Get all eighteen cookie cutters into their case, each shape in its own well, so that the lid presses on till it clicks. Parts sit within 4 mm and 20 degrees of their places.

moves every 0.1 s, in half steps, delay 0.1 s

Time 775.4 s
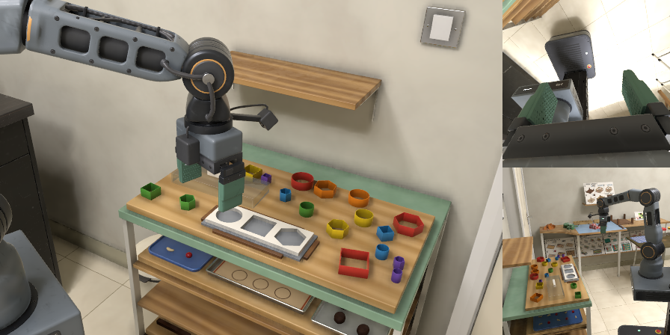C530 R486603415501600500564499423094e402540408

hold
B500500497
B501500490
B502500479
B502500469
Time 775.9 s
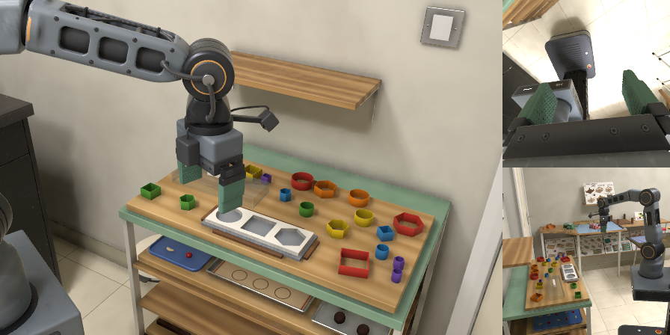C530 R486603413501600500563499422094e403540407

R501500499 B503500460
B504500451
B504500443
B505500437
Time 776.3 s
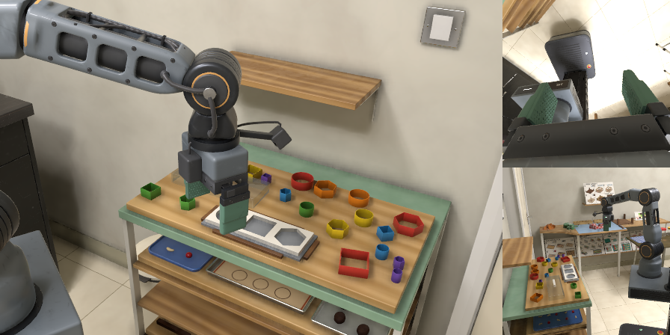C530 R489603400501600500552499414094e405540405

R499500499 B505500432
B506500428
B506500424
B506500421
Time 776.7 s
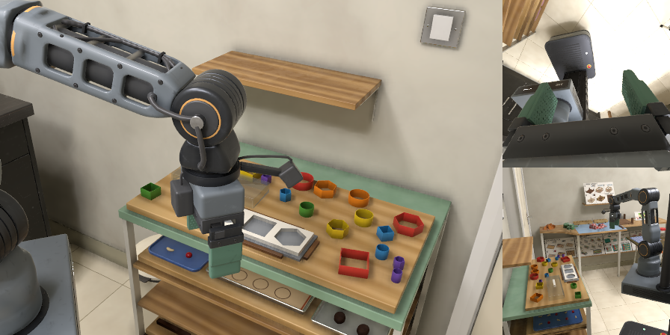C530 R489603378501600500532499405094e408540401

B506499420
B506499421
B506499424
R499498499 B506500427
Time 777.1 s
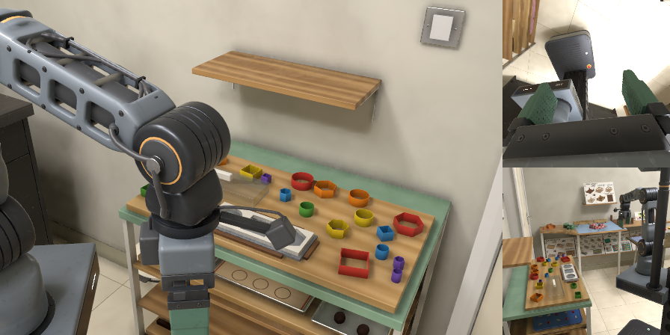C530 R484603356501600500512499401094e410540396

B505500431
R500500500 B505500437
B505500444
B504500452
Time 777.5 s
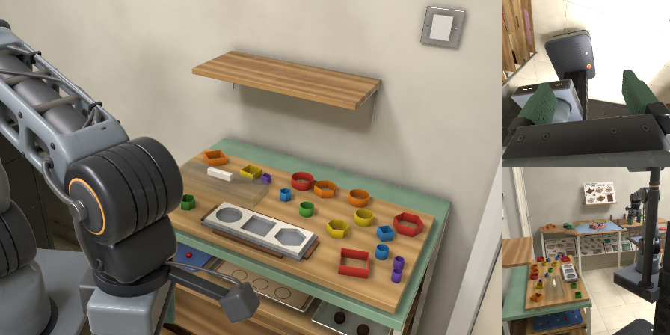C530 R474603334501600499488500401094e411540391

B503500460
B502500469
R501500501 B502500479
B501500489
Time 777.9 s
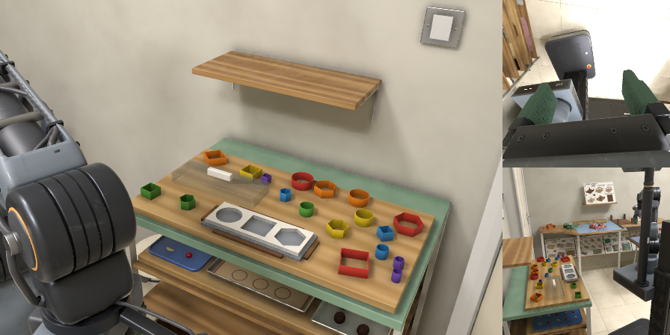C530 R467603325501600499478500403094e411540388

R501500501 B501500499
B501500508
B503500517
B505500525
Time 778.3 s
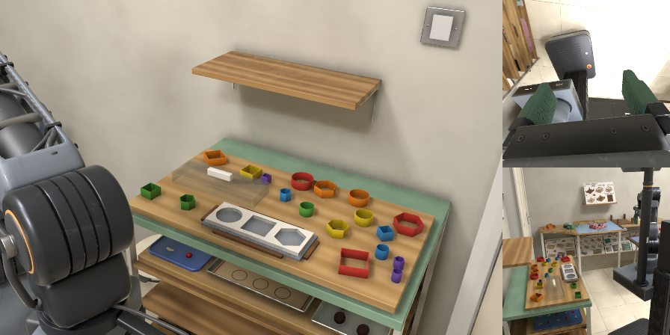C530 R467603324501600499476500403094e412540387

R501500501 B507500532
R501500501 B509500538
B511500545
B512500552
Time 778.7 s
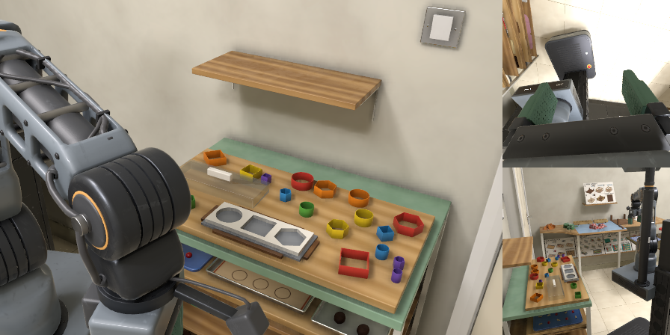C530 R479603333501600499487499401094e416540389

B513501558
B514501563
R501500501 B515501567
B516501571
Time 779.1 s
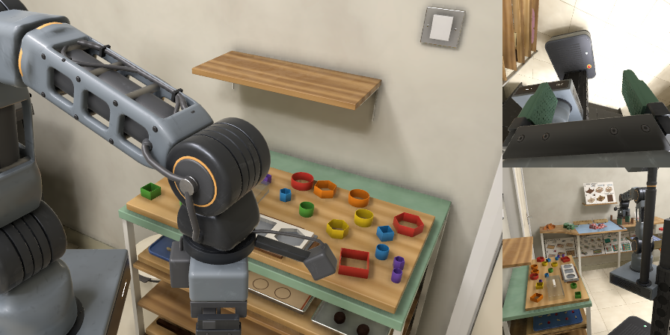C530 R495603349501600500506499400094e423540393

B517501575
B518501577
B519501580
B519501581
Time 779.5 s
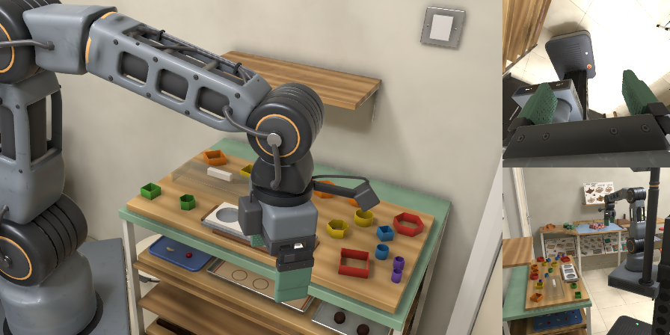C530 R510603371501600500526499403094e431540399

B518501582
B518501582
B519502581
B518501579
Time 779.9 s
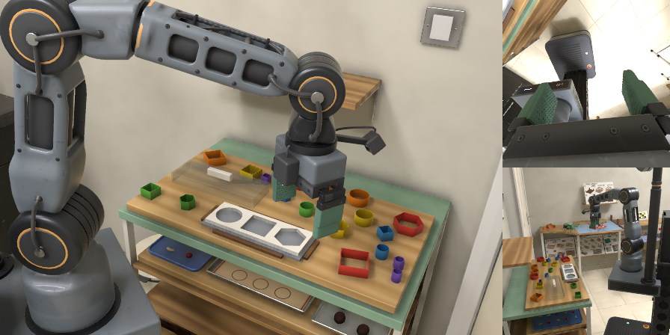C530 R522603405501600500552499414094e438540409

B517501575
B517501572
B516501569
B514501564
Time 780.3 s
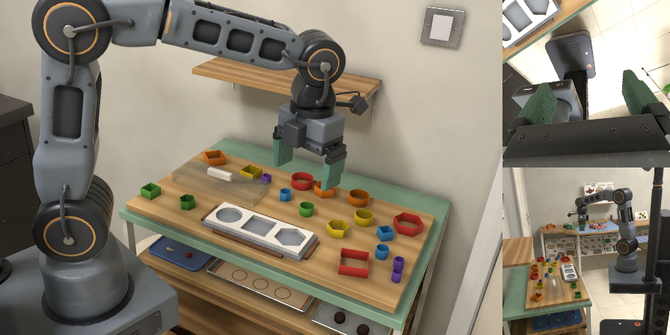C530 R525603434501600500570499428094e442540419

B513501558
B512501552
B511501545
B509501538
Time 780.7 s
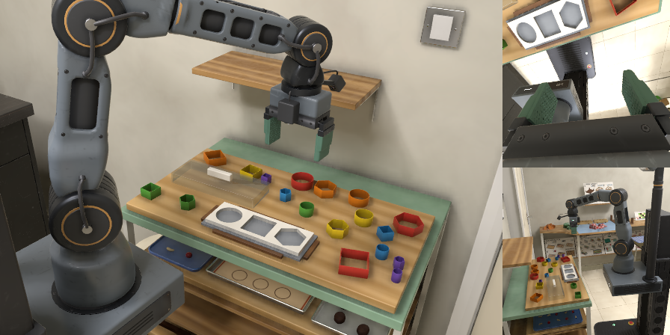C530 R523603456501600500581499442094e444540427

B507501531
B506501524
R501500499 B504501516
R501500499 B502500508
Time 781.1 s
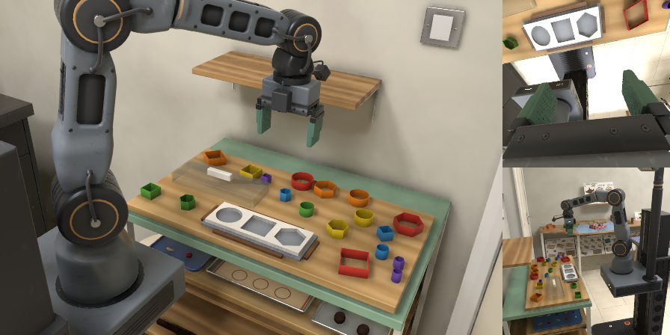C530 R520603467501600500586499449094e444540432

hold
hold
hold
R500504500
R500518500e500518500
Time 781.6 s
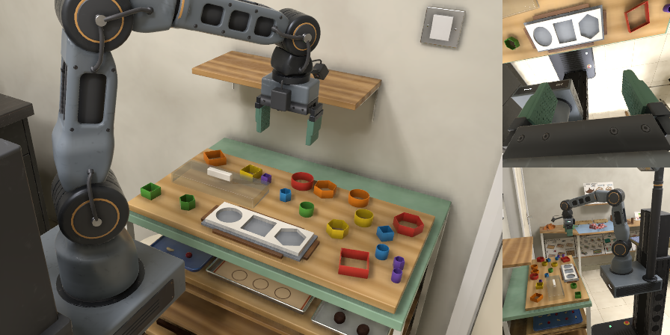C530 R520603468501600500587499450094e444540433

R500534500e500536500
R500544500e500544500
R500550500e501542501
R500548500e501540501
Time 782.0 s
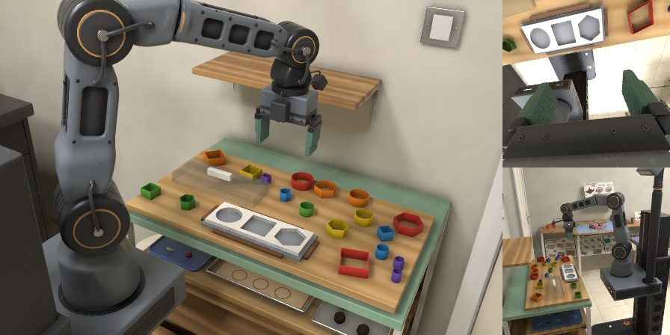C530 R520610468501600500587499450094e444547433

R500540500e500540500
R500528500e499540499
R500512500e499526499
hold
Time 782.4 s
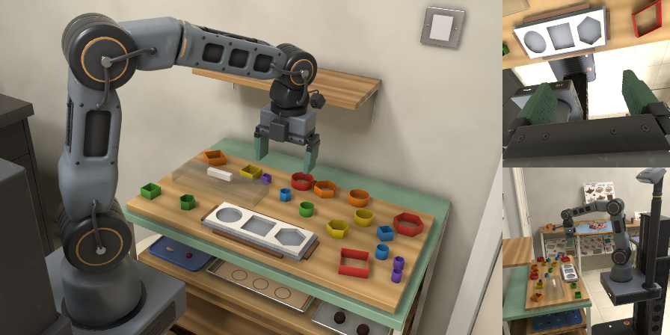C530 R520619468501600500587499450094e444556433

hold
R500502500
hold
R501502499500500500460
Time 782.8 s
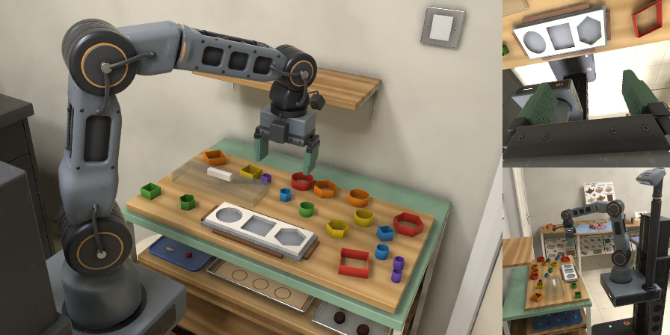C530 R520620468501600500587499450094e444557432

R508506497500500500460
R518512492500500500460
R536524487500502500500
R551534479
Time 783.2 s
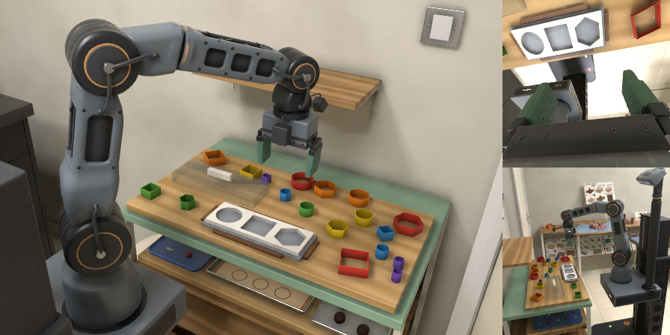C530 R522621467501600500587500450094e445557433

R568544472500504500460
R576548469500508500460
R582550465500508500465
R582548465499508499500
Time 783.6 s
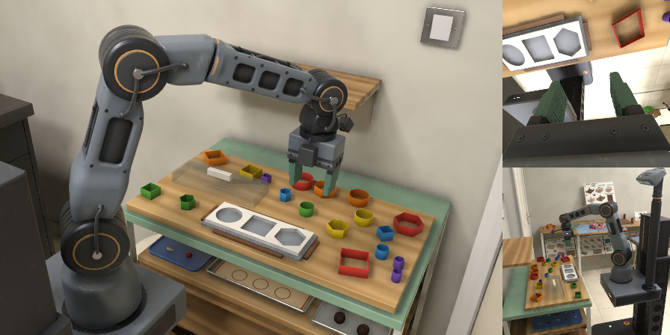C530 R536630461500600500585500447058e458560436

R582548465499510499500
R583550467500512500500
R582552465501512499500
R580552467500512497500
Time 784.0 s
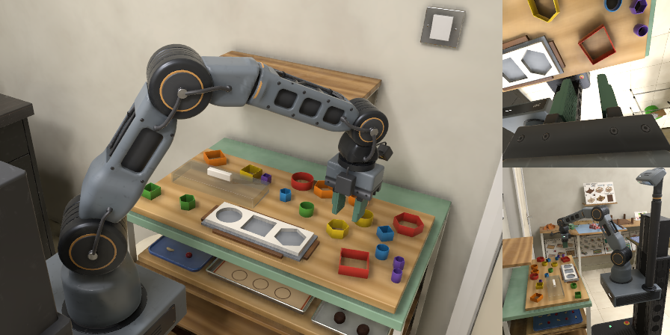C530 R554641454500600500580500441032e475568437

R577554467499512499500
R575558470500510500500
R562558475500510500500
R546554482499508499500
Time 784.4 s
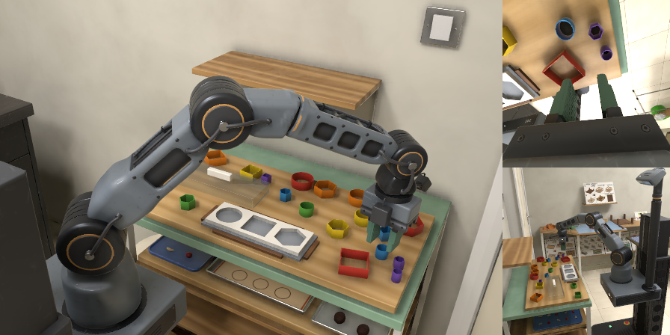C530 R569651447500600500576500434032e491581435

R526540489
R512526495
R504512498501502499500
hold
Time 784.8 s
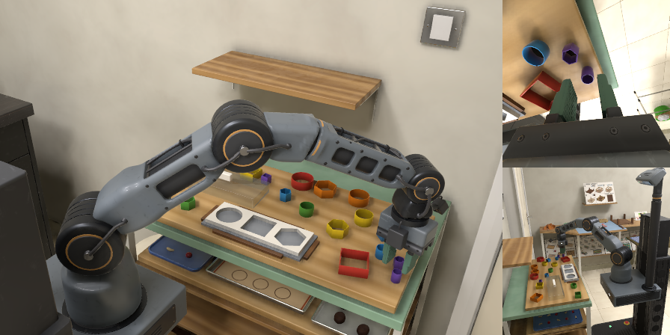C530 R578662443500600500573500431032e498589435

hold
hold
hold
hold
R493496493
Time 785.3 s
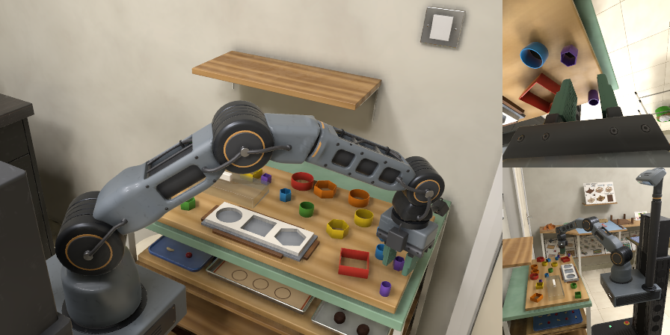C530 R578663443500600500572500431032e498589434

R485492484500502500500
R474492466500506500500
R465496455500508500500
R469502462499508501500
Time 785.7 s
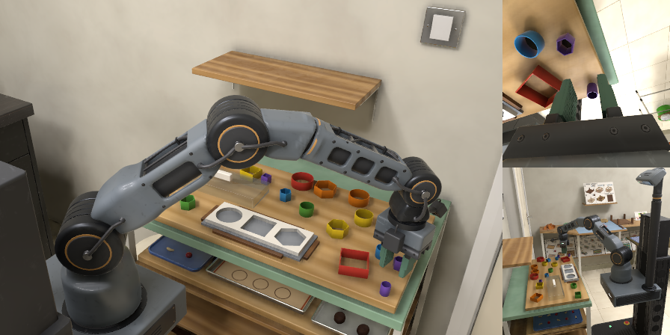C530 R575661440500600500571500429032e495585433

R479508479
R491508489500502500500
hold
hold
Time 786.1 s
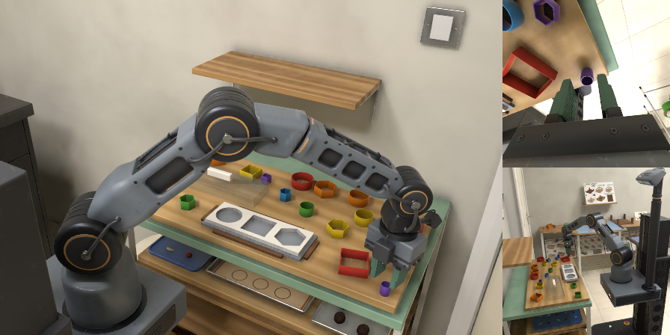C530 R570663434500600500568500427032e492581430

hold
hold
R503506503
R504516504
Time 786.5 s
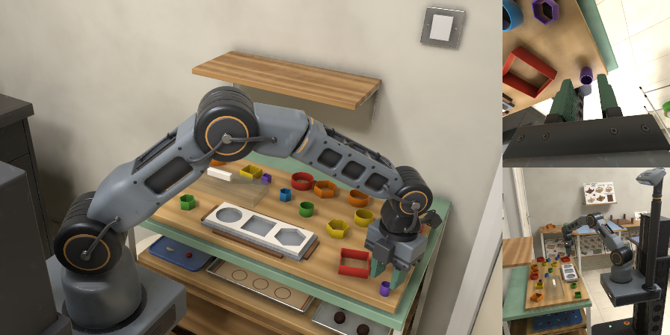C530 R570663434500600500568500426032e492581430

R503522503
R500522500
R499520499
R500516500
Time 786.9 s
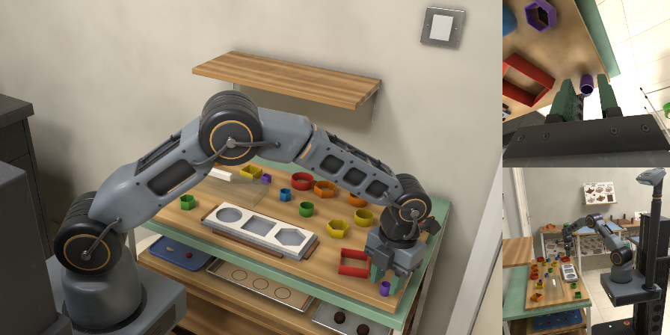C530 R571667434500600500568500426032e493583430

hold
hold
hold
hold
R500500500499500501483
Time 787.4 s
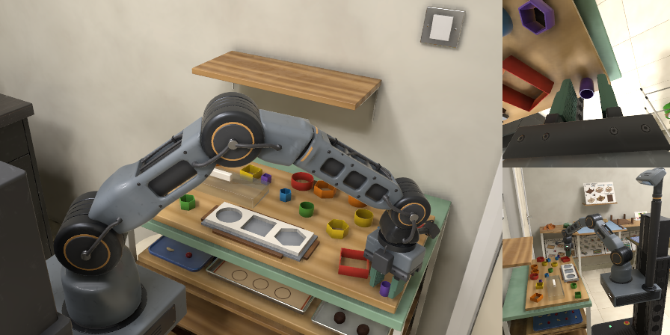C530 R571669434500600500568500426032e494584430

hold
hold
hold
hold
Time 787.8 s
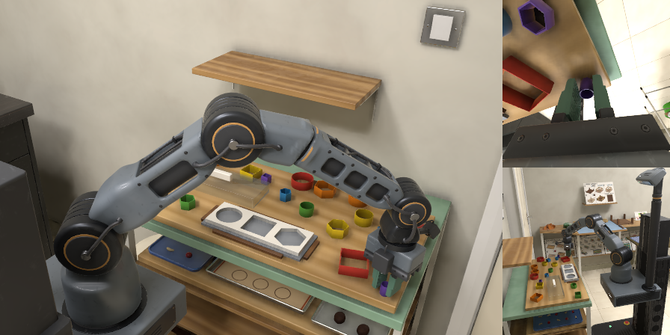C530 R571669434499600500568500426021e494584430

hold
R500498500
R500488500501500499495
R497476500
R486464509
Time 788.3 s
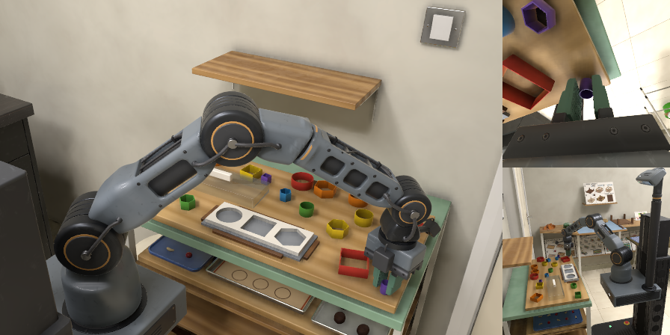C530 R571667434500600500568500426019e494584430

R470456522499498501500
R444464542499494501500
R424480555500490500500
R416488562500490500500
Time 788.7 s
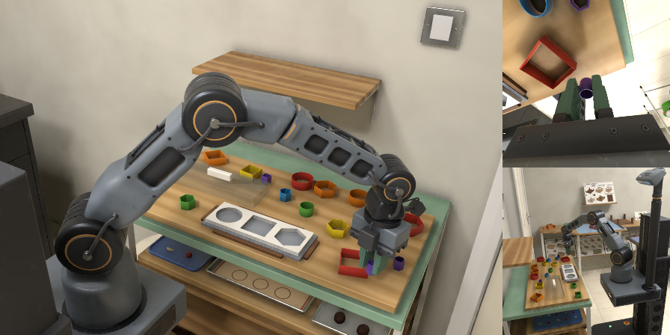C530 R562659441500600500570500429019e487576432

R414492563500492500500
R414494563499490501500
R413496562500490503500
R413496562501490501500
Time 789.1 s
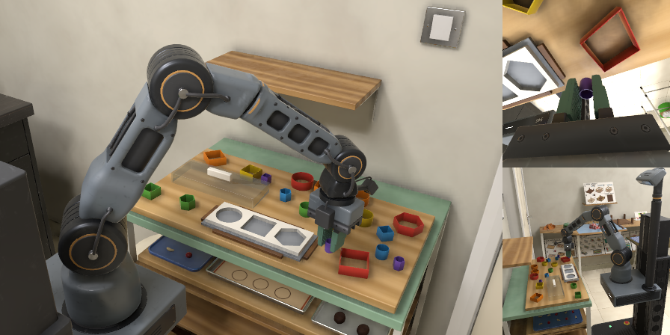C530 R545658453501600499574499433019e473567437

R414496563501490501500
R414498563500492500500
R414500563500492500500
R414500563501490501500
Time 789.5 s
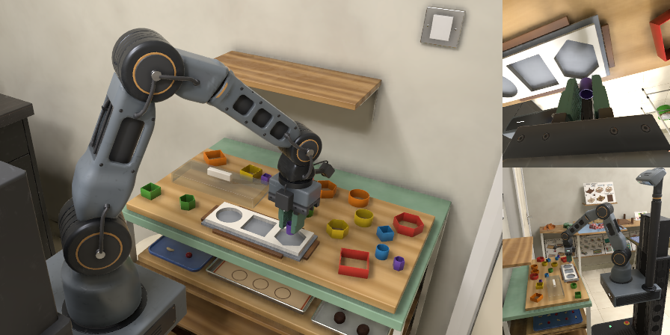C530 R526657467501600499579499439019e460561439

R414502563500490503500
R414504563499490501500
R417506563500490500500
R425510557501492501500
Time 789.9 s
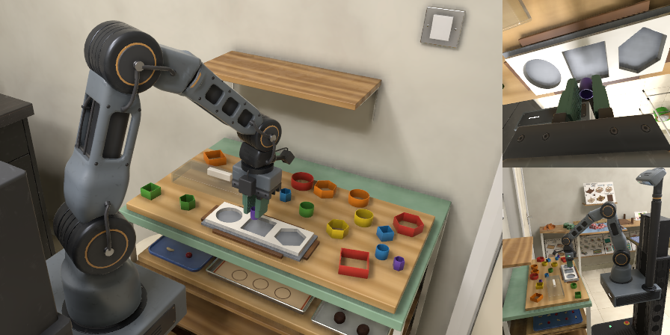C530 R507658481500600499583499445019e451559441

R436512548501494501500
R455512532501496501500
R476512518
R491508508500498500500
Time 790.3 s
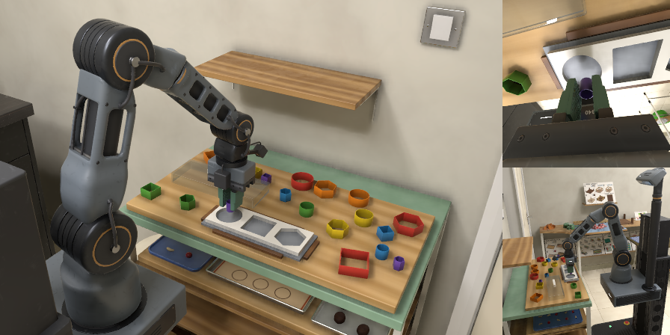C530 R493660491500600499586499449019e447558442

hold
hold
R501500501
hold
hold
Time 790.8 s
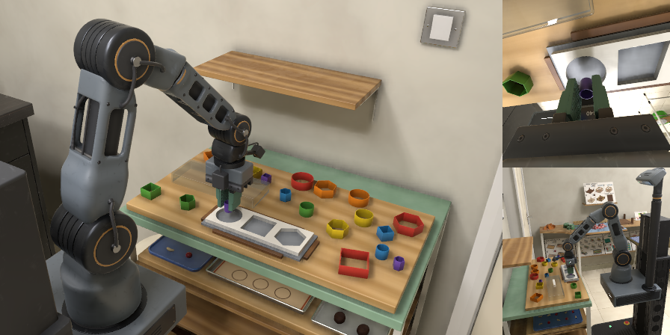C530 R491661492500600499586499450019e447558443

R501508501
R503516505
R503522505
R501524501
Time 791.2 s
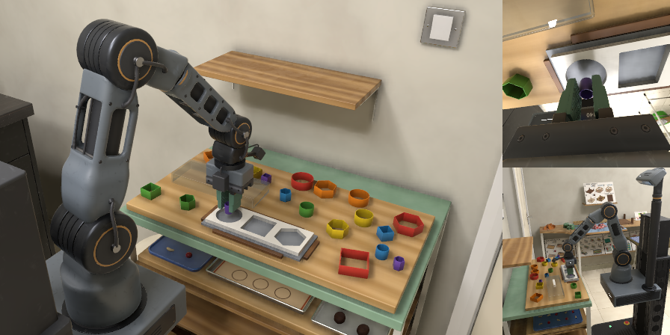C530 R492663493500600499586499450019e449559444

R500518500
R499510499
hold
R500502500
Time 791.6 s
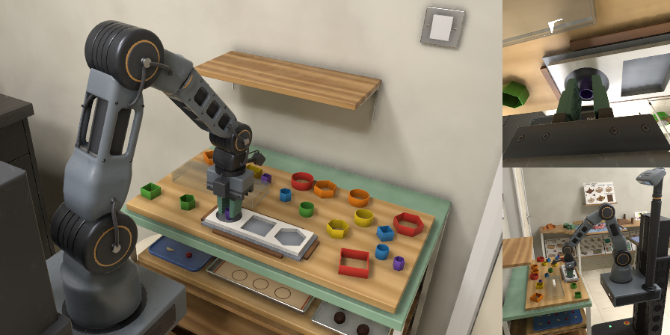C530 R492666493500600499586499450019e450560446

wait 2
R501502501500500500510
R501502501500500500508
hold
R500500500
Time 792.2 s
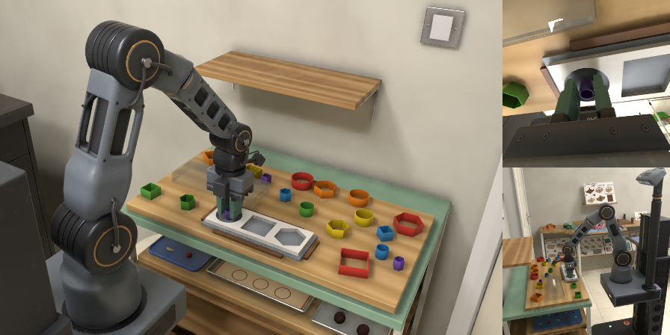C530 R492667493500600499586499450027e451560447

R500492500
R500484500
R506474511
R517468532504502498500
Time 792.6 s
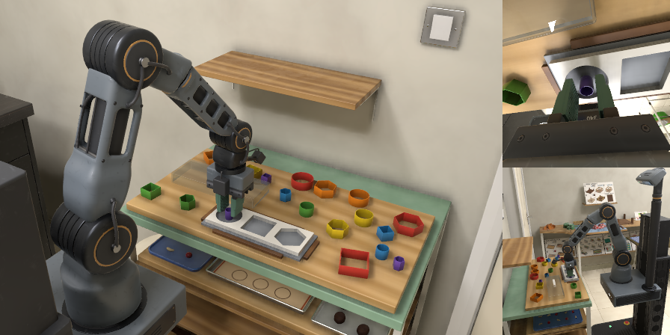C530 R492664493500600499586499450027e450560446

R530470556505504497500
R540480578507506495500
R546490589510508495500
R549494592510508495500
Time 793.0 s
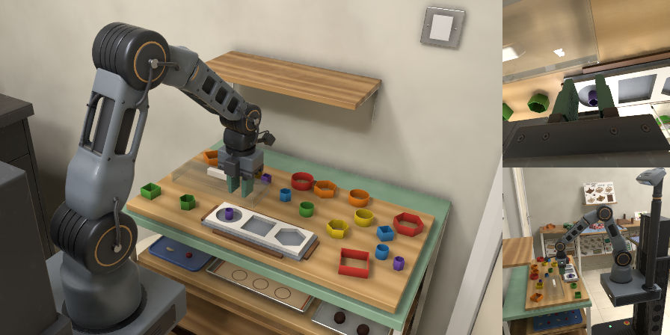C530 R499659507503600504584499447027e452561450

R549496595510506495500
R549502595511506494500
R546506587509506492500
R540512576508506494500
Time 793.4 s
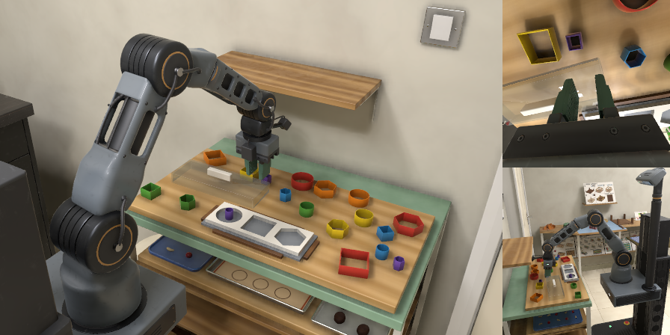C530 R510658528507599510582500442027e460569462

R529514558
R517516532504502498500
R509512514
R503506505
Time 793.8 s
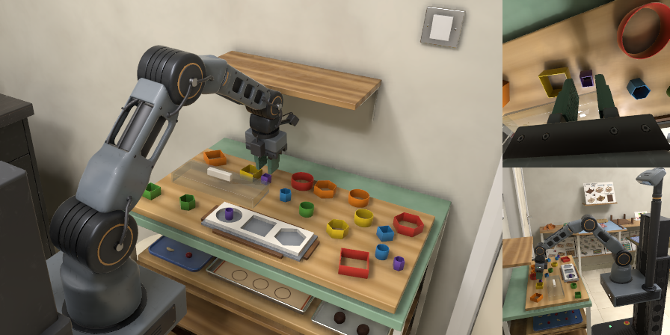C530 R515661538509599513580500440027e465576470

hold
R500500500501500499500
hold
hold
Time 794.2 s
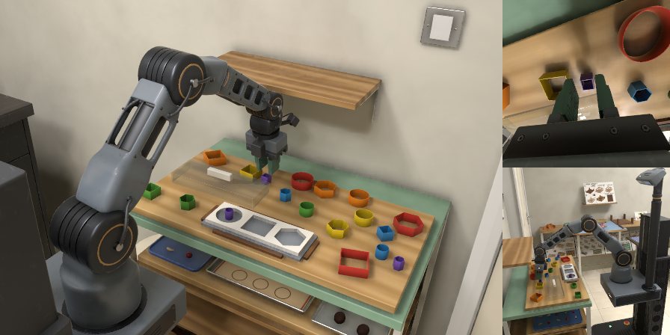C530 R516662539510598514580500440027e466577470

R499506499500498500500
R500512497
R500520497500498500500
R499524499
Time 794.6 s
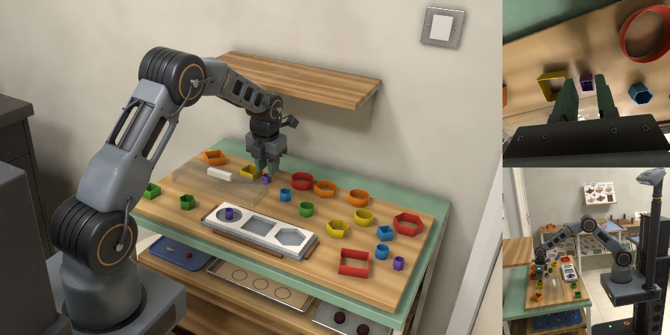C530 R516664538510598514581500441027e466577470

R500520500
R500514500
R500508500
hold
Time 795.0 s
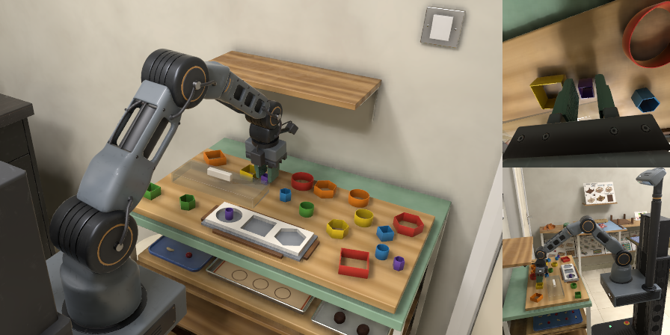C530 R516668538510598514581500441027e467578472

hold
hold
R500498500500500500488
hold
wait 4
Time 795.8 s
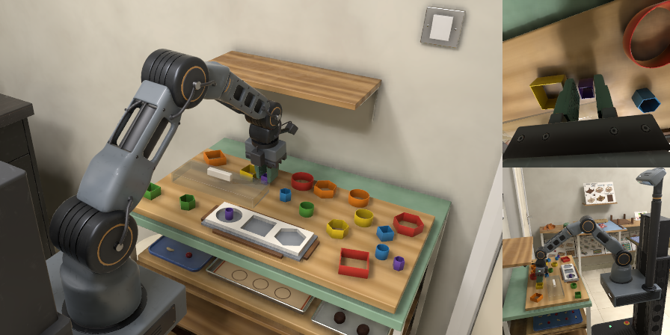C530 R516668538510598514581500441020e467578472

hold
R500500500500500500495
R500496500
R500486500
R500470494
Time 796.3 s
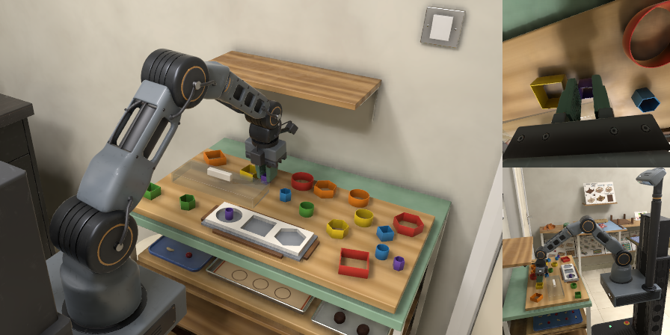C530 R516667538510598514581500441019e466578472

R499456486
R496456462500498500500
R493470430500496500500
R490482408500496500500
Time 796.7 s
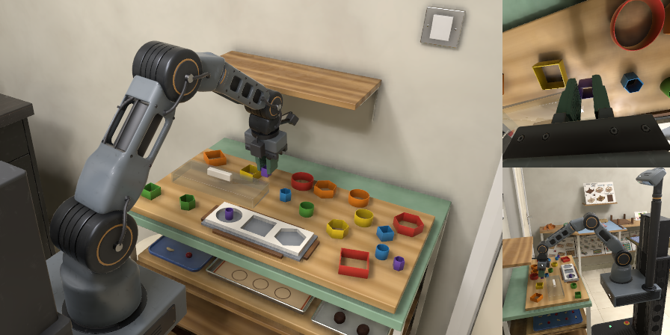C530 R515658532510598515582500442019e464573467

R489488402499496501500
R489494402499494501500
R489498402
R489500402499496499500
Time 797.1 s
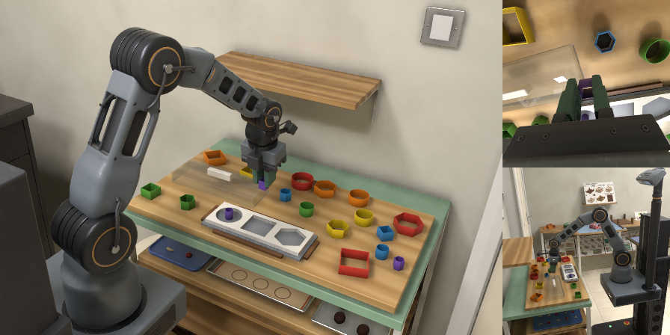C530 R513656510510598515584500445019e458564453

R489502402499494499500
R489506410499494501500
R493512424499496501500
R494516444
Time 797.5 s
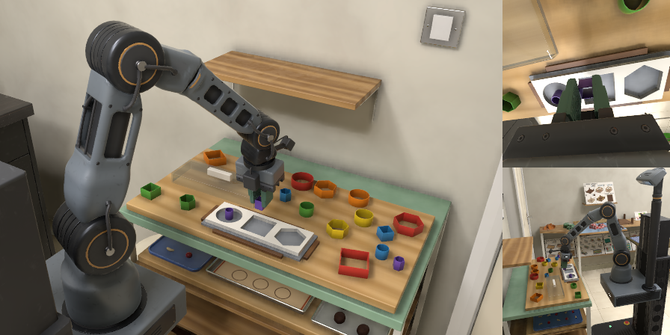C530 R510657490509598516586500449019e452559442

R497514468
R498510485500498500500
R500506494
hold
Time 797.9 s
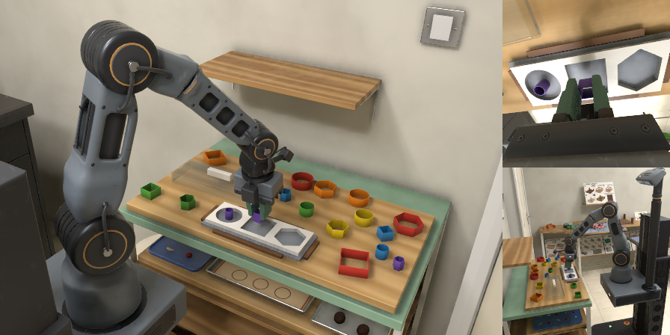C530 R509660483509598515586500450019e450558439

hold
hold
R500508500
R500516500
R500522500
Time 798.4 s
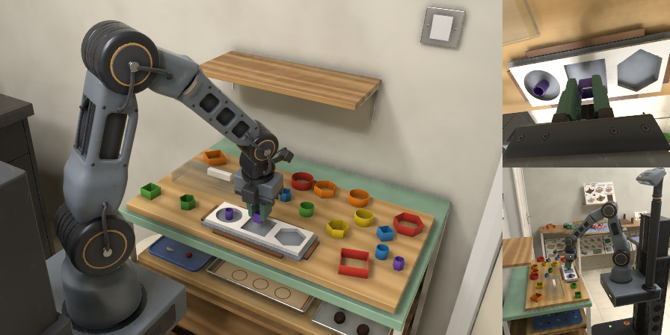C530 R510661483509598515586500450019e451558439

R500522500
R500518500
R500512500
hold
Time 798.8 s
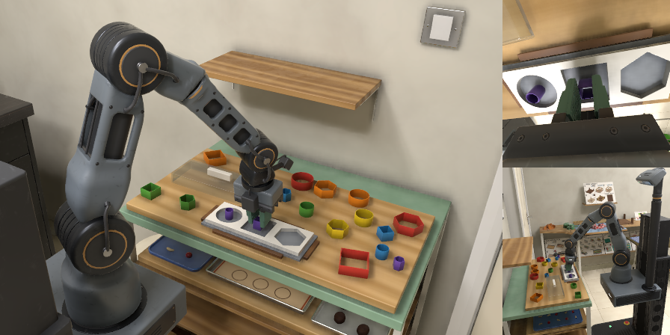C530 R510665483509598515586500450019e453559441

hold
R500502500500500500510
hold
hold
hold
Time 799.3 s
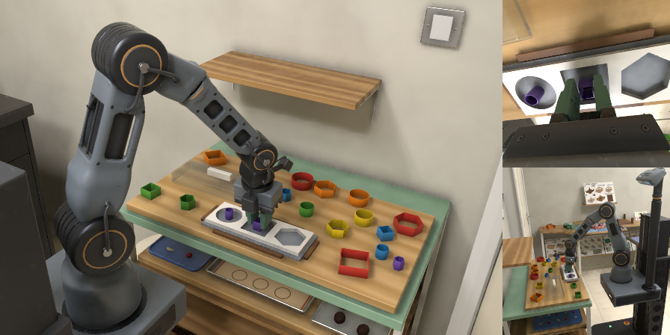C530 R510666483509598515586500450027e454559441

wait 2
R500494500
R500484500
R508472497500502500500
R524462492499506501500
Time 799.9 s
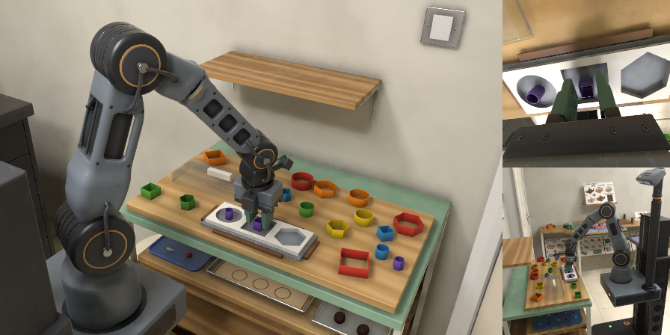C530 R510665483509598515586500450029e453559440

R546464482497512503500
R571478472496518504500
R587492465496522504500
R590498462496522504500
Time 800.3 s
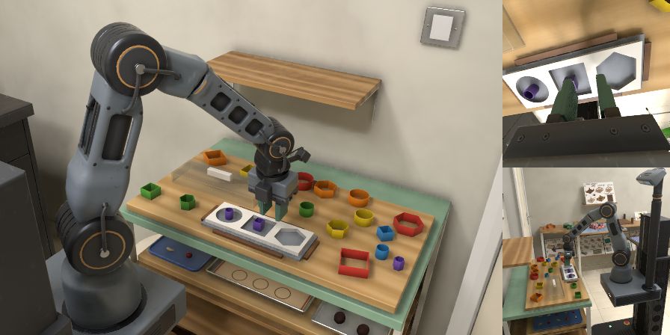C530 R519657479508599513582501442029e455560439

R590498462495522503500
R590500462495524503500
R589502464496524504500
R589504464496522504500
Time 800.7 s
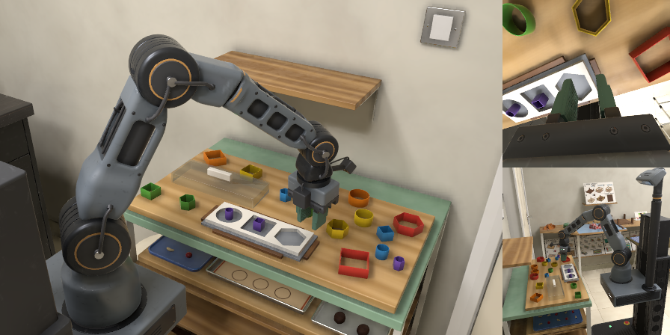C530 R540657471506599508570501429029e468565441

R589506464495522503500
R590506462495524503500
R590508462495524503500
R589510464496522504500
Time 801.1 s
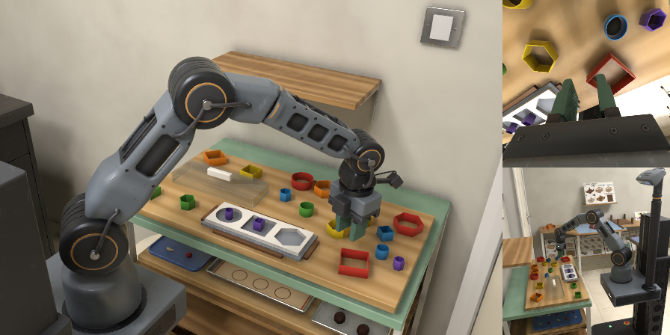C530 R557657463504600505558501419029e483574440

R583512467496520504500
R571516472495518503500
R553516480496514502500
R532516488500508500500
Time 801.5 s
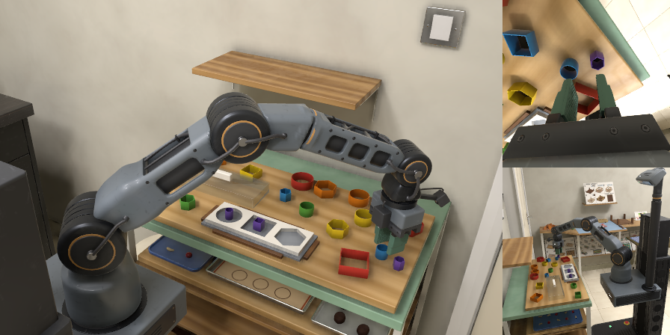C530 R577660455500600500542500409029e497589439

R517512493500504500500
hold
hold
hold
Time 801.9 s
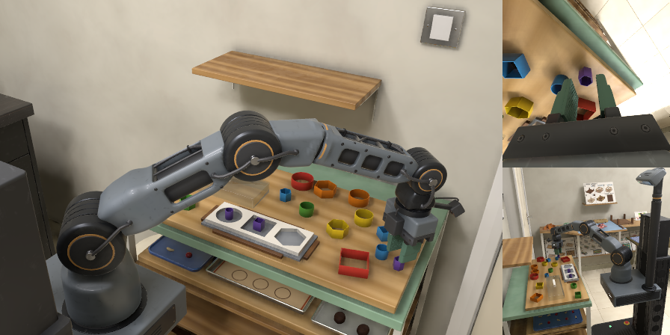C530 R582663453499600500538500408029e501595439

hold
hold
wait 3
R501506501501498499500
R503514503501494499500
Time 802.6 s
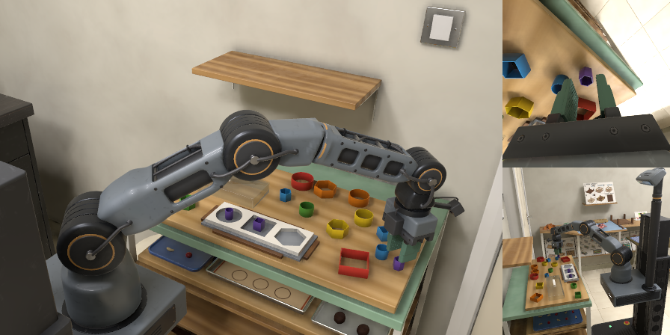C530 R582663453500600500539500408029e501595439

R501520501
R500522500
R500520500
R500516500
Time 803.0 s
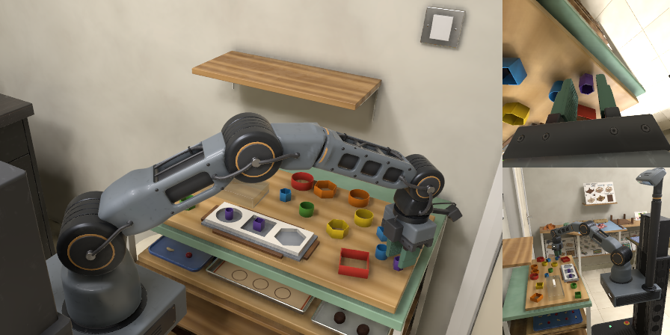C530 R582667453500600500541500409029e502596439

hold
R500502500
hold
hold
R500500500500500500486
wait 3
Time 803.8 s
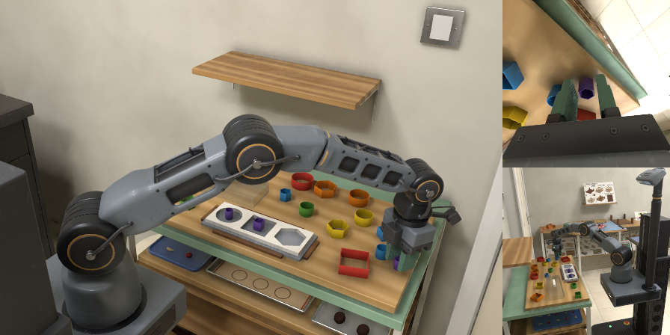C530 R583669453500600500541500409029e502597439

hold
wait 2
R500500500500500500495
R500494500
R500486500
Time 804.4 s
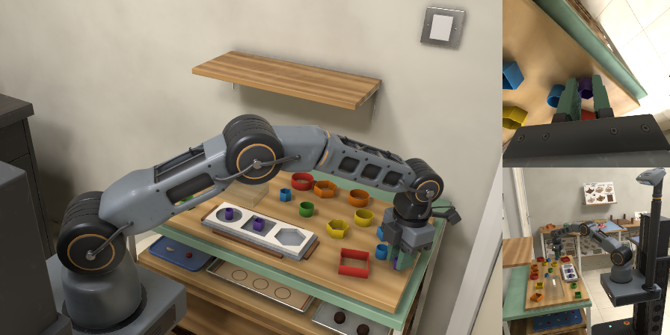C530 R583669453500600500541500409019e502597439

R492476503500498500500
R478466507500494500500
R458464514500486500500
R438474522500480500500
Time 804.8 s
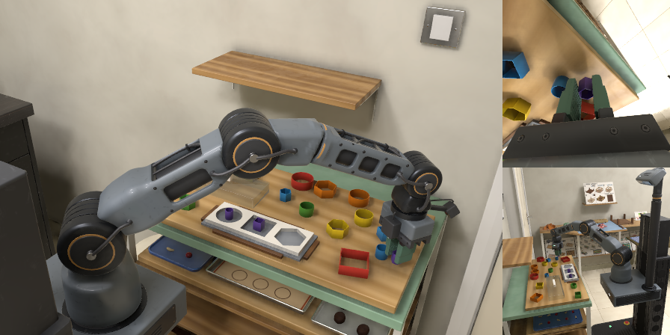C530 R580664454500600500543500410019e500593439

R424484526500476500500
R419488527500474500500
R418490526499474501500
R419492527499474501500
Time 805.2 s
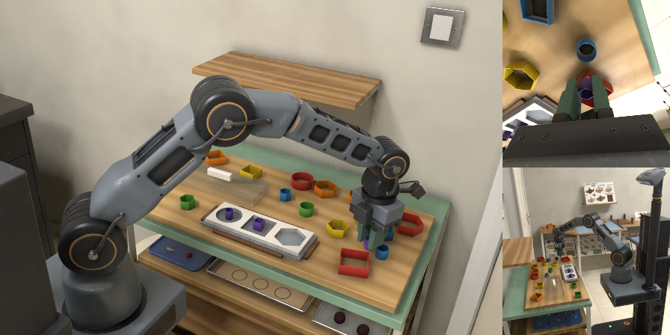C530 R565659459501600500558500419019e488579441

R419494527501474501500
R419496527501474501500
R419498527499474501500
R419500527499474501500
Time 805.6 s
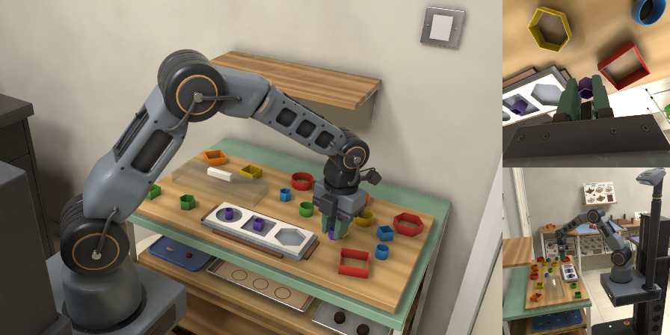C530 R549658465501600500572500430019e475569442

R425504524500476500500
R437508519501480501500
R454512515500486503500
R475512510500492500500
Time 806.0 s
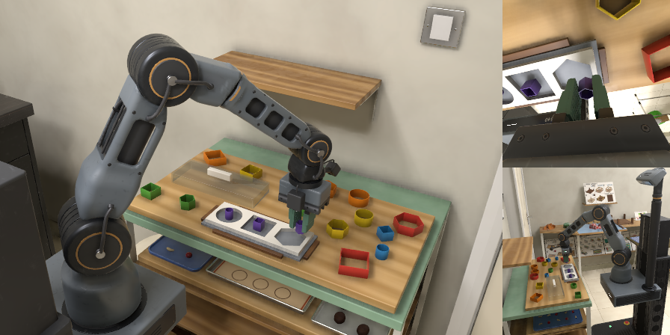C530 R530659471501600500585499447019e465564442

R488510505500496500500
hold
hold
hold
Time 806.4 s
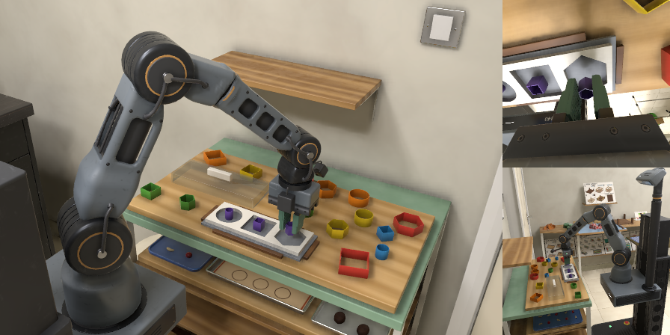C530 R526661472500600500587500450019e464563442

R501508501
R501516501
R501520501
R500520500
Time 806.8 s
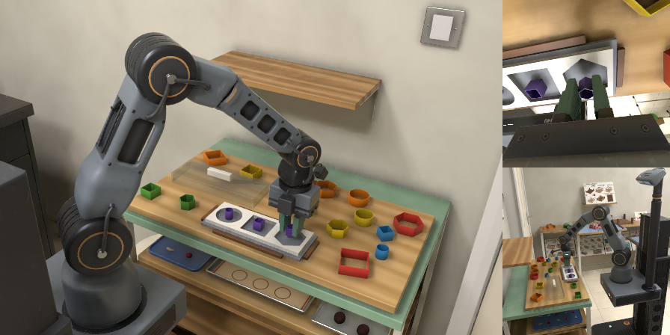C530 R527664473500600500587500450019e465564443

R500514500
R500510500
hold
hold
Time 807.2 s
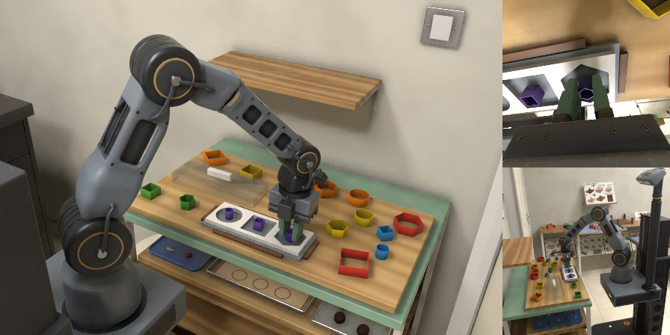C530 R527667473500600500587500450019e467565444

hold
R500500500500502500521
hold
R500500500500500500500
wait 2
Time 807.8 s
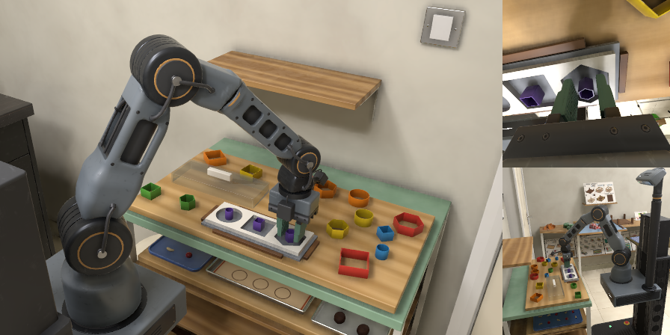C530 R527667473500600500586500449029e467565444

hold
R500494500
R500484500
R501474511500504500500
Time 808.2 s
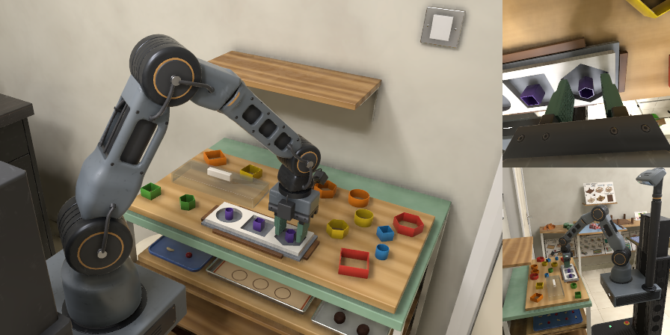C530 R527666473500600500586500449040e466565443

R500468533500510500500
R502470558500518500500
R500480578500526500500
R499490588500530500500
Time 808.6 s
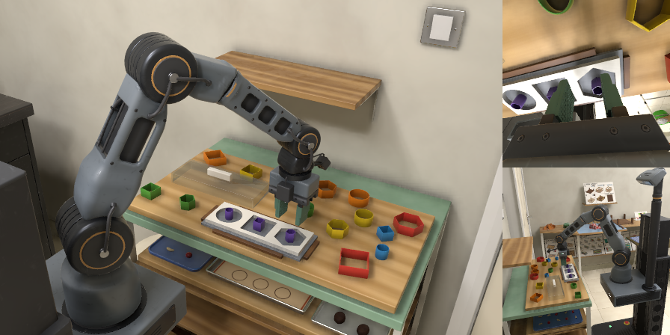C530 R527659482501600500580500441040e465564445

R500496591500530500500
R500500591500530500500
R501504592500530500500
R502508585500526500500
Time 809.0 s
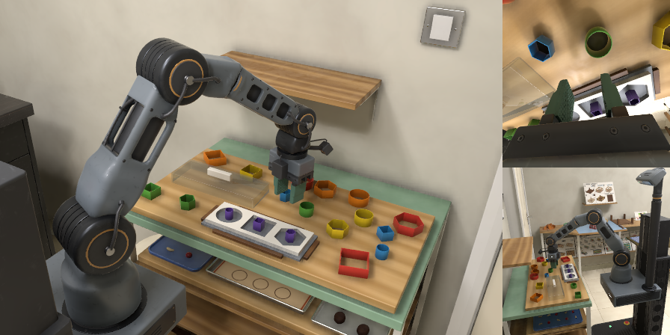C530 R527658502500600499564499423040e468569454

R501512574501524501500
R499516555503518500500
R499516534501510499500
R501512514500506500500
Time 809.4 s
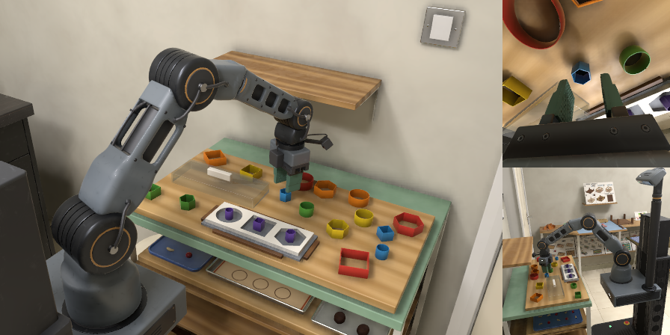C530 R527661517500600500551500414040e471575463

R500506503
hold
hold
R500500500
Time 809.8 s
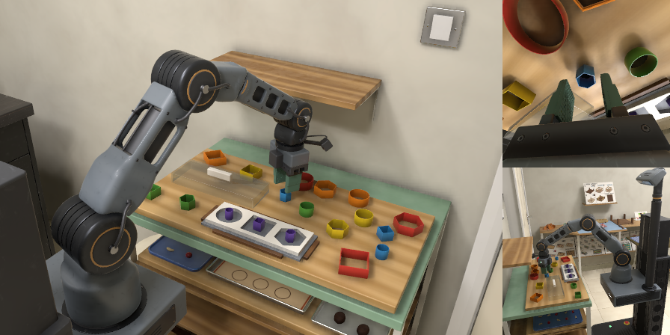C530 R527662518500600500550500413040e472577465

hold
R500506500501498499500
R500514500501496499500
R499520501
R499522501
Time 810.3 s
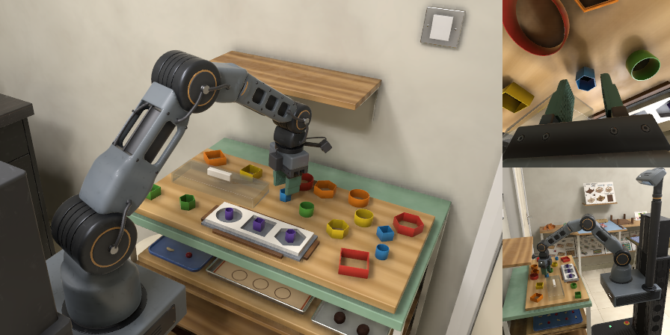C530 R527664518501600500551500414040e472577465

R500520500
R501516499
hold
R500502500
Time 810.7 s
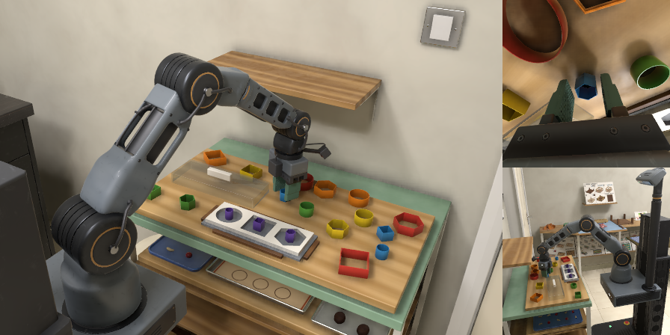C530 R527669518500600500551500414040e473578466

hold
hold
R500500500500500500483
hold
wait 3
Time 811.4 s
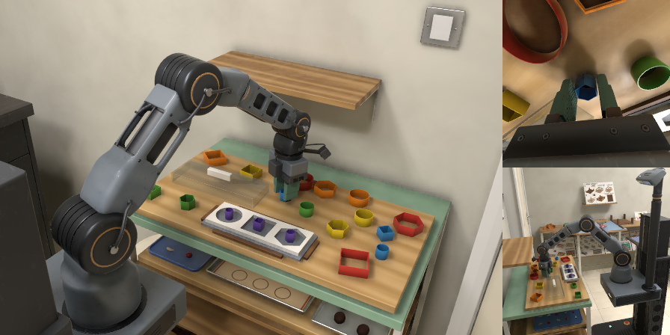C530 R527669518500600500551500414028e473578466

hold
R500494500
R499484499500498500495
R499474486500494500500
R501470460500488500500
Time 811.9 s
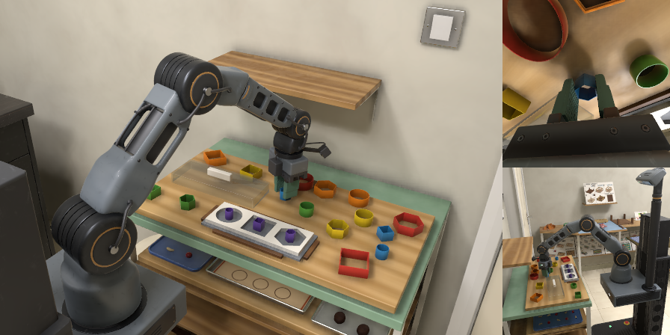C530 R527668518500600500551500414027e473578466

R501470436500482500500
R500472422499476501500
R499476414499472501500
R499480411499470501500
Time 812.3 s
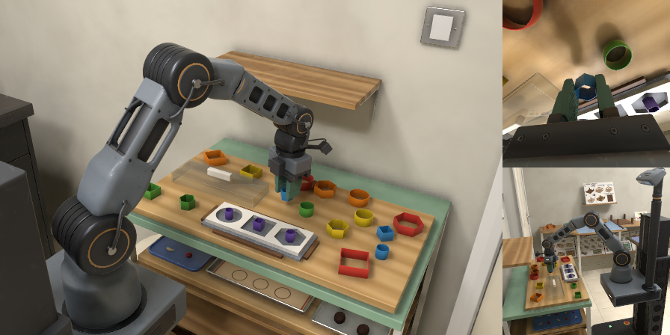C530 R527661505500600500563500422027e469571457

R499482411499470501500
R499486411500472500500
R501494415500474500500
R500500425499476501500
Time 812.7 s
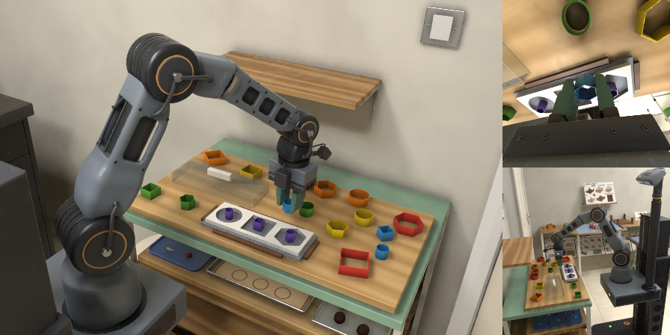C530 R526657485500600501579500438027e464564447

R501506445499482501500
R500510467500490500500
R500510484499494499500
R500504494
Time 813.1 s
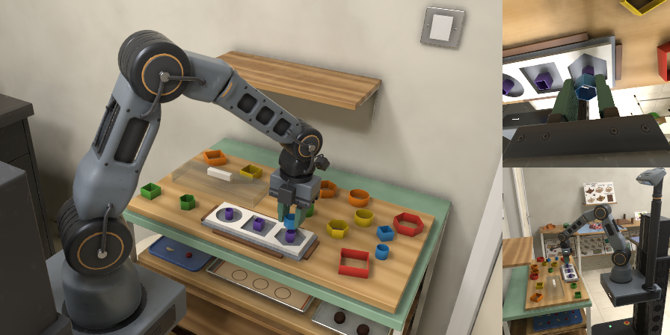C530 R526657473500600501586501449027e462563442

hold
hold
hold
R501506501500502500500
R501514501
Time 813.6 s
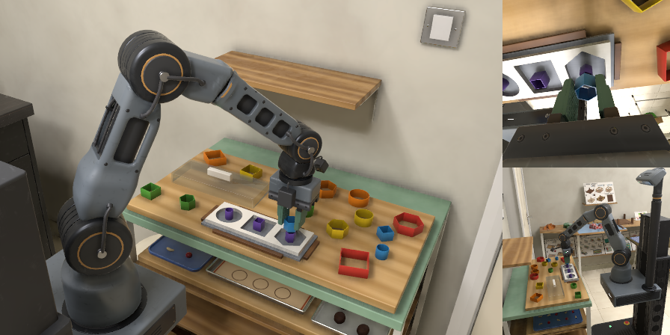C530 R526658472500600500587500451027e462563441

R501520501
R500522500
R499524499
R500524500
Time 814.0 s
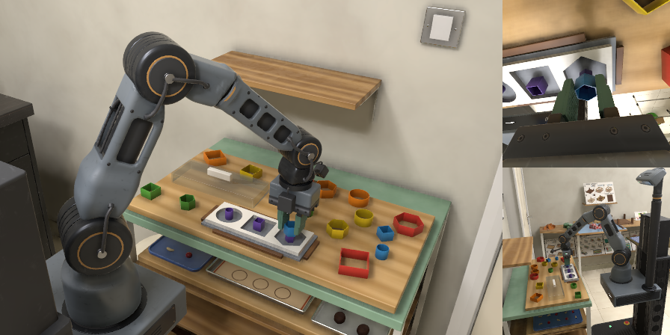C530 R527662472500600500586500450027e465564442

R500518500
R500512500
hold
hold
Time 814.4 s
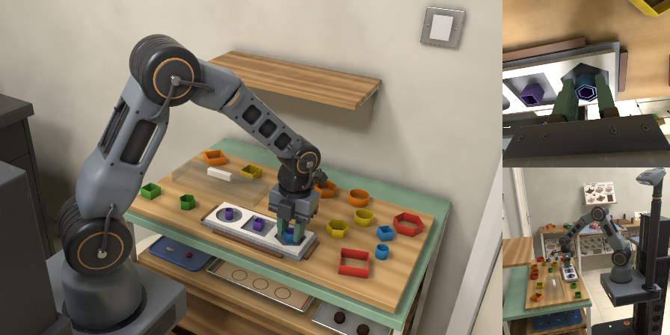C530 R526666472500600500586500450027e467565443

hold
hold
R500502500
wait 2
R500502500501502501513
hold
R500502500500500500500
hold
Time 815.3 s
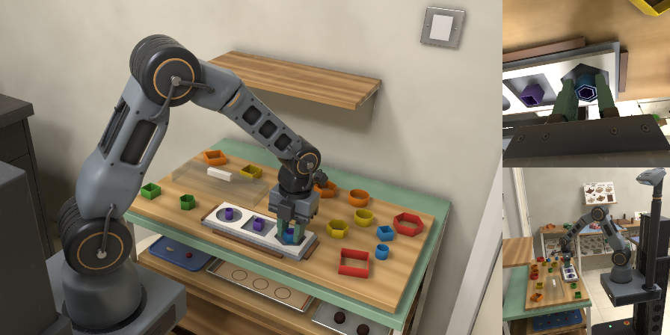C530 R526667472500600501586500449029e467565443

hold
hold
R500496500
R500486500
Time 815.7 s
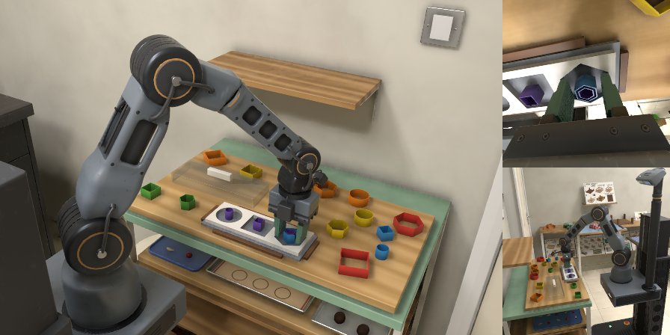C530 R526667472500600500586500449040e467565443

R504474498
R514462496499504501500
R538462494500510500500
R564476488500518500500
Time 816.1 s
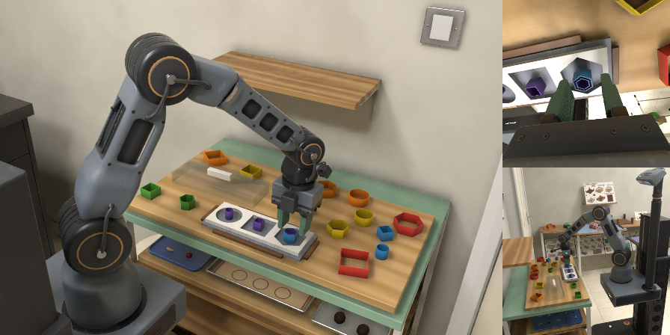C530 R529660472500600500585500447040e465564442

R583488482500522500500
R588496482500522500500
R588500482500524500500
R587504484500524500500
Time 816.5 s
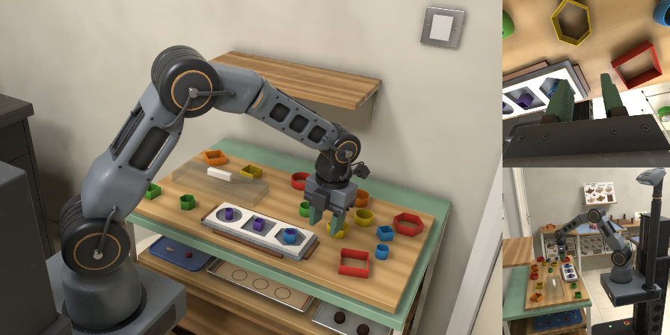C530 R547657468499600500575501434040e474569442

R587506484500524500500
R587508484499522499500
R578512484500520497500
R566516486501518499500
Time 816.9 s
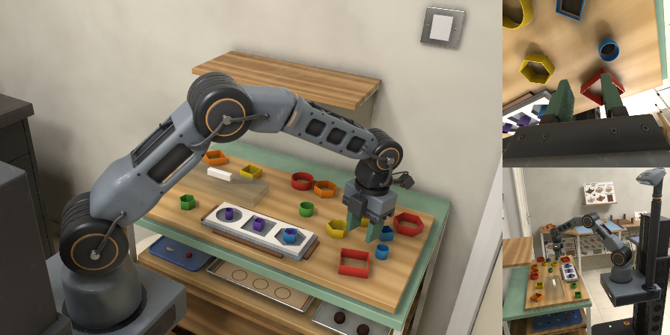C530 R566659464499600500562501422040e488580443

R549516490500514500500
R528518496499508499500
R513512498
hold
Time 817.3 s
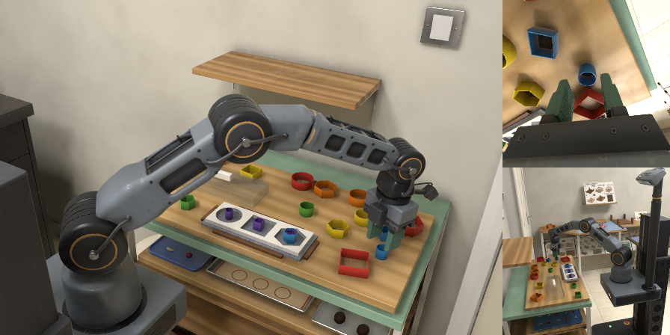C530 R575663462499600500555501417040e496589443

hold
hold
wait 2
R501506501
R501514501
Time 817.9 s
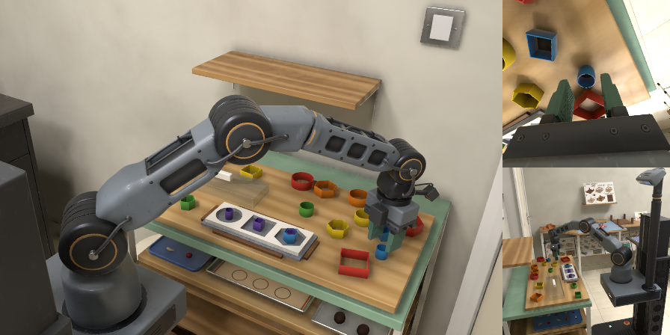C530 R575663462500600500555500417040e497590443

R501520501
R500522500
R500520500
R500514500
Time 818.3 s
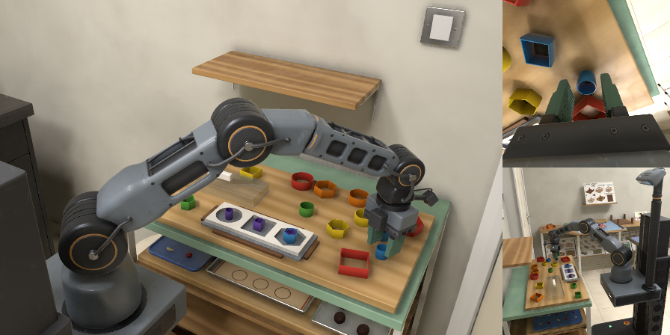C530 R576667462500600500555500417040e498591443

R500508500
hold
hold
hold
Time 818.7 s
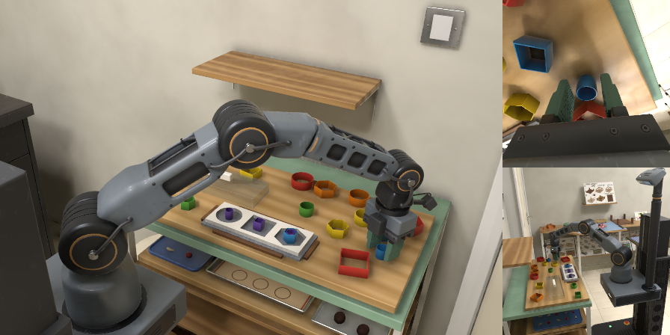C530 R576669462500600500555500417040e498592443

R500498500500500500483
hold
R500500500
hold
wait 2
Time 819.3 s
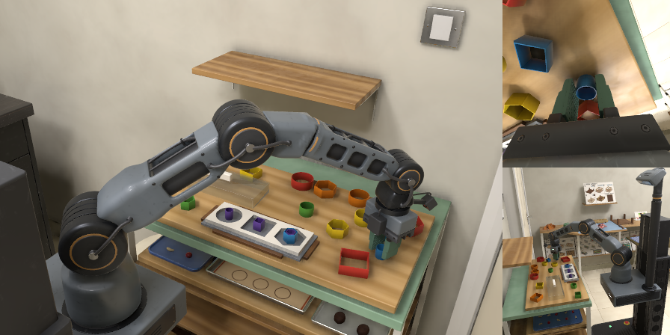C530 R576669462500600500555500417027e498592443

R499494501500500500495
R497484500
R481476507501498499500
R454476515500492500500
R429476525500488500500
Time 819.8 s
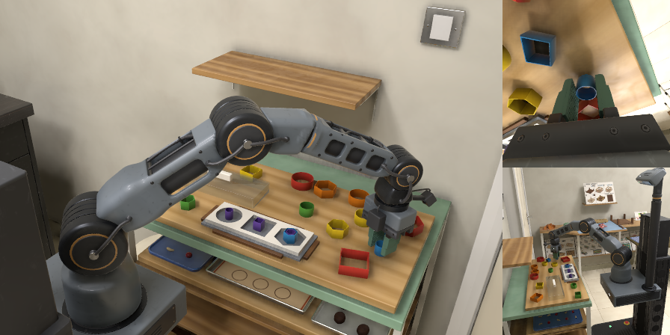C530 R574666463500600501556500417027e496589443

R413478532500486500500
R404480533500486500500
R403484534499484501500
R402486536500484503500
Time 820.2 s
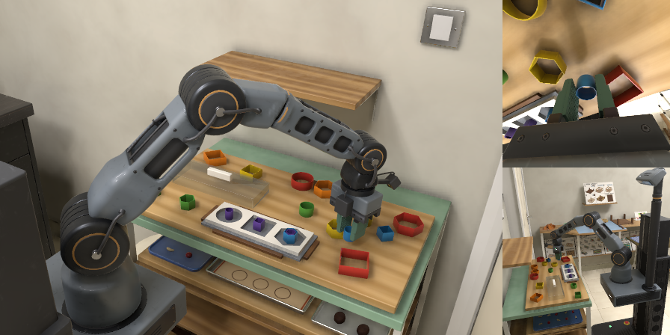C530 R556661470501600500564500423027e483575444

R402486536500484503500
R402486536500484500500
R402490536500486500500
R400490534500486503500
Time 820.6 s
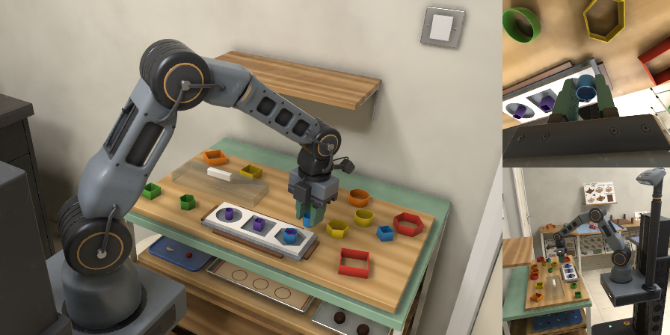C530 R537658476501600500572500431027e468566445

R403492534500484503500
R402494536500484500500
R402496536500484500500
R407498532501486501500
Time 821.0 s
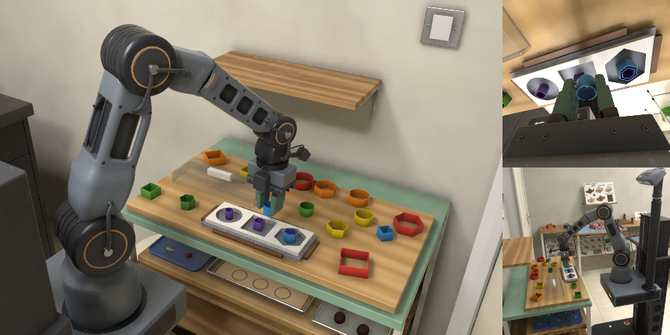C530 R512656485501600500580499440027e455560443

R420502530500488503500
R439506523499490501500
R463510515500494500500
R481508507501496501500
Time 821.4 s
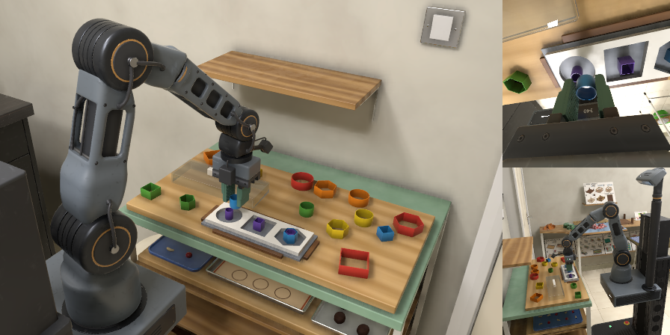C530 R494657491501600500586499448027e447558441

hold
hold
R501500501
hold
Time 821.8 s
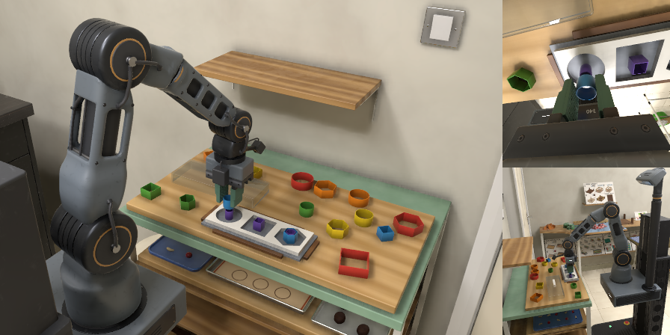C530 R492658492500600501587500450027e446558441

hold
R500508500
R501516501
R501522501
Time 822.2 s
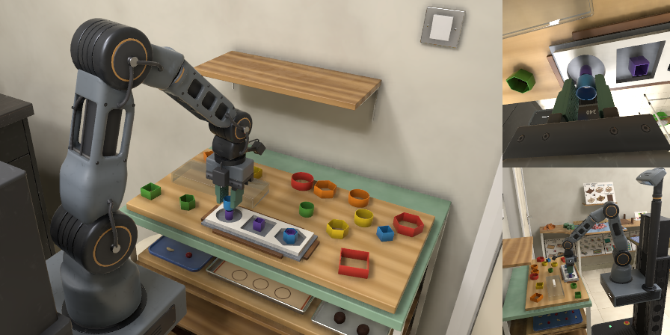C530 R492659492500600501587500450027e447558442

R500524500
R500526500
R500524500
R500518500
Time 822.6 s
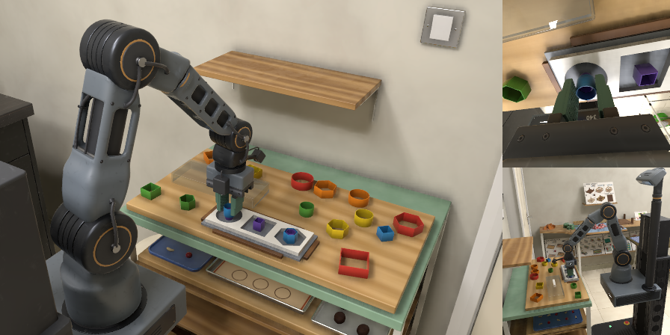C530 R492665493500600501587500450027e449559445

R500510500
hold
hold
R500502500500500500513
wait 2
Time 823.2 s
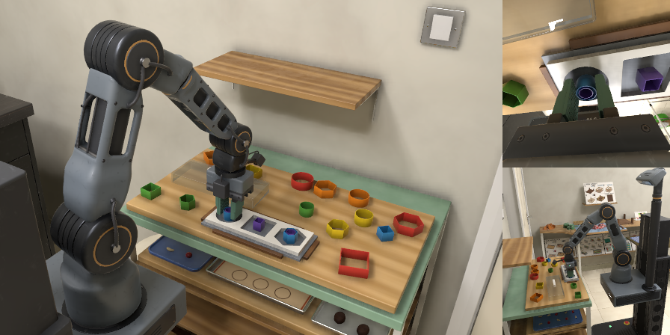C530 R492667493500600501587500450027e450560446

hold
hold
hold
R500498500
R500488500
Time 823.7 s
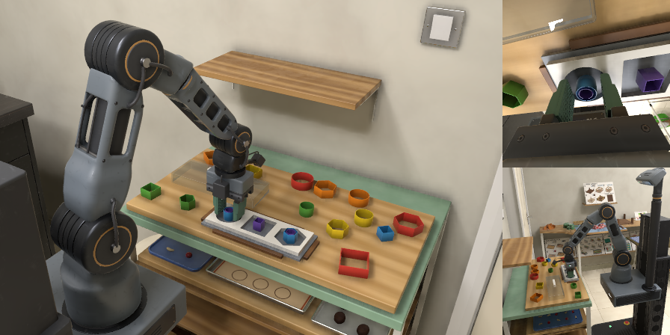C530 R492667493500600501587500450040e450560446

R503476500
R518466498500506500500
R538462494500512500500
R565472491500518500500
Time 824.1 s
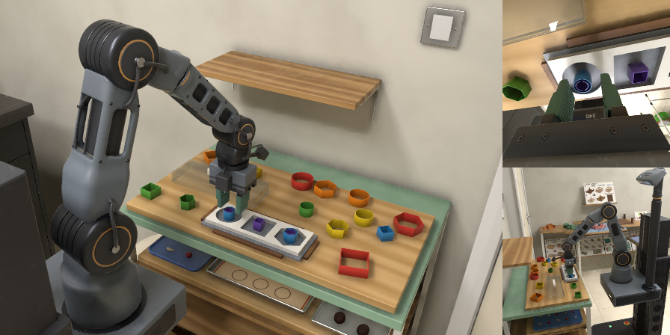C530 R495661492500600501585500447040e449559444

R586486488500522500500
R596496486499526501500
R596496486499526499500
R597498487499526499500
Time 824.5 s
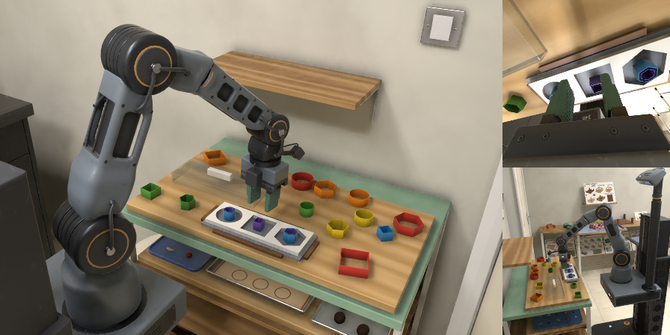C530 R513658489500600500574501433040e456561446

R597500487499526499500
R598502486499526499500
R596500486500526500500
R596502486501526499500
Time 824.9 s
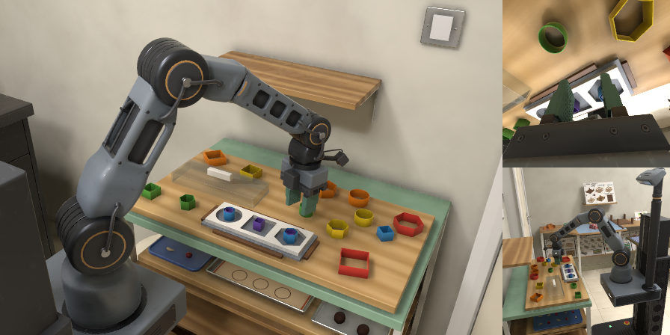C530 R535657486500600500559500420040e469567449

R596504486500526497500
R596506486499526499500
R597506487500526500500
R597508487500526500500
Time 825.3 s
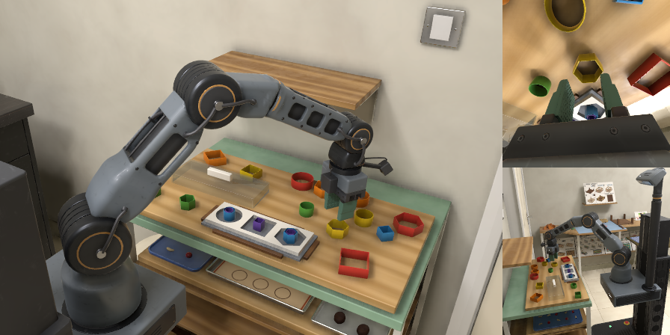C530 R554658483500600500544500410040e483577450

R593510486499526499500
R586512488500524497500
R572514492500520497500
R548516494500514500500
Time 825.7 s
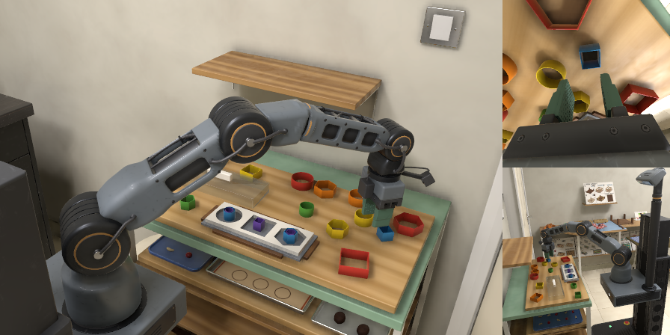C530 R576660480500600500524500403040e497594451

R525516496500506500500
R510508498
hold
hold
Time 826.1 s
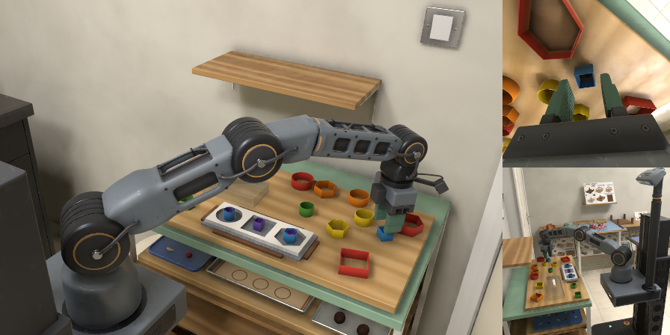C530 R581663479499600499520500402040e502604451

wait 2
R500500500500502500500
R501504501
R503510503501500499500
R503516503
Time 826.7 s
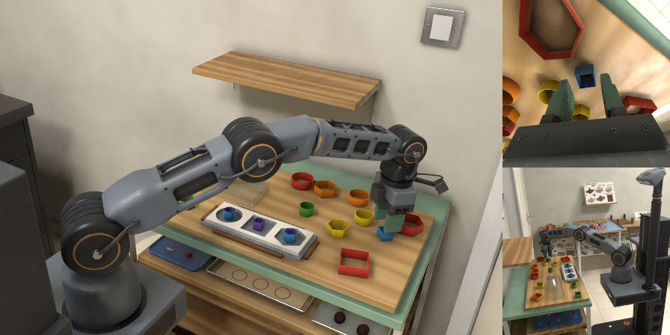C530 R581663479500600499519500402040e502604451

R500520500
R500522500
R500518500
R500512500
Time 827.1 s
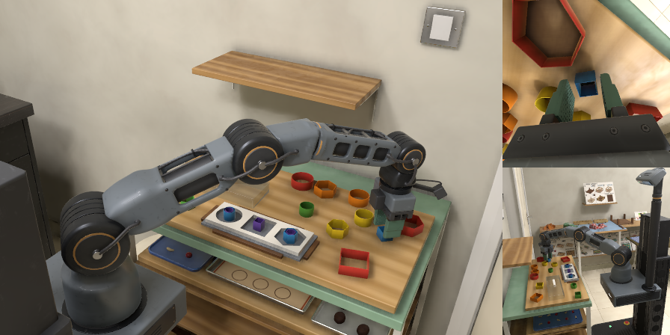C530 R582667479500600500519500402040e503605452

hold
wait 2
R500498500500500500484
hold
R500500500
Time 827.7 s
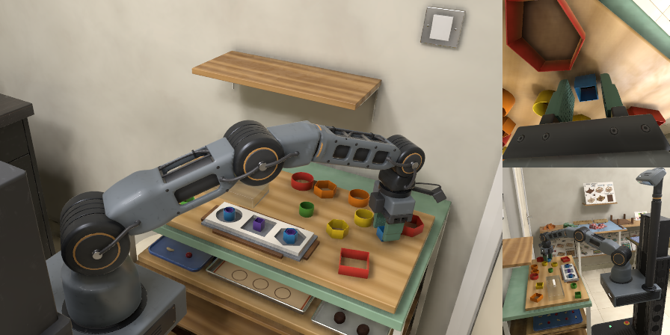C530 R582669479500600500519500402040e503605452

hold
hold
hold
hold
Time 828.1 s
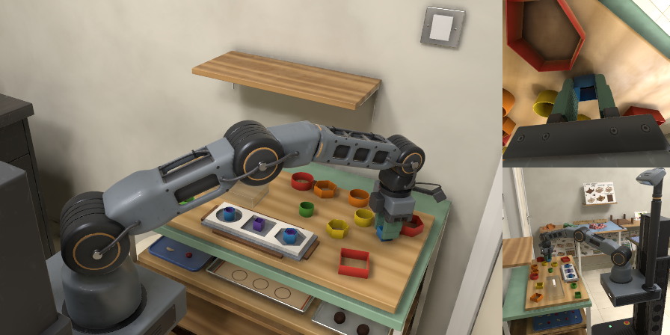C530 R582668479500600500519500402028e503605452

hold
R500494500500500500495
R500484500
R489472501500496500500
R470466500500490500500
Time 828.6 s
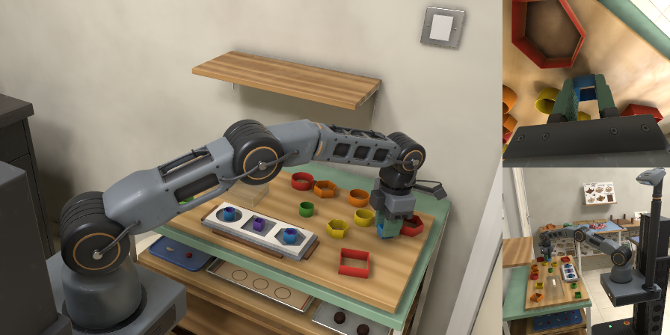C530 R581666479500600500520500402027e503605452

R448466502500482500500
R428472503500476500500
R417480503499472501500
R411484504500470503500
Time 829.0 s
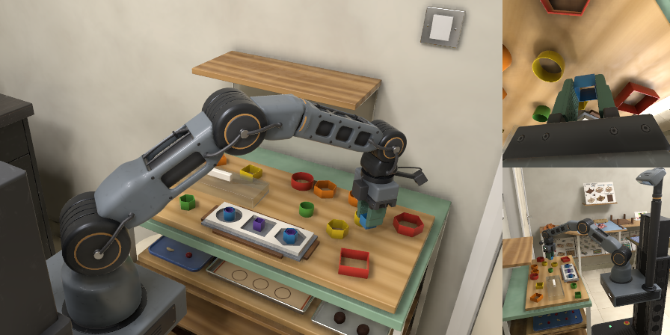C530 R569660480501600500534500406027e494589450

R411488504500470503500
R411488504500470500500
R412490502500472500500
R412492502499472501500
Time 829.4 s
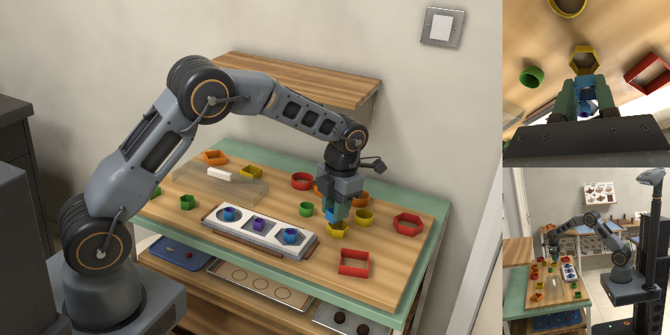C530 R549657481501600500555500417027e480574448

R412494505500470503500
R412494505500470503500
R412496502499470501500
R412498502499470501500
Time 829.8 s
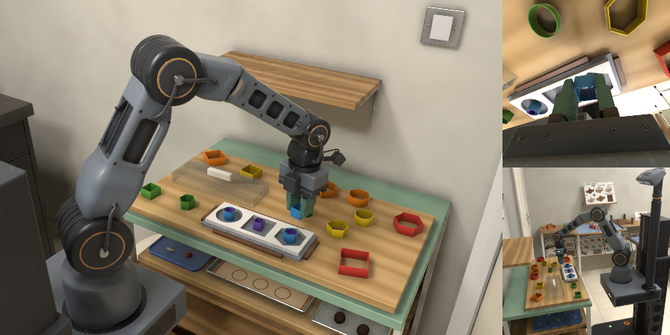C530 R529656481500600500572500431027e467565446

R418502505500472500500
R429506504501476501500
R448508502500482503500
R467510500499490501500
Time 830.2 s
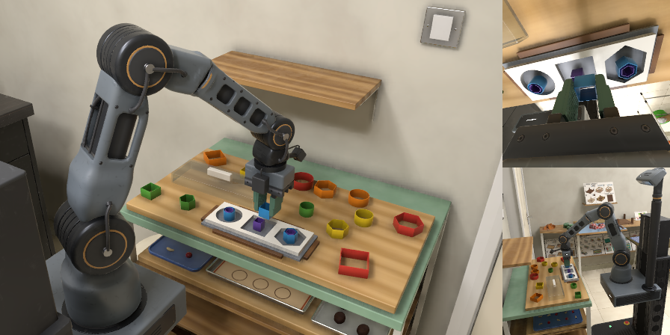C530 R513657482501600500584500446027e455560442

R483510501500496500500
hold
hold
hold
R501506501
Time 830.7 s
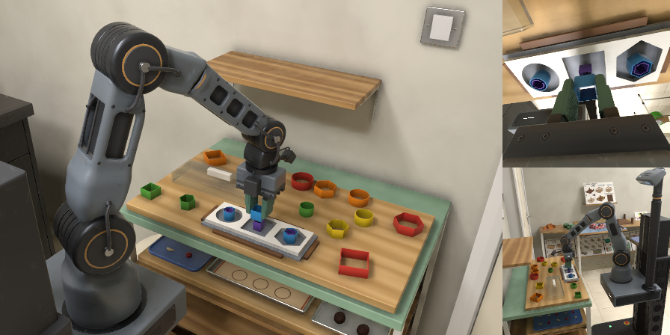C530 R509658482500600500586500450027e453560442

R503514503
R502520504
R500524503
R500526500
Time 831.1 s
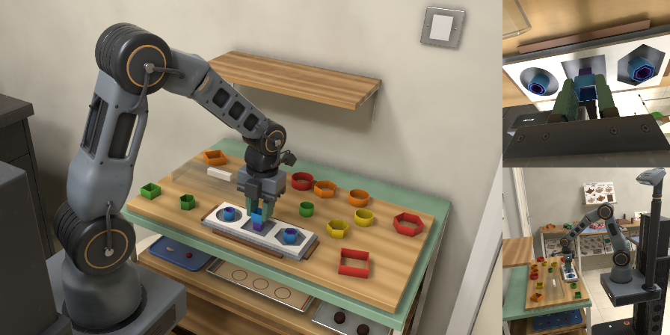C530 R509660483500600500586500450027e455560443

R499524499
R500518500
R500510500
hold
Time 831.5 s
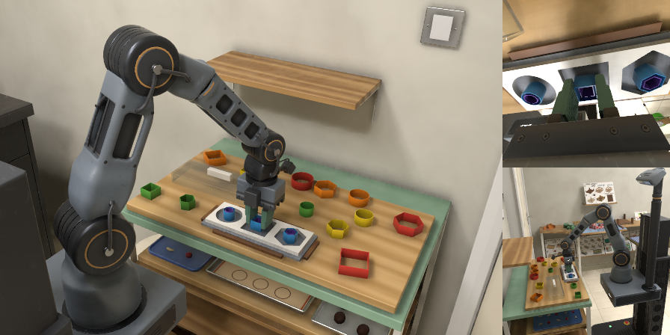C530 R509666483500600500586500450027e457561445

R500502500
hold
hold
R500502500500500500521
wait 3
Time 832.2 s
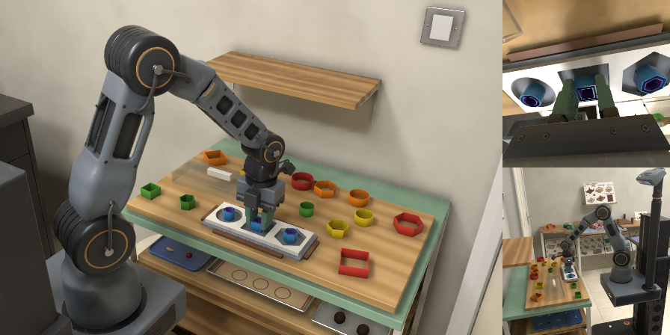C530 R509667483501600500586500449027e458561445

hold
hold
hold
hold
R500492500
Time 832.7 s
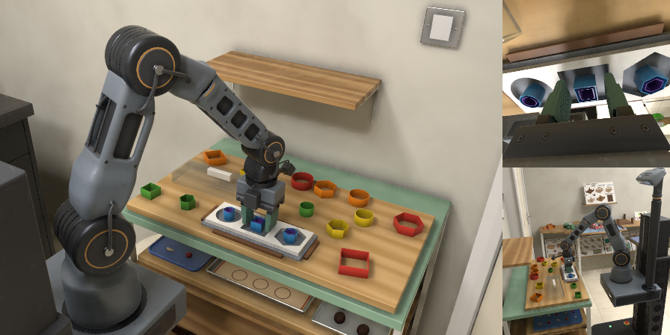C530 R509667483500600500586500450048e458562445

R500482500
R512474508500504500500
R531468519500512500500
R550472531499520501500
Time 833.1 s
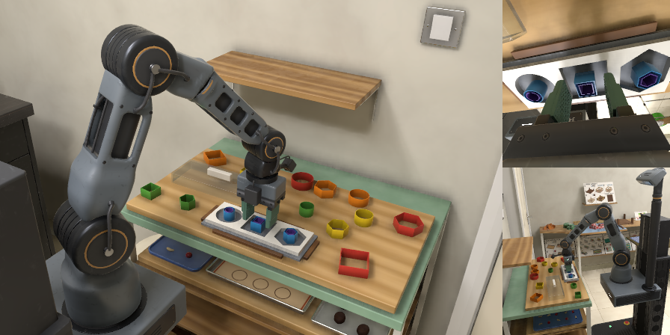C530 R510663483500600500586500448048e457561444

R565482542499526501500
R574492549500530500500
R575498551500530500500
R571504547500530500500
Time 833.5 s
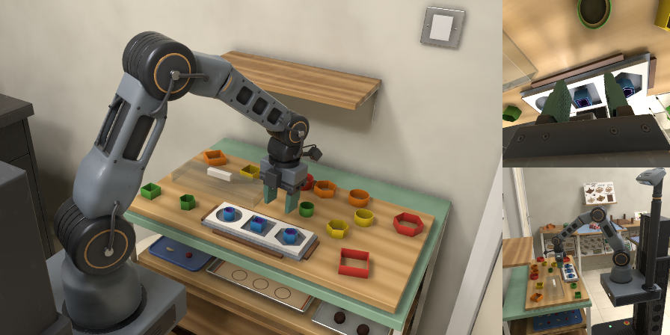C530 R524659492499600499574500433048e465566450

R563512540501526499500
R547516531501520499500
R527518518501512499500
R512514508
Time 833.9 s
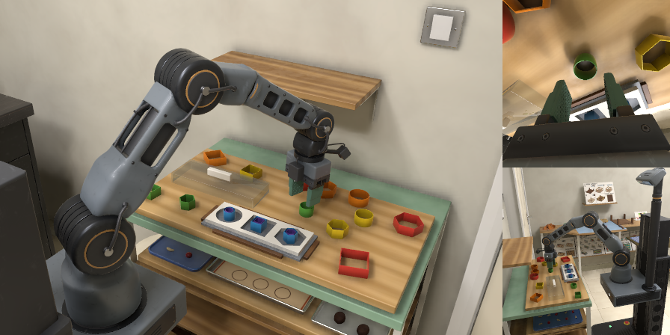C530 R536660500499600500561500421048e475575457

hold
R501502499500500500500
R500500500
hold
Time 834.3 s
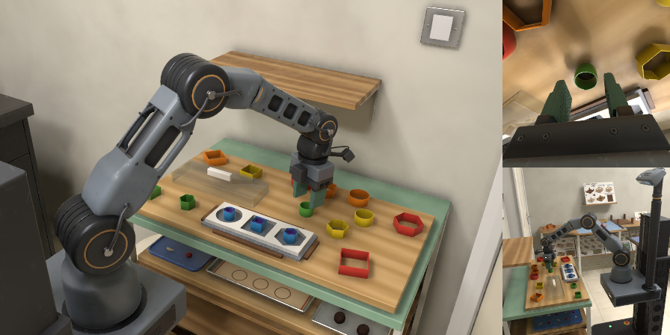C530 R539663502499600500558500419048e477576458

R500504500
R500510500500502497500
R500518500
R499522501
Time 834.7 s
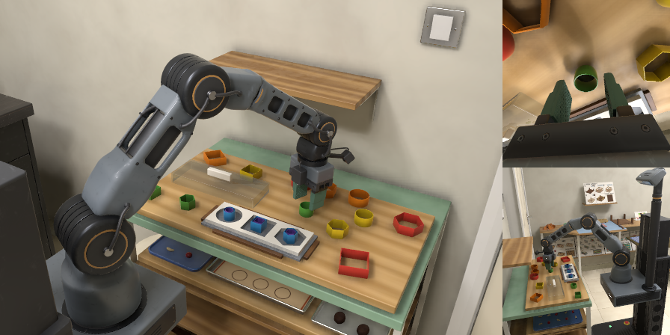C530 R539664502501600500558500418048e477576458

R500522500
R500518500
R500512500
hold
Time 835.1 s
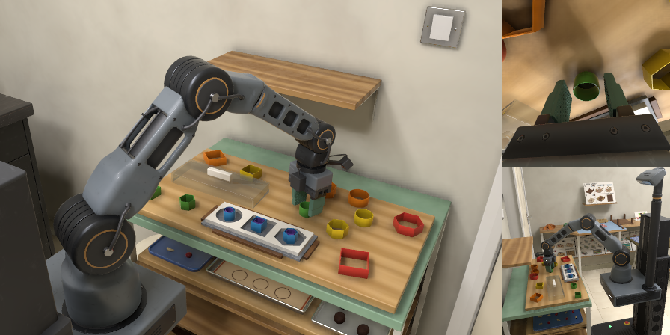C530 R539669502501600500558500418048e478578459

hold
hold
hold
R500500500500500500483
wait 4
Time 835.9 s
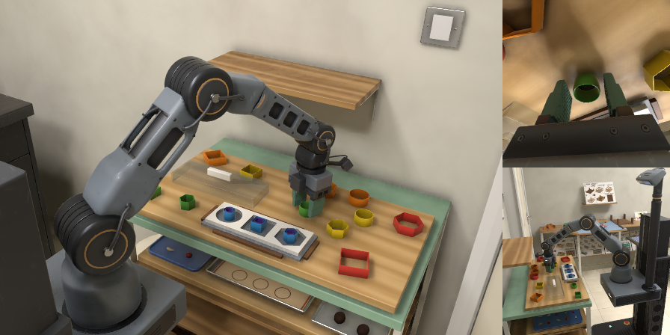C530 R539669502501600500558500418043e478578459

hold
R500498500
R499488499500500500495
R494478498
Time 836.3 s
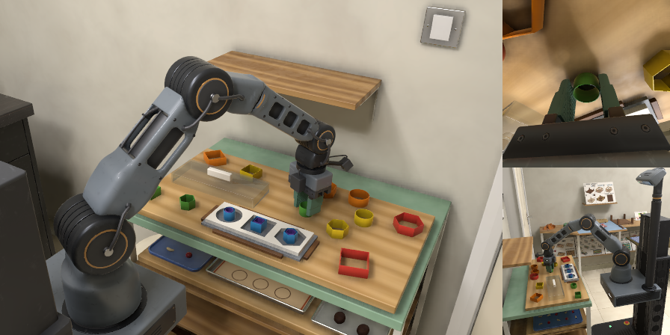C530 R539668502501600500558500418035e478578459

R474472493500494500500
R450470490499486501500
R427470486499480501500
R414474482501478501500
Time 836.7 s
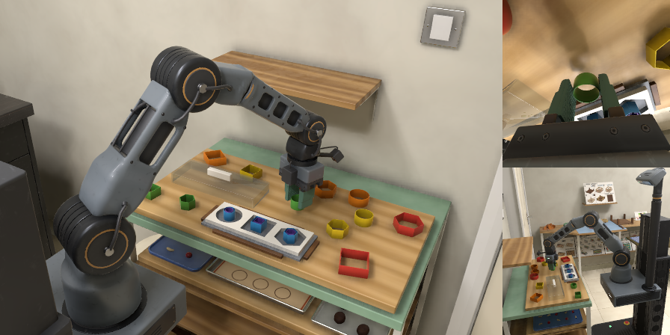C530 R531662501501600500563499423035e473573457

R408476480501476501500
R407480479499476501500
R407484481499476501500
R410488481499476501500
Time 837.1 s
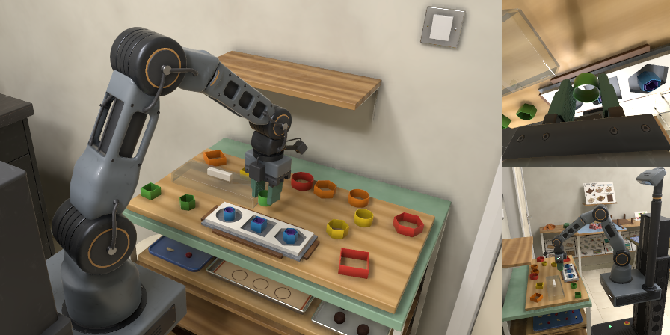C530 R511657496501600500576500435035e459563450

R417494482499478501500
R431502484500482503500
R455508490500488503500
R477510496500494500500
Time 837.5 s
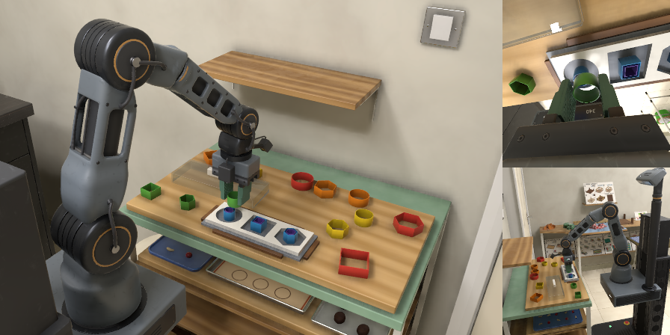C530 R495657493500600500585500447035e448558442

R490508499
hold
hold
R499508501
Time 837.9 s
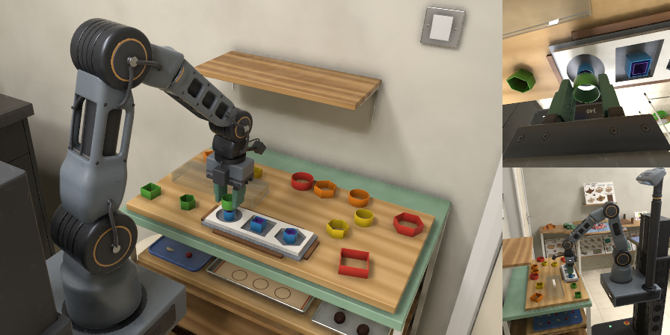C530 R492658492500600500586500449035e446558442

R499516501
R499522501
R500524500
R500526500
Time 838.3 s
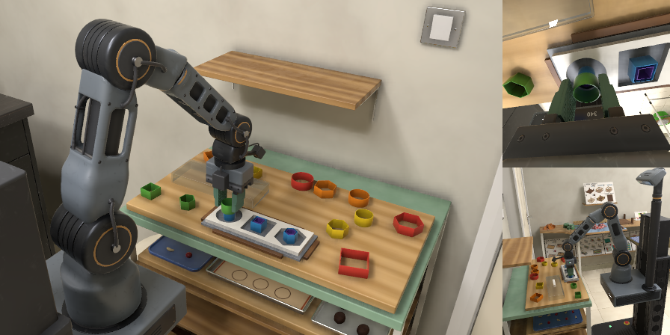C530 R492661493500600500586500449035e448559443

R500524500
R500518500
R500510500
hold
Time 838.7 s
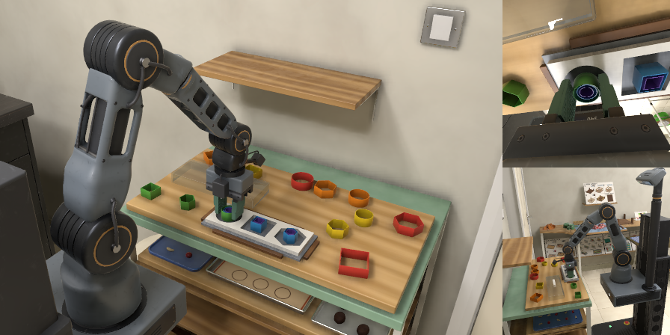C530 R492667493500600500586500449035e450560446

R500502500
hold
hold
R500502500499500501513
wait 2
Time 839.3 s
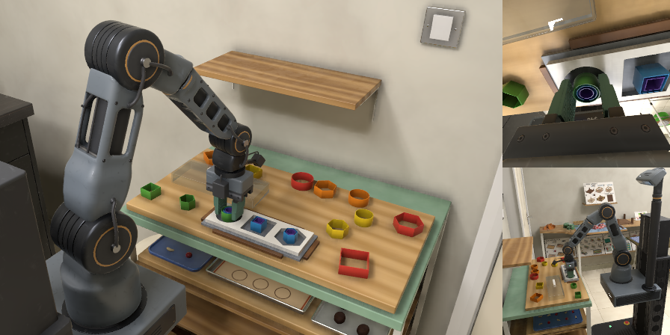C530 R492667493500600500586500449035e450560446

hold
hold
hold
R500494500
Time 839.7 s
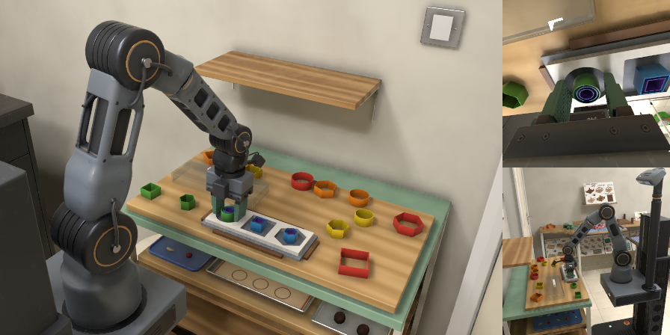C530 R492667493500600499586500449048e451560447

R500484500
R496472502
R488462508500502500500
R467464519500510500500
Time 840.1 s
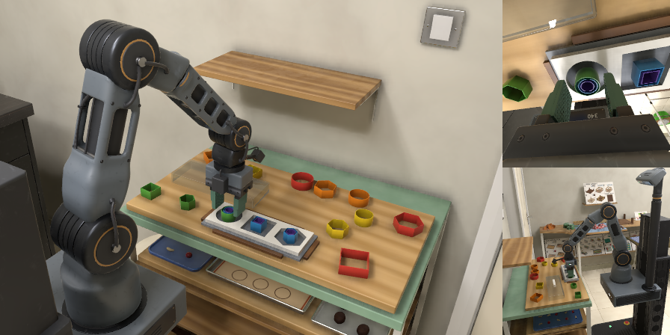C530 R491663493500600500586500449048e449559445

R442478532500518500500
R429492541500520500500
R425502543500522500500
R430508540501520501500
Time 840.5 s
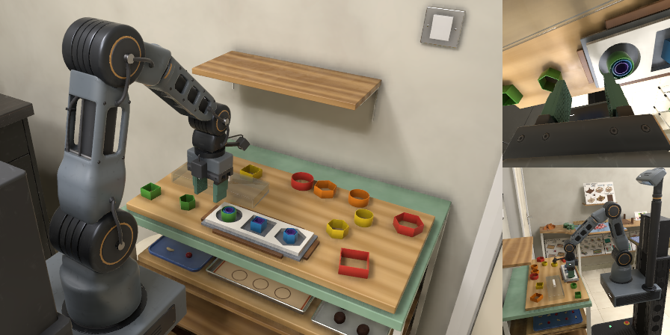C530 R478658500500600500579500438048e443558443

R440512535501518501500
R457516524500514500500
R475516513
R489512506501502501500
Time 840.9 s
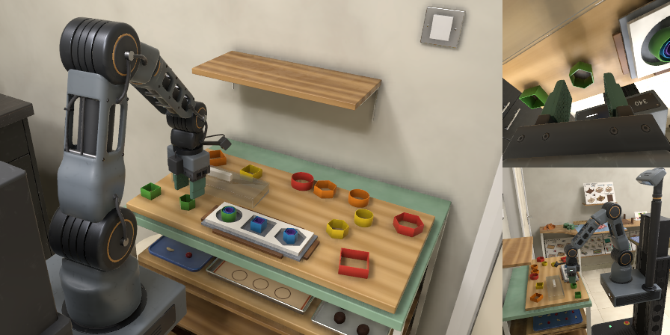C530 R466661507500600500571500429048e441558446

R497506503
hold
R500500500
hold
R500504500
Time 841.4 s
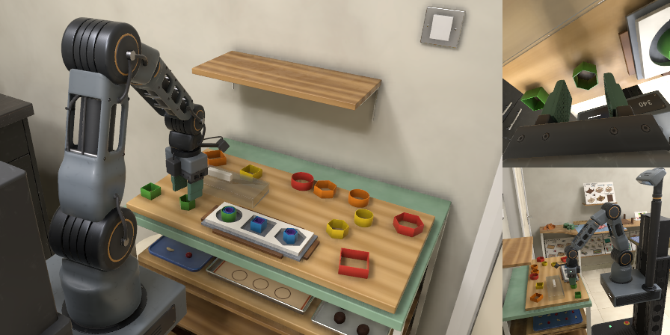C530 R465662507500600500570501429048e442559447

R500512500499498499500
R499520501
R499524501
R499522499
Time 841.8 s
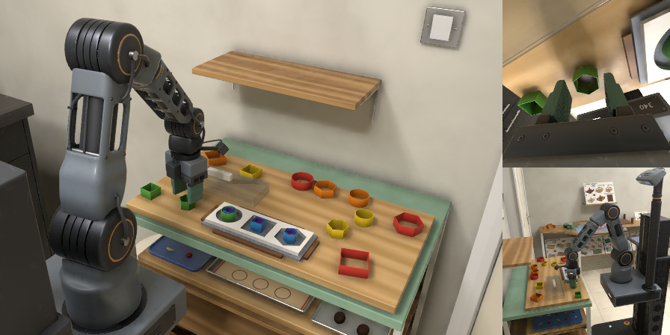C530 R465666508500600500571500429048e442559449

R501516499
R500510500
R500506500
hold
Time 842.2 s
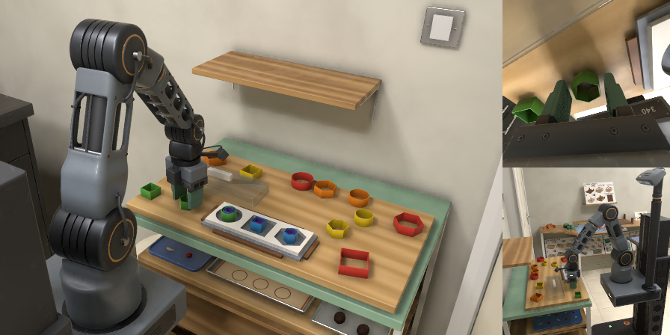C530 R465669508500600500571500429048e443560451

hold
hold
R500498500500500500483
hold
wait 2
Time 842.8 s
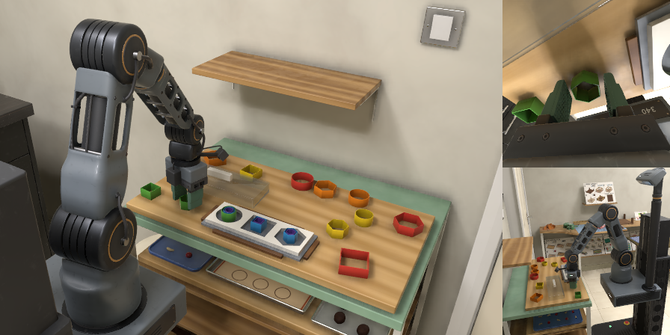C530 R465669507500600500571500429048e443560451

hold
hold
hold
hold
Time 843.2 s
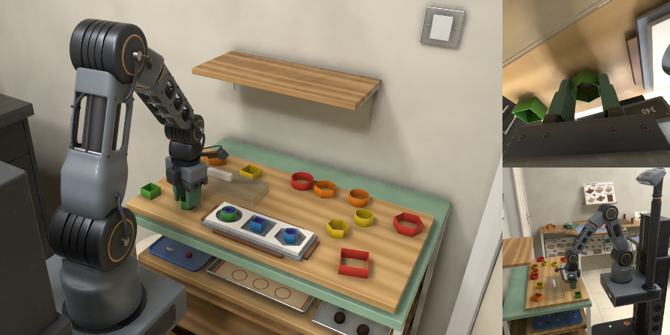C530 R465669507500600500571500429035e443560451

R500496500500500500495
R500484500
R505470497
R516456491500498500500
R540456479500494500500
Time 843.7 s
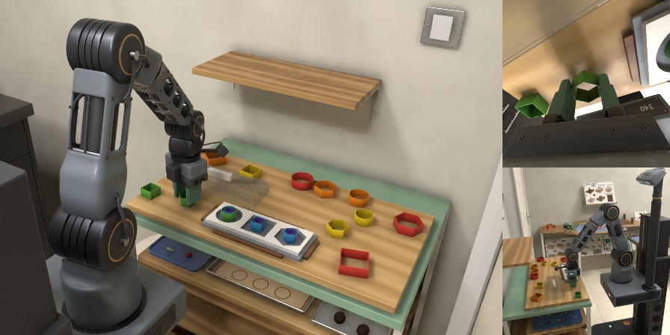C530 R465666507500600500571500429035e442559449

R567468463499492501500
R584480454499490501500
R588486450500490500500
R589490448501490499500
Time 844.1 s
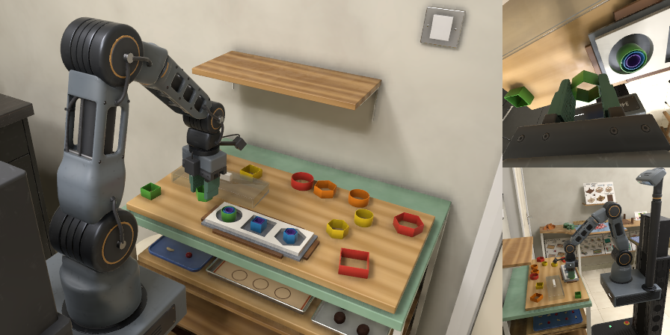C530 R479658500499600500575501434035e443558442

R589492448499490499500
R589494448499488499500
R591496449500488500500
R591498449500490500500
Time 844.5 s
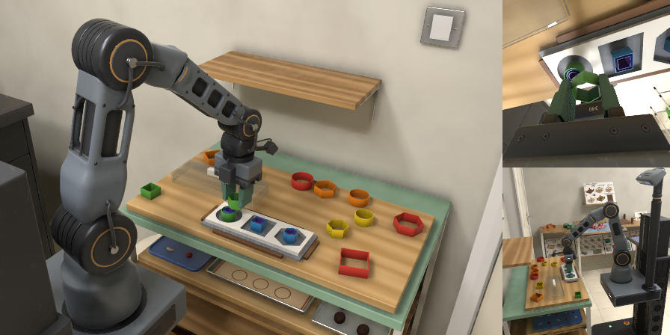C530 R498656488499600500580501440035e448558441

R591500449499490499500
R582504453500490497500
R573508457500490497500
R555512468499494499500
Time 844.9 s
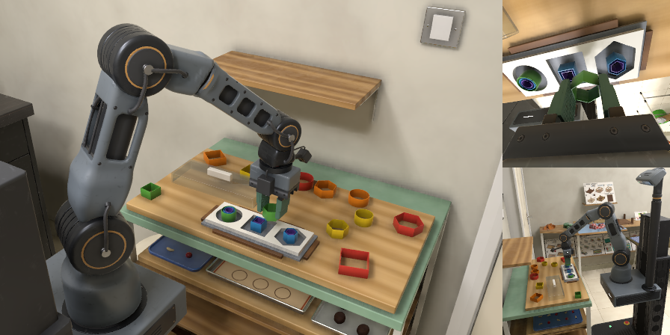C530 R518655477499600500584501447035e457560441

R534514482500496500500
R515512492
R505506497
hold
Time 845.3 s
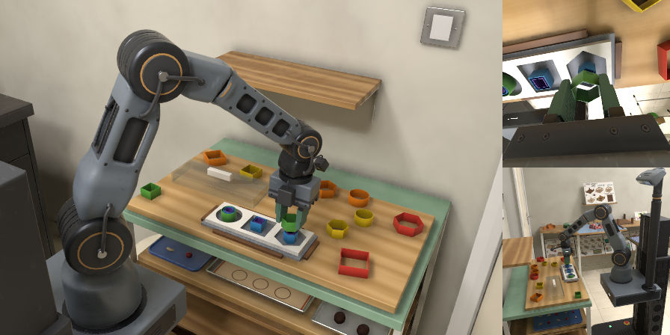C530 R526658472500600501586501450035e462562441

hold
hold
R500506500
R500514500
R500522500
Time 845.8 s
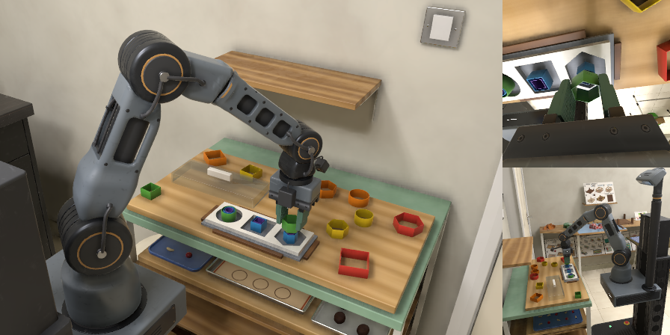C530 R526658472500600500586500450035e463563441

R500524500
R500524500
R500524500
R500518500
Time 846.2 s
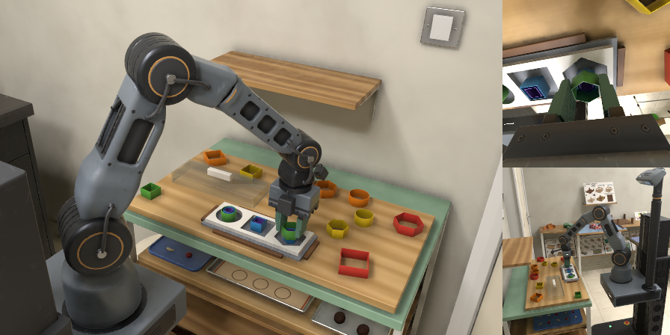C530 R526664472500600500586500450035e465564443

R500512500
hold
hold
R500502500500500500513
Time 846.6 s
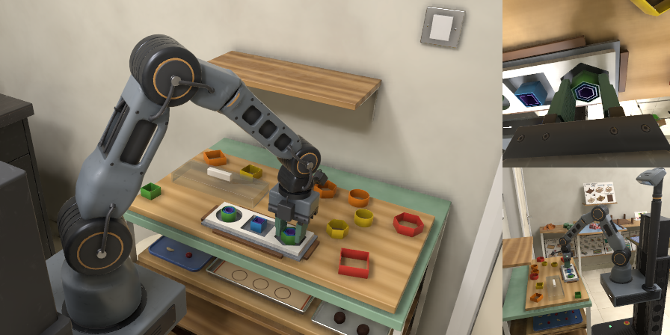C530 R526666472500600500586500450035e467565443

hold
hold
hold
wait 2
R500496500
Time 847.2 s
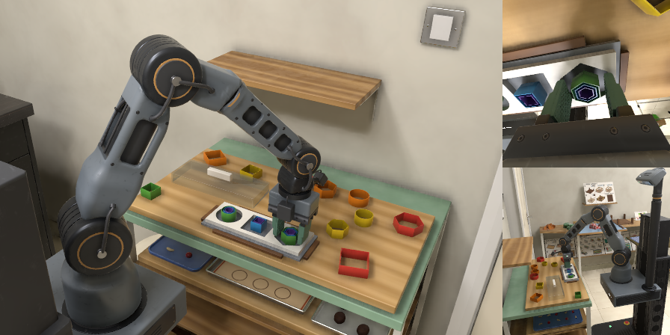C530 R526667472500600500586500450048e467565443

R500488500
R499478501
R484466509
R466460520
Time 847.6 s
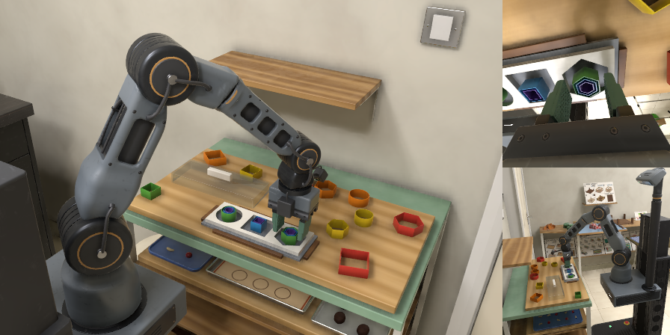C530 R526663473500600500586500450048e465564443

R438472533499502501500
R418486545499504501500
R409492551500504500500
R408494549500504500500
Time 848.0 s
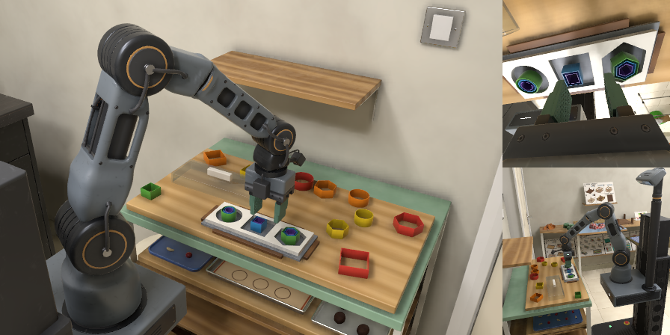C530 R511658481500600500585500448048e455560442

R408498549
R408500552500502500500
R408500552500504500500
R407500551
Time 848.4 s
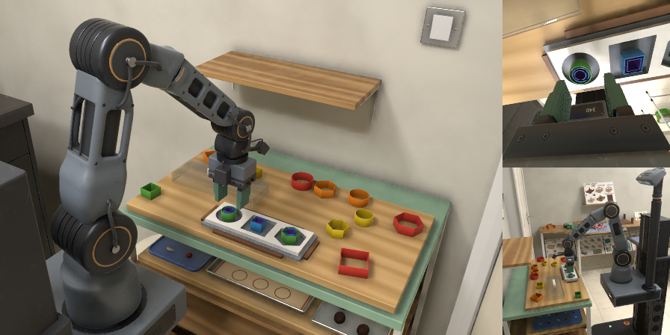C530 R491657492501600499584499446048e446558441

R408502549501504501500
R409504551501504501500
R408504552500504500500
R407506551
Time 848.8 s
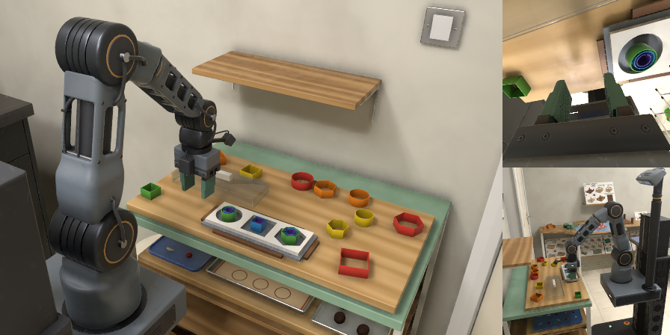C530 R470658503501600500583499444048e441557442

R407508551500504503500
R411510552
R419512546501502501500
R431514538501502501500
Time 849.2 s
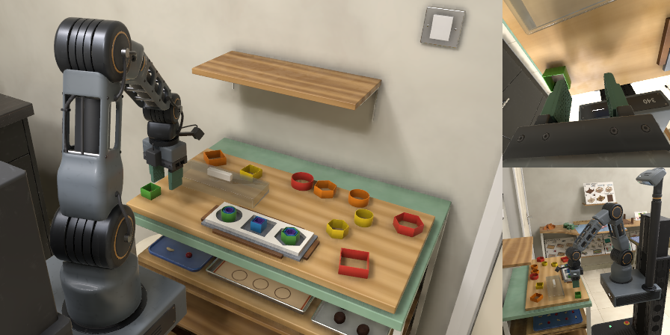C530 R450660514500600499581499442048e438558448

R455514527501502501500
R475514516
R490510505
hold
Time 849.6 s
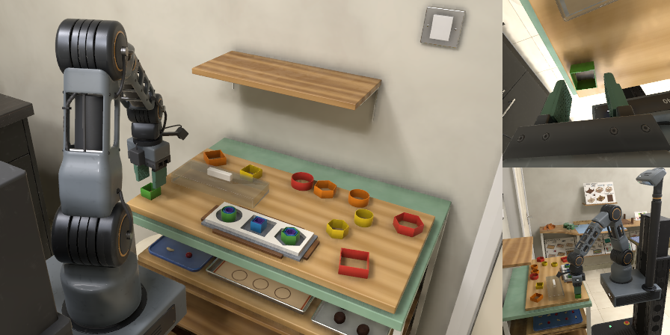C530 R441662519500600500581500441048e436560453

hold
hold
R499506501500504500500
R497514503500506500500
R499520501
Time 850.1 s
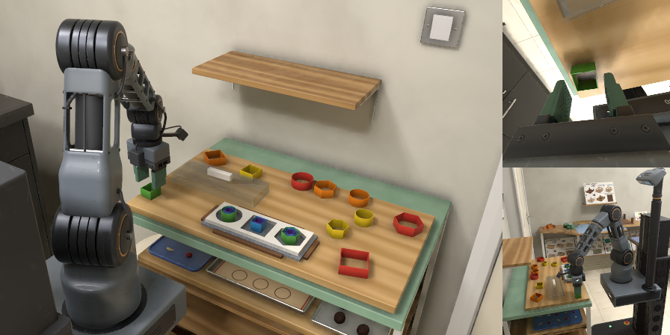C530 R441663519500600500580500440048e436560454

R500524500
R500520500
R500514500
R500508500
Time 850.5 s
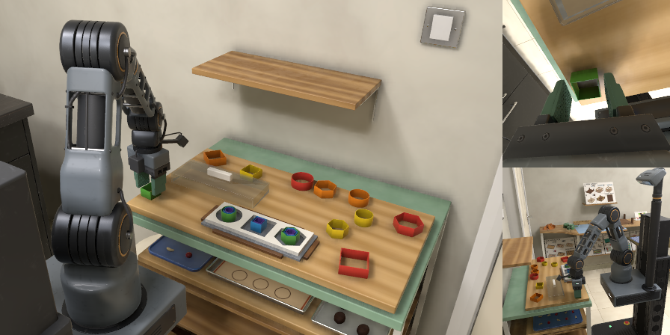C530 R441668520500600500579500439048e436561457

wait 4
R500500500500500500483
hold
hold
hold
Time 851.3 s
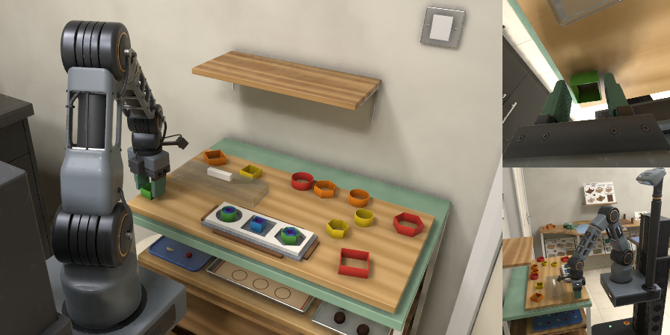C530 R441669520500600500579500439048e436562458

hold
hold
hold
hold
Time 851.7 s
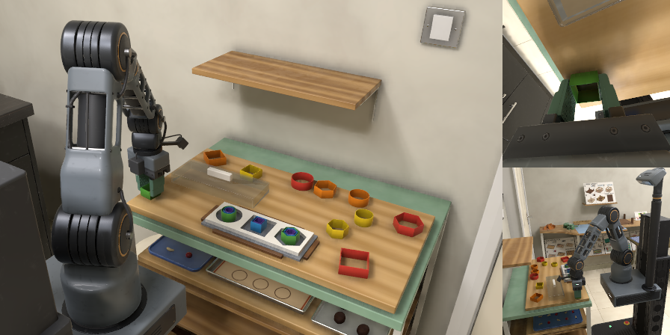C530 R441669520500600500579500439036e436562458

R500498500500500500495
R501488499
R507478495
R530476484500498500500
R555476471
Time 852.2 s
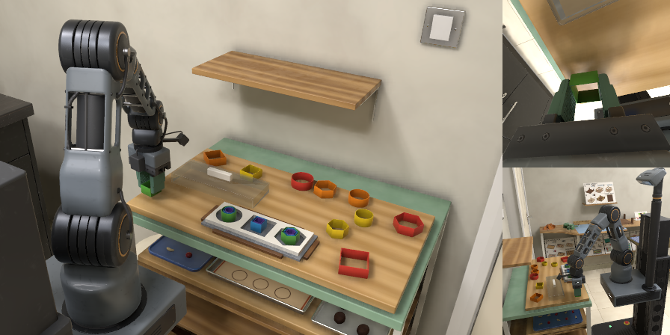C530 R441666519500600500579500439035e436561456

R576476460500496500500
R585478453499494499500
R591482449499494499500
R593486449
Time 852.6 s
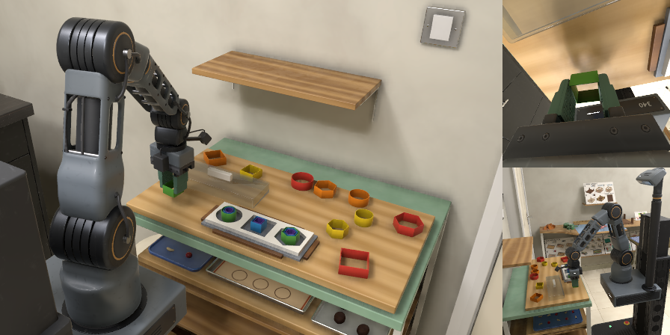C530 R459661510500600500581500442035e439559447

R593486449500496500500
R592488451499494499500
R593490449500494497500
R593490449500494497500
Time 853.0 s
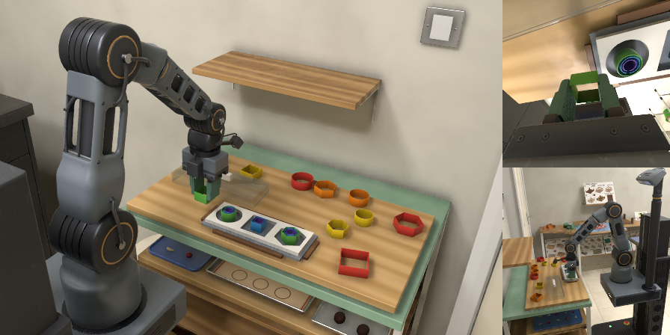C530 R477658500499600500583501444035e442558442

R593492449499496499500
R592496451499496499500
R582502455500496500500
R570506463500496500500
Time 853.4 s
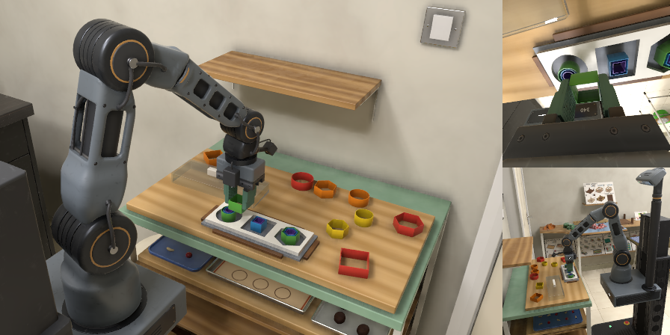C530 R500656487500600500585500448035e447558441

R548510476
R526512486499498499500
R511508494
R504502498
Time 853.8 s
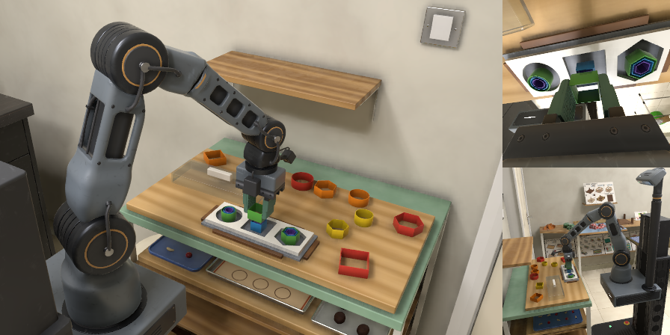C530 R509658482500600500586500450035e453560442

hold
hold
R501506501
R503512503
R501518501
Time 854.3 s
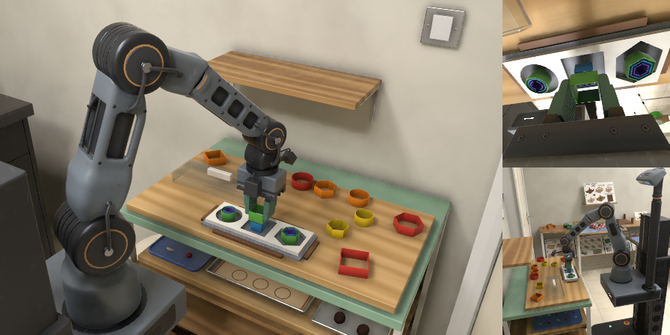C530 R509659482500600500586500450035e454560442

R500522500501498499500
R500524500
R500524500500500500500
R500520500
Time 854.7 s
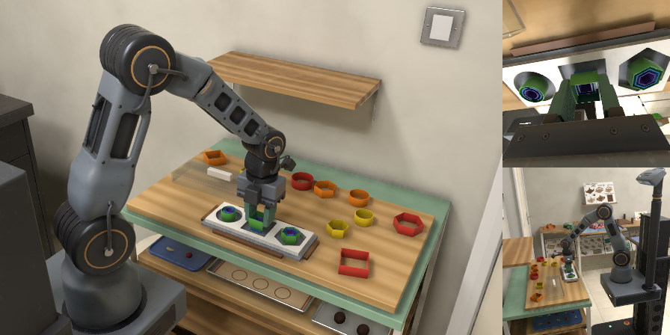C530 R509664482501600500587500450035e456561444

R500512500
hold
hold
R500500500500500500521
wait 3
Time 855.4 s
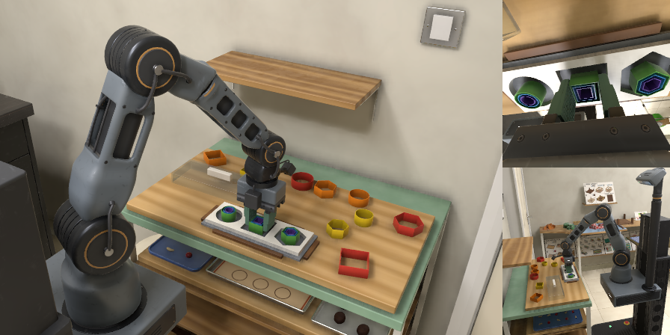C530 R509667482500600500587500450035e458561445

hold
hold
R500498500
R500490500
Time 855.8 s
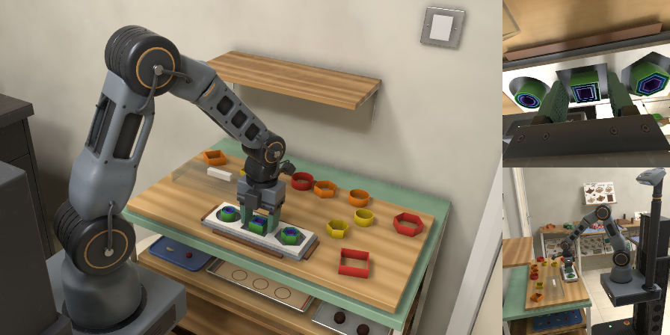C530 R509667482500600500587500450056e458561445

R501480501
R513466501500502500500
R531458501500504500500
R561468501500506500500
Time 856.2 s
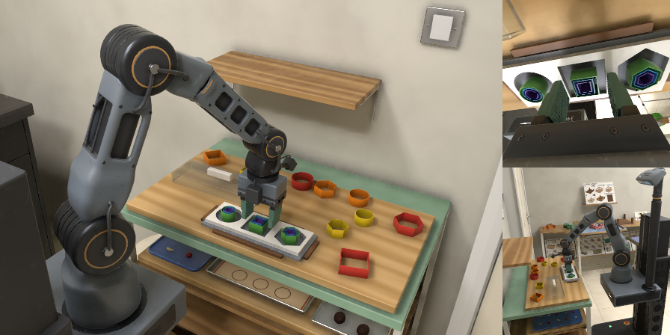C530 R511662482500600500586500450056e456561444

R585484501500510500500
R598496501500512500500
R598502501500512500500
R598506501500512500500
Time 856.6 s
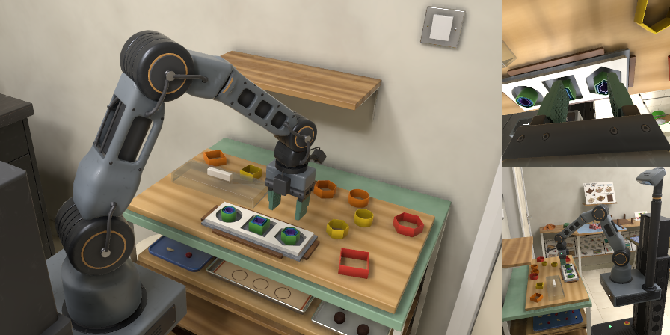C530 R528657483500600500583500444056e465564446

R598510501500510500500
R585514501500510500500
R568518502500508497500
R543518500500504497500
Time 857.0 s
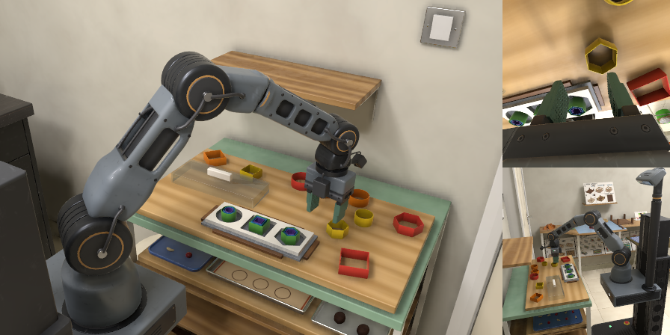C530 R548659483499600500578501437056e479574449

R521518500
R508510500500502500500
hold
hold
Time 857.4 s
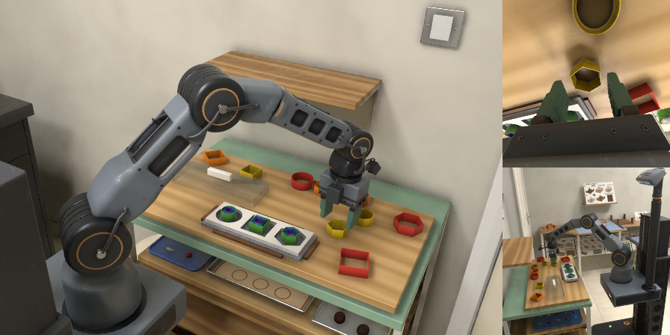C530 R555663483500600500576500435056e484579451

hold
hold
R499506501501498499500
R499514501501496499500
R499520501
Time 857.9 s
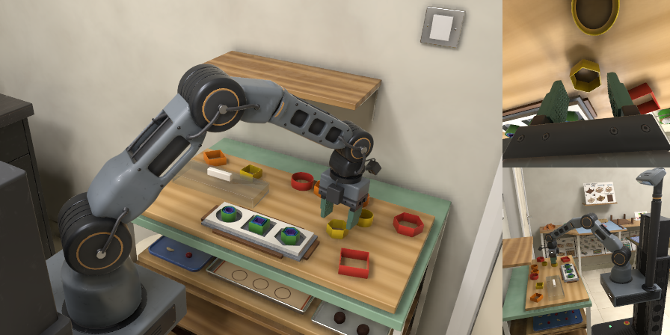C530 R554663483500600500576500436056e484579451

R500524500
R500520500
R500514500
hold
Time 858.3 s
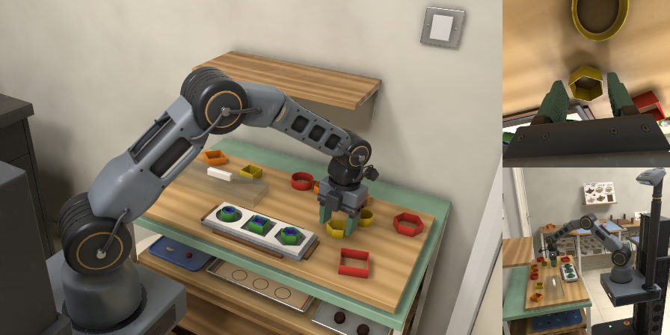C530 R554667483500600500577500436056e486580451

R500502500
hold
hold
R500500500500500500483
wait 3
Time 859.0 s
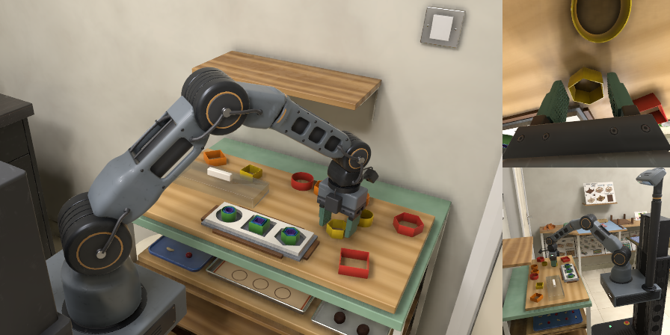C530 R554669483500600500577500436056e486580451

hold
hold
hold
hold
R500494500500500500495
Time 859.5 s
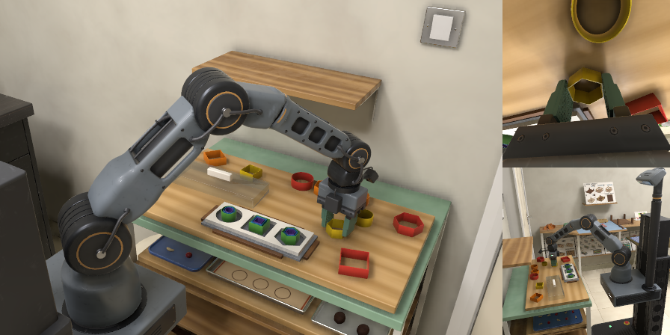C530 R554669483500600500577500436044e486580451

R499484499
R484472494500498500500
R458464484500492500500
R433462476500488500500
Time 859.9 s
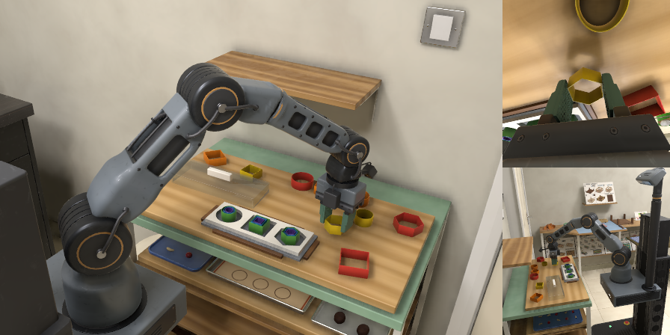C530 R553665482500600500578500437043e484578450

R416466468499486501500
R412474467499486501500
R417482469499486501500
R438494477499490501500
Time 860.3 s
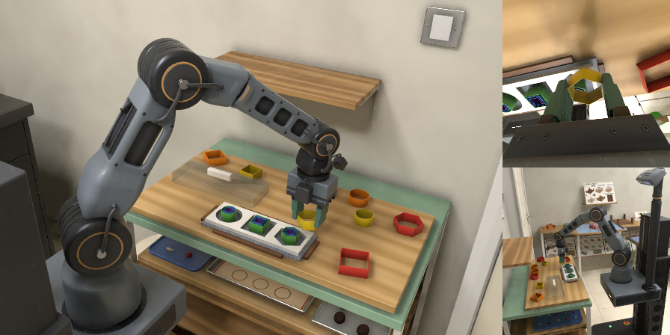C530 R534658475501600500584499446043e469566444

R462506485499494501500
R483510493
R494504498
hold
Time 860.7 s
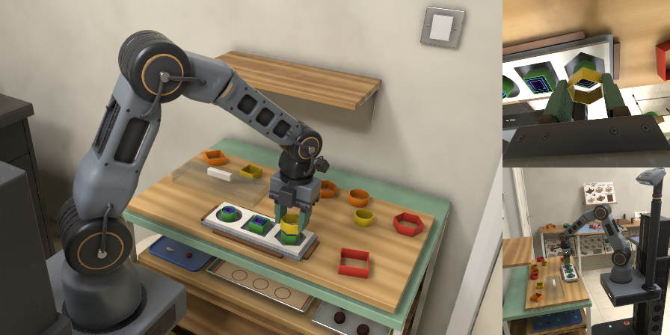C530 R526658472500600500586500449043e463563442

hold
R499506501500498500500
R499514501
R500520500
R500522500
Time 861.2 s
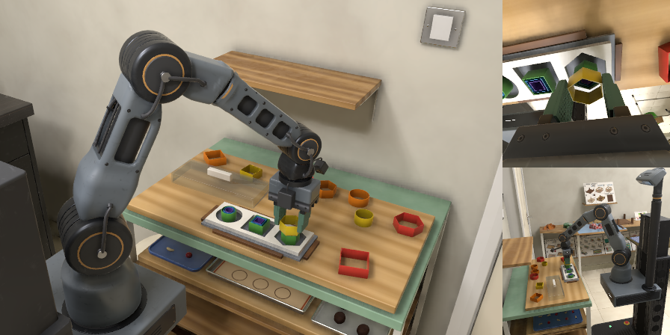C530 R526660472500600500587500450043e463563442

R500524500
R500524500
R500518500
R500512500
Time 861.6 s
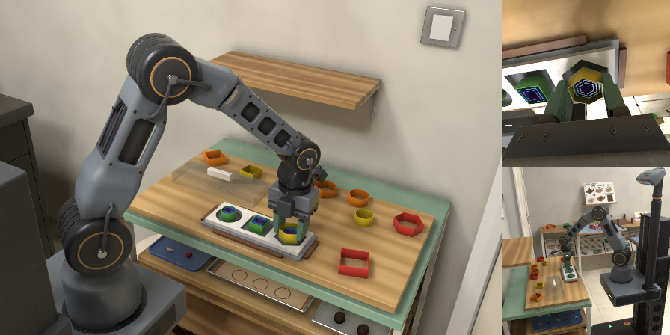C530 R526665472500600499587500450043e466564443

hold
hold
R500502500500500500513
hold
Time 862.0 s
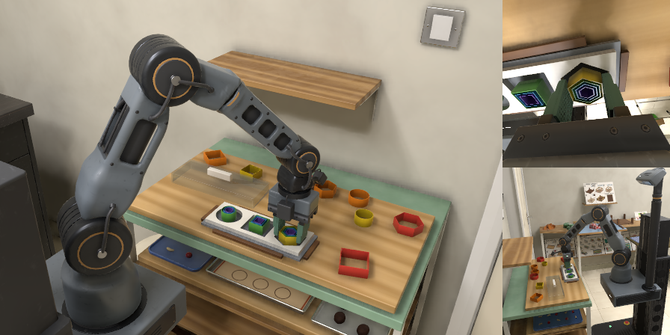C530 R526666472500600500587500450043e466565443

hold
hold
R500498500
R500490500
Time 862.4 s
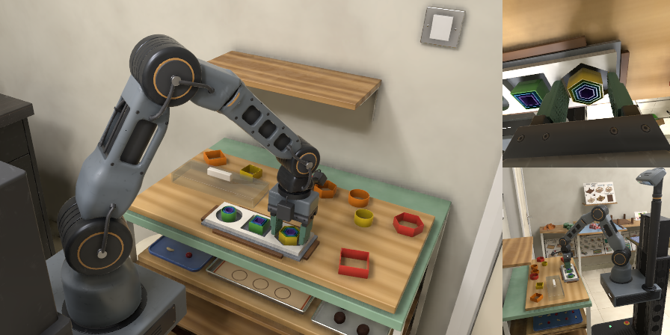C530 R526667472500600500587500450056e466565443

R503480503
R517472507500506500500
R536468516500514500500
R555476528500522500500
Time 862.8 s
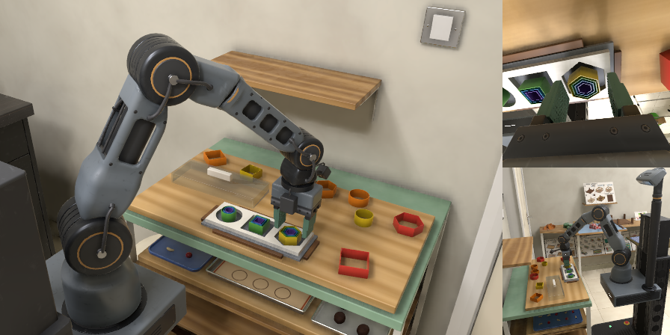C530 R529662474500600500585500447056e466564443

R569486534500526500500
R577494537500528500500
R577496537500528500500
R577498537500528500500
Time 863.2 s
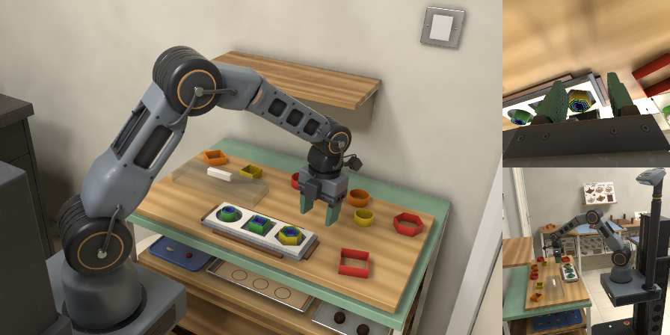C530 R544659481500600500573500431056e475570447

R577502537500530500500
R577506537501530499500
R574508537501528499500
R566510532500524500500
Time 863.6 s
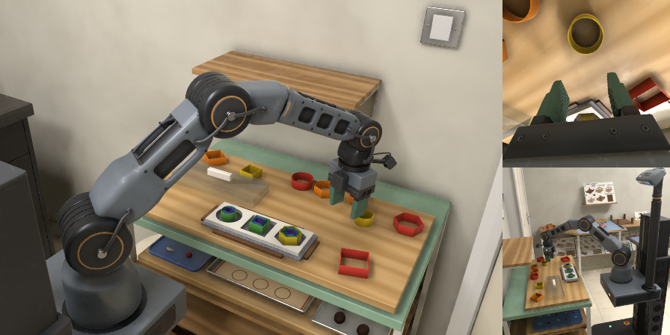C530 R562659489499600500555500417056e487583453

R554514527500520500500
R536516516501514499500
R519516509
R507508504501502499500
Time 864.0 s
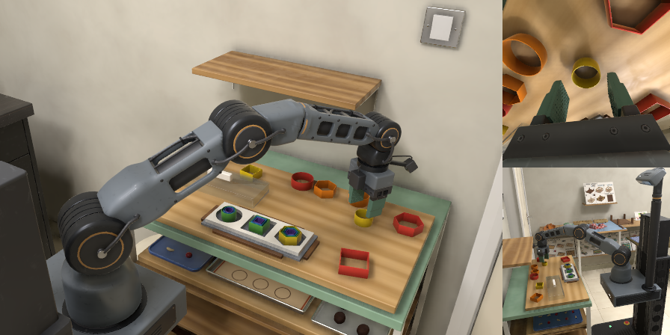C530 R572662494499600500544501410056e497598458

hold
R500500500
hold
R500502500
R500506500499500499500
R500512500
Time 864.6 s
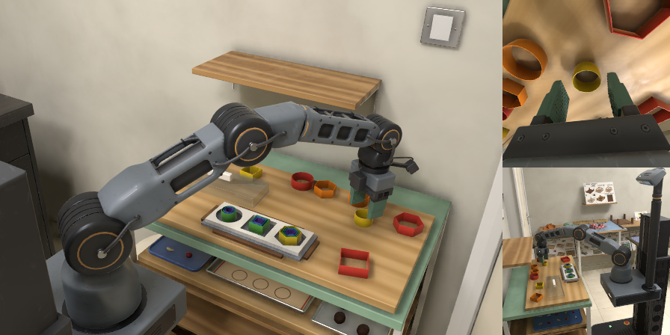C530 R572663494500600501543501410056e497599458

R500518500
R500522500
R500520500
R500514500
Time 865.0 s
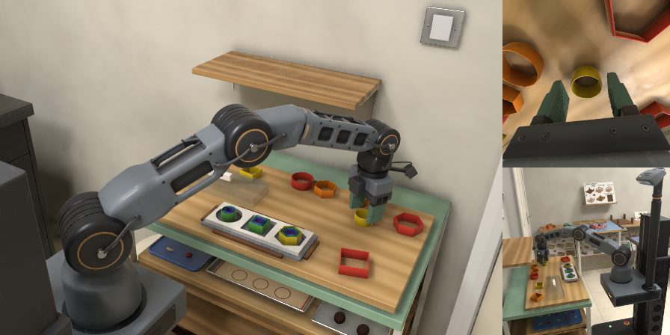C530 R572666494500600500543500410056e498600458

R500508500
hold
hold
hold
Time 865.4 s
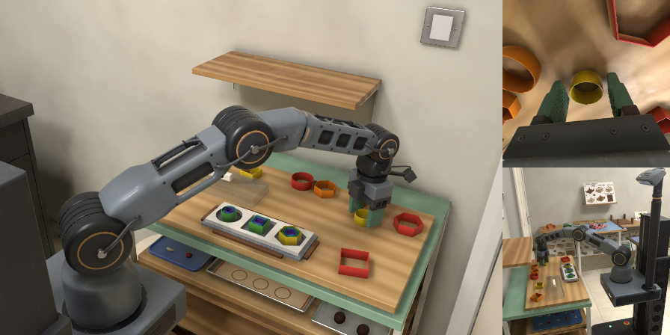C530 R572669494500600500543500410056e498601458

R500500500500500500483
hold
hold
hold
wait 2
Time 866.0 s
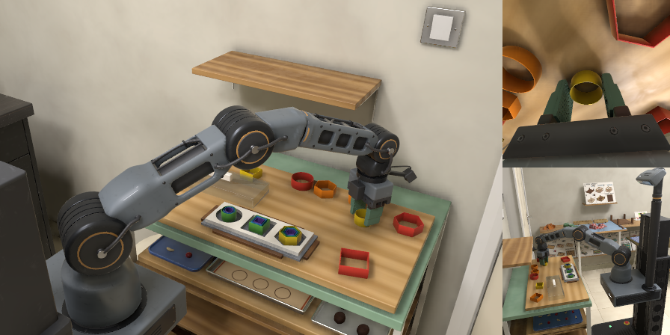C530 R572669494500600500543500410043e498601458

R499494499
R499484499500500500495
R484478500500496500500
R460476499500492500500
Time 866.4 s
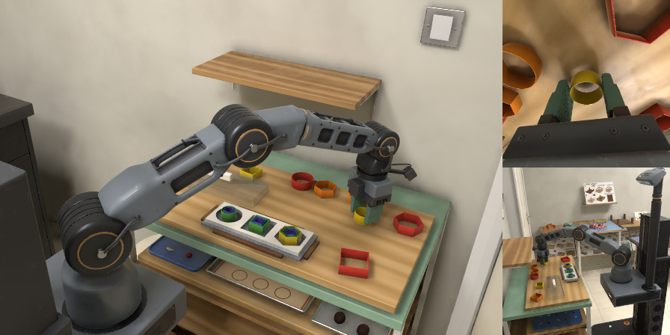C530 R572667494500600500544500410043e498600458

R433476500500486500500
R416476498500482500500
R408480496499480501500
R404482497499480501500
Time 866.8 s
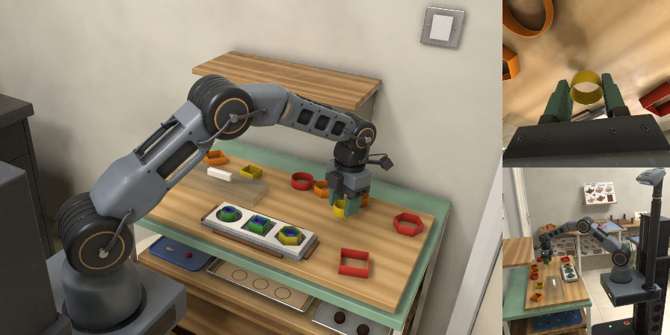C530 R559662494501600500552500415043e488585456

R405484498499480501500
R404486497499480501500
R404488497500480500500
R404488497501480501500
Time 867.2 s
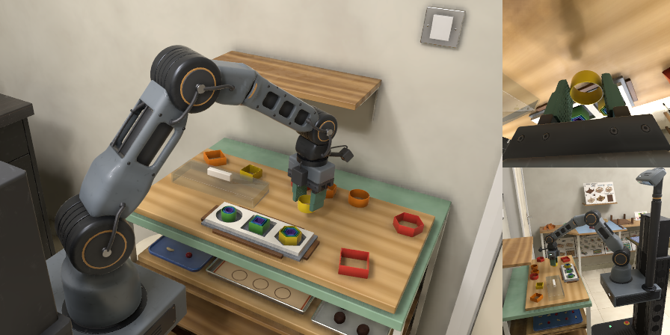C530 R535659493501600499566499425043e474571453

R404490497500480503500
R405492498499480501500
R405494498499478501500
R405496498499478501500
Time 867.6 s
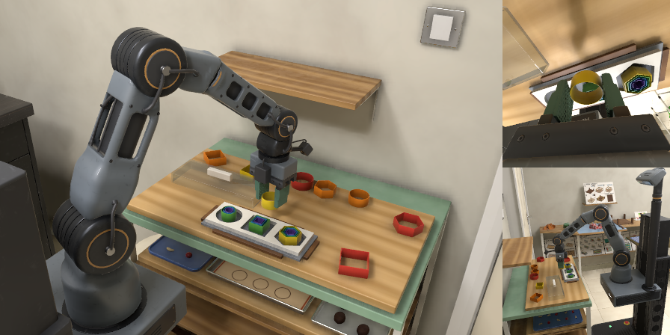C530 R513657493501600500577499436043e459563448

R412498497500482500500
R423502499501484501500
R443506500500488503500
R467510500499492501500
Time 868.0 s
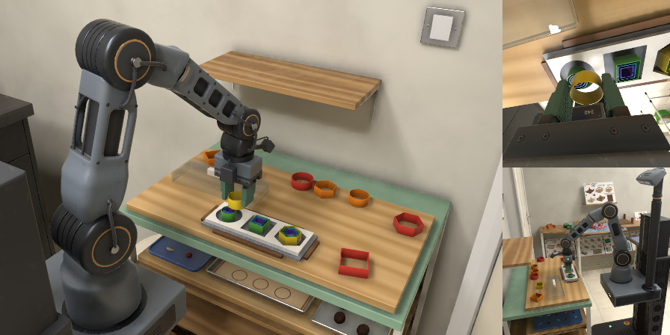C530 R495657492501600500585499448043e448559442

R484508500
R494504500
hold
R500500500
hold
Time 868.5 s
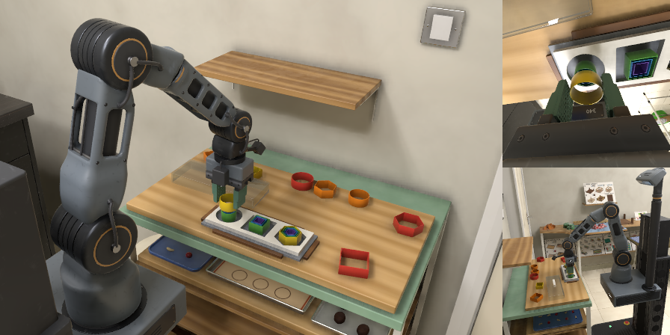C530 R492658492500600499586499450043e447558442

R501504501
R503510503
R502516504
R499522501
R499526499
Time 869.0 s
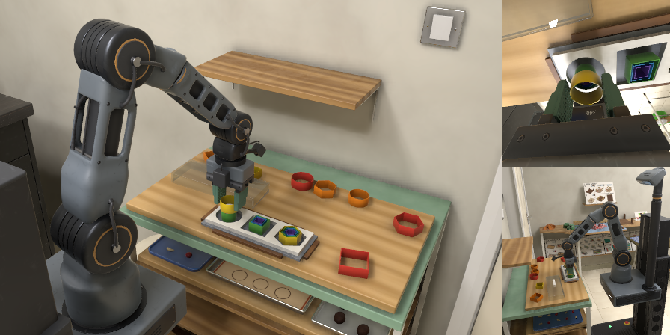C530 R492661493500600499586499450043e448559443

R500526500
R500522500
R500514500
R500506500
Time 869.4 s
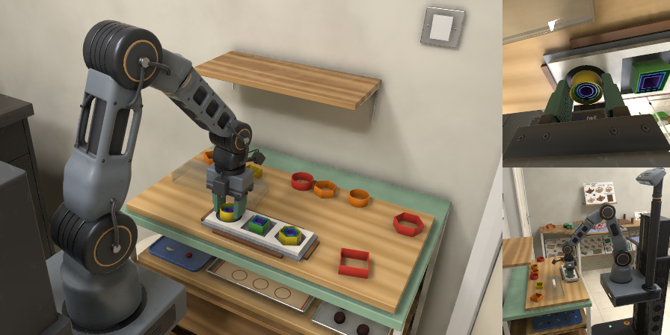C530 R492666493500600499586499450043e450560446

R500502500
hold
hold
R500500500500500500513
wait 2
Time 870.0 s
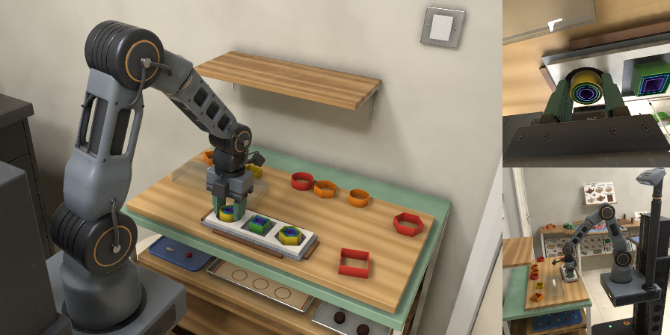C530 R492667493500600500586499450043e450560446

hold
hold
hold
R500496500
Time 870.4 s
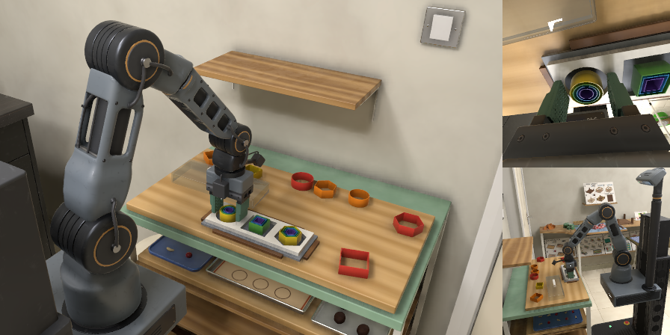C530 R492667493500600500586499450056e450560446

R500486500
R502470504
R503452508
R509452532504502498500
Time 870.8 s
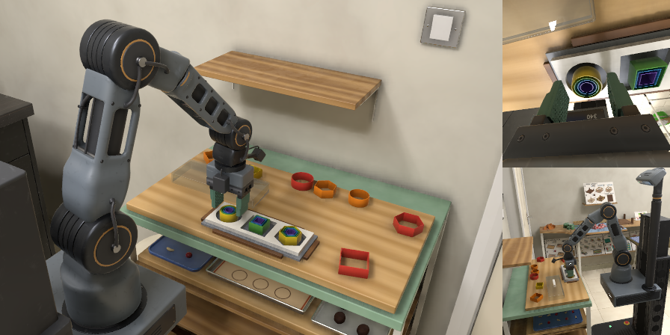C530 R492662493500600500586499450056e449559445

R518470567505504497500
R524488591507506495500
R524498596507506495500
R524500596510506495500
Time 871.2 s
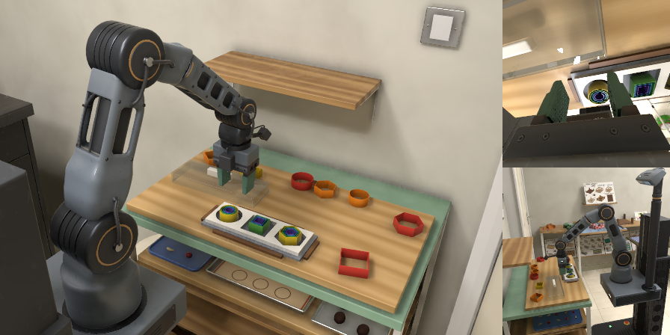C530 R496656509503600504585499447056e450560449

R526504598510506495500
R526508598508508494500
R526512598508508494500
R524514591510506495500
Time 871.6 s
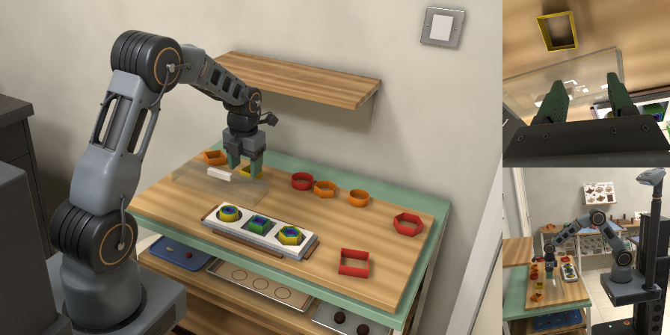C530 R501657530507599509581499442056e456567461

R521518575508504497500
R516518554505504497500
R509518532
R504512514
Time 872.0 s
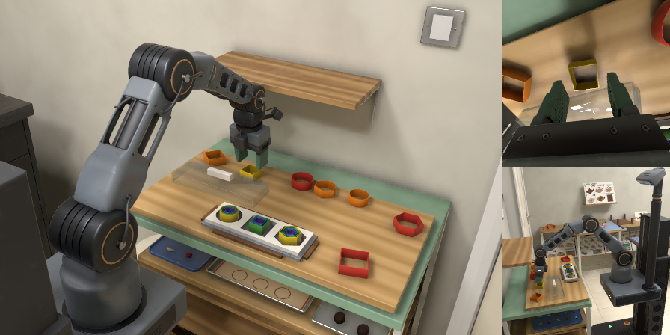C530 R505660545510599513579500439056e461575472

R502506504
hold
hold
R500506500501500499500
R500514500
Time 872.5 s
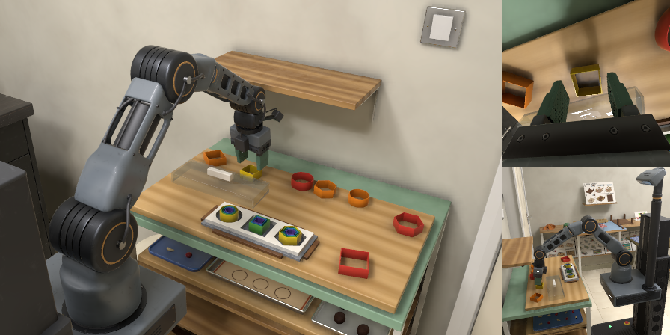C530 R506662546510599513579500439056e461577474

R500520500
R500524500
R500520500
R499514499
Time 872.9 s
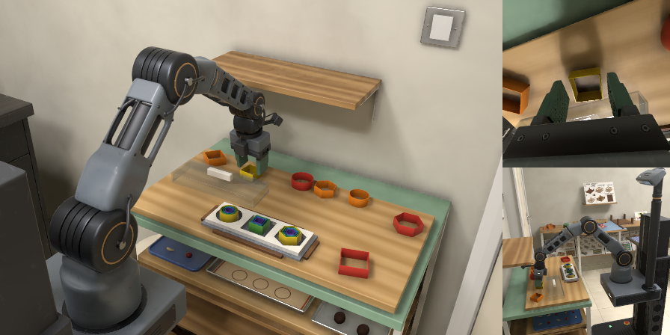C530 R506666546511598514579500439056e462578475

R499508499
hold
hold
hold
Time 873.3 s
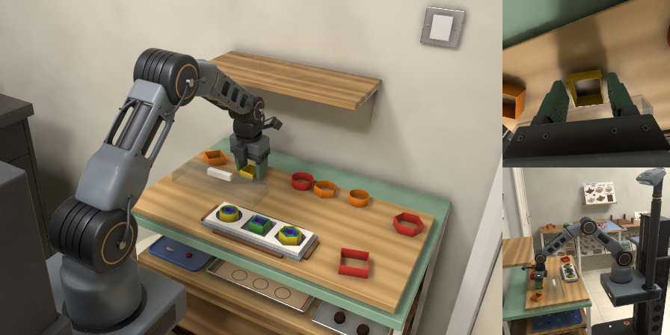C530 R505668546511598514579500439056e462579475

R500498500501500499483
hold
R500500500
hold
hold
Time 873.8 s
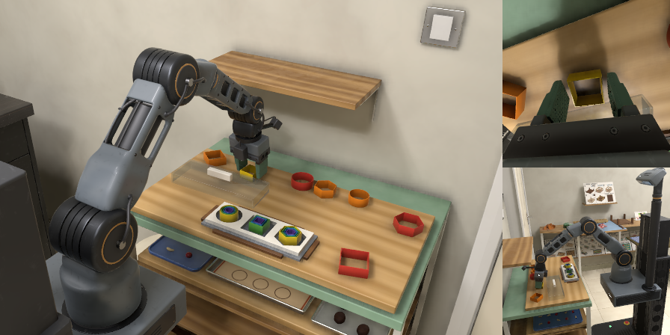C530 R505668546511598515579500439054e462578475

hold
hold
hold
R500494500500500500495
R500486500
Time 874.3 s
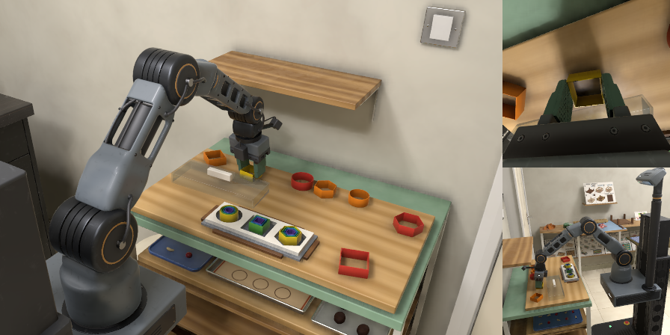C530 R505668546511598514579500439043e462578475

R500470497
R501452493
R502448470
R505456440499496501500
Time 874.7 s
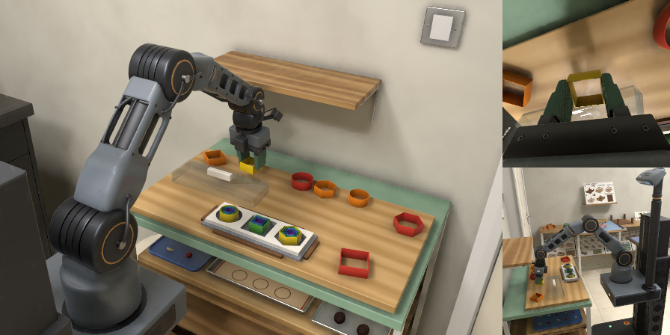C530 R506660545512598515580500439043e461576473

R505470416499494501500
R506480406500496500500
R507488405500496500500
R507492405499494501500
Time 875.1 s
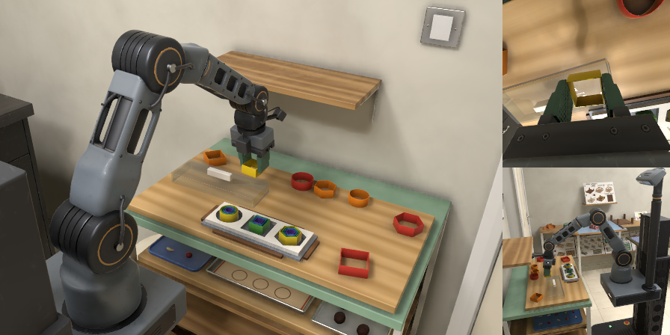C530 R507654526511598515581500442043e457567460

R506496403499494501500
R506500403499494501500
R506504403500494500500
R507506405499496499500
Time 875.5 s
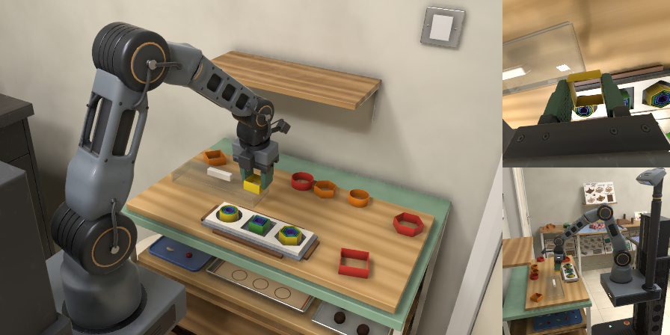C530 R508653505509598516584501446043e453561447

R506508412497496500500
R505512425499496501500
R505516446500496500500
R502516470
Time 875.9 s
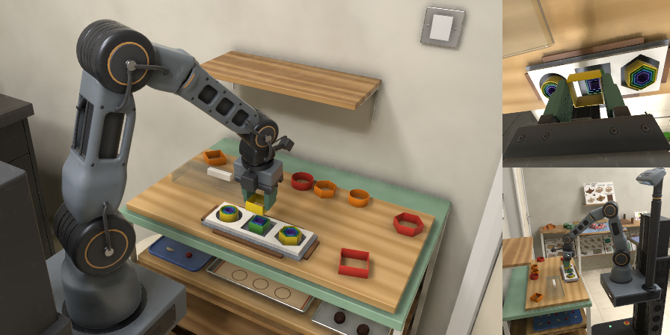C530 R509655488509598516586501448043e449558439

R499512486
hold
hold
hold
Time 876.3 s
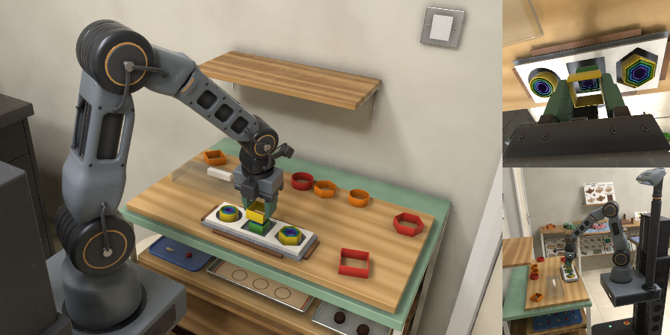C530 R509657483509598516586500449043e449558438

R501508499
R503516497500498500500
R501522499
R500524500
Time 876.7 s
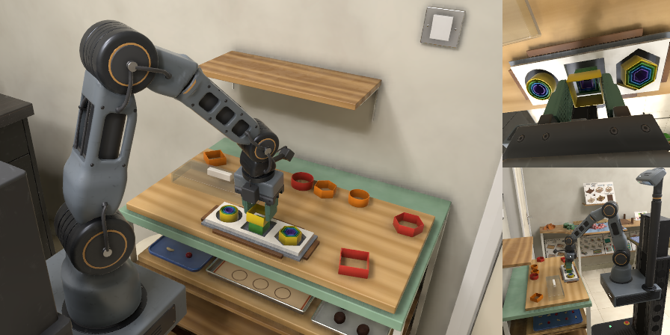C530 R510659483509598516586500450043e450558438

R500526500
R500524500
R500518500
R500510500
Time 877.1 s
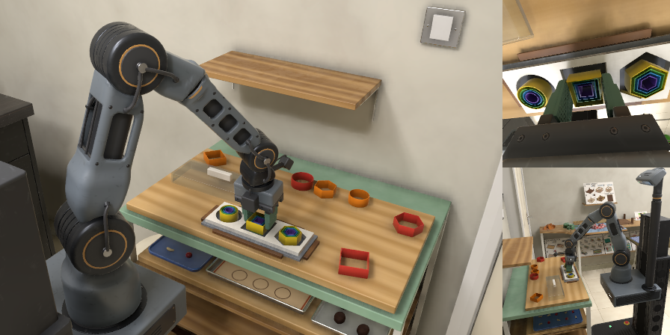C530 R510665483509598516587500450043e453559440

R500504500
hold
hold
R500502500499500501521
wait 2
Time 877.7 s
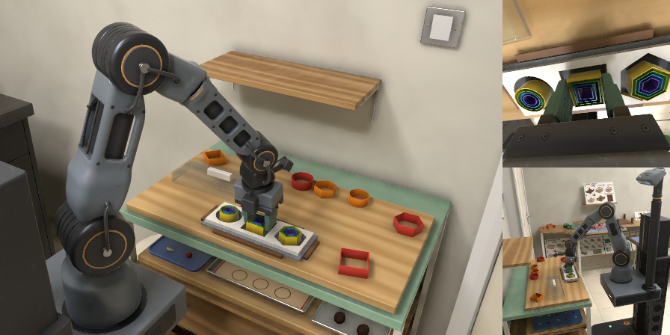C530 R510666483509598516587500450043e454560441

hold
hold
hold
hold
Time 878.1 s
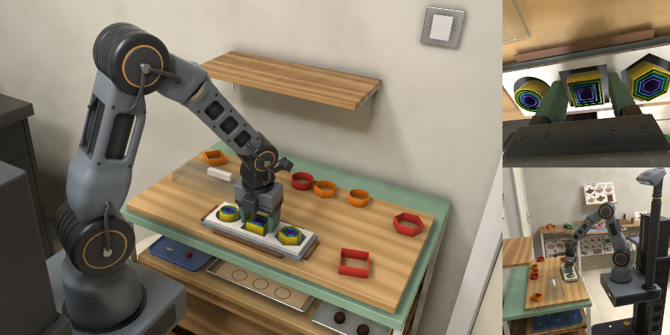C530 R510666483509598515587500450064e454560441

hold
R500494500
R500484500
R509470505501498499500
R526456513
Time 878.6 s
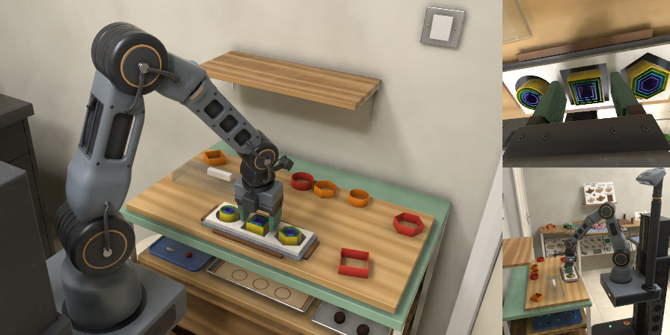C530 R510665483509598515587500450064e453559440

R550458525503496500500
R573474538503492500500
R586488547503490500500
R592496550504490498500
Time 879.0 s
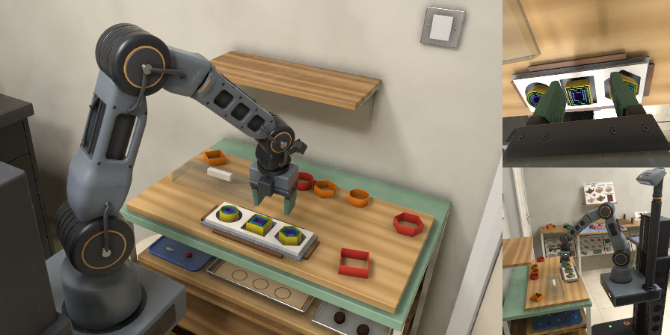C530 R520656488509598517588500453064e457561442

R592502550503490497500
R591508549503490497500
R592510550504490498500
R592510550504492498500
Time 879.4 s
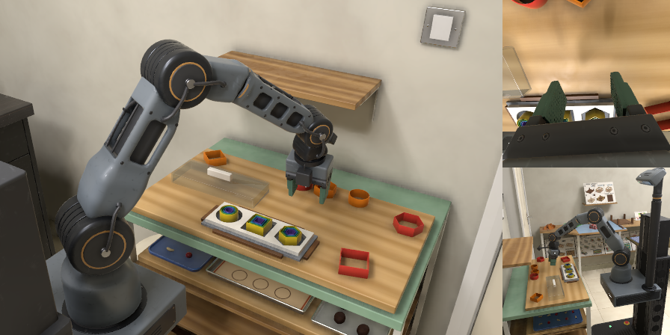C530 R541656499508598520592501461064e472570451

R591512551504492498500
R591514551505492497500
R585516549504492496500
R575516542503494497500
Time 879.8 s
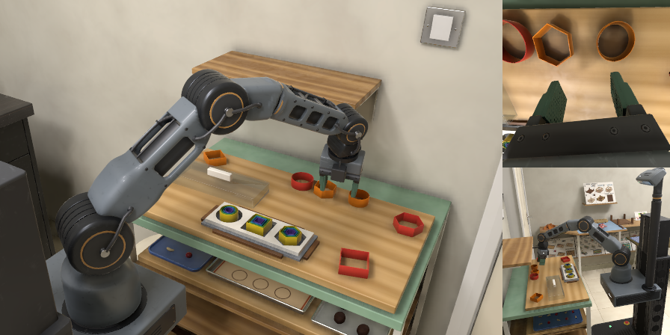C530 R558658509507597522594501466064e487586459

R556512534
R537508522
R519504514
hold
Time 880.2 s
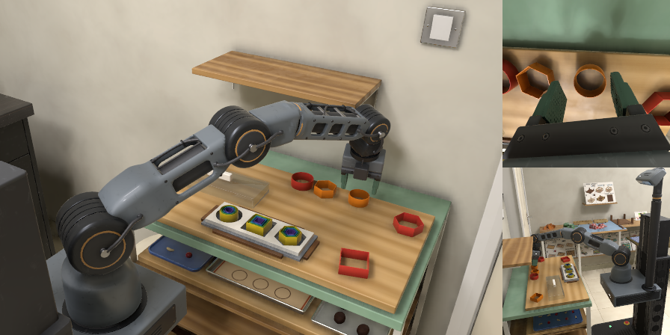C530 R573661518507597524595500470064e497604464

hold
hold
hold
hold
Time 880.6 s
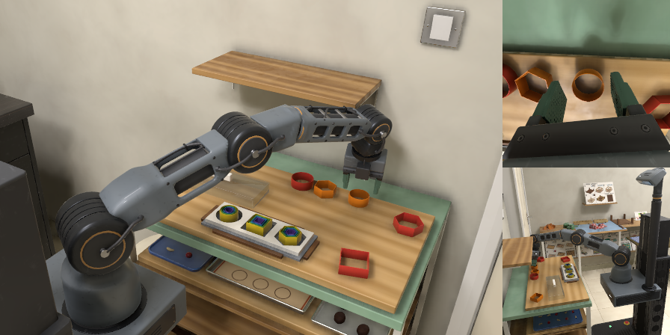C530 R574661519508597524595500469064e497606464

R500504497
R500512497500498500500
R499518499
R499524499
R500520500
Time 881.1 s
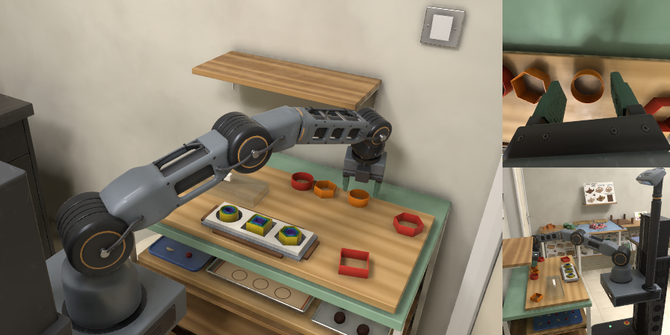C530 R574664518507597524595500470064e498606464

R500514500
R500508500
R500502500
hold
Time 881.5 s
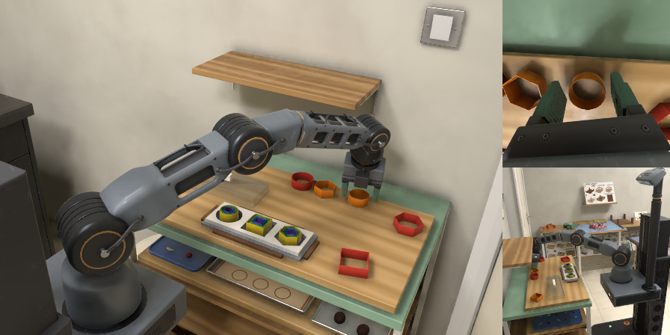C530 R574667518507597524595500470064e498607464

hold
hold
R500500500500500500483
hold
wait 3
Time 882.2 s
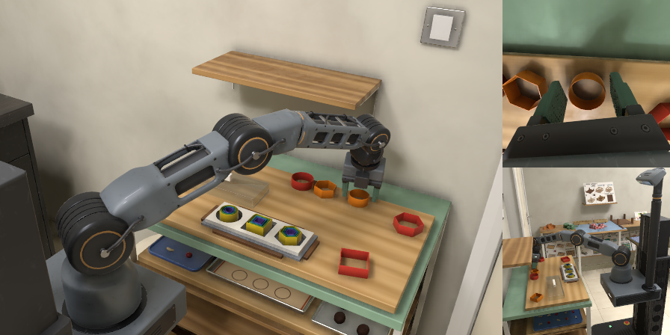C530 R574667518507597524595500470058e498607464

hold
R500498500
R500490500
R494480498501500499495
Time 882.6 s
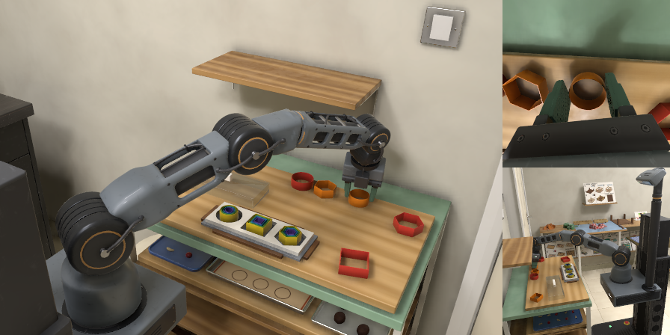C530 R574667518507597524595500470051e498607464

R471474490
R444474479500502500500
R422478471
R409482467
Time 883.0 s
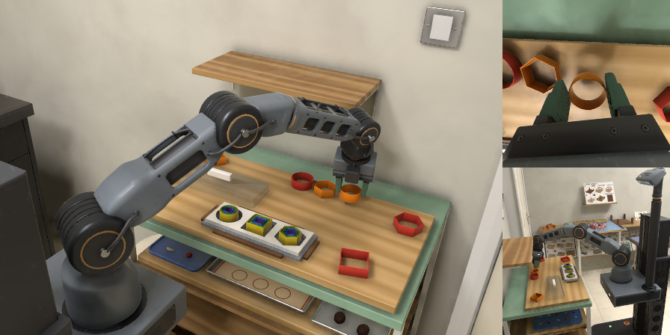C530 R566662515509596525595499469051e493595462

R403486465499502501500
R400488465
R402490466
R402492466
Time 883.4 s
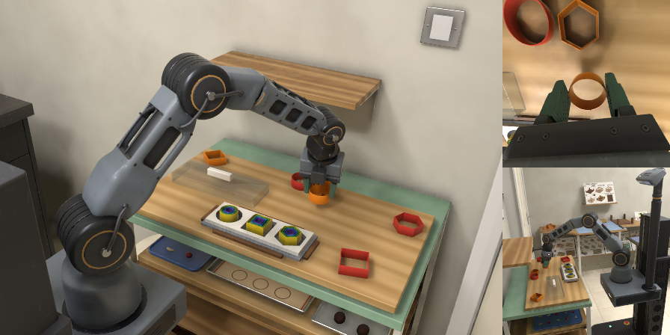C530 R544659507509596525595499468051e478575455

R403492467499502501500
R403492467
R402494469
R401494470500502503500
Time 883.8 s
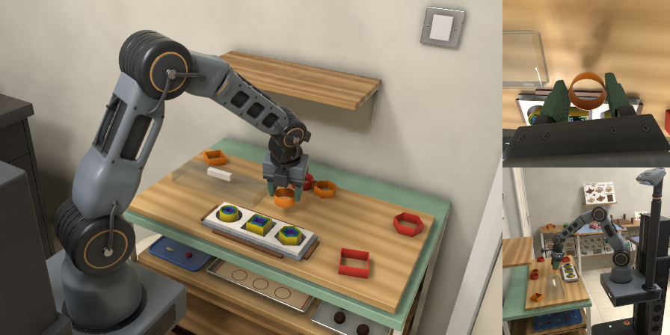C530 R525657501509596525595499467051e462564448

R401496470
R402496472500502500500
R411498480
R427500489
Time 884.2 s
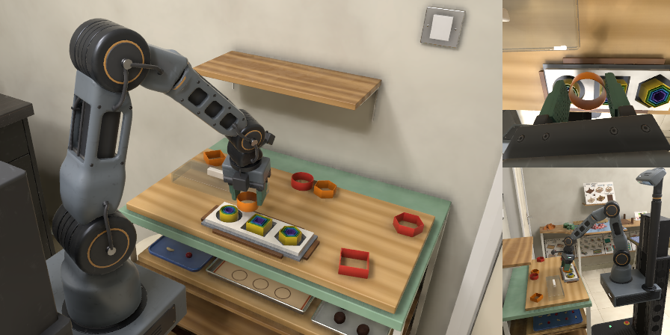C530 R501656494510596525594499466051e447558438

R456504501
R482504511
R496502510499500501500
hold
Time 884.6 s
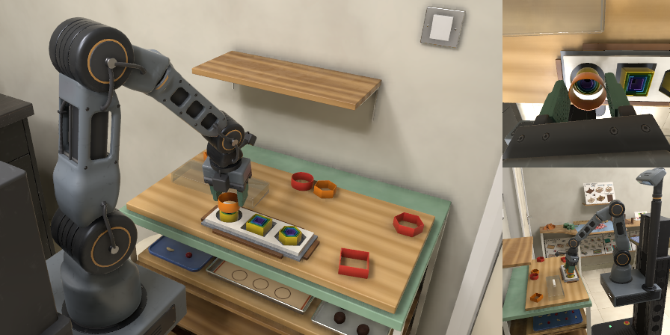C530 R492657494510596525594500466051e441556435

hold
hold
R500508500
R500516500
R500522500
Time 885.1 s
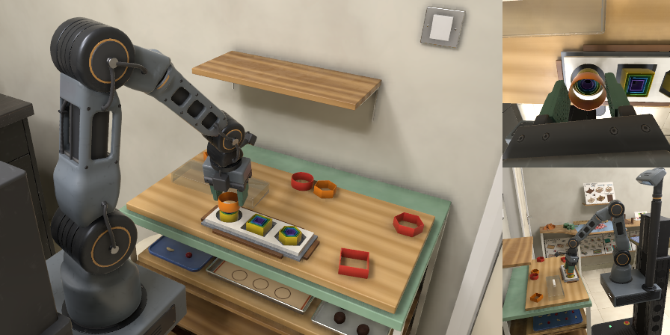C530 R492657494509596525594500466051e441557435

R500524500
R500524500
R500524500
R500518500
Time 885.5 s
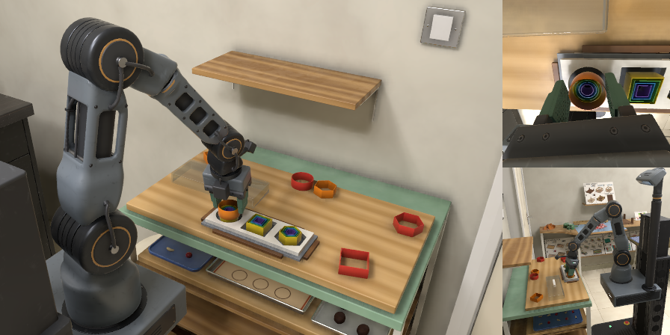C530 R492662494509597524594500466051e444557438

R500510500
R500504500
hold
hold
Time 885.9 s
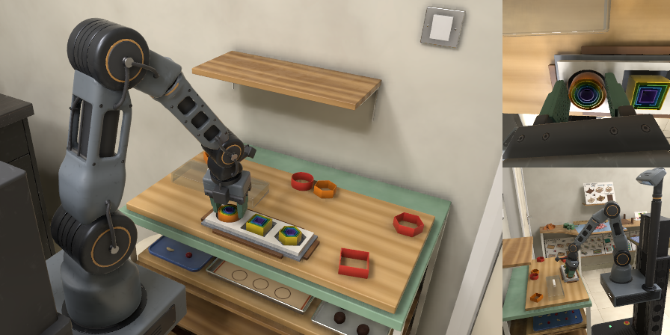C530 R492665494509597524594500466051e446558440

R500502500500500500513
hold
hold
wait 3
R500494500
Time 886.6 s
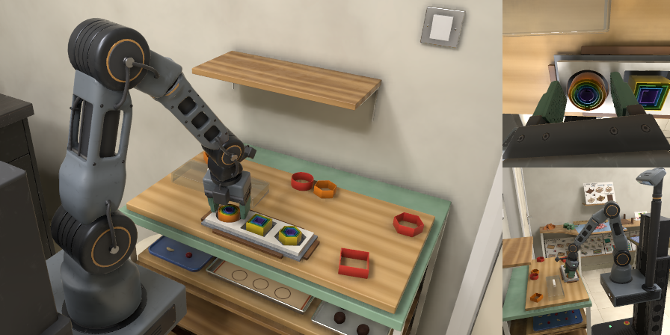C530 R492666494509597524594500466064e446558440

R500482500
R498470509500504500500
R494460524501510499500
R489464546501516499500
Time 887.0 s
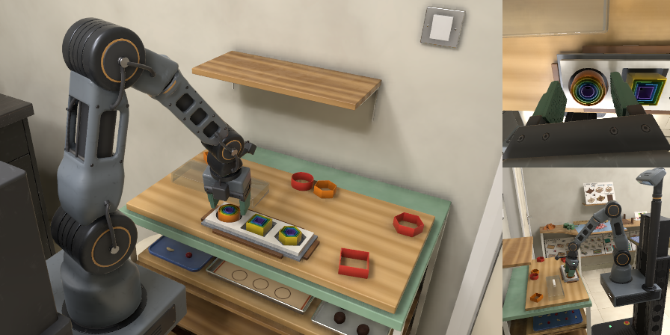C530 R492662495510597524593500464064e444557438

R483474568501524499500
R479486583501528499500
R478492588503530497500
R478494585503532497500
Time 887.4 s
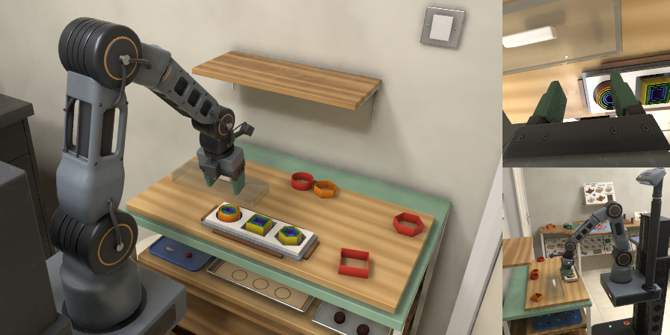C530 R489656509515596523586499449064e443558441

R478496585504532498500
R478498585504530498500
R477500586503530497500
R477502586503532497500
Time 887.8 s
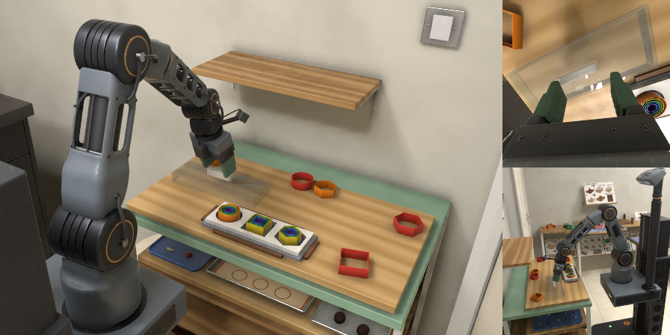C530 R484655526521595521574499432064e445561453

R478504585504532498500
R477508584504530498500
R477510584504530498500
R479516578503528497500
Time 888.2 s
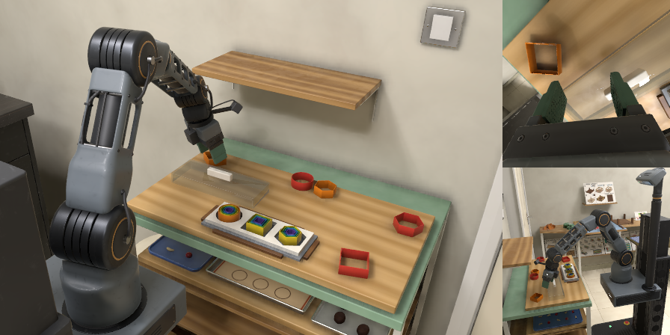C530 R478656547528595516553499415064e445568468

R483522568501524499500
R486524549503518500500
R492524527503510500500
R498516511
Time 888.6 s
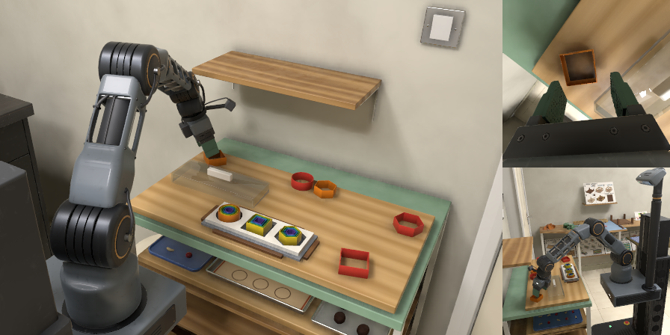C530 R474660562531594512536500407064e444577481

hold
hold
hold
hold
R504504501
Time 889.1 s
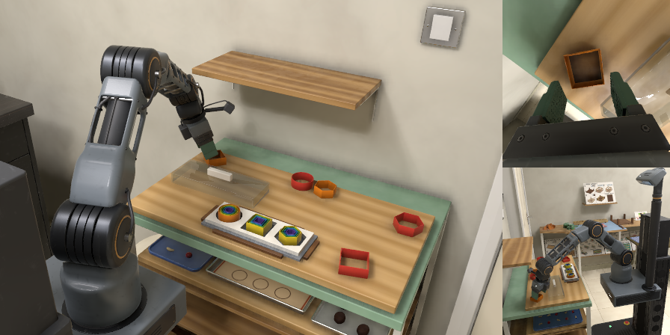C530 R474662564532594512535500406064e444579483

R511506502499502499500
R517510505
R520512507
R522514509
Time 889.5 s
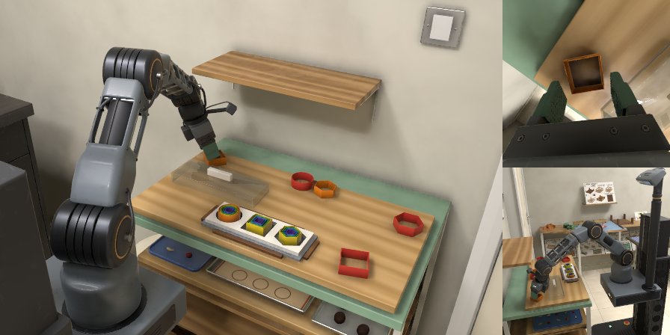C530 R476664564532594511534499406064e445581484

R520514507
R516510506
R511508502
R506504502
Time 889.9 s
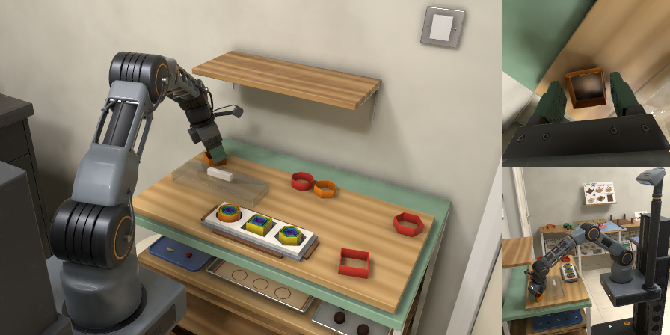C530 R480666566532594511534499406064e447583486

hold
R500500500
hold
R500500500500500500483
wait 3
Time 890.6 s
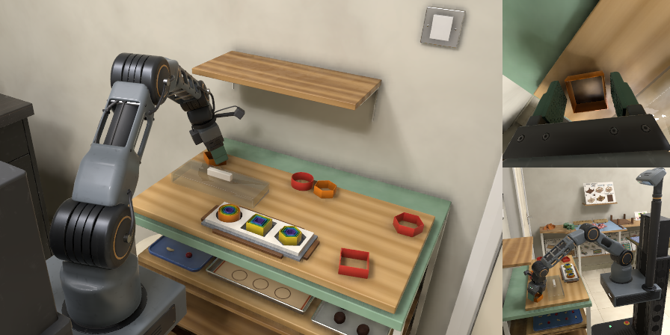C530 R481667566532594511534499406064e448584486

hold
hold
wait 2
R500498500500500500495
R493494496
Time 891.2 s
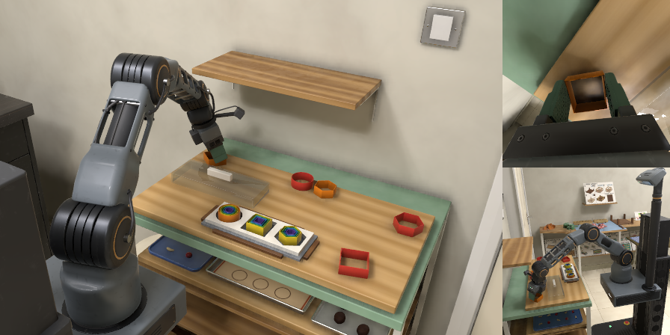C530 R481667566532594511534499406051e448584486

R487484491
R493466481500496500500
R505450467500492500500
R519446445500486500500
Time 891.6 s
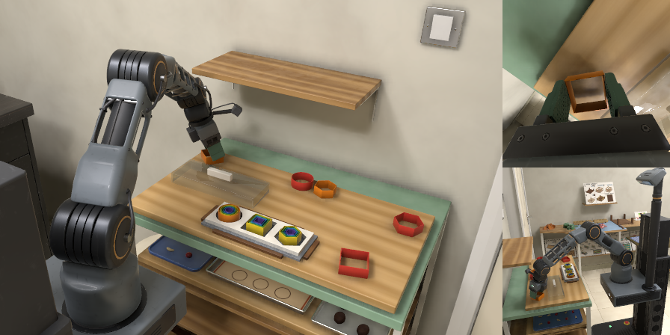C530 R479663564532594512535500406051e447580483

R530454425499482501500
R533464414499480501500
R535470413500478500500
R536476411500478500500
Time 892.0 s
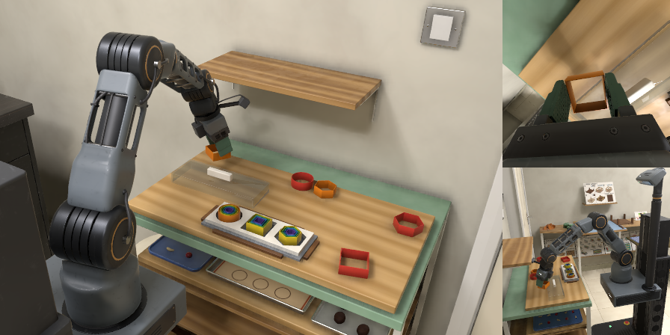C530 R485653549530594516547500412051e447569469

R536480409499478501500
R536484409499478501500
R536488409500478500500
R534492410500478500500
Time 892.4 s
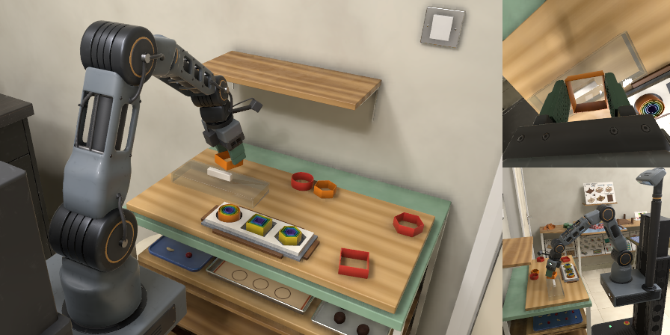C530 R493648529527594522562500422051e446561452

R536496411499478501500
R537498410499478501500
R536502409500478500500
R534510410500476500500
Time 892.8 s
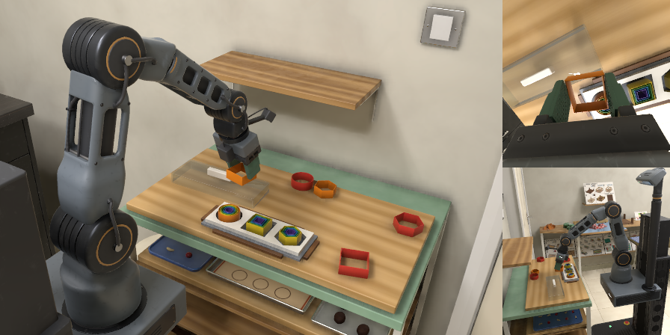C530 R501647508522594526574501433051e444557439

R535518413499478499500
R530528425499482499500
R522534442500486500500
R514534467499490501500
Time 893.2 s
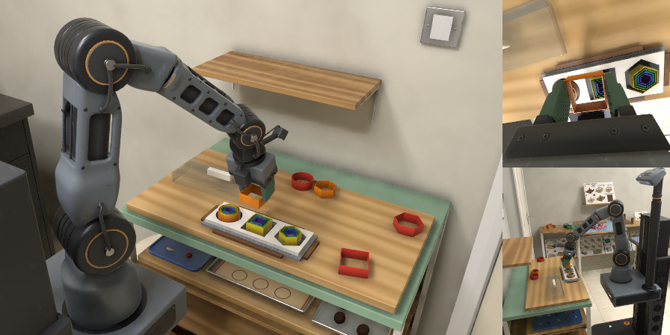C530 R508651489518594530584500446051e442557434

R508526485
R502514494
hold
hold
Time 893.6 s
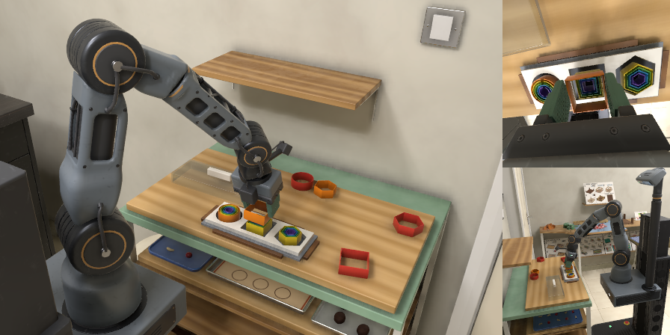C530 R510656484516594530587501450051e446557435

hold
hold
R500506503
R500514503
R500520500
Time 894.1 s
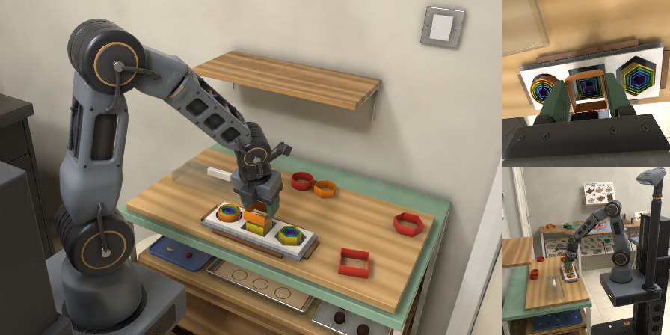C530 R510658485517594530587501450051e446557435

R499524499
R500526500
R500524500
R500518500
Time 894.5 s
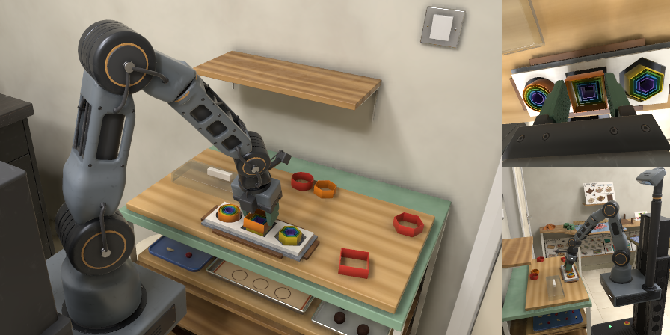C530 R510662485516594530587501450051e449558437

R500510500
R500506500
hold
R500502500500502500500
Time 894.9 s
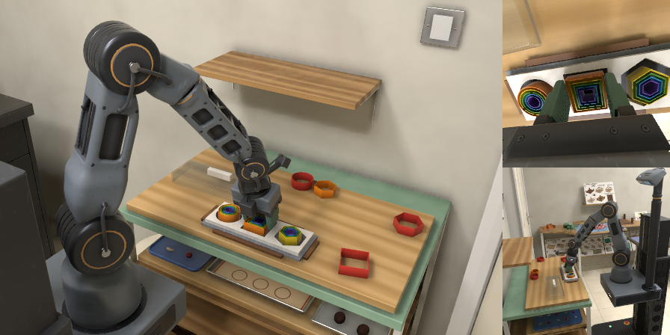C530 R510665485517594530587500450051e451558438

hold
hold
R500502500500500500513
hold
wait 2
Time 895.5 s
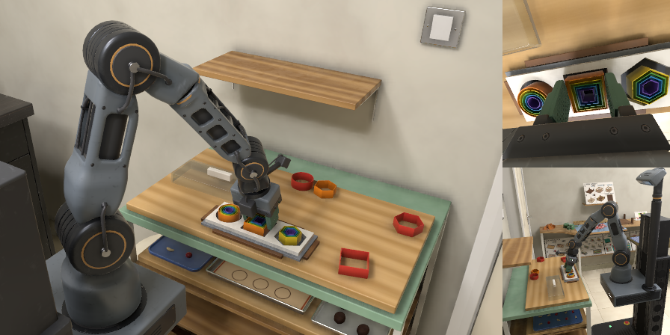C530 R510665485518594530586500449051e451558438

hold
hold
R500498500
R500488500
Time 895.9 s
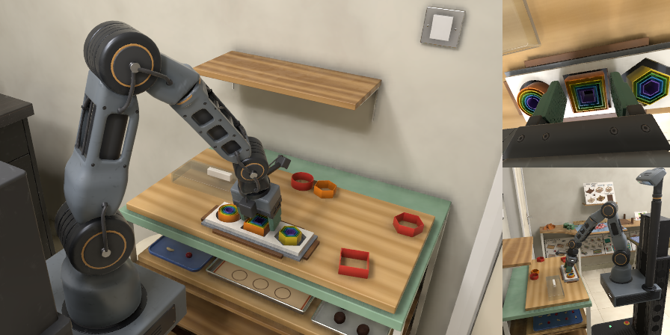C530 R510665485517594530586500449064e451558438

R501478501
R513472512501508499500
R527472527503516497500
R538478539501524496500
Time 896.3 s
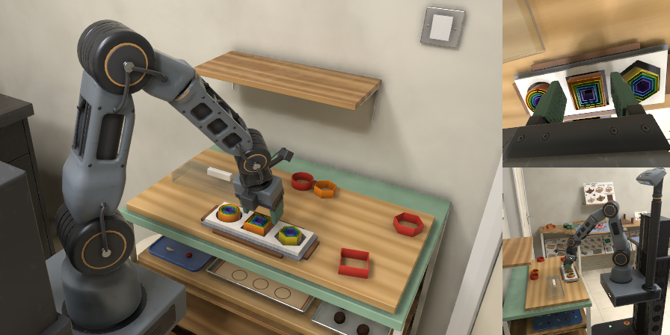C530 R512660487520593530584500445064e449558437

R547486547502530494500
R551492551504532493500
R551494551505532491500
R551496551505532491500
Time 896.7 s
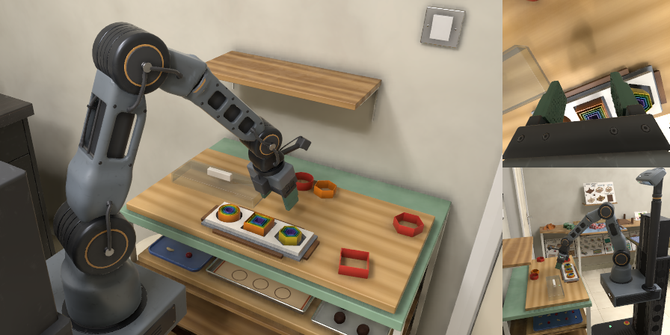C530 R523657497530592526570498428064e454560442

R552498549504534493500
R552498549504534493500
R550498549505534494500
R550500549507532493500
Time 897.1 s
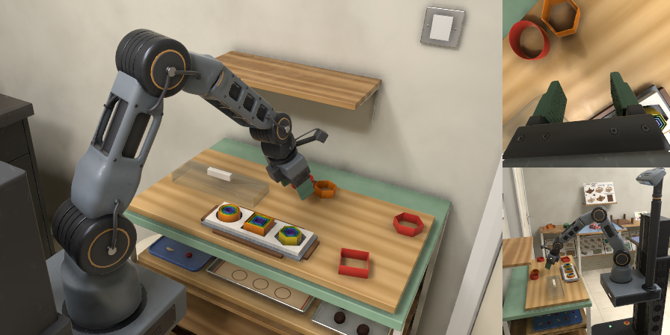C530 R534657508541589520549497413064e461564451

R551504548505532491500
R550506549504534493500
R548506548504532493500
R544508541504528493500
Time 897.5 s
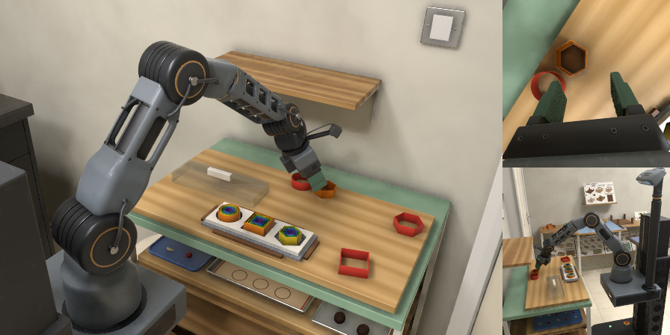C530 R545657519549586512526498403064e468572460

R536512535504524493500
R524514524503516497500
R512512513501508499500
R506506505501504499500
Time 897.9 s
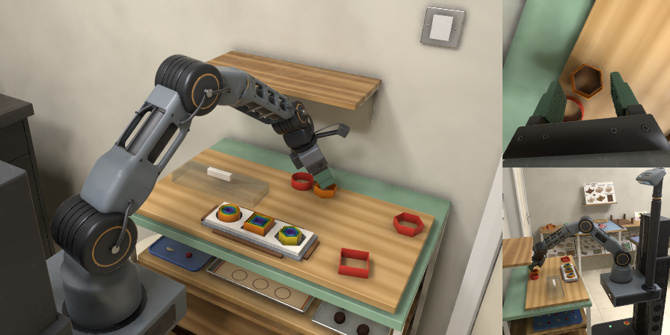C530 R552660526553585505510500401064e473580468

hold
hold
hold
R504506498500502500500
R507512498500504497500
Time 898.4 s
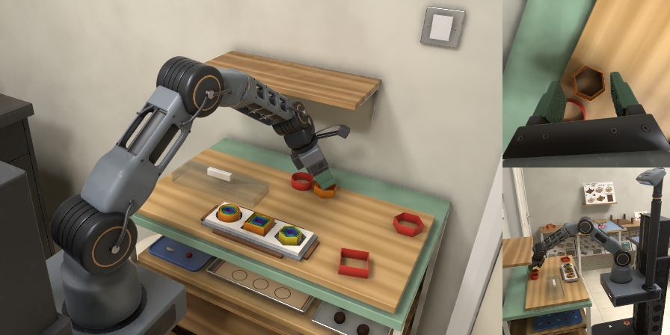C530 R553661526554584505509500400064e474581469

R511518499
R513520501500500500500
R513518501
R507514501
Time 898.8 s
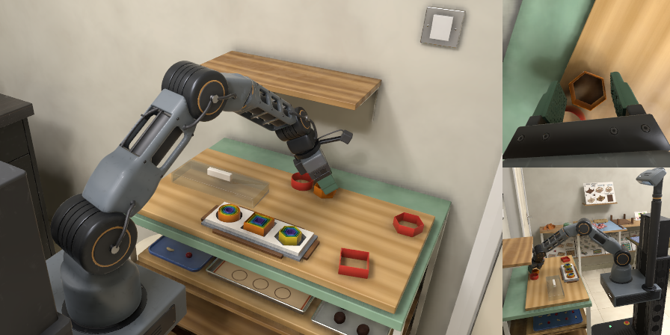C530 R555665526554584504508500400064e476583470

hold
hold
R500500500
hold
R500500500500500500483
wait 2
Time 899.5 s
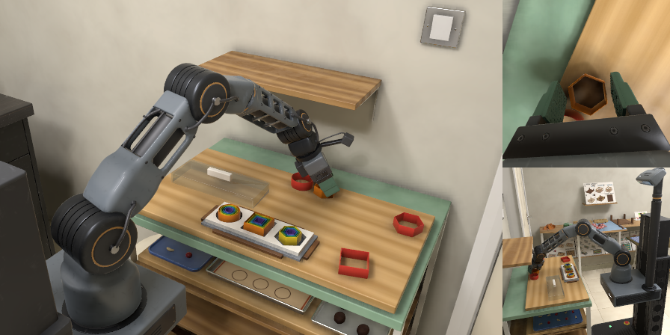C530 R556666526554584504508500400063e477585471

hold
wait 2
R500498500500500500495
R497490500
R491480498
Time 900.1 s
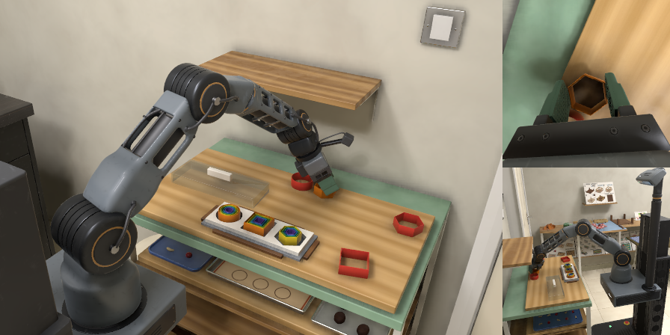C530 R556666526554584504508500400051e477585471

R488458492500496500500
R491440484500490500500
R485434468500482500500
R477438453500476500500
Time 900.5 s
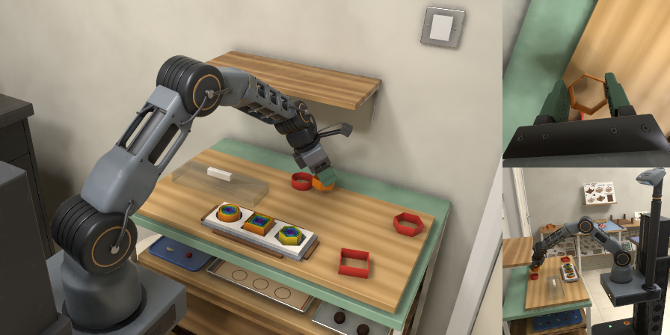C530 R554657524555584506511500401051e473579467

R473446444499472501500
R471458442499470501500
R471470442500468500500
R470476441501468501500
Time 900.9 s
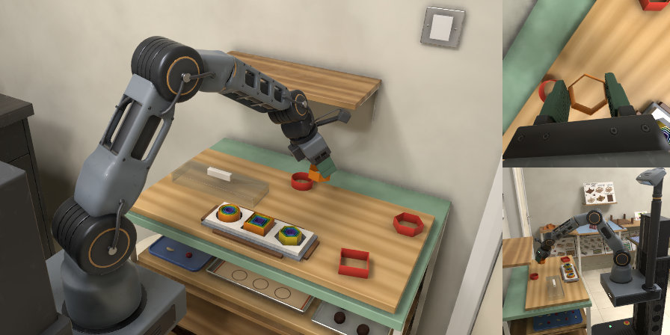C530 R548645513552584517532500405051e465567454

R468482440500468503500
R468486440499466501500
R468492440500466500500
R468498440500466500500
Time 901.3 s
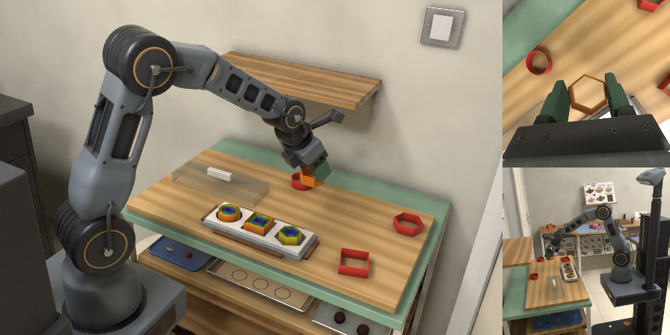C530 R541641499546584530555500416051e456560443

R468506440499466501500
R468512440499466501500
R468524440500466500500
R470536444500468500500
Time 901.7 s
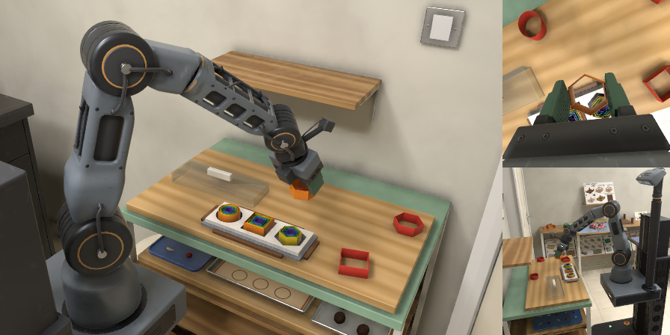C530 R534642486537584540574500433051e449558435

R476546455500476500500
R483552468500482500500
R491544484
R497530495497496500500
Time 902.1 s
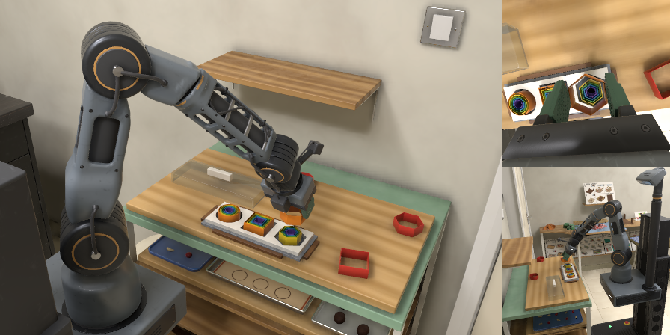C530 R528651475528584547585500448051e451558433

R499514499
hold
hold
R500500500
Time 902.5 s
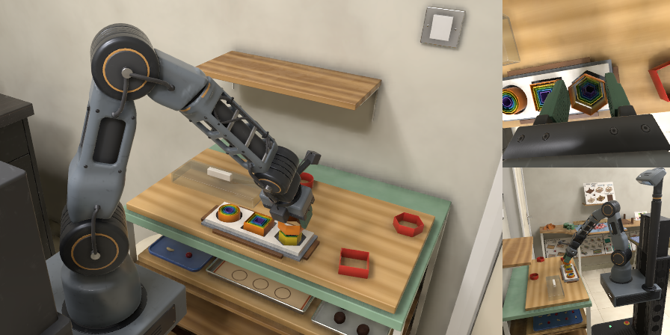C530 R528656475527584546586500449051e453558433

R500502500
R500506500
R499512499
R499520499
R499524499
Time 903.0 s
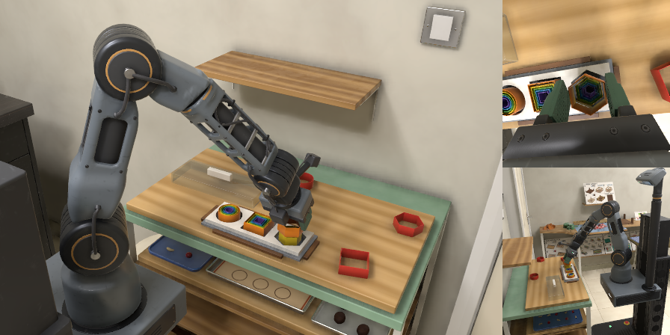C530 R528658474528584546586500449051e454559434

R500526500
R500524500
R500518500
R500510500
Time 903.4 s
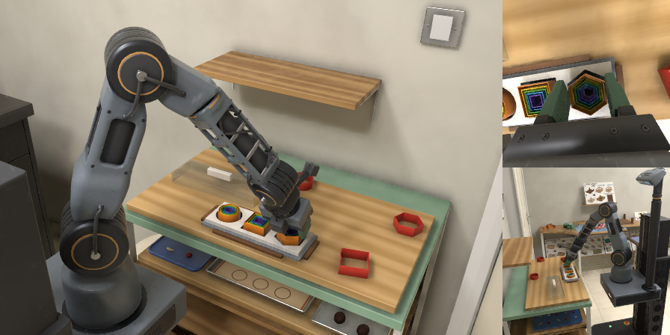C530 R528663474527584546586500449051e458560435

R500504500
hold
hold
R500500500500500500521
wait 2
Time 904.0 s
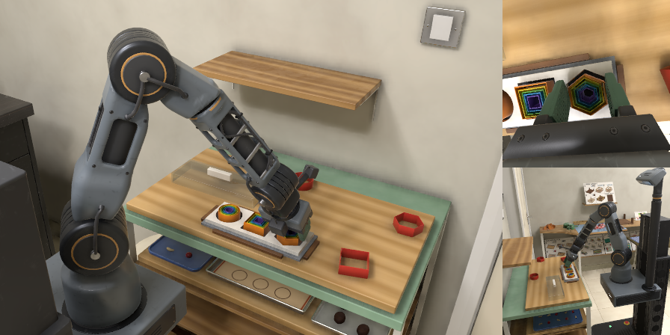C530 R528664474528584546586500449051e459560435

hold
hold
hold
hold
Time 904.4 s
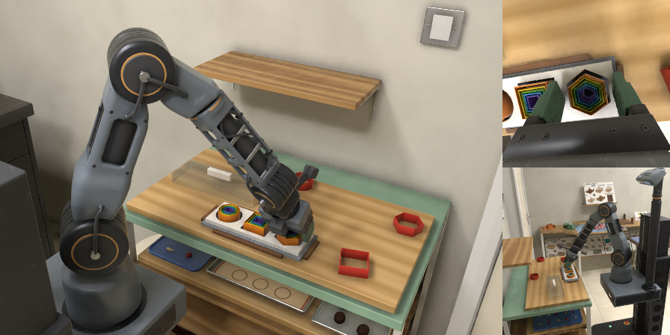C530 R528664474528584546586500449072e459560435

hold
R500496500
R500486500
R504472498500498500500
R511462494496496502500
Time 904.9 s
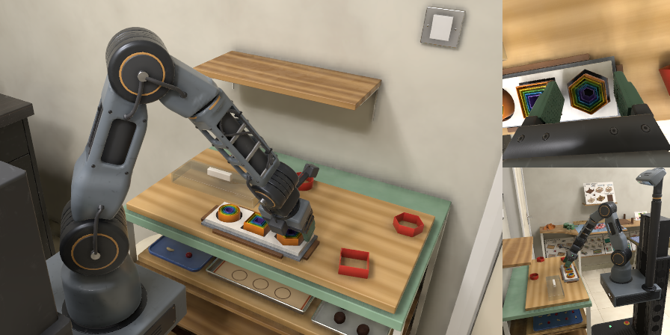C530 R528663474528584546586500449072e458560435

R526466483488494505500
R541480472479490508500
R550496464475486510500
R553502461474484511500
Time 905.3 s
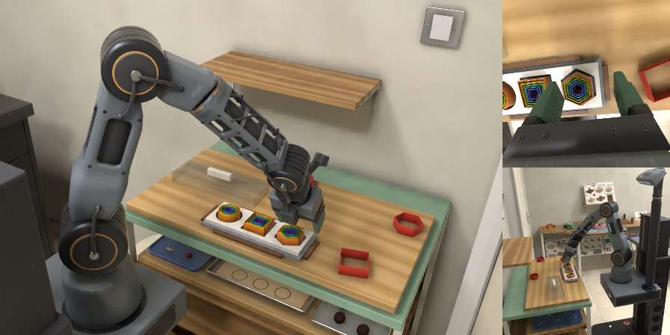C530 R533656471522589540589498454072e458560434

R553504461472486510500
R553506461472486510500
R552510463472486510500
R553512464474486511500
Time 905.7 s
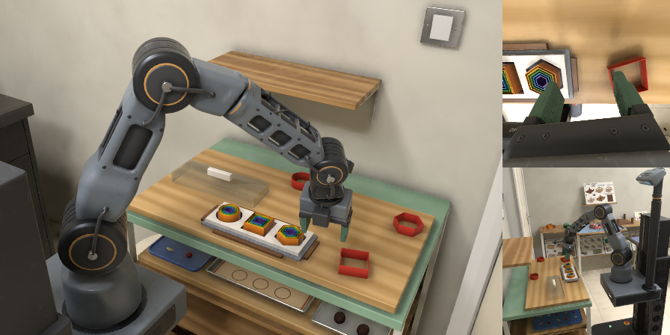C530 R543656463512596525593498464072e469565435

R549514466475486510500
R542518471478488507500
R530518478485492505500
R518518489492494503500
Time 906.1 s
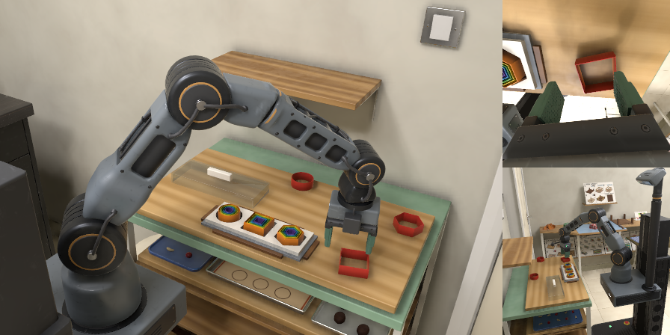C530 R556660455502600505597500475072e481572437

R508514494
hold
hold
hold
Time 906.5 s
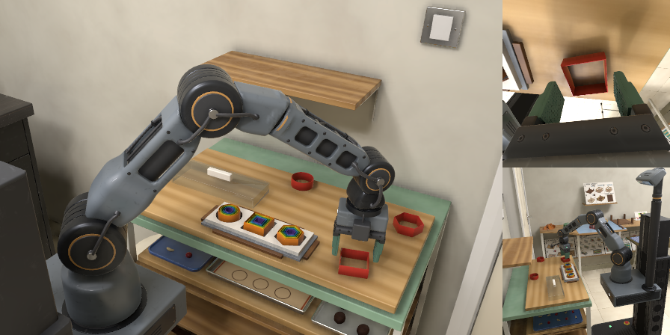C530 R558663453500600501597500478072e484575438

hold
hold
R499498501
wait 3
R503506500497500500500
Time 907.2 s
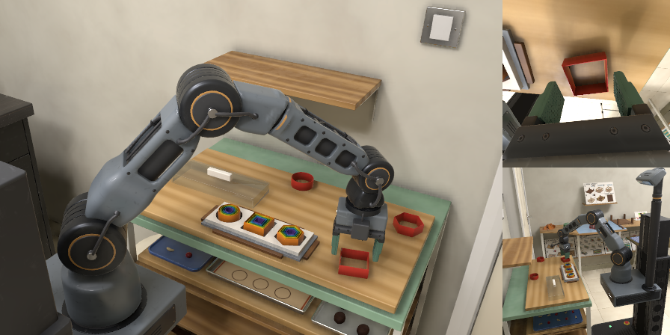C530 R558662453500600501597500478072e484575438

R504514501
R503522503
R500524500
R499520499
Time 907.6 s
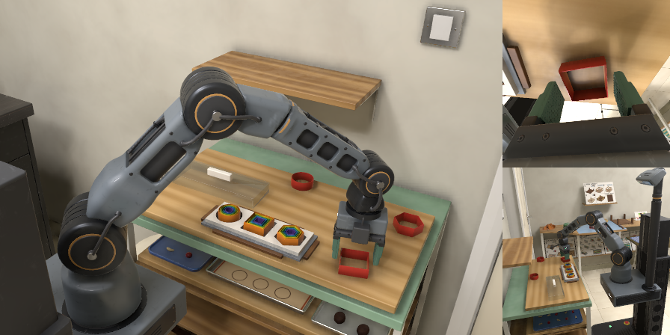C530 R559666453500600500597500478072e485576438

R500514500
R500508500
hold
hold
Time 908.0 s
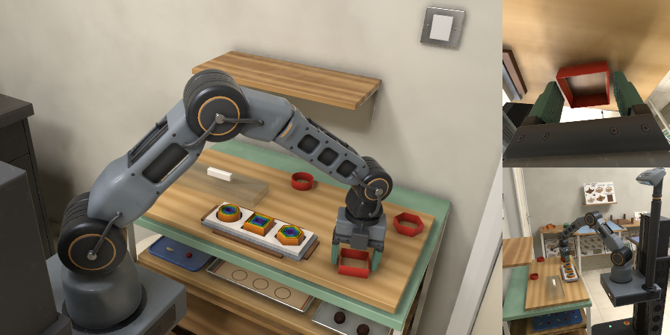C530 R559668453500600500597500478072e487577438

hold
R500500500500500500483
hold
hold
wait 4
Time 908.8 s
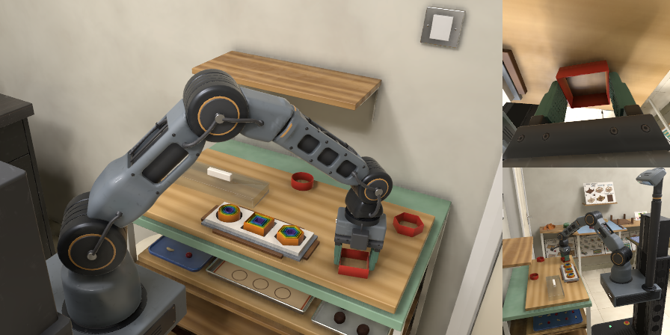C530 R559669453500600500597500478060e487577438

hold
R500494500500500500495
R500484500
R493474505500502500500
R477464514500504500500
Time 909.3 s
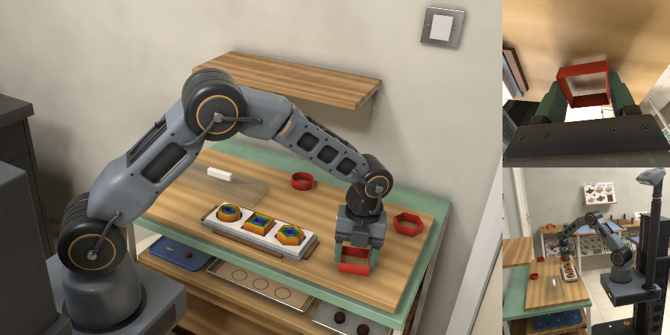C530 R558666453500600500597500477059e486577438

R455462527500508500500
R434470538500512500500
R422478546499514501500
R416482549499514501500
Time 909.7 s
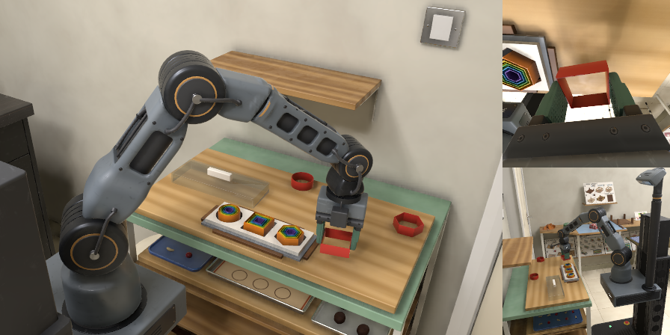C530 R547659460501600500596499470059e477570439

R415486550500514500500
R415490550501514501500
R415492547501516501500
R416496549500516500500
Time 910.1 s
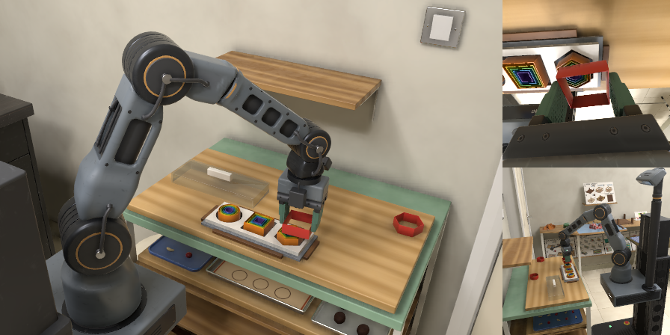C530 R528656471500600500592499460059e464563441

R422500546499514501500
R433504539500512503500
R451508528501508501500
R470512519500504500500
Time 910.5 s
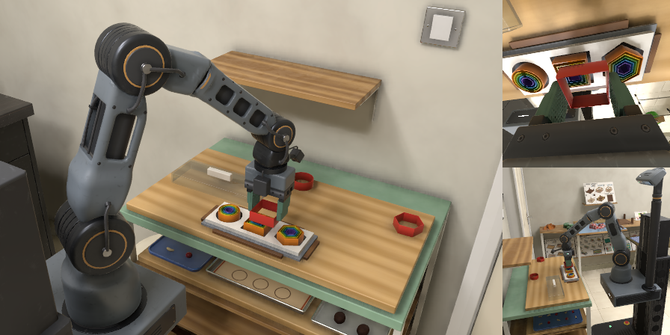C530 R512657480500600500587500451059e455560441

R485512508
R495508503
R500504500
hold
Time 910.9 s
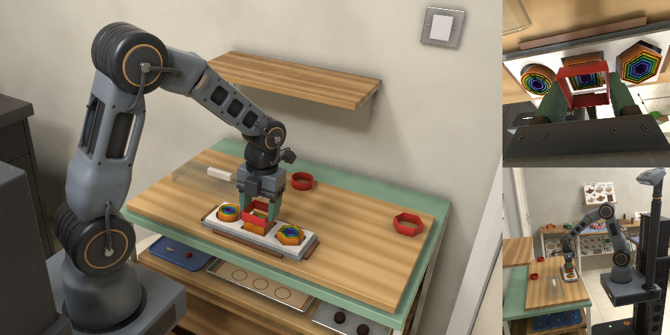C530 R509659482500600500586500450059e453560442

hold
R500500500
hold
R499502501
R499506501500502500500
R499514501
R499520501
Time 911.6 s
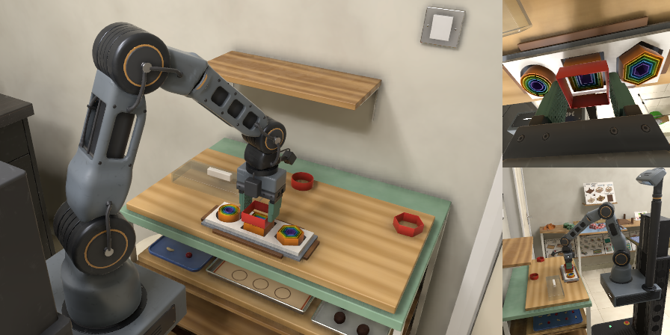C530 R509659482500600500586500450059e454560442

R499524501
R500526500
R500522500
R500514500
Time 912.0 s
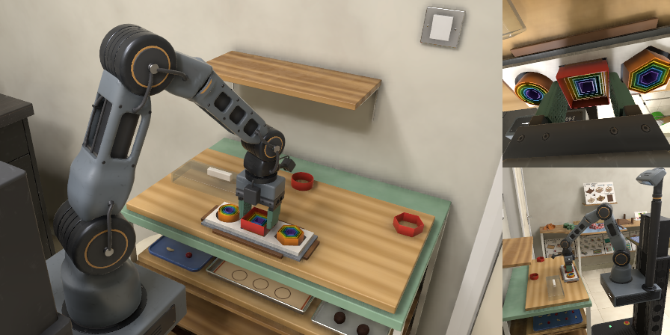C530 R509665482500600499586500449059e456561444

R500506500
hold
hold
R500502500500500500513
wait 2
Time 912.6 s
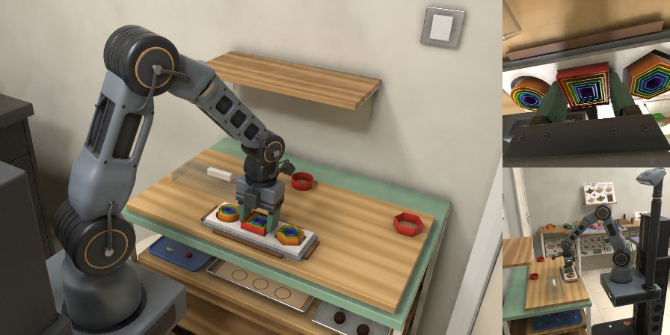C530 R509666482500600500586500449059e457561445

hold
hold
hold
R500494500
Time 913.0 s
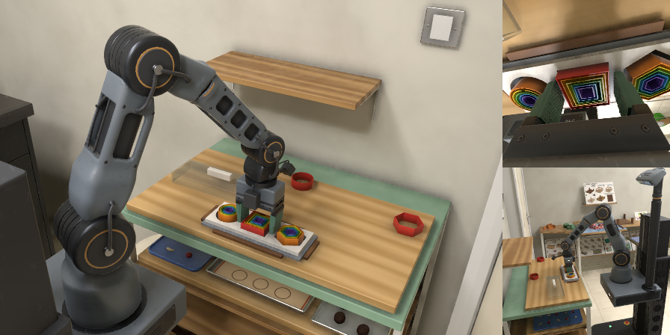C530 R509667482500600500586500449072e457561445

R500486500
R506476508501500499500
R514468526505504497500
R526472549507506495500
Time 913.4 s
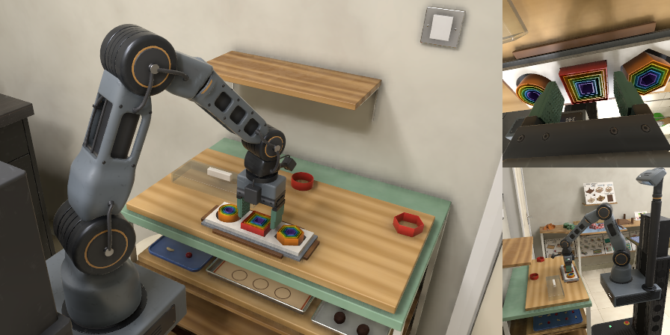C530 R510663484501600501586500449072e456561444

R538480569509508492500
R544490580514512491500
R546494584515512489500
R546496587515512489500
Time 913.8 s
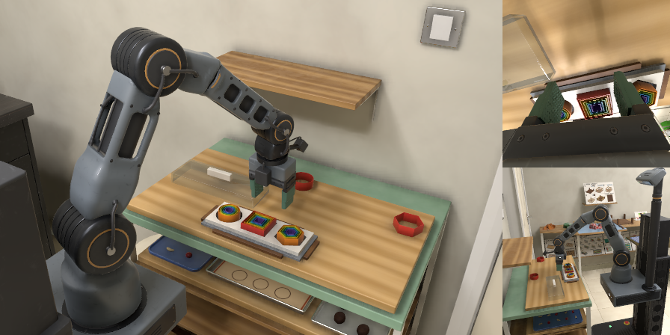C530 R518659499507599509582499442072e459563449

R546498587515512489500
R546502584513512488500
R546504584513512488500
R543508578515510489500
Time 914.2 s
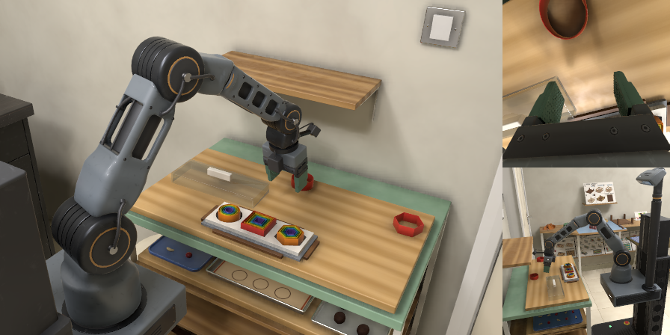C530 R528658518516597518576499435072e466569457

R535512566512508492500
R527514548509506492500
R516516527505504494500
R508512512
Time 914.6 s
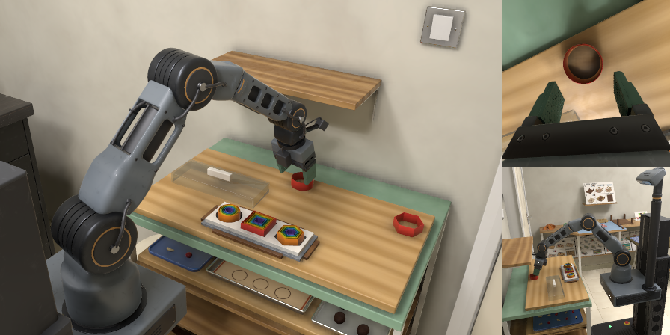C530 R535661531523594524572500431072e471576465

hold
hold
hold
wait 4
R504504504501500501500
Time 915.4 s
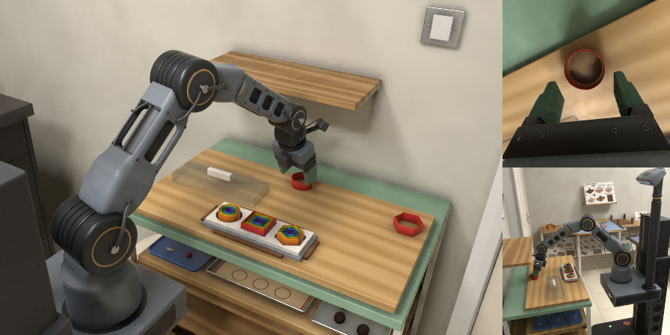C530 R536662532524594524572500430072e471577466

R508508509501502501500
R512512513
R515512516
R515514516
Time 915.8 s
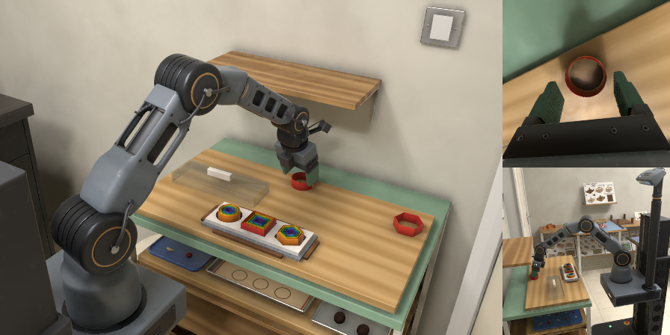C530 R538664534523594525571501430072e473579468

R515514516
R512512513
R510508509
hold
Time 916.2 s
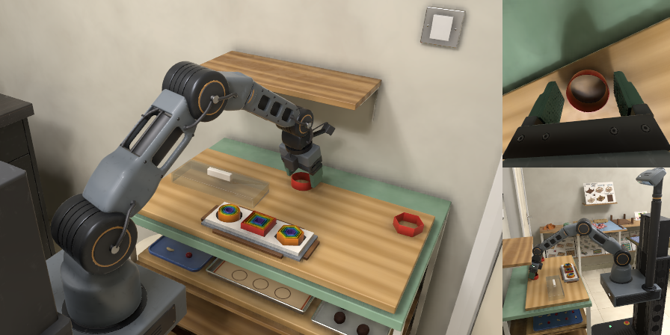C530 R541667538523594525571501430072e476584470

R501500501
hold
hold
R500500500500500500483
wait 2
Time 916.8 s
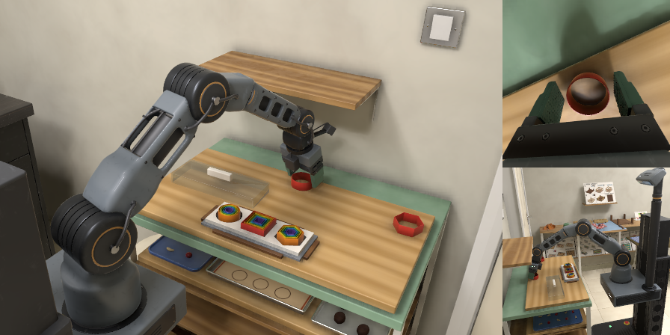C530 R541667538523594525571501430072e476584471

hold
hold
hold
R496496496
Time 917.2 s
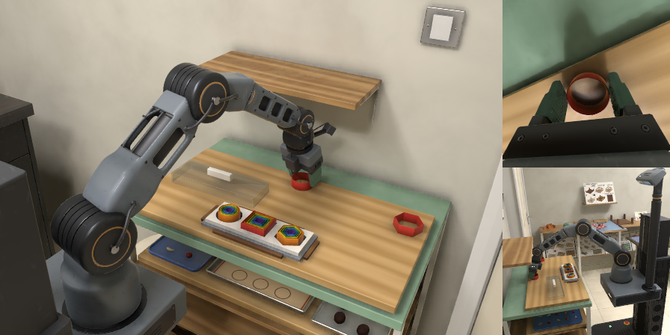C530 R541667538523594525571501430059e476584471

R488490489500500500495
R479478479
R467466465500498500500
R452460455500490500500
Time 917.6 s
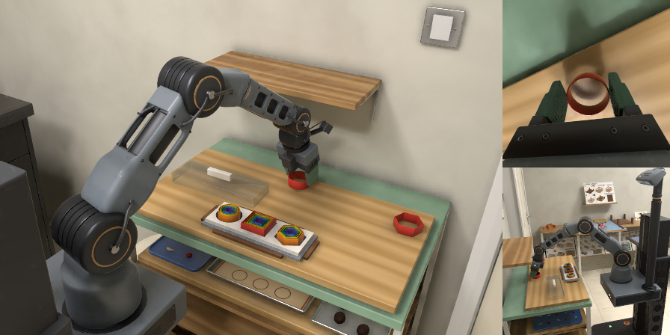C530 R539665535524594525571501430059e474581469

R443466450500478500500
R439474448499468501500
R436482446499466501500
R434486444500466500500
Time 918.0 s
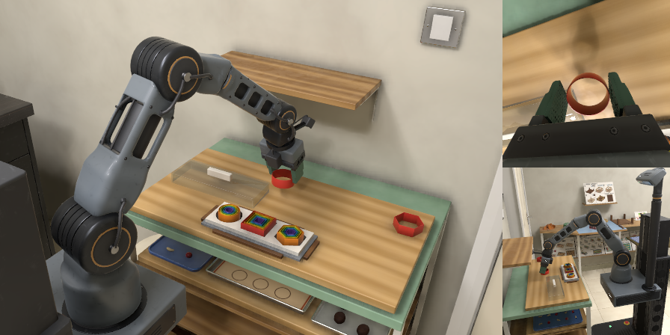C530 R525657523519594529583500444059e465569459

R436488446500466500500
R436490446499466501500
R434492444499466501500
R434494444500466500500
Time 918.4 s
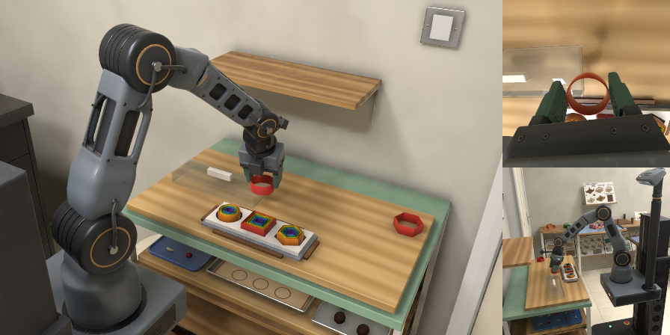C530 R511655511512594533594500467059e455561448

R436498446500466500500
R439502448499468501500
R445506454499472501500
R458508466499478501500
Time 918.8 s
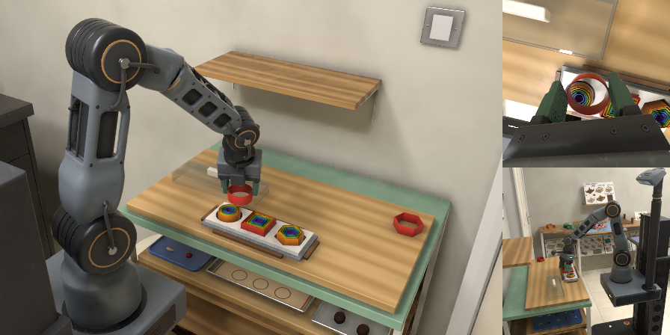C530 R497654499504594534600499491059e445557438

R473512479499486501500
R488512489
R497508497500498500500
R500504500
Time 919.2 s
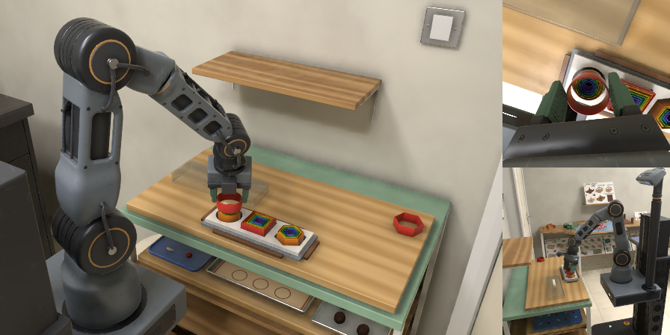C530 R492657495500594534600500500059e442557435

R500502500
hold
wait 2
R500504500
R499510501
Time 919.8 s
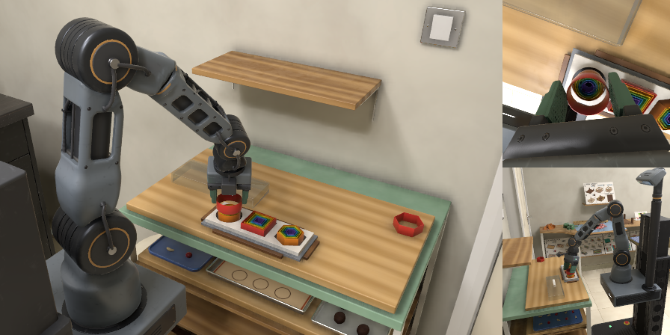C530 R492657495500594534600500500059e442557435

R499518501
R500524500
R501526499
R500524500
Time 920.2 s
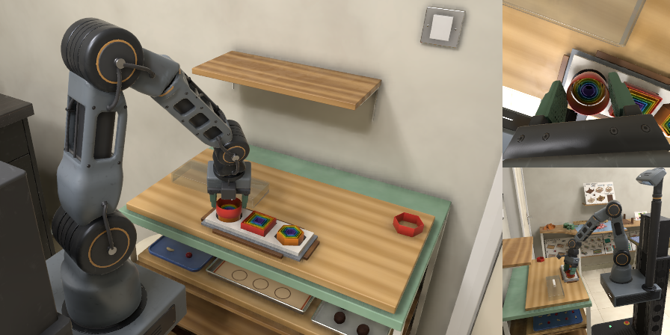C530 R492661495500594534600500500059e445557437

R500518500
R500510500
hold
R500502500
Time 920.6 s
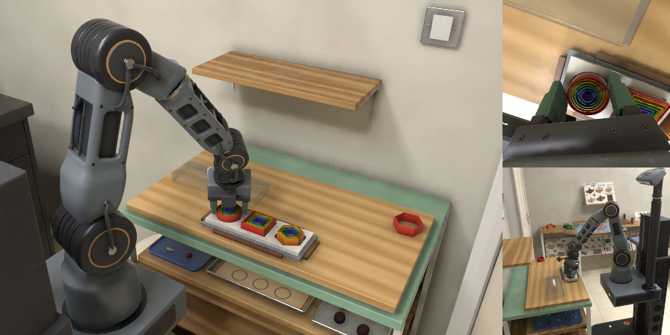C530 R492665495500594534600500500059e447558439

hold
hold
R500500500500500500513
hold
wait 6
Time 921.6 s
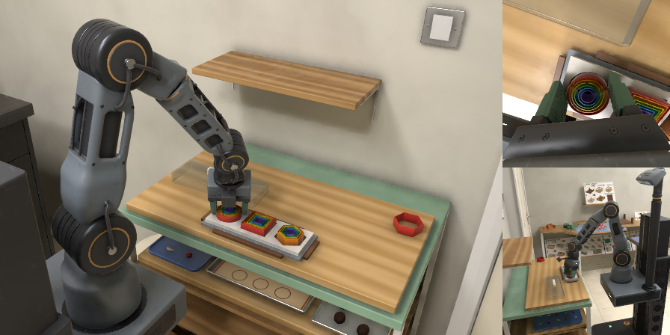C530 R492665495500594534600500500059e447558439

hold
hold
R500498500
R500490500
R503480500
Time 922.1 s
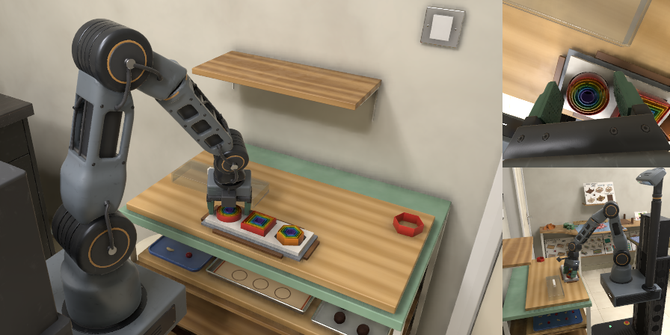C530 R492665495500594534600500500072e447558439

R514468499501504499500
R533462500503508500500
R561470498501514501500
R585484498500522500500
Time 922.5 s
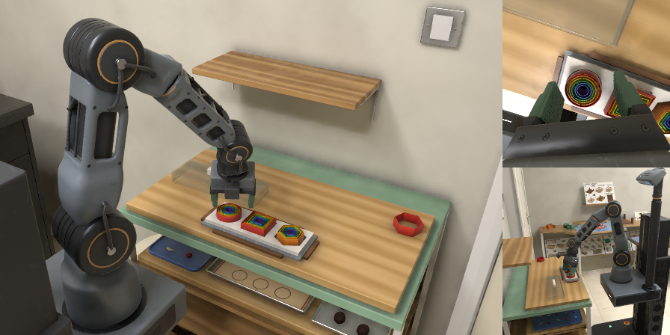C530 R495659495502594535600499497072e445557437

R593494497501524499500
R595496496501524499500
R595496496501524499500
R596498497501526499500
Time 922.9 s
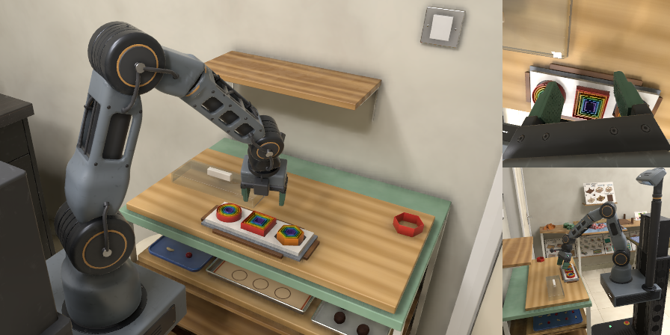C530 R515656494507593535598500480072e454559440

R596498497501526499500
R595500496503524497500
R595500496503524497500
R596500497501526499500
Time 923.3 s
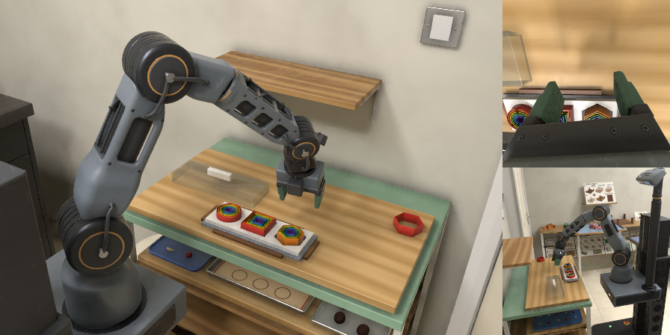C530 R536656493515593534592500462072e465564444

R597502496501526499500
R595502496501524499500
R595502496501524499500
R596504497501524496500
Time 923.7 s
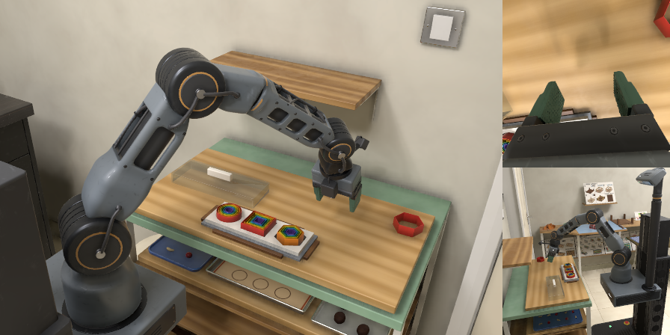C530 R557656492521592532584500445072e477572446

R597506496503526497500
R595506496501526499500
R595508496501524499500
R593510497503524497500
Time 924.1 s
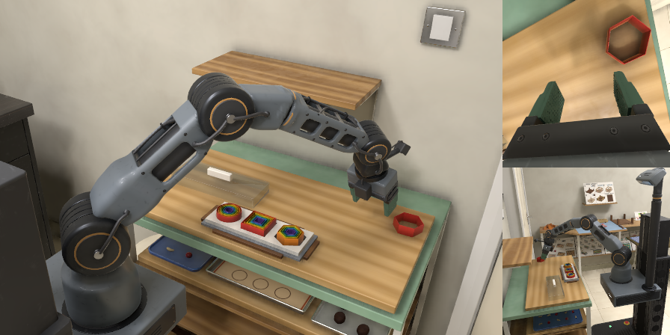C530 R576656491527592529573500432072e490584449

R582512498503522497500
R566512498500518497500
R545512497500512497500
R526512501501506499500
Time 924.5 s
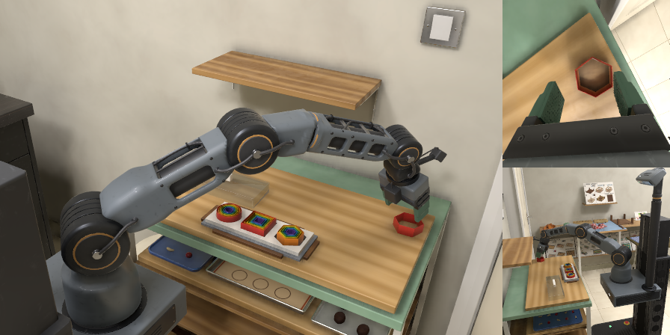C530 R596659490533591524559500419072e501601451

R510508501
hold
R500500500
hold
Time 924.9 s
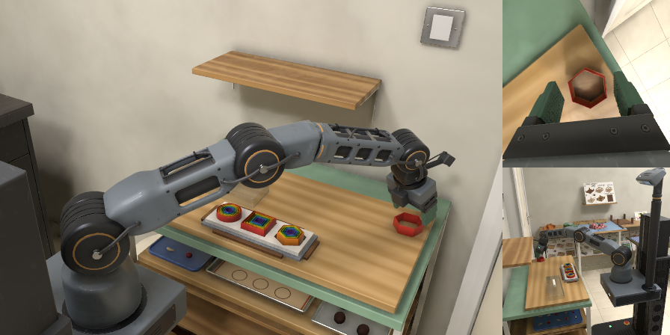C530 R600660490534591524557500418072e503606451

hold
R500506503500502500500
R500512503
R499518501
R499522501
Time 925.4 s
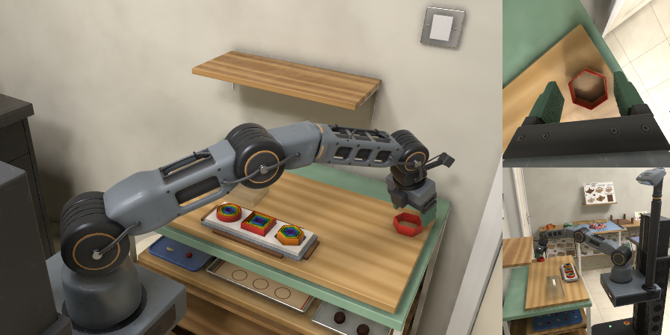C530 R600662490534591523556500417072e503607451

R500520500
R500514500
R500508500
hold
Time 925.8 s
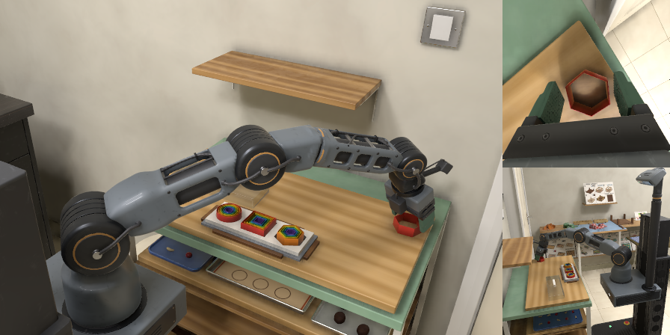C530 R600666490534591523556500417072e504608451

R500500500
hold
R499500499500500500483
hold
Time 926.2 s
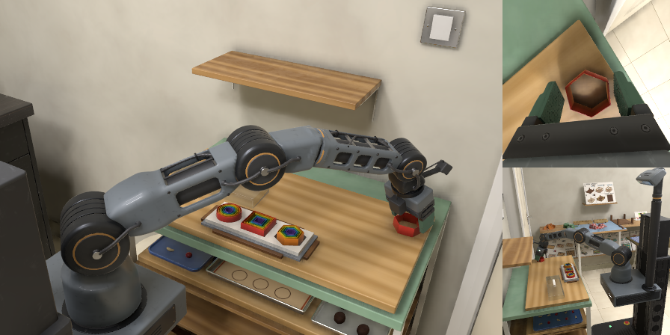C530 R600666490534591523556500417072e504608451

hold
hold
hold
hold
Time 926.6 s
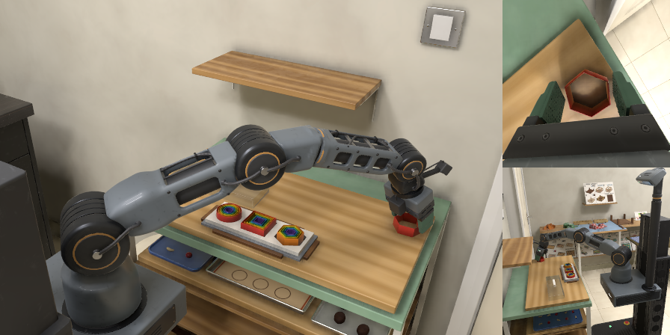C530 R600666490534591523556500417065e504608451

hold
hold
R500498500500500500495
R500488500
R496480499
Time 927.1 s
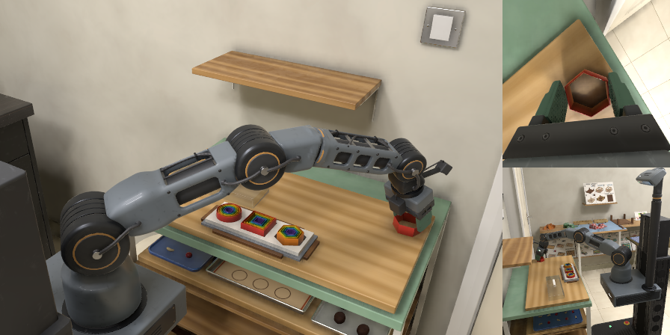C530 R600666490534591523556500417059e504608451

R471474493499496501500
R444474488499490501500
R421474483500486500500
R407478481500484500500
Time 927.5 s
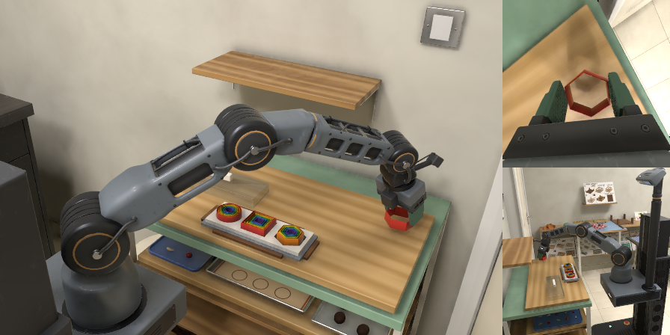C530 R593661489533591524559500420059e499597450

R401482479500482500500
R401484479499482501500
R402486477500482503500
R401488479500482503500
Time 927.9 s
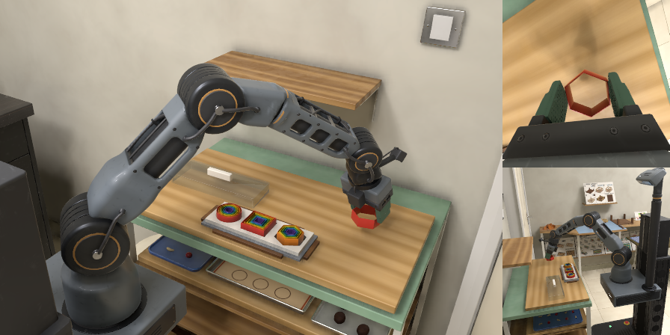C530 R570657484530591529570499429059e484577445

R401490479499482501500
R403490480499482501500
R402492477500482503500
R404496479500482503500
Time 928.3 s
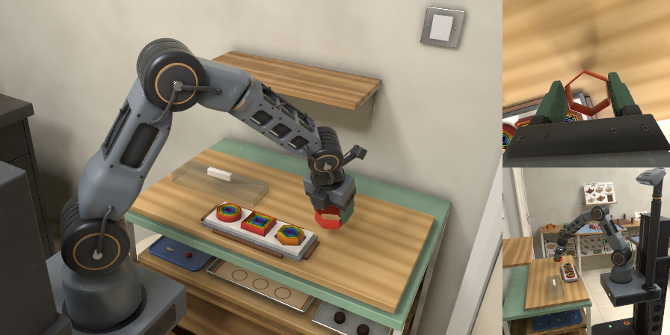C530 R548654479525591532579499439059e469565440

R415502481499484501500
R428506484499486501500
R453508490501490501500
R474510496
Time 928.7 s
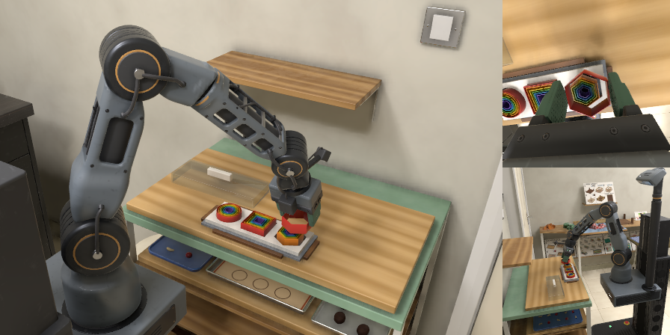C530 R530655475521591534586499449059e456559436

R491510498499498501500
R499506499
R500504500
hold
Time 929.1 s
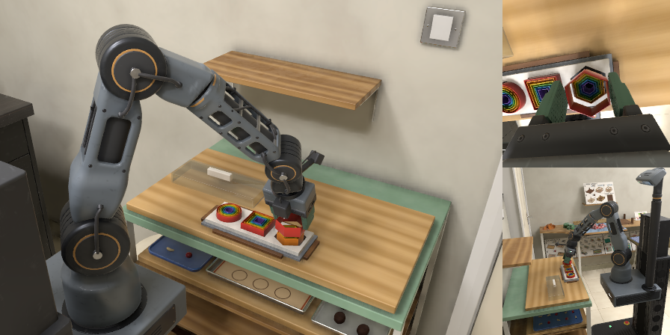C530 R528657475520592535587500450059e455559435

hold
hold
R500504500
R500510500
R500516500
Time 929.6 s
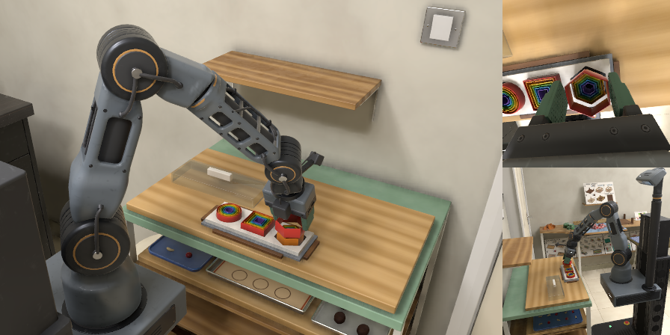C530 R528658475520592534587500450059e455559435

R500522500
R500526500
R500524500
R500518500
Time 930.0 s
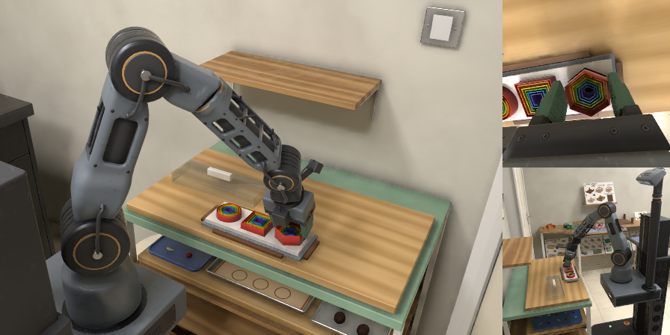C530 R528662475520592535586500450059e458560436

R500510500
R500504500
R500502500
hold
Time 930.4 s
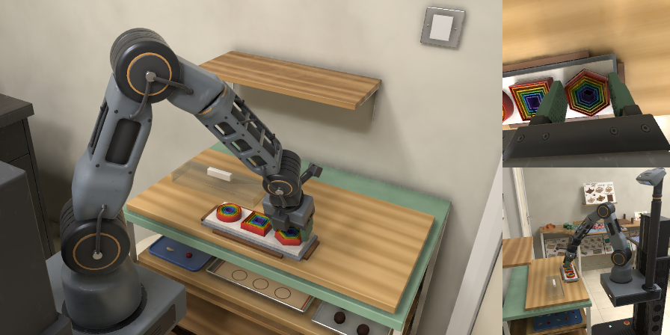C530 R528664475520592535587500450059e460561437

hold
R500502500500502500513
hold
R500502500500500500500
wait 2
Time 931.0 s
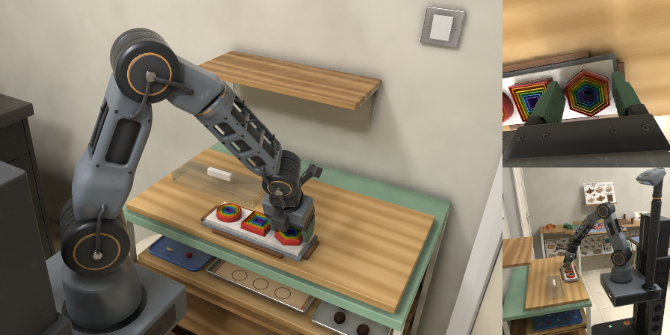C530 R528665475521591535586500449072e460561437

hold
R500494500
R500482500
R496472504499504501500
R491464513499510504500
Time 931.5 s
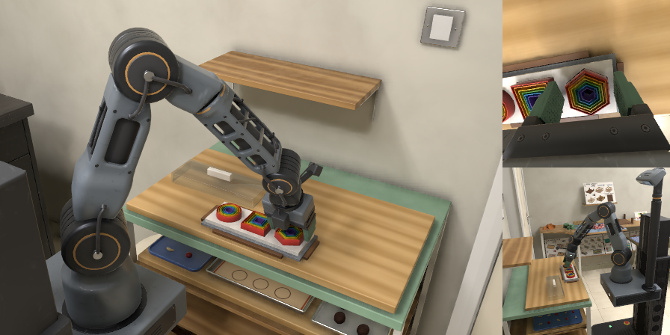C530 R528663475521591535586500449072e459560436

R483466525499518504500
R474478536496528507500
R468488542496534510500
R469492544499534510500
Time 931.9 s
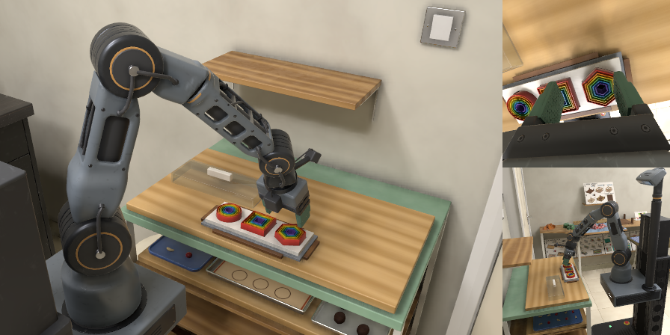C530 R524656480522593530578502438072e453559436

R467494543499534510500
R467494543496536510500
R466496545496536510500
R466498545498534511500
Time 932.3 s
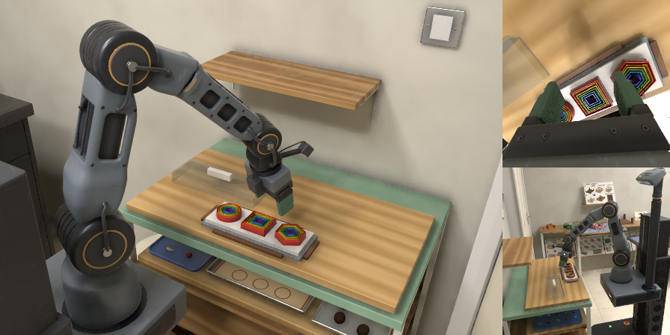C530 R517655490522595523559506419072e450558439

R467498543498534511500
R467498543496536510500
R466498545498536509500
R464498543499534510500
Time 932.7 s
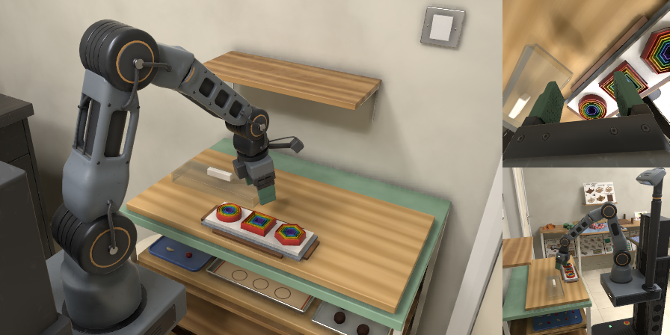C530 R509654499519597515535508406072e449559443

R466500542498534511500
R467500543496536510500
R466500545496536510500
R466500545499534510500
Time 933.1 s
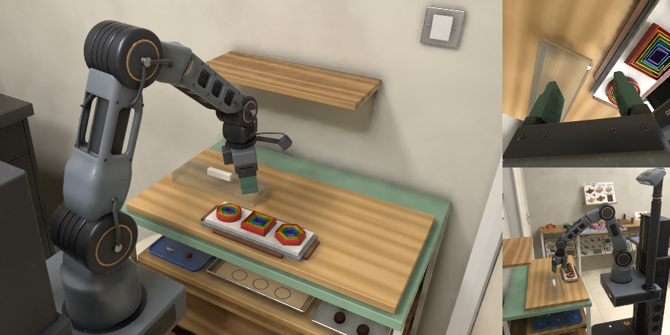C530 R501654509515599508508507401072e450560448

R466502545499534510500
R464504543496534510500
R464504543496534510500
R466504545499534510500
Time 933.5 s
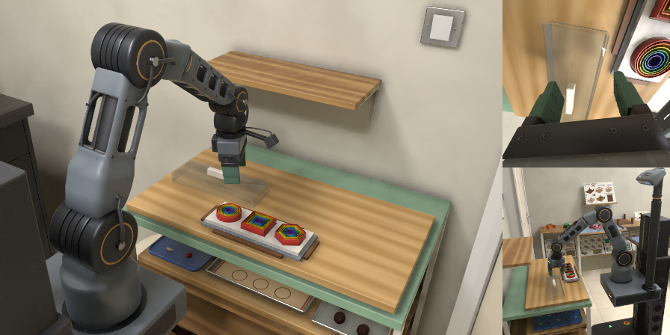C530 R493654519509600503480505402072e451563455

R467506543499532510500
R471510539498528509500
R478512528498522506500
R487512518499514504500
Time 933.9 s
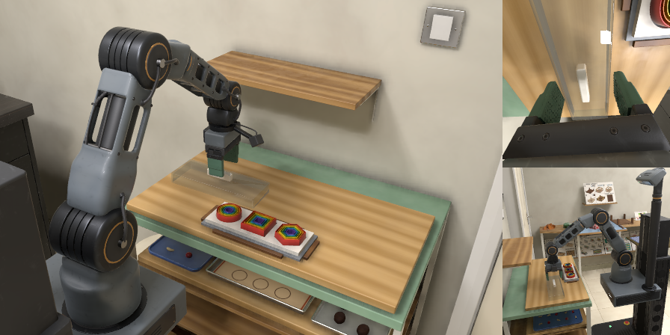C530 R486656528502600500457501410072e451566462

R493508507500506503500
R497504503501502501500
hold
hold
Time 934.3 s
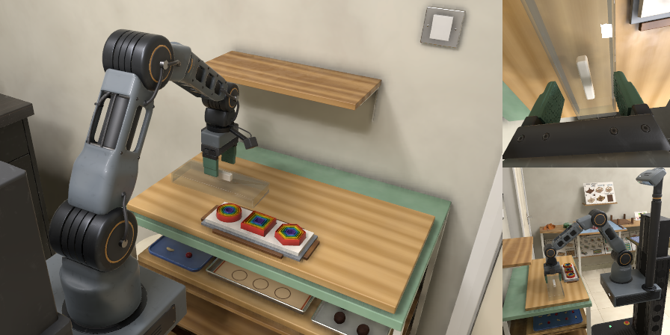C530 R484658531500600500451500413072e452567465

R501506499500498500460
R501514499501496499460
R501522499501498499460
R500524500
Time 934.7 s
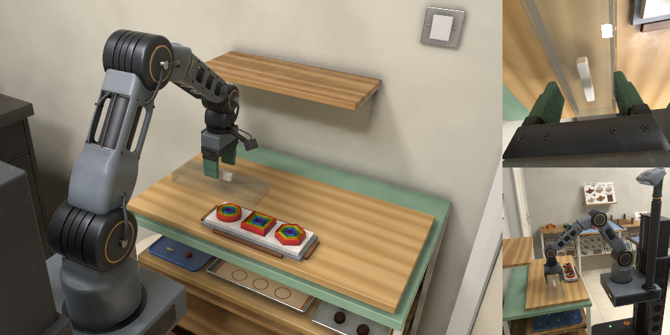C530 R484659531500600500452500412072e452568465

R500522500500500500460
R500516500
R500508500
hold
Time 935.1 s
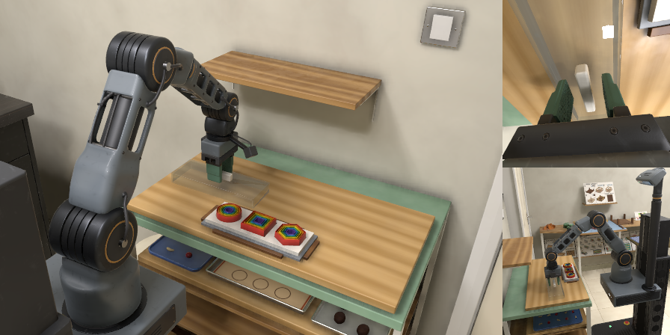C530 R484664531500600500452500412039e453569467

hold
hold
hold
hold
R500500500500500500482
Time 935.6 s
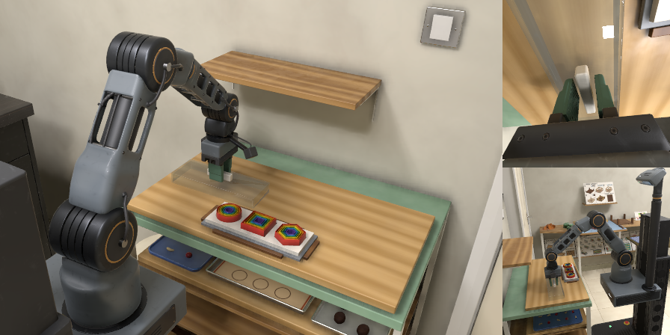C530 R484664531500600500452500412026e453569467

hold
hold
hold
R500494500
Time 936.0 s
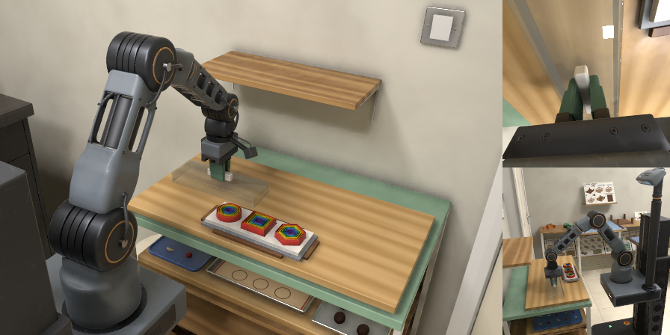C530 R484664531500600500452501412014e453569467

R500486500
R502472494
R509458484
R519456463
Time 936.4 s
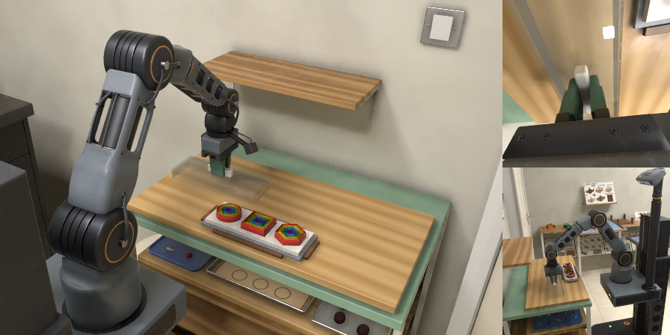C530 R485660530500600500452501412014e452568465

R532468437
R542478420499502501500
R543482415
R542486414
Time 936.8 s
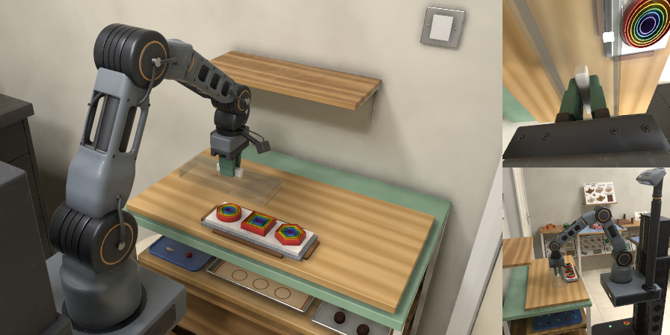C530 R492653515500600501451500413014e451563455

R543490412499502499500
R545494414
R546496415
R541500421499502501500
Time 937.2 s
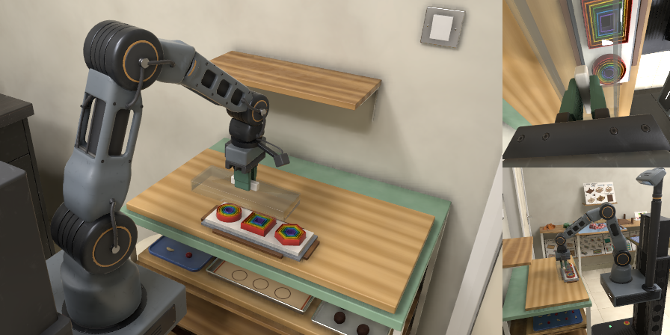C530 R502651496500600500451500413014e450560445

R534506431
R525512450
R515514471
R508512485
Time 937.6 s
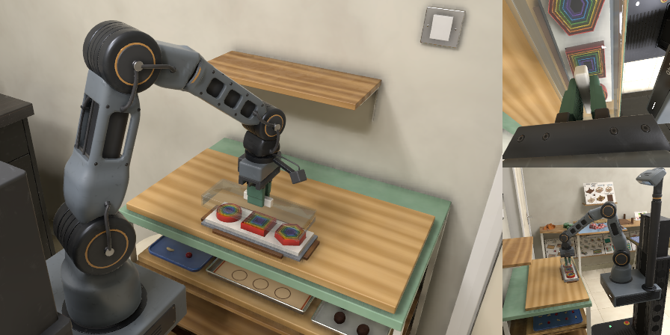C530 R508653483499600500450500413014e451559440

R504508496
hold
hold
hold
R499506501501500499500
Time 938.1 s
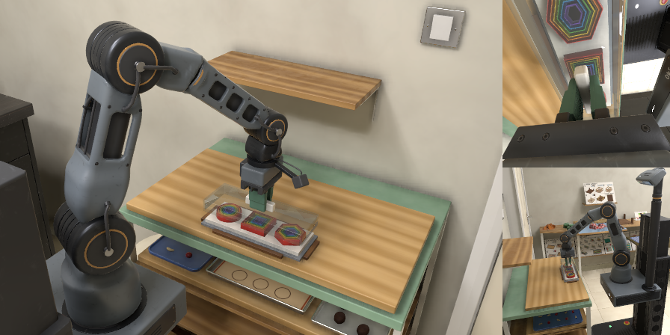C530 R509654482500600500450500413013e452559441

R499512501
R500516500
R500516500
R500514500
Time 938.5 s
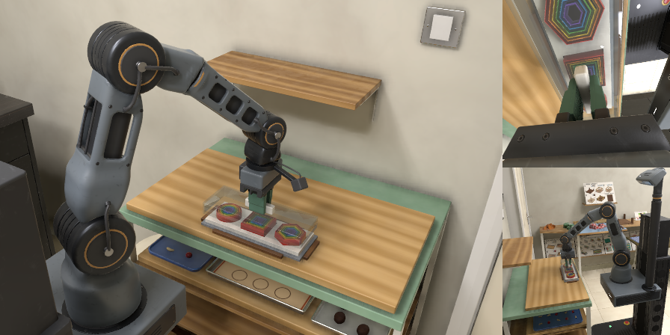C530 R509657482500600500450500413013e452559441

R500512500
R500510500
R500510500
R500510500
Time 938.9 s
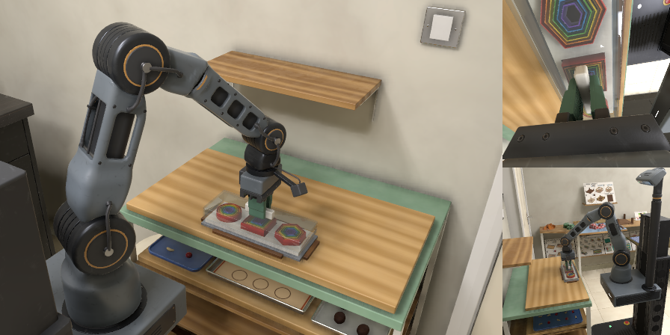C530 R509660482500600500450500413013e454560442

R500510500
hold
hold
hold
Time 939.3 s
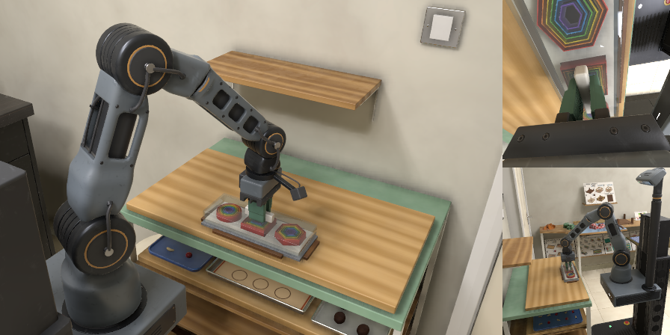C530 R509662482500600500450500413013e455560443

R500504500
R500510500
R500514500
R500518500
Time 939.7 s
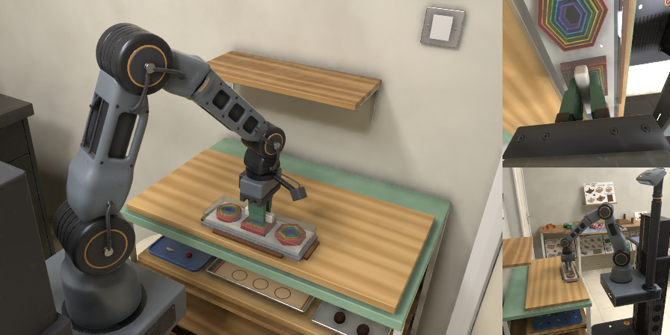C530 R509662482501600500450501413014e455560443

hold
R500518500
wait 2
R500512500
R500508500
R500502500
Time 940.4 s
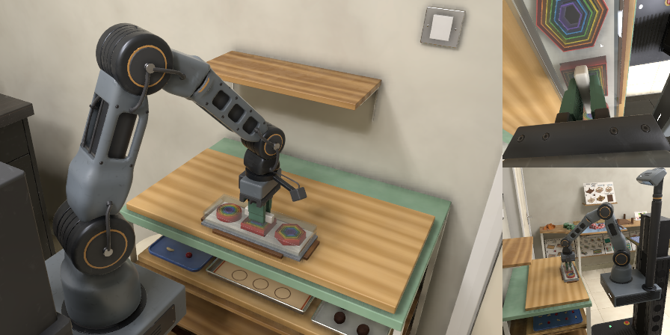C530 R509662482501600500450501413013e455560443

R500498500
hold
hold
R500498500500500500516
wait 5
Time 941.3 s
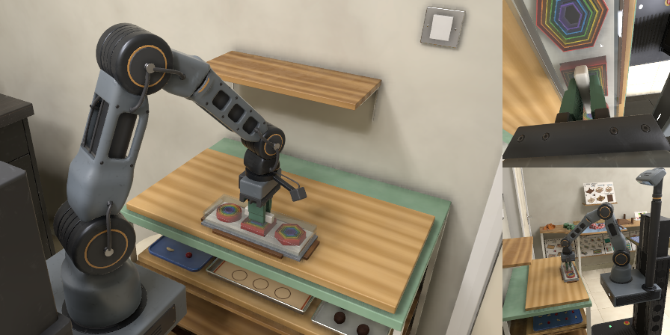C530 R509662482501600500450501413013e455560443

hold
hold
hold
hold
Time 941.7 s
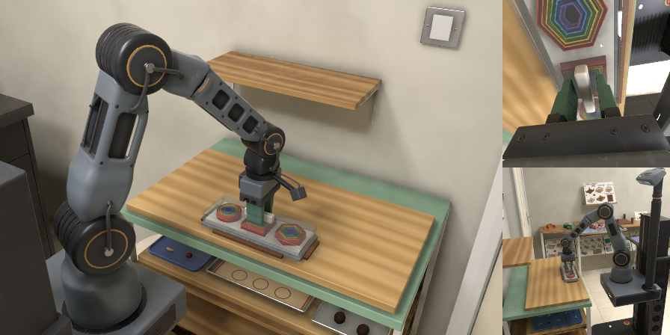C530 R509662482501600500450501413029e455560443

R500496500
R500488500
R500472500
R500454500
R500438500
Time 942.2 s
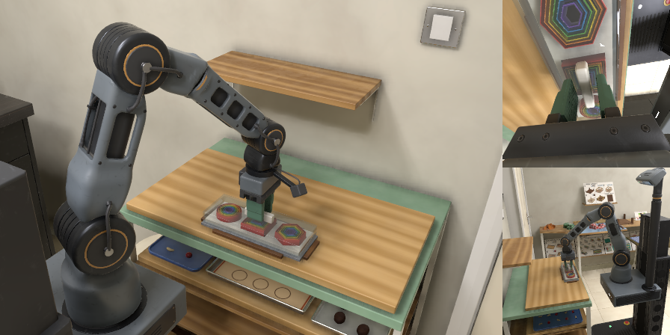C530 R509658482501600500450501413029e453560442

R500424500499500501500
R500422500
R501430501
R501448501
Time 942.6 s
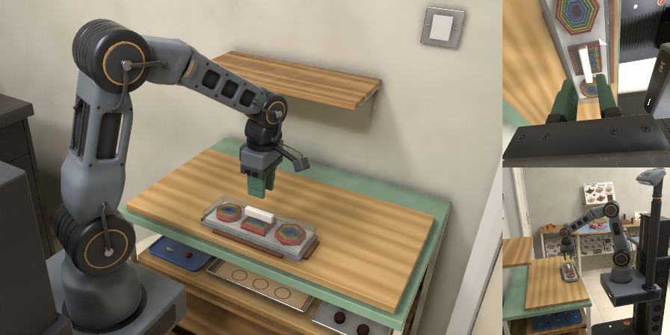C530 R509643482500600500450500413029e447557437

R500468500
R500484500
R500494500
hold
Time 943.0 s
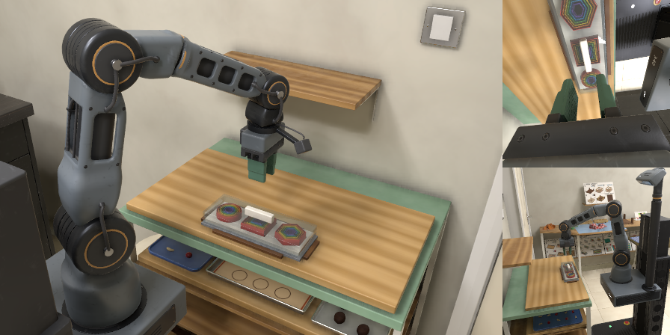C530 R509634482500600500450500413029e444557435

hold
hold
hold
hold
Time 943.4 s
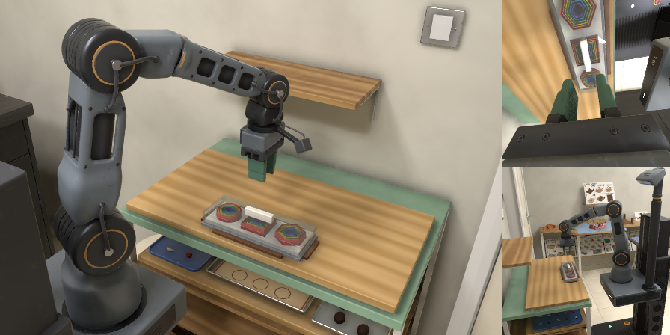C530 R509634482500600500450500413029e444557435

hold
hold
hold
hold
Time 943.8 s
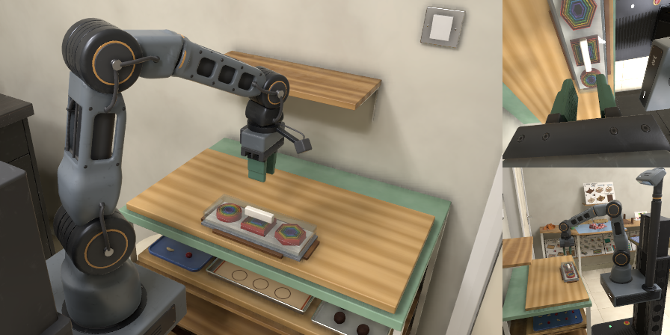C530 R509634482500600500450500413029e444557435

done
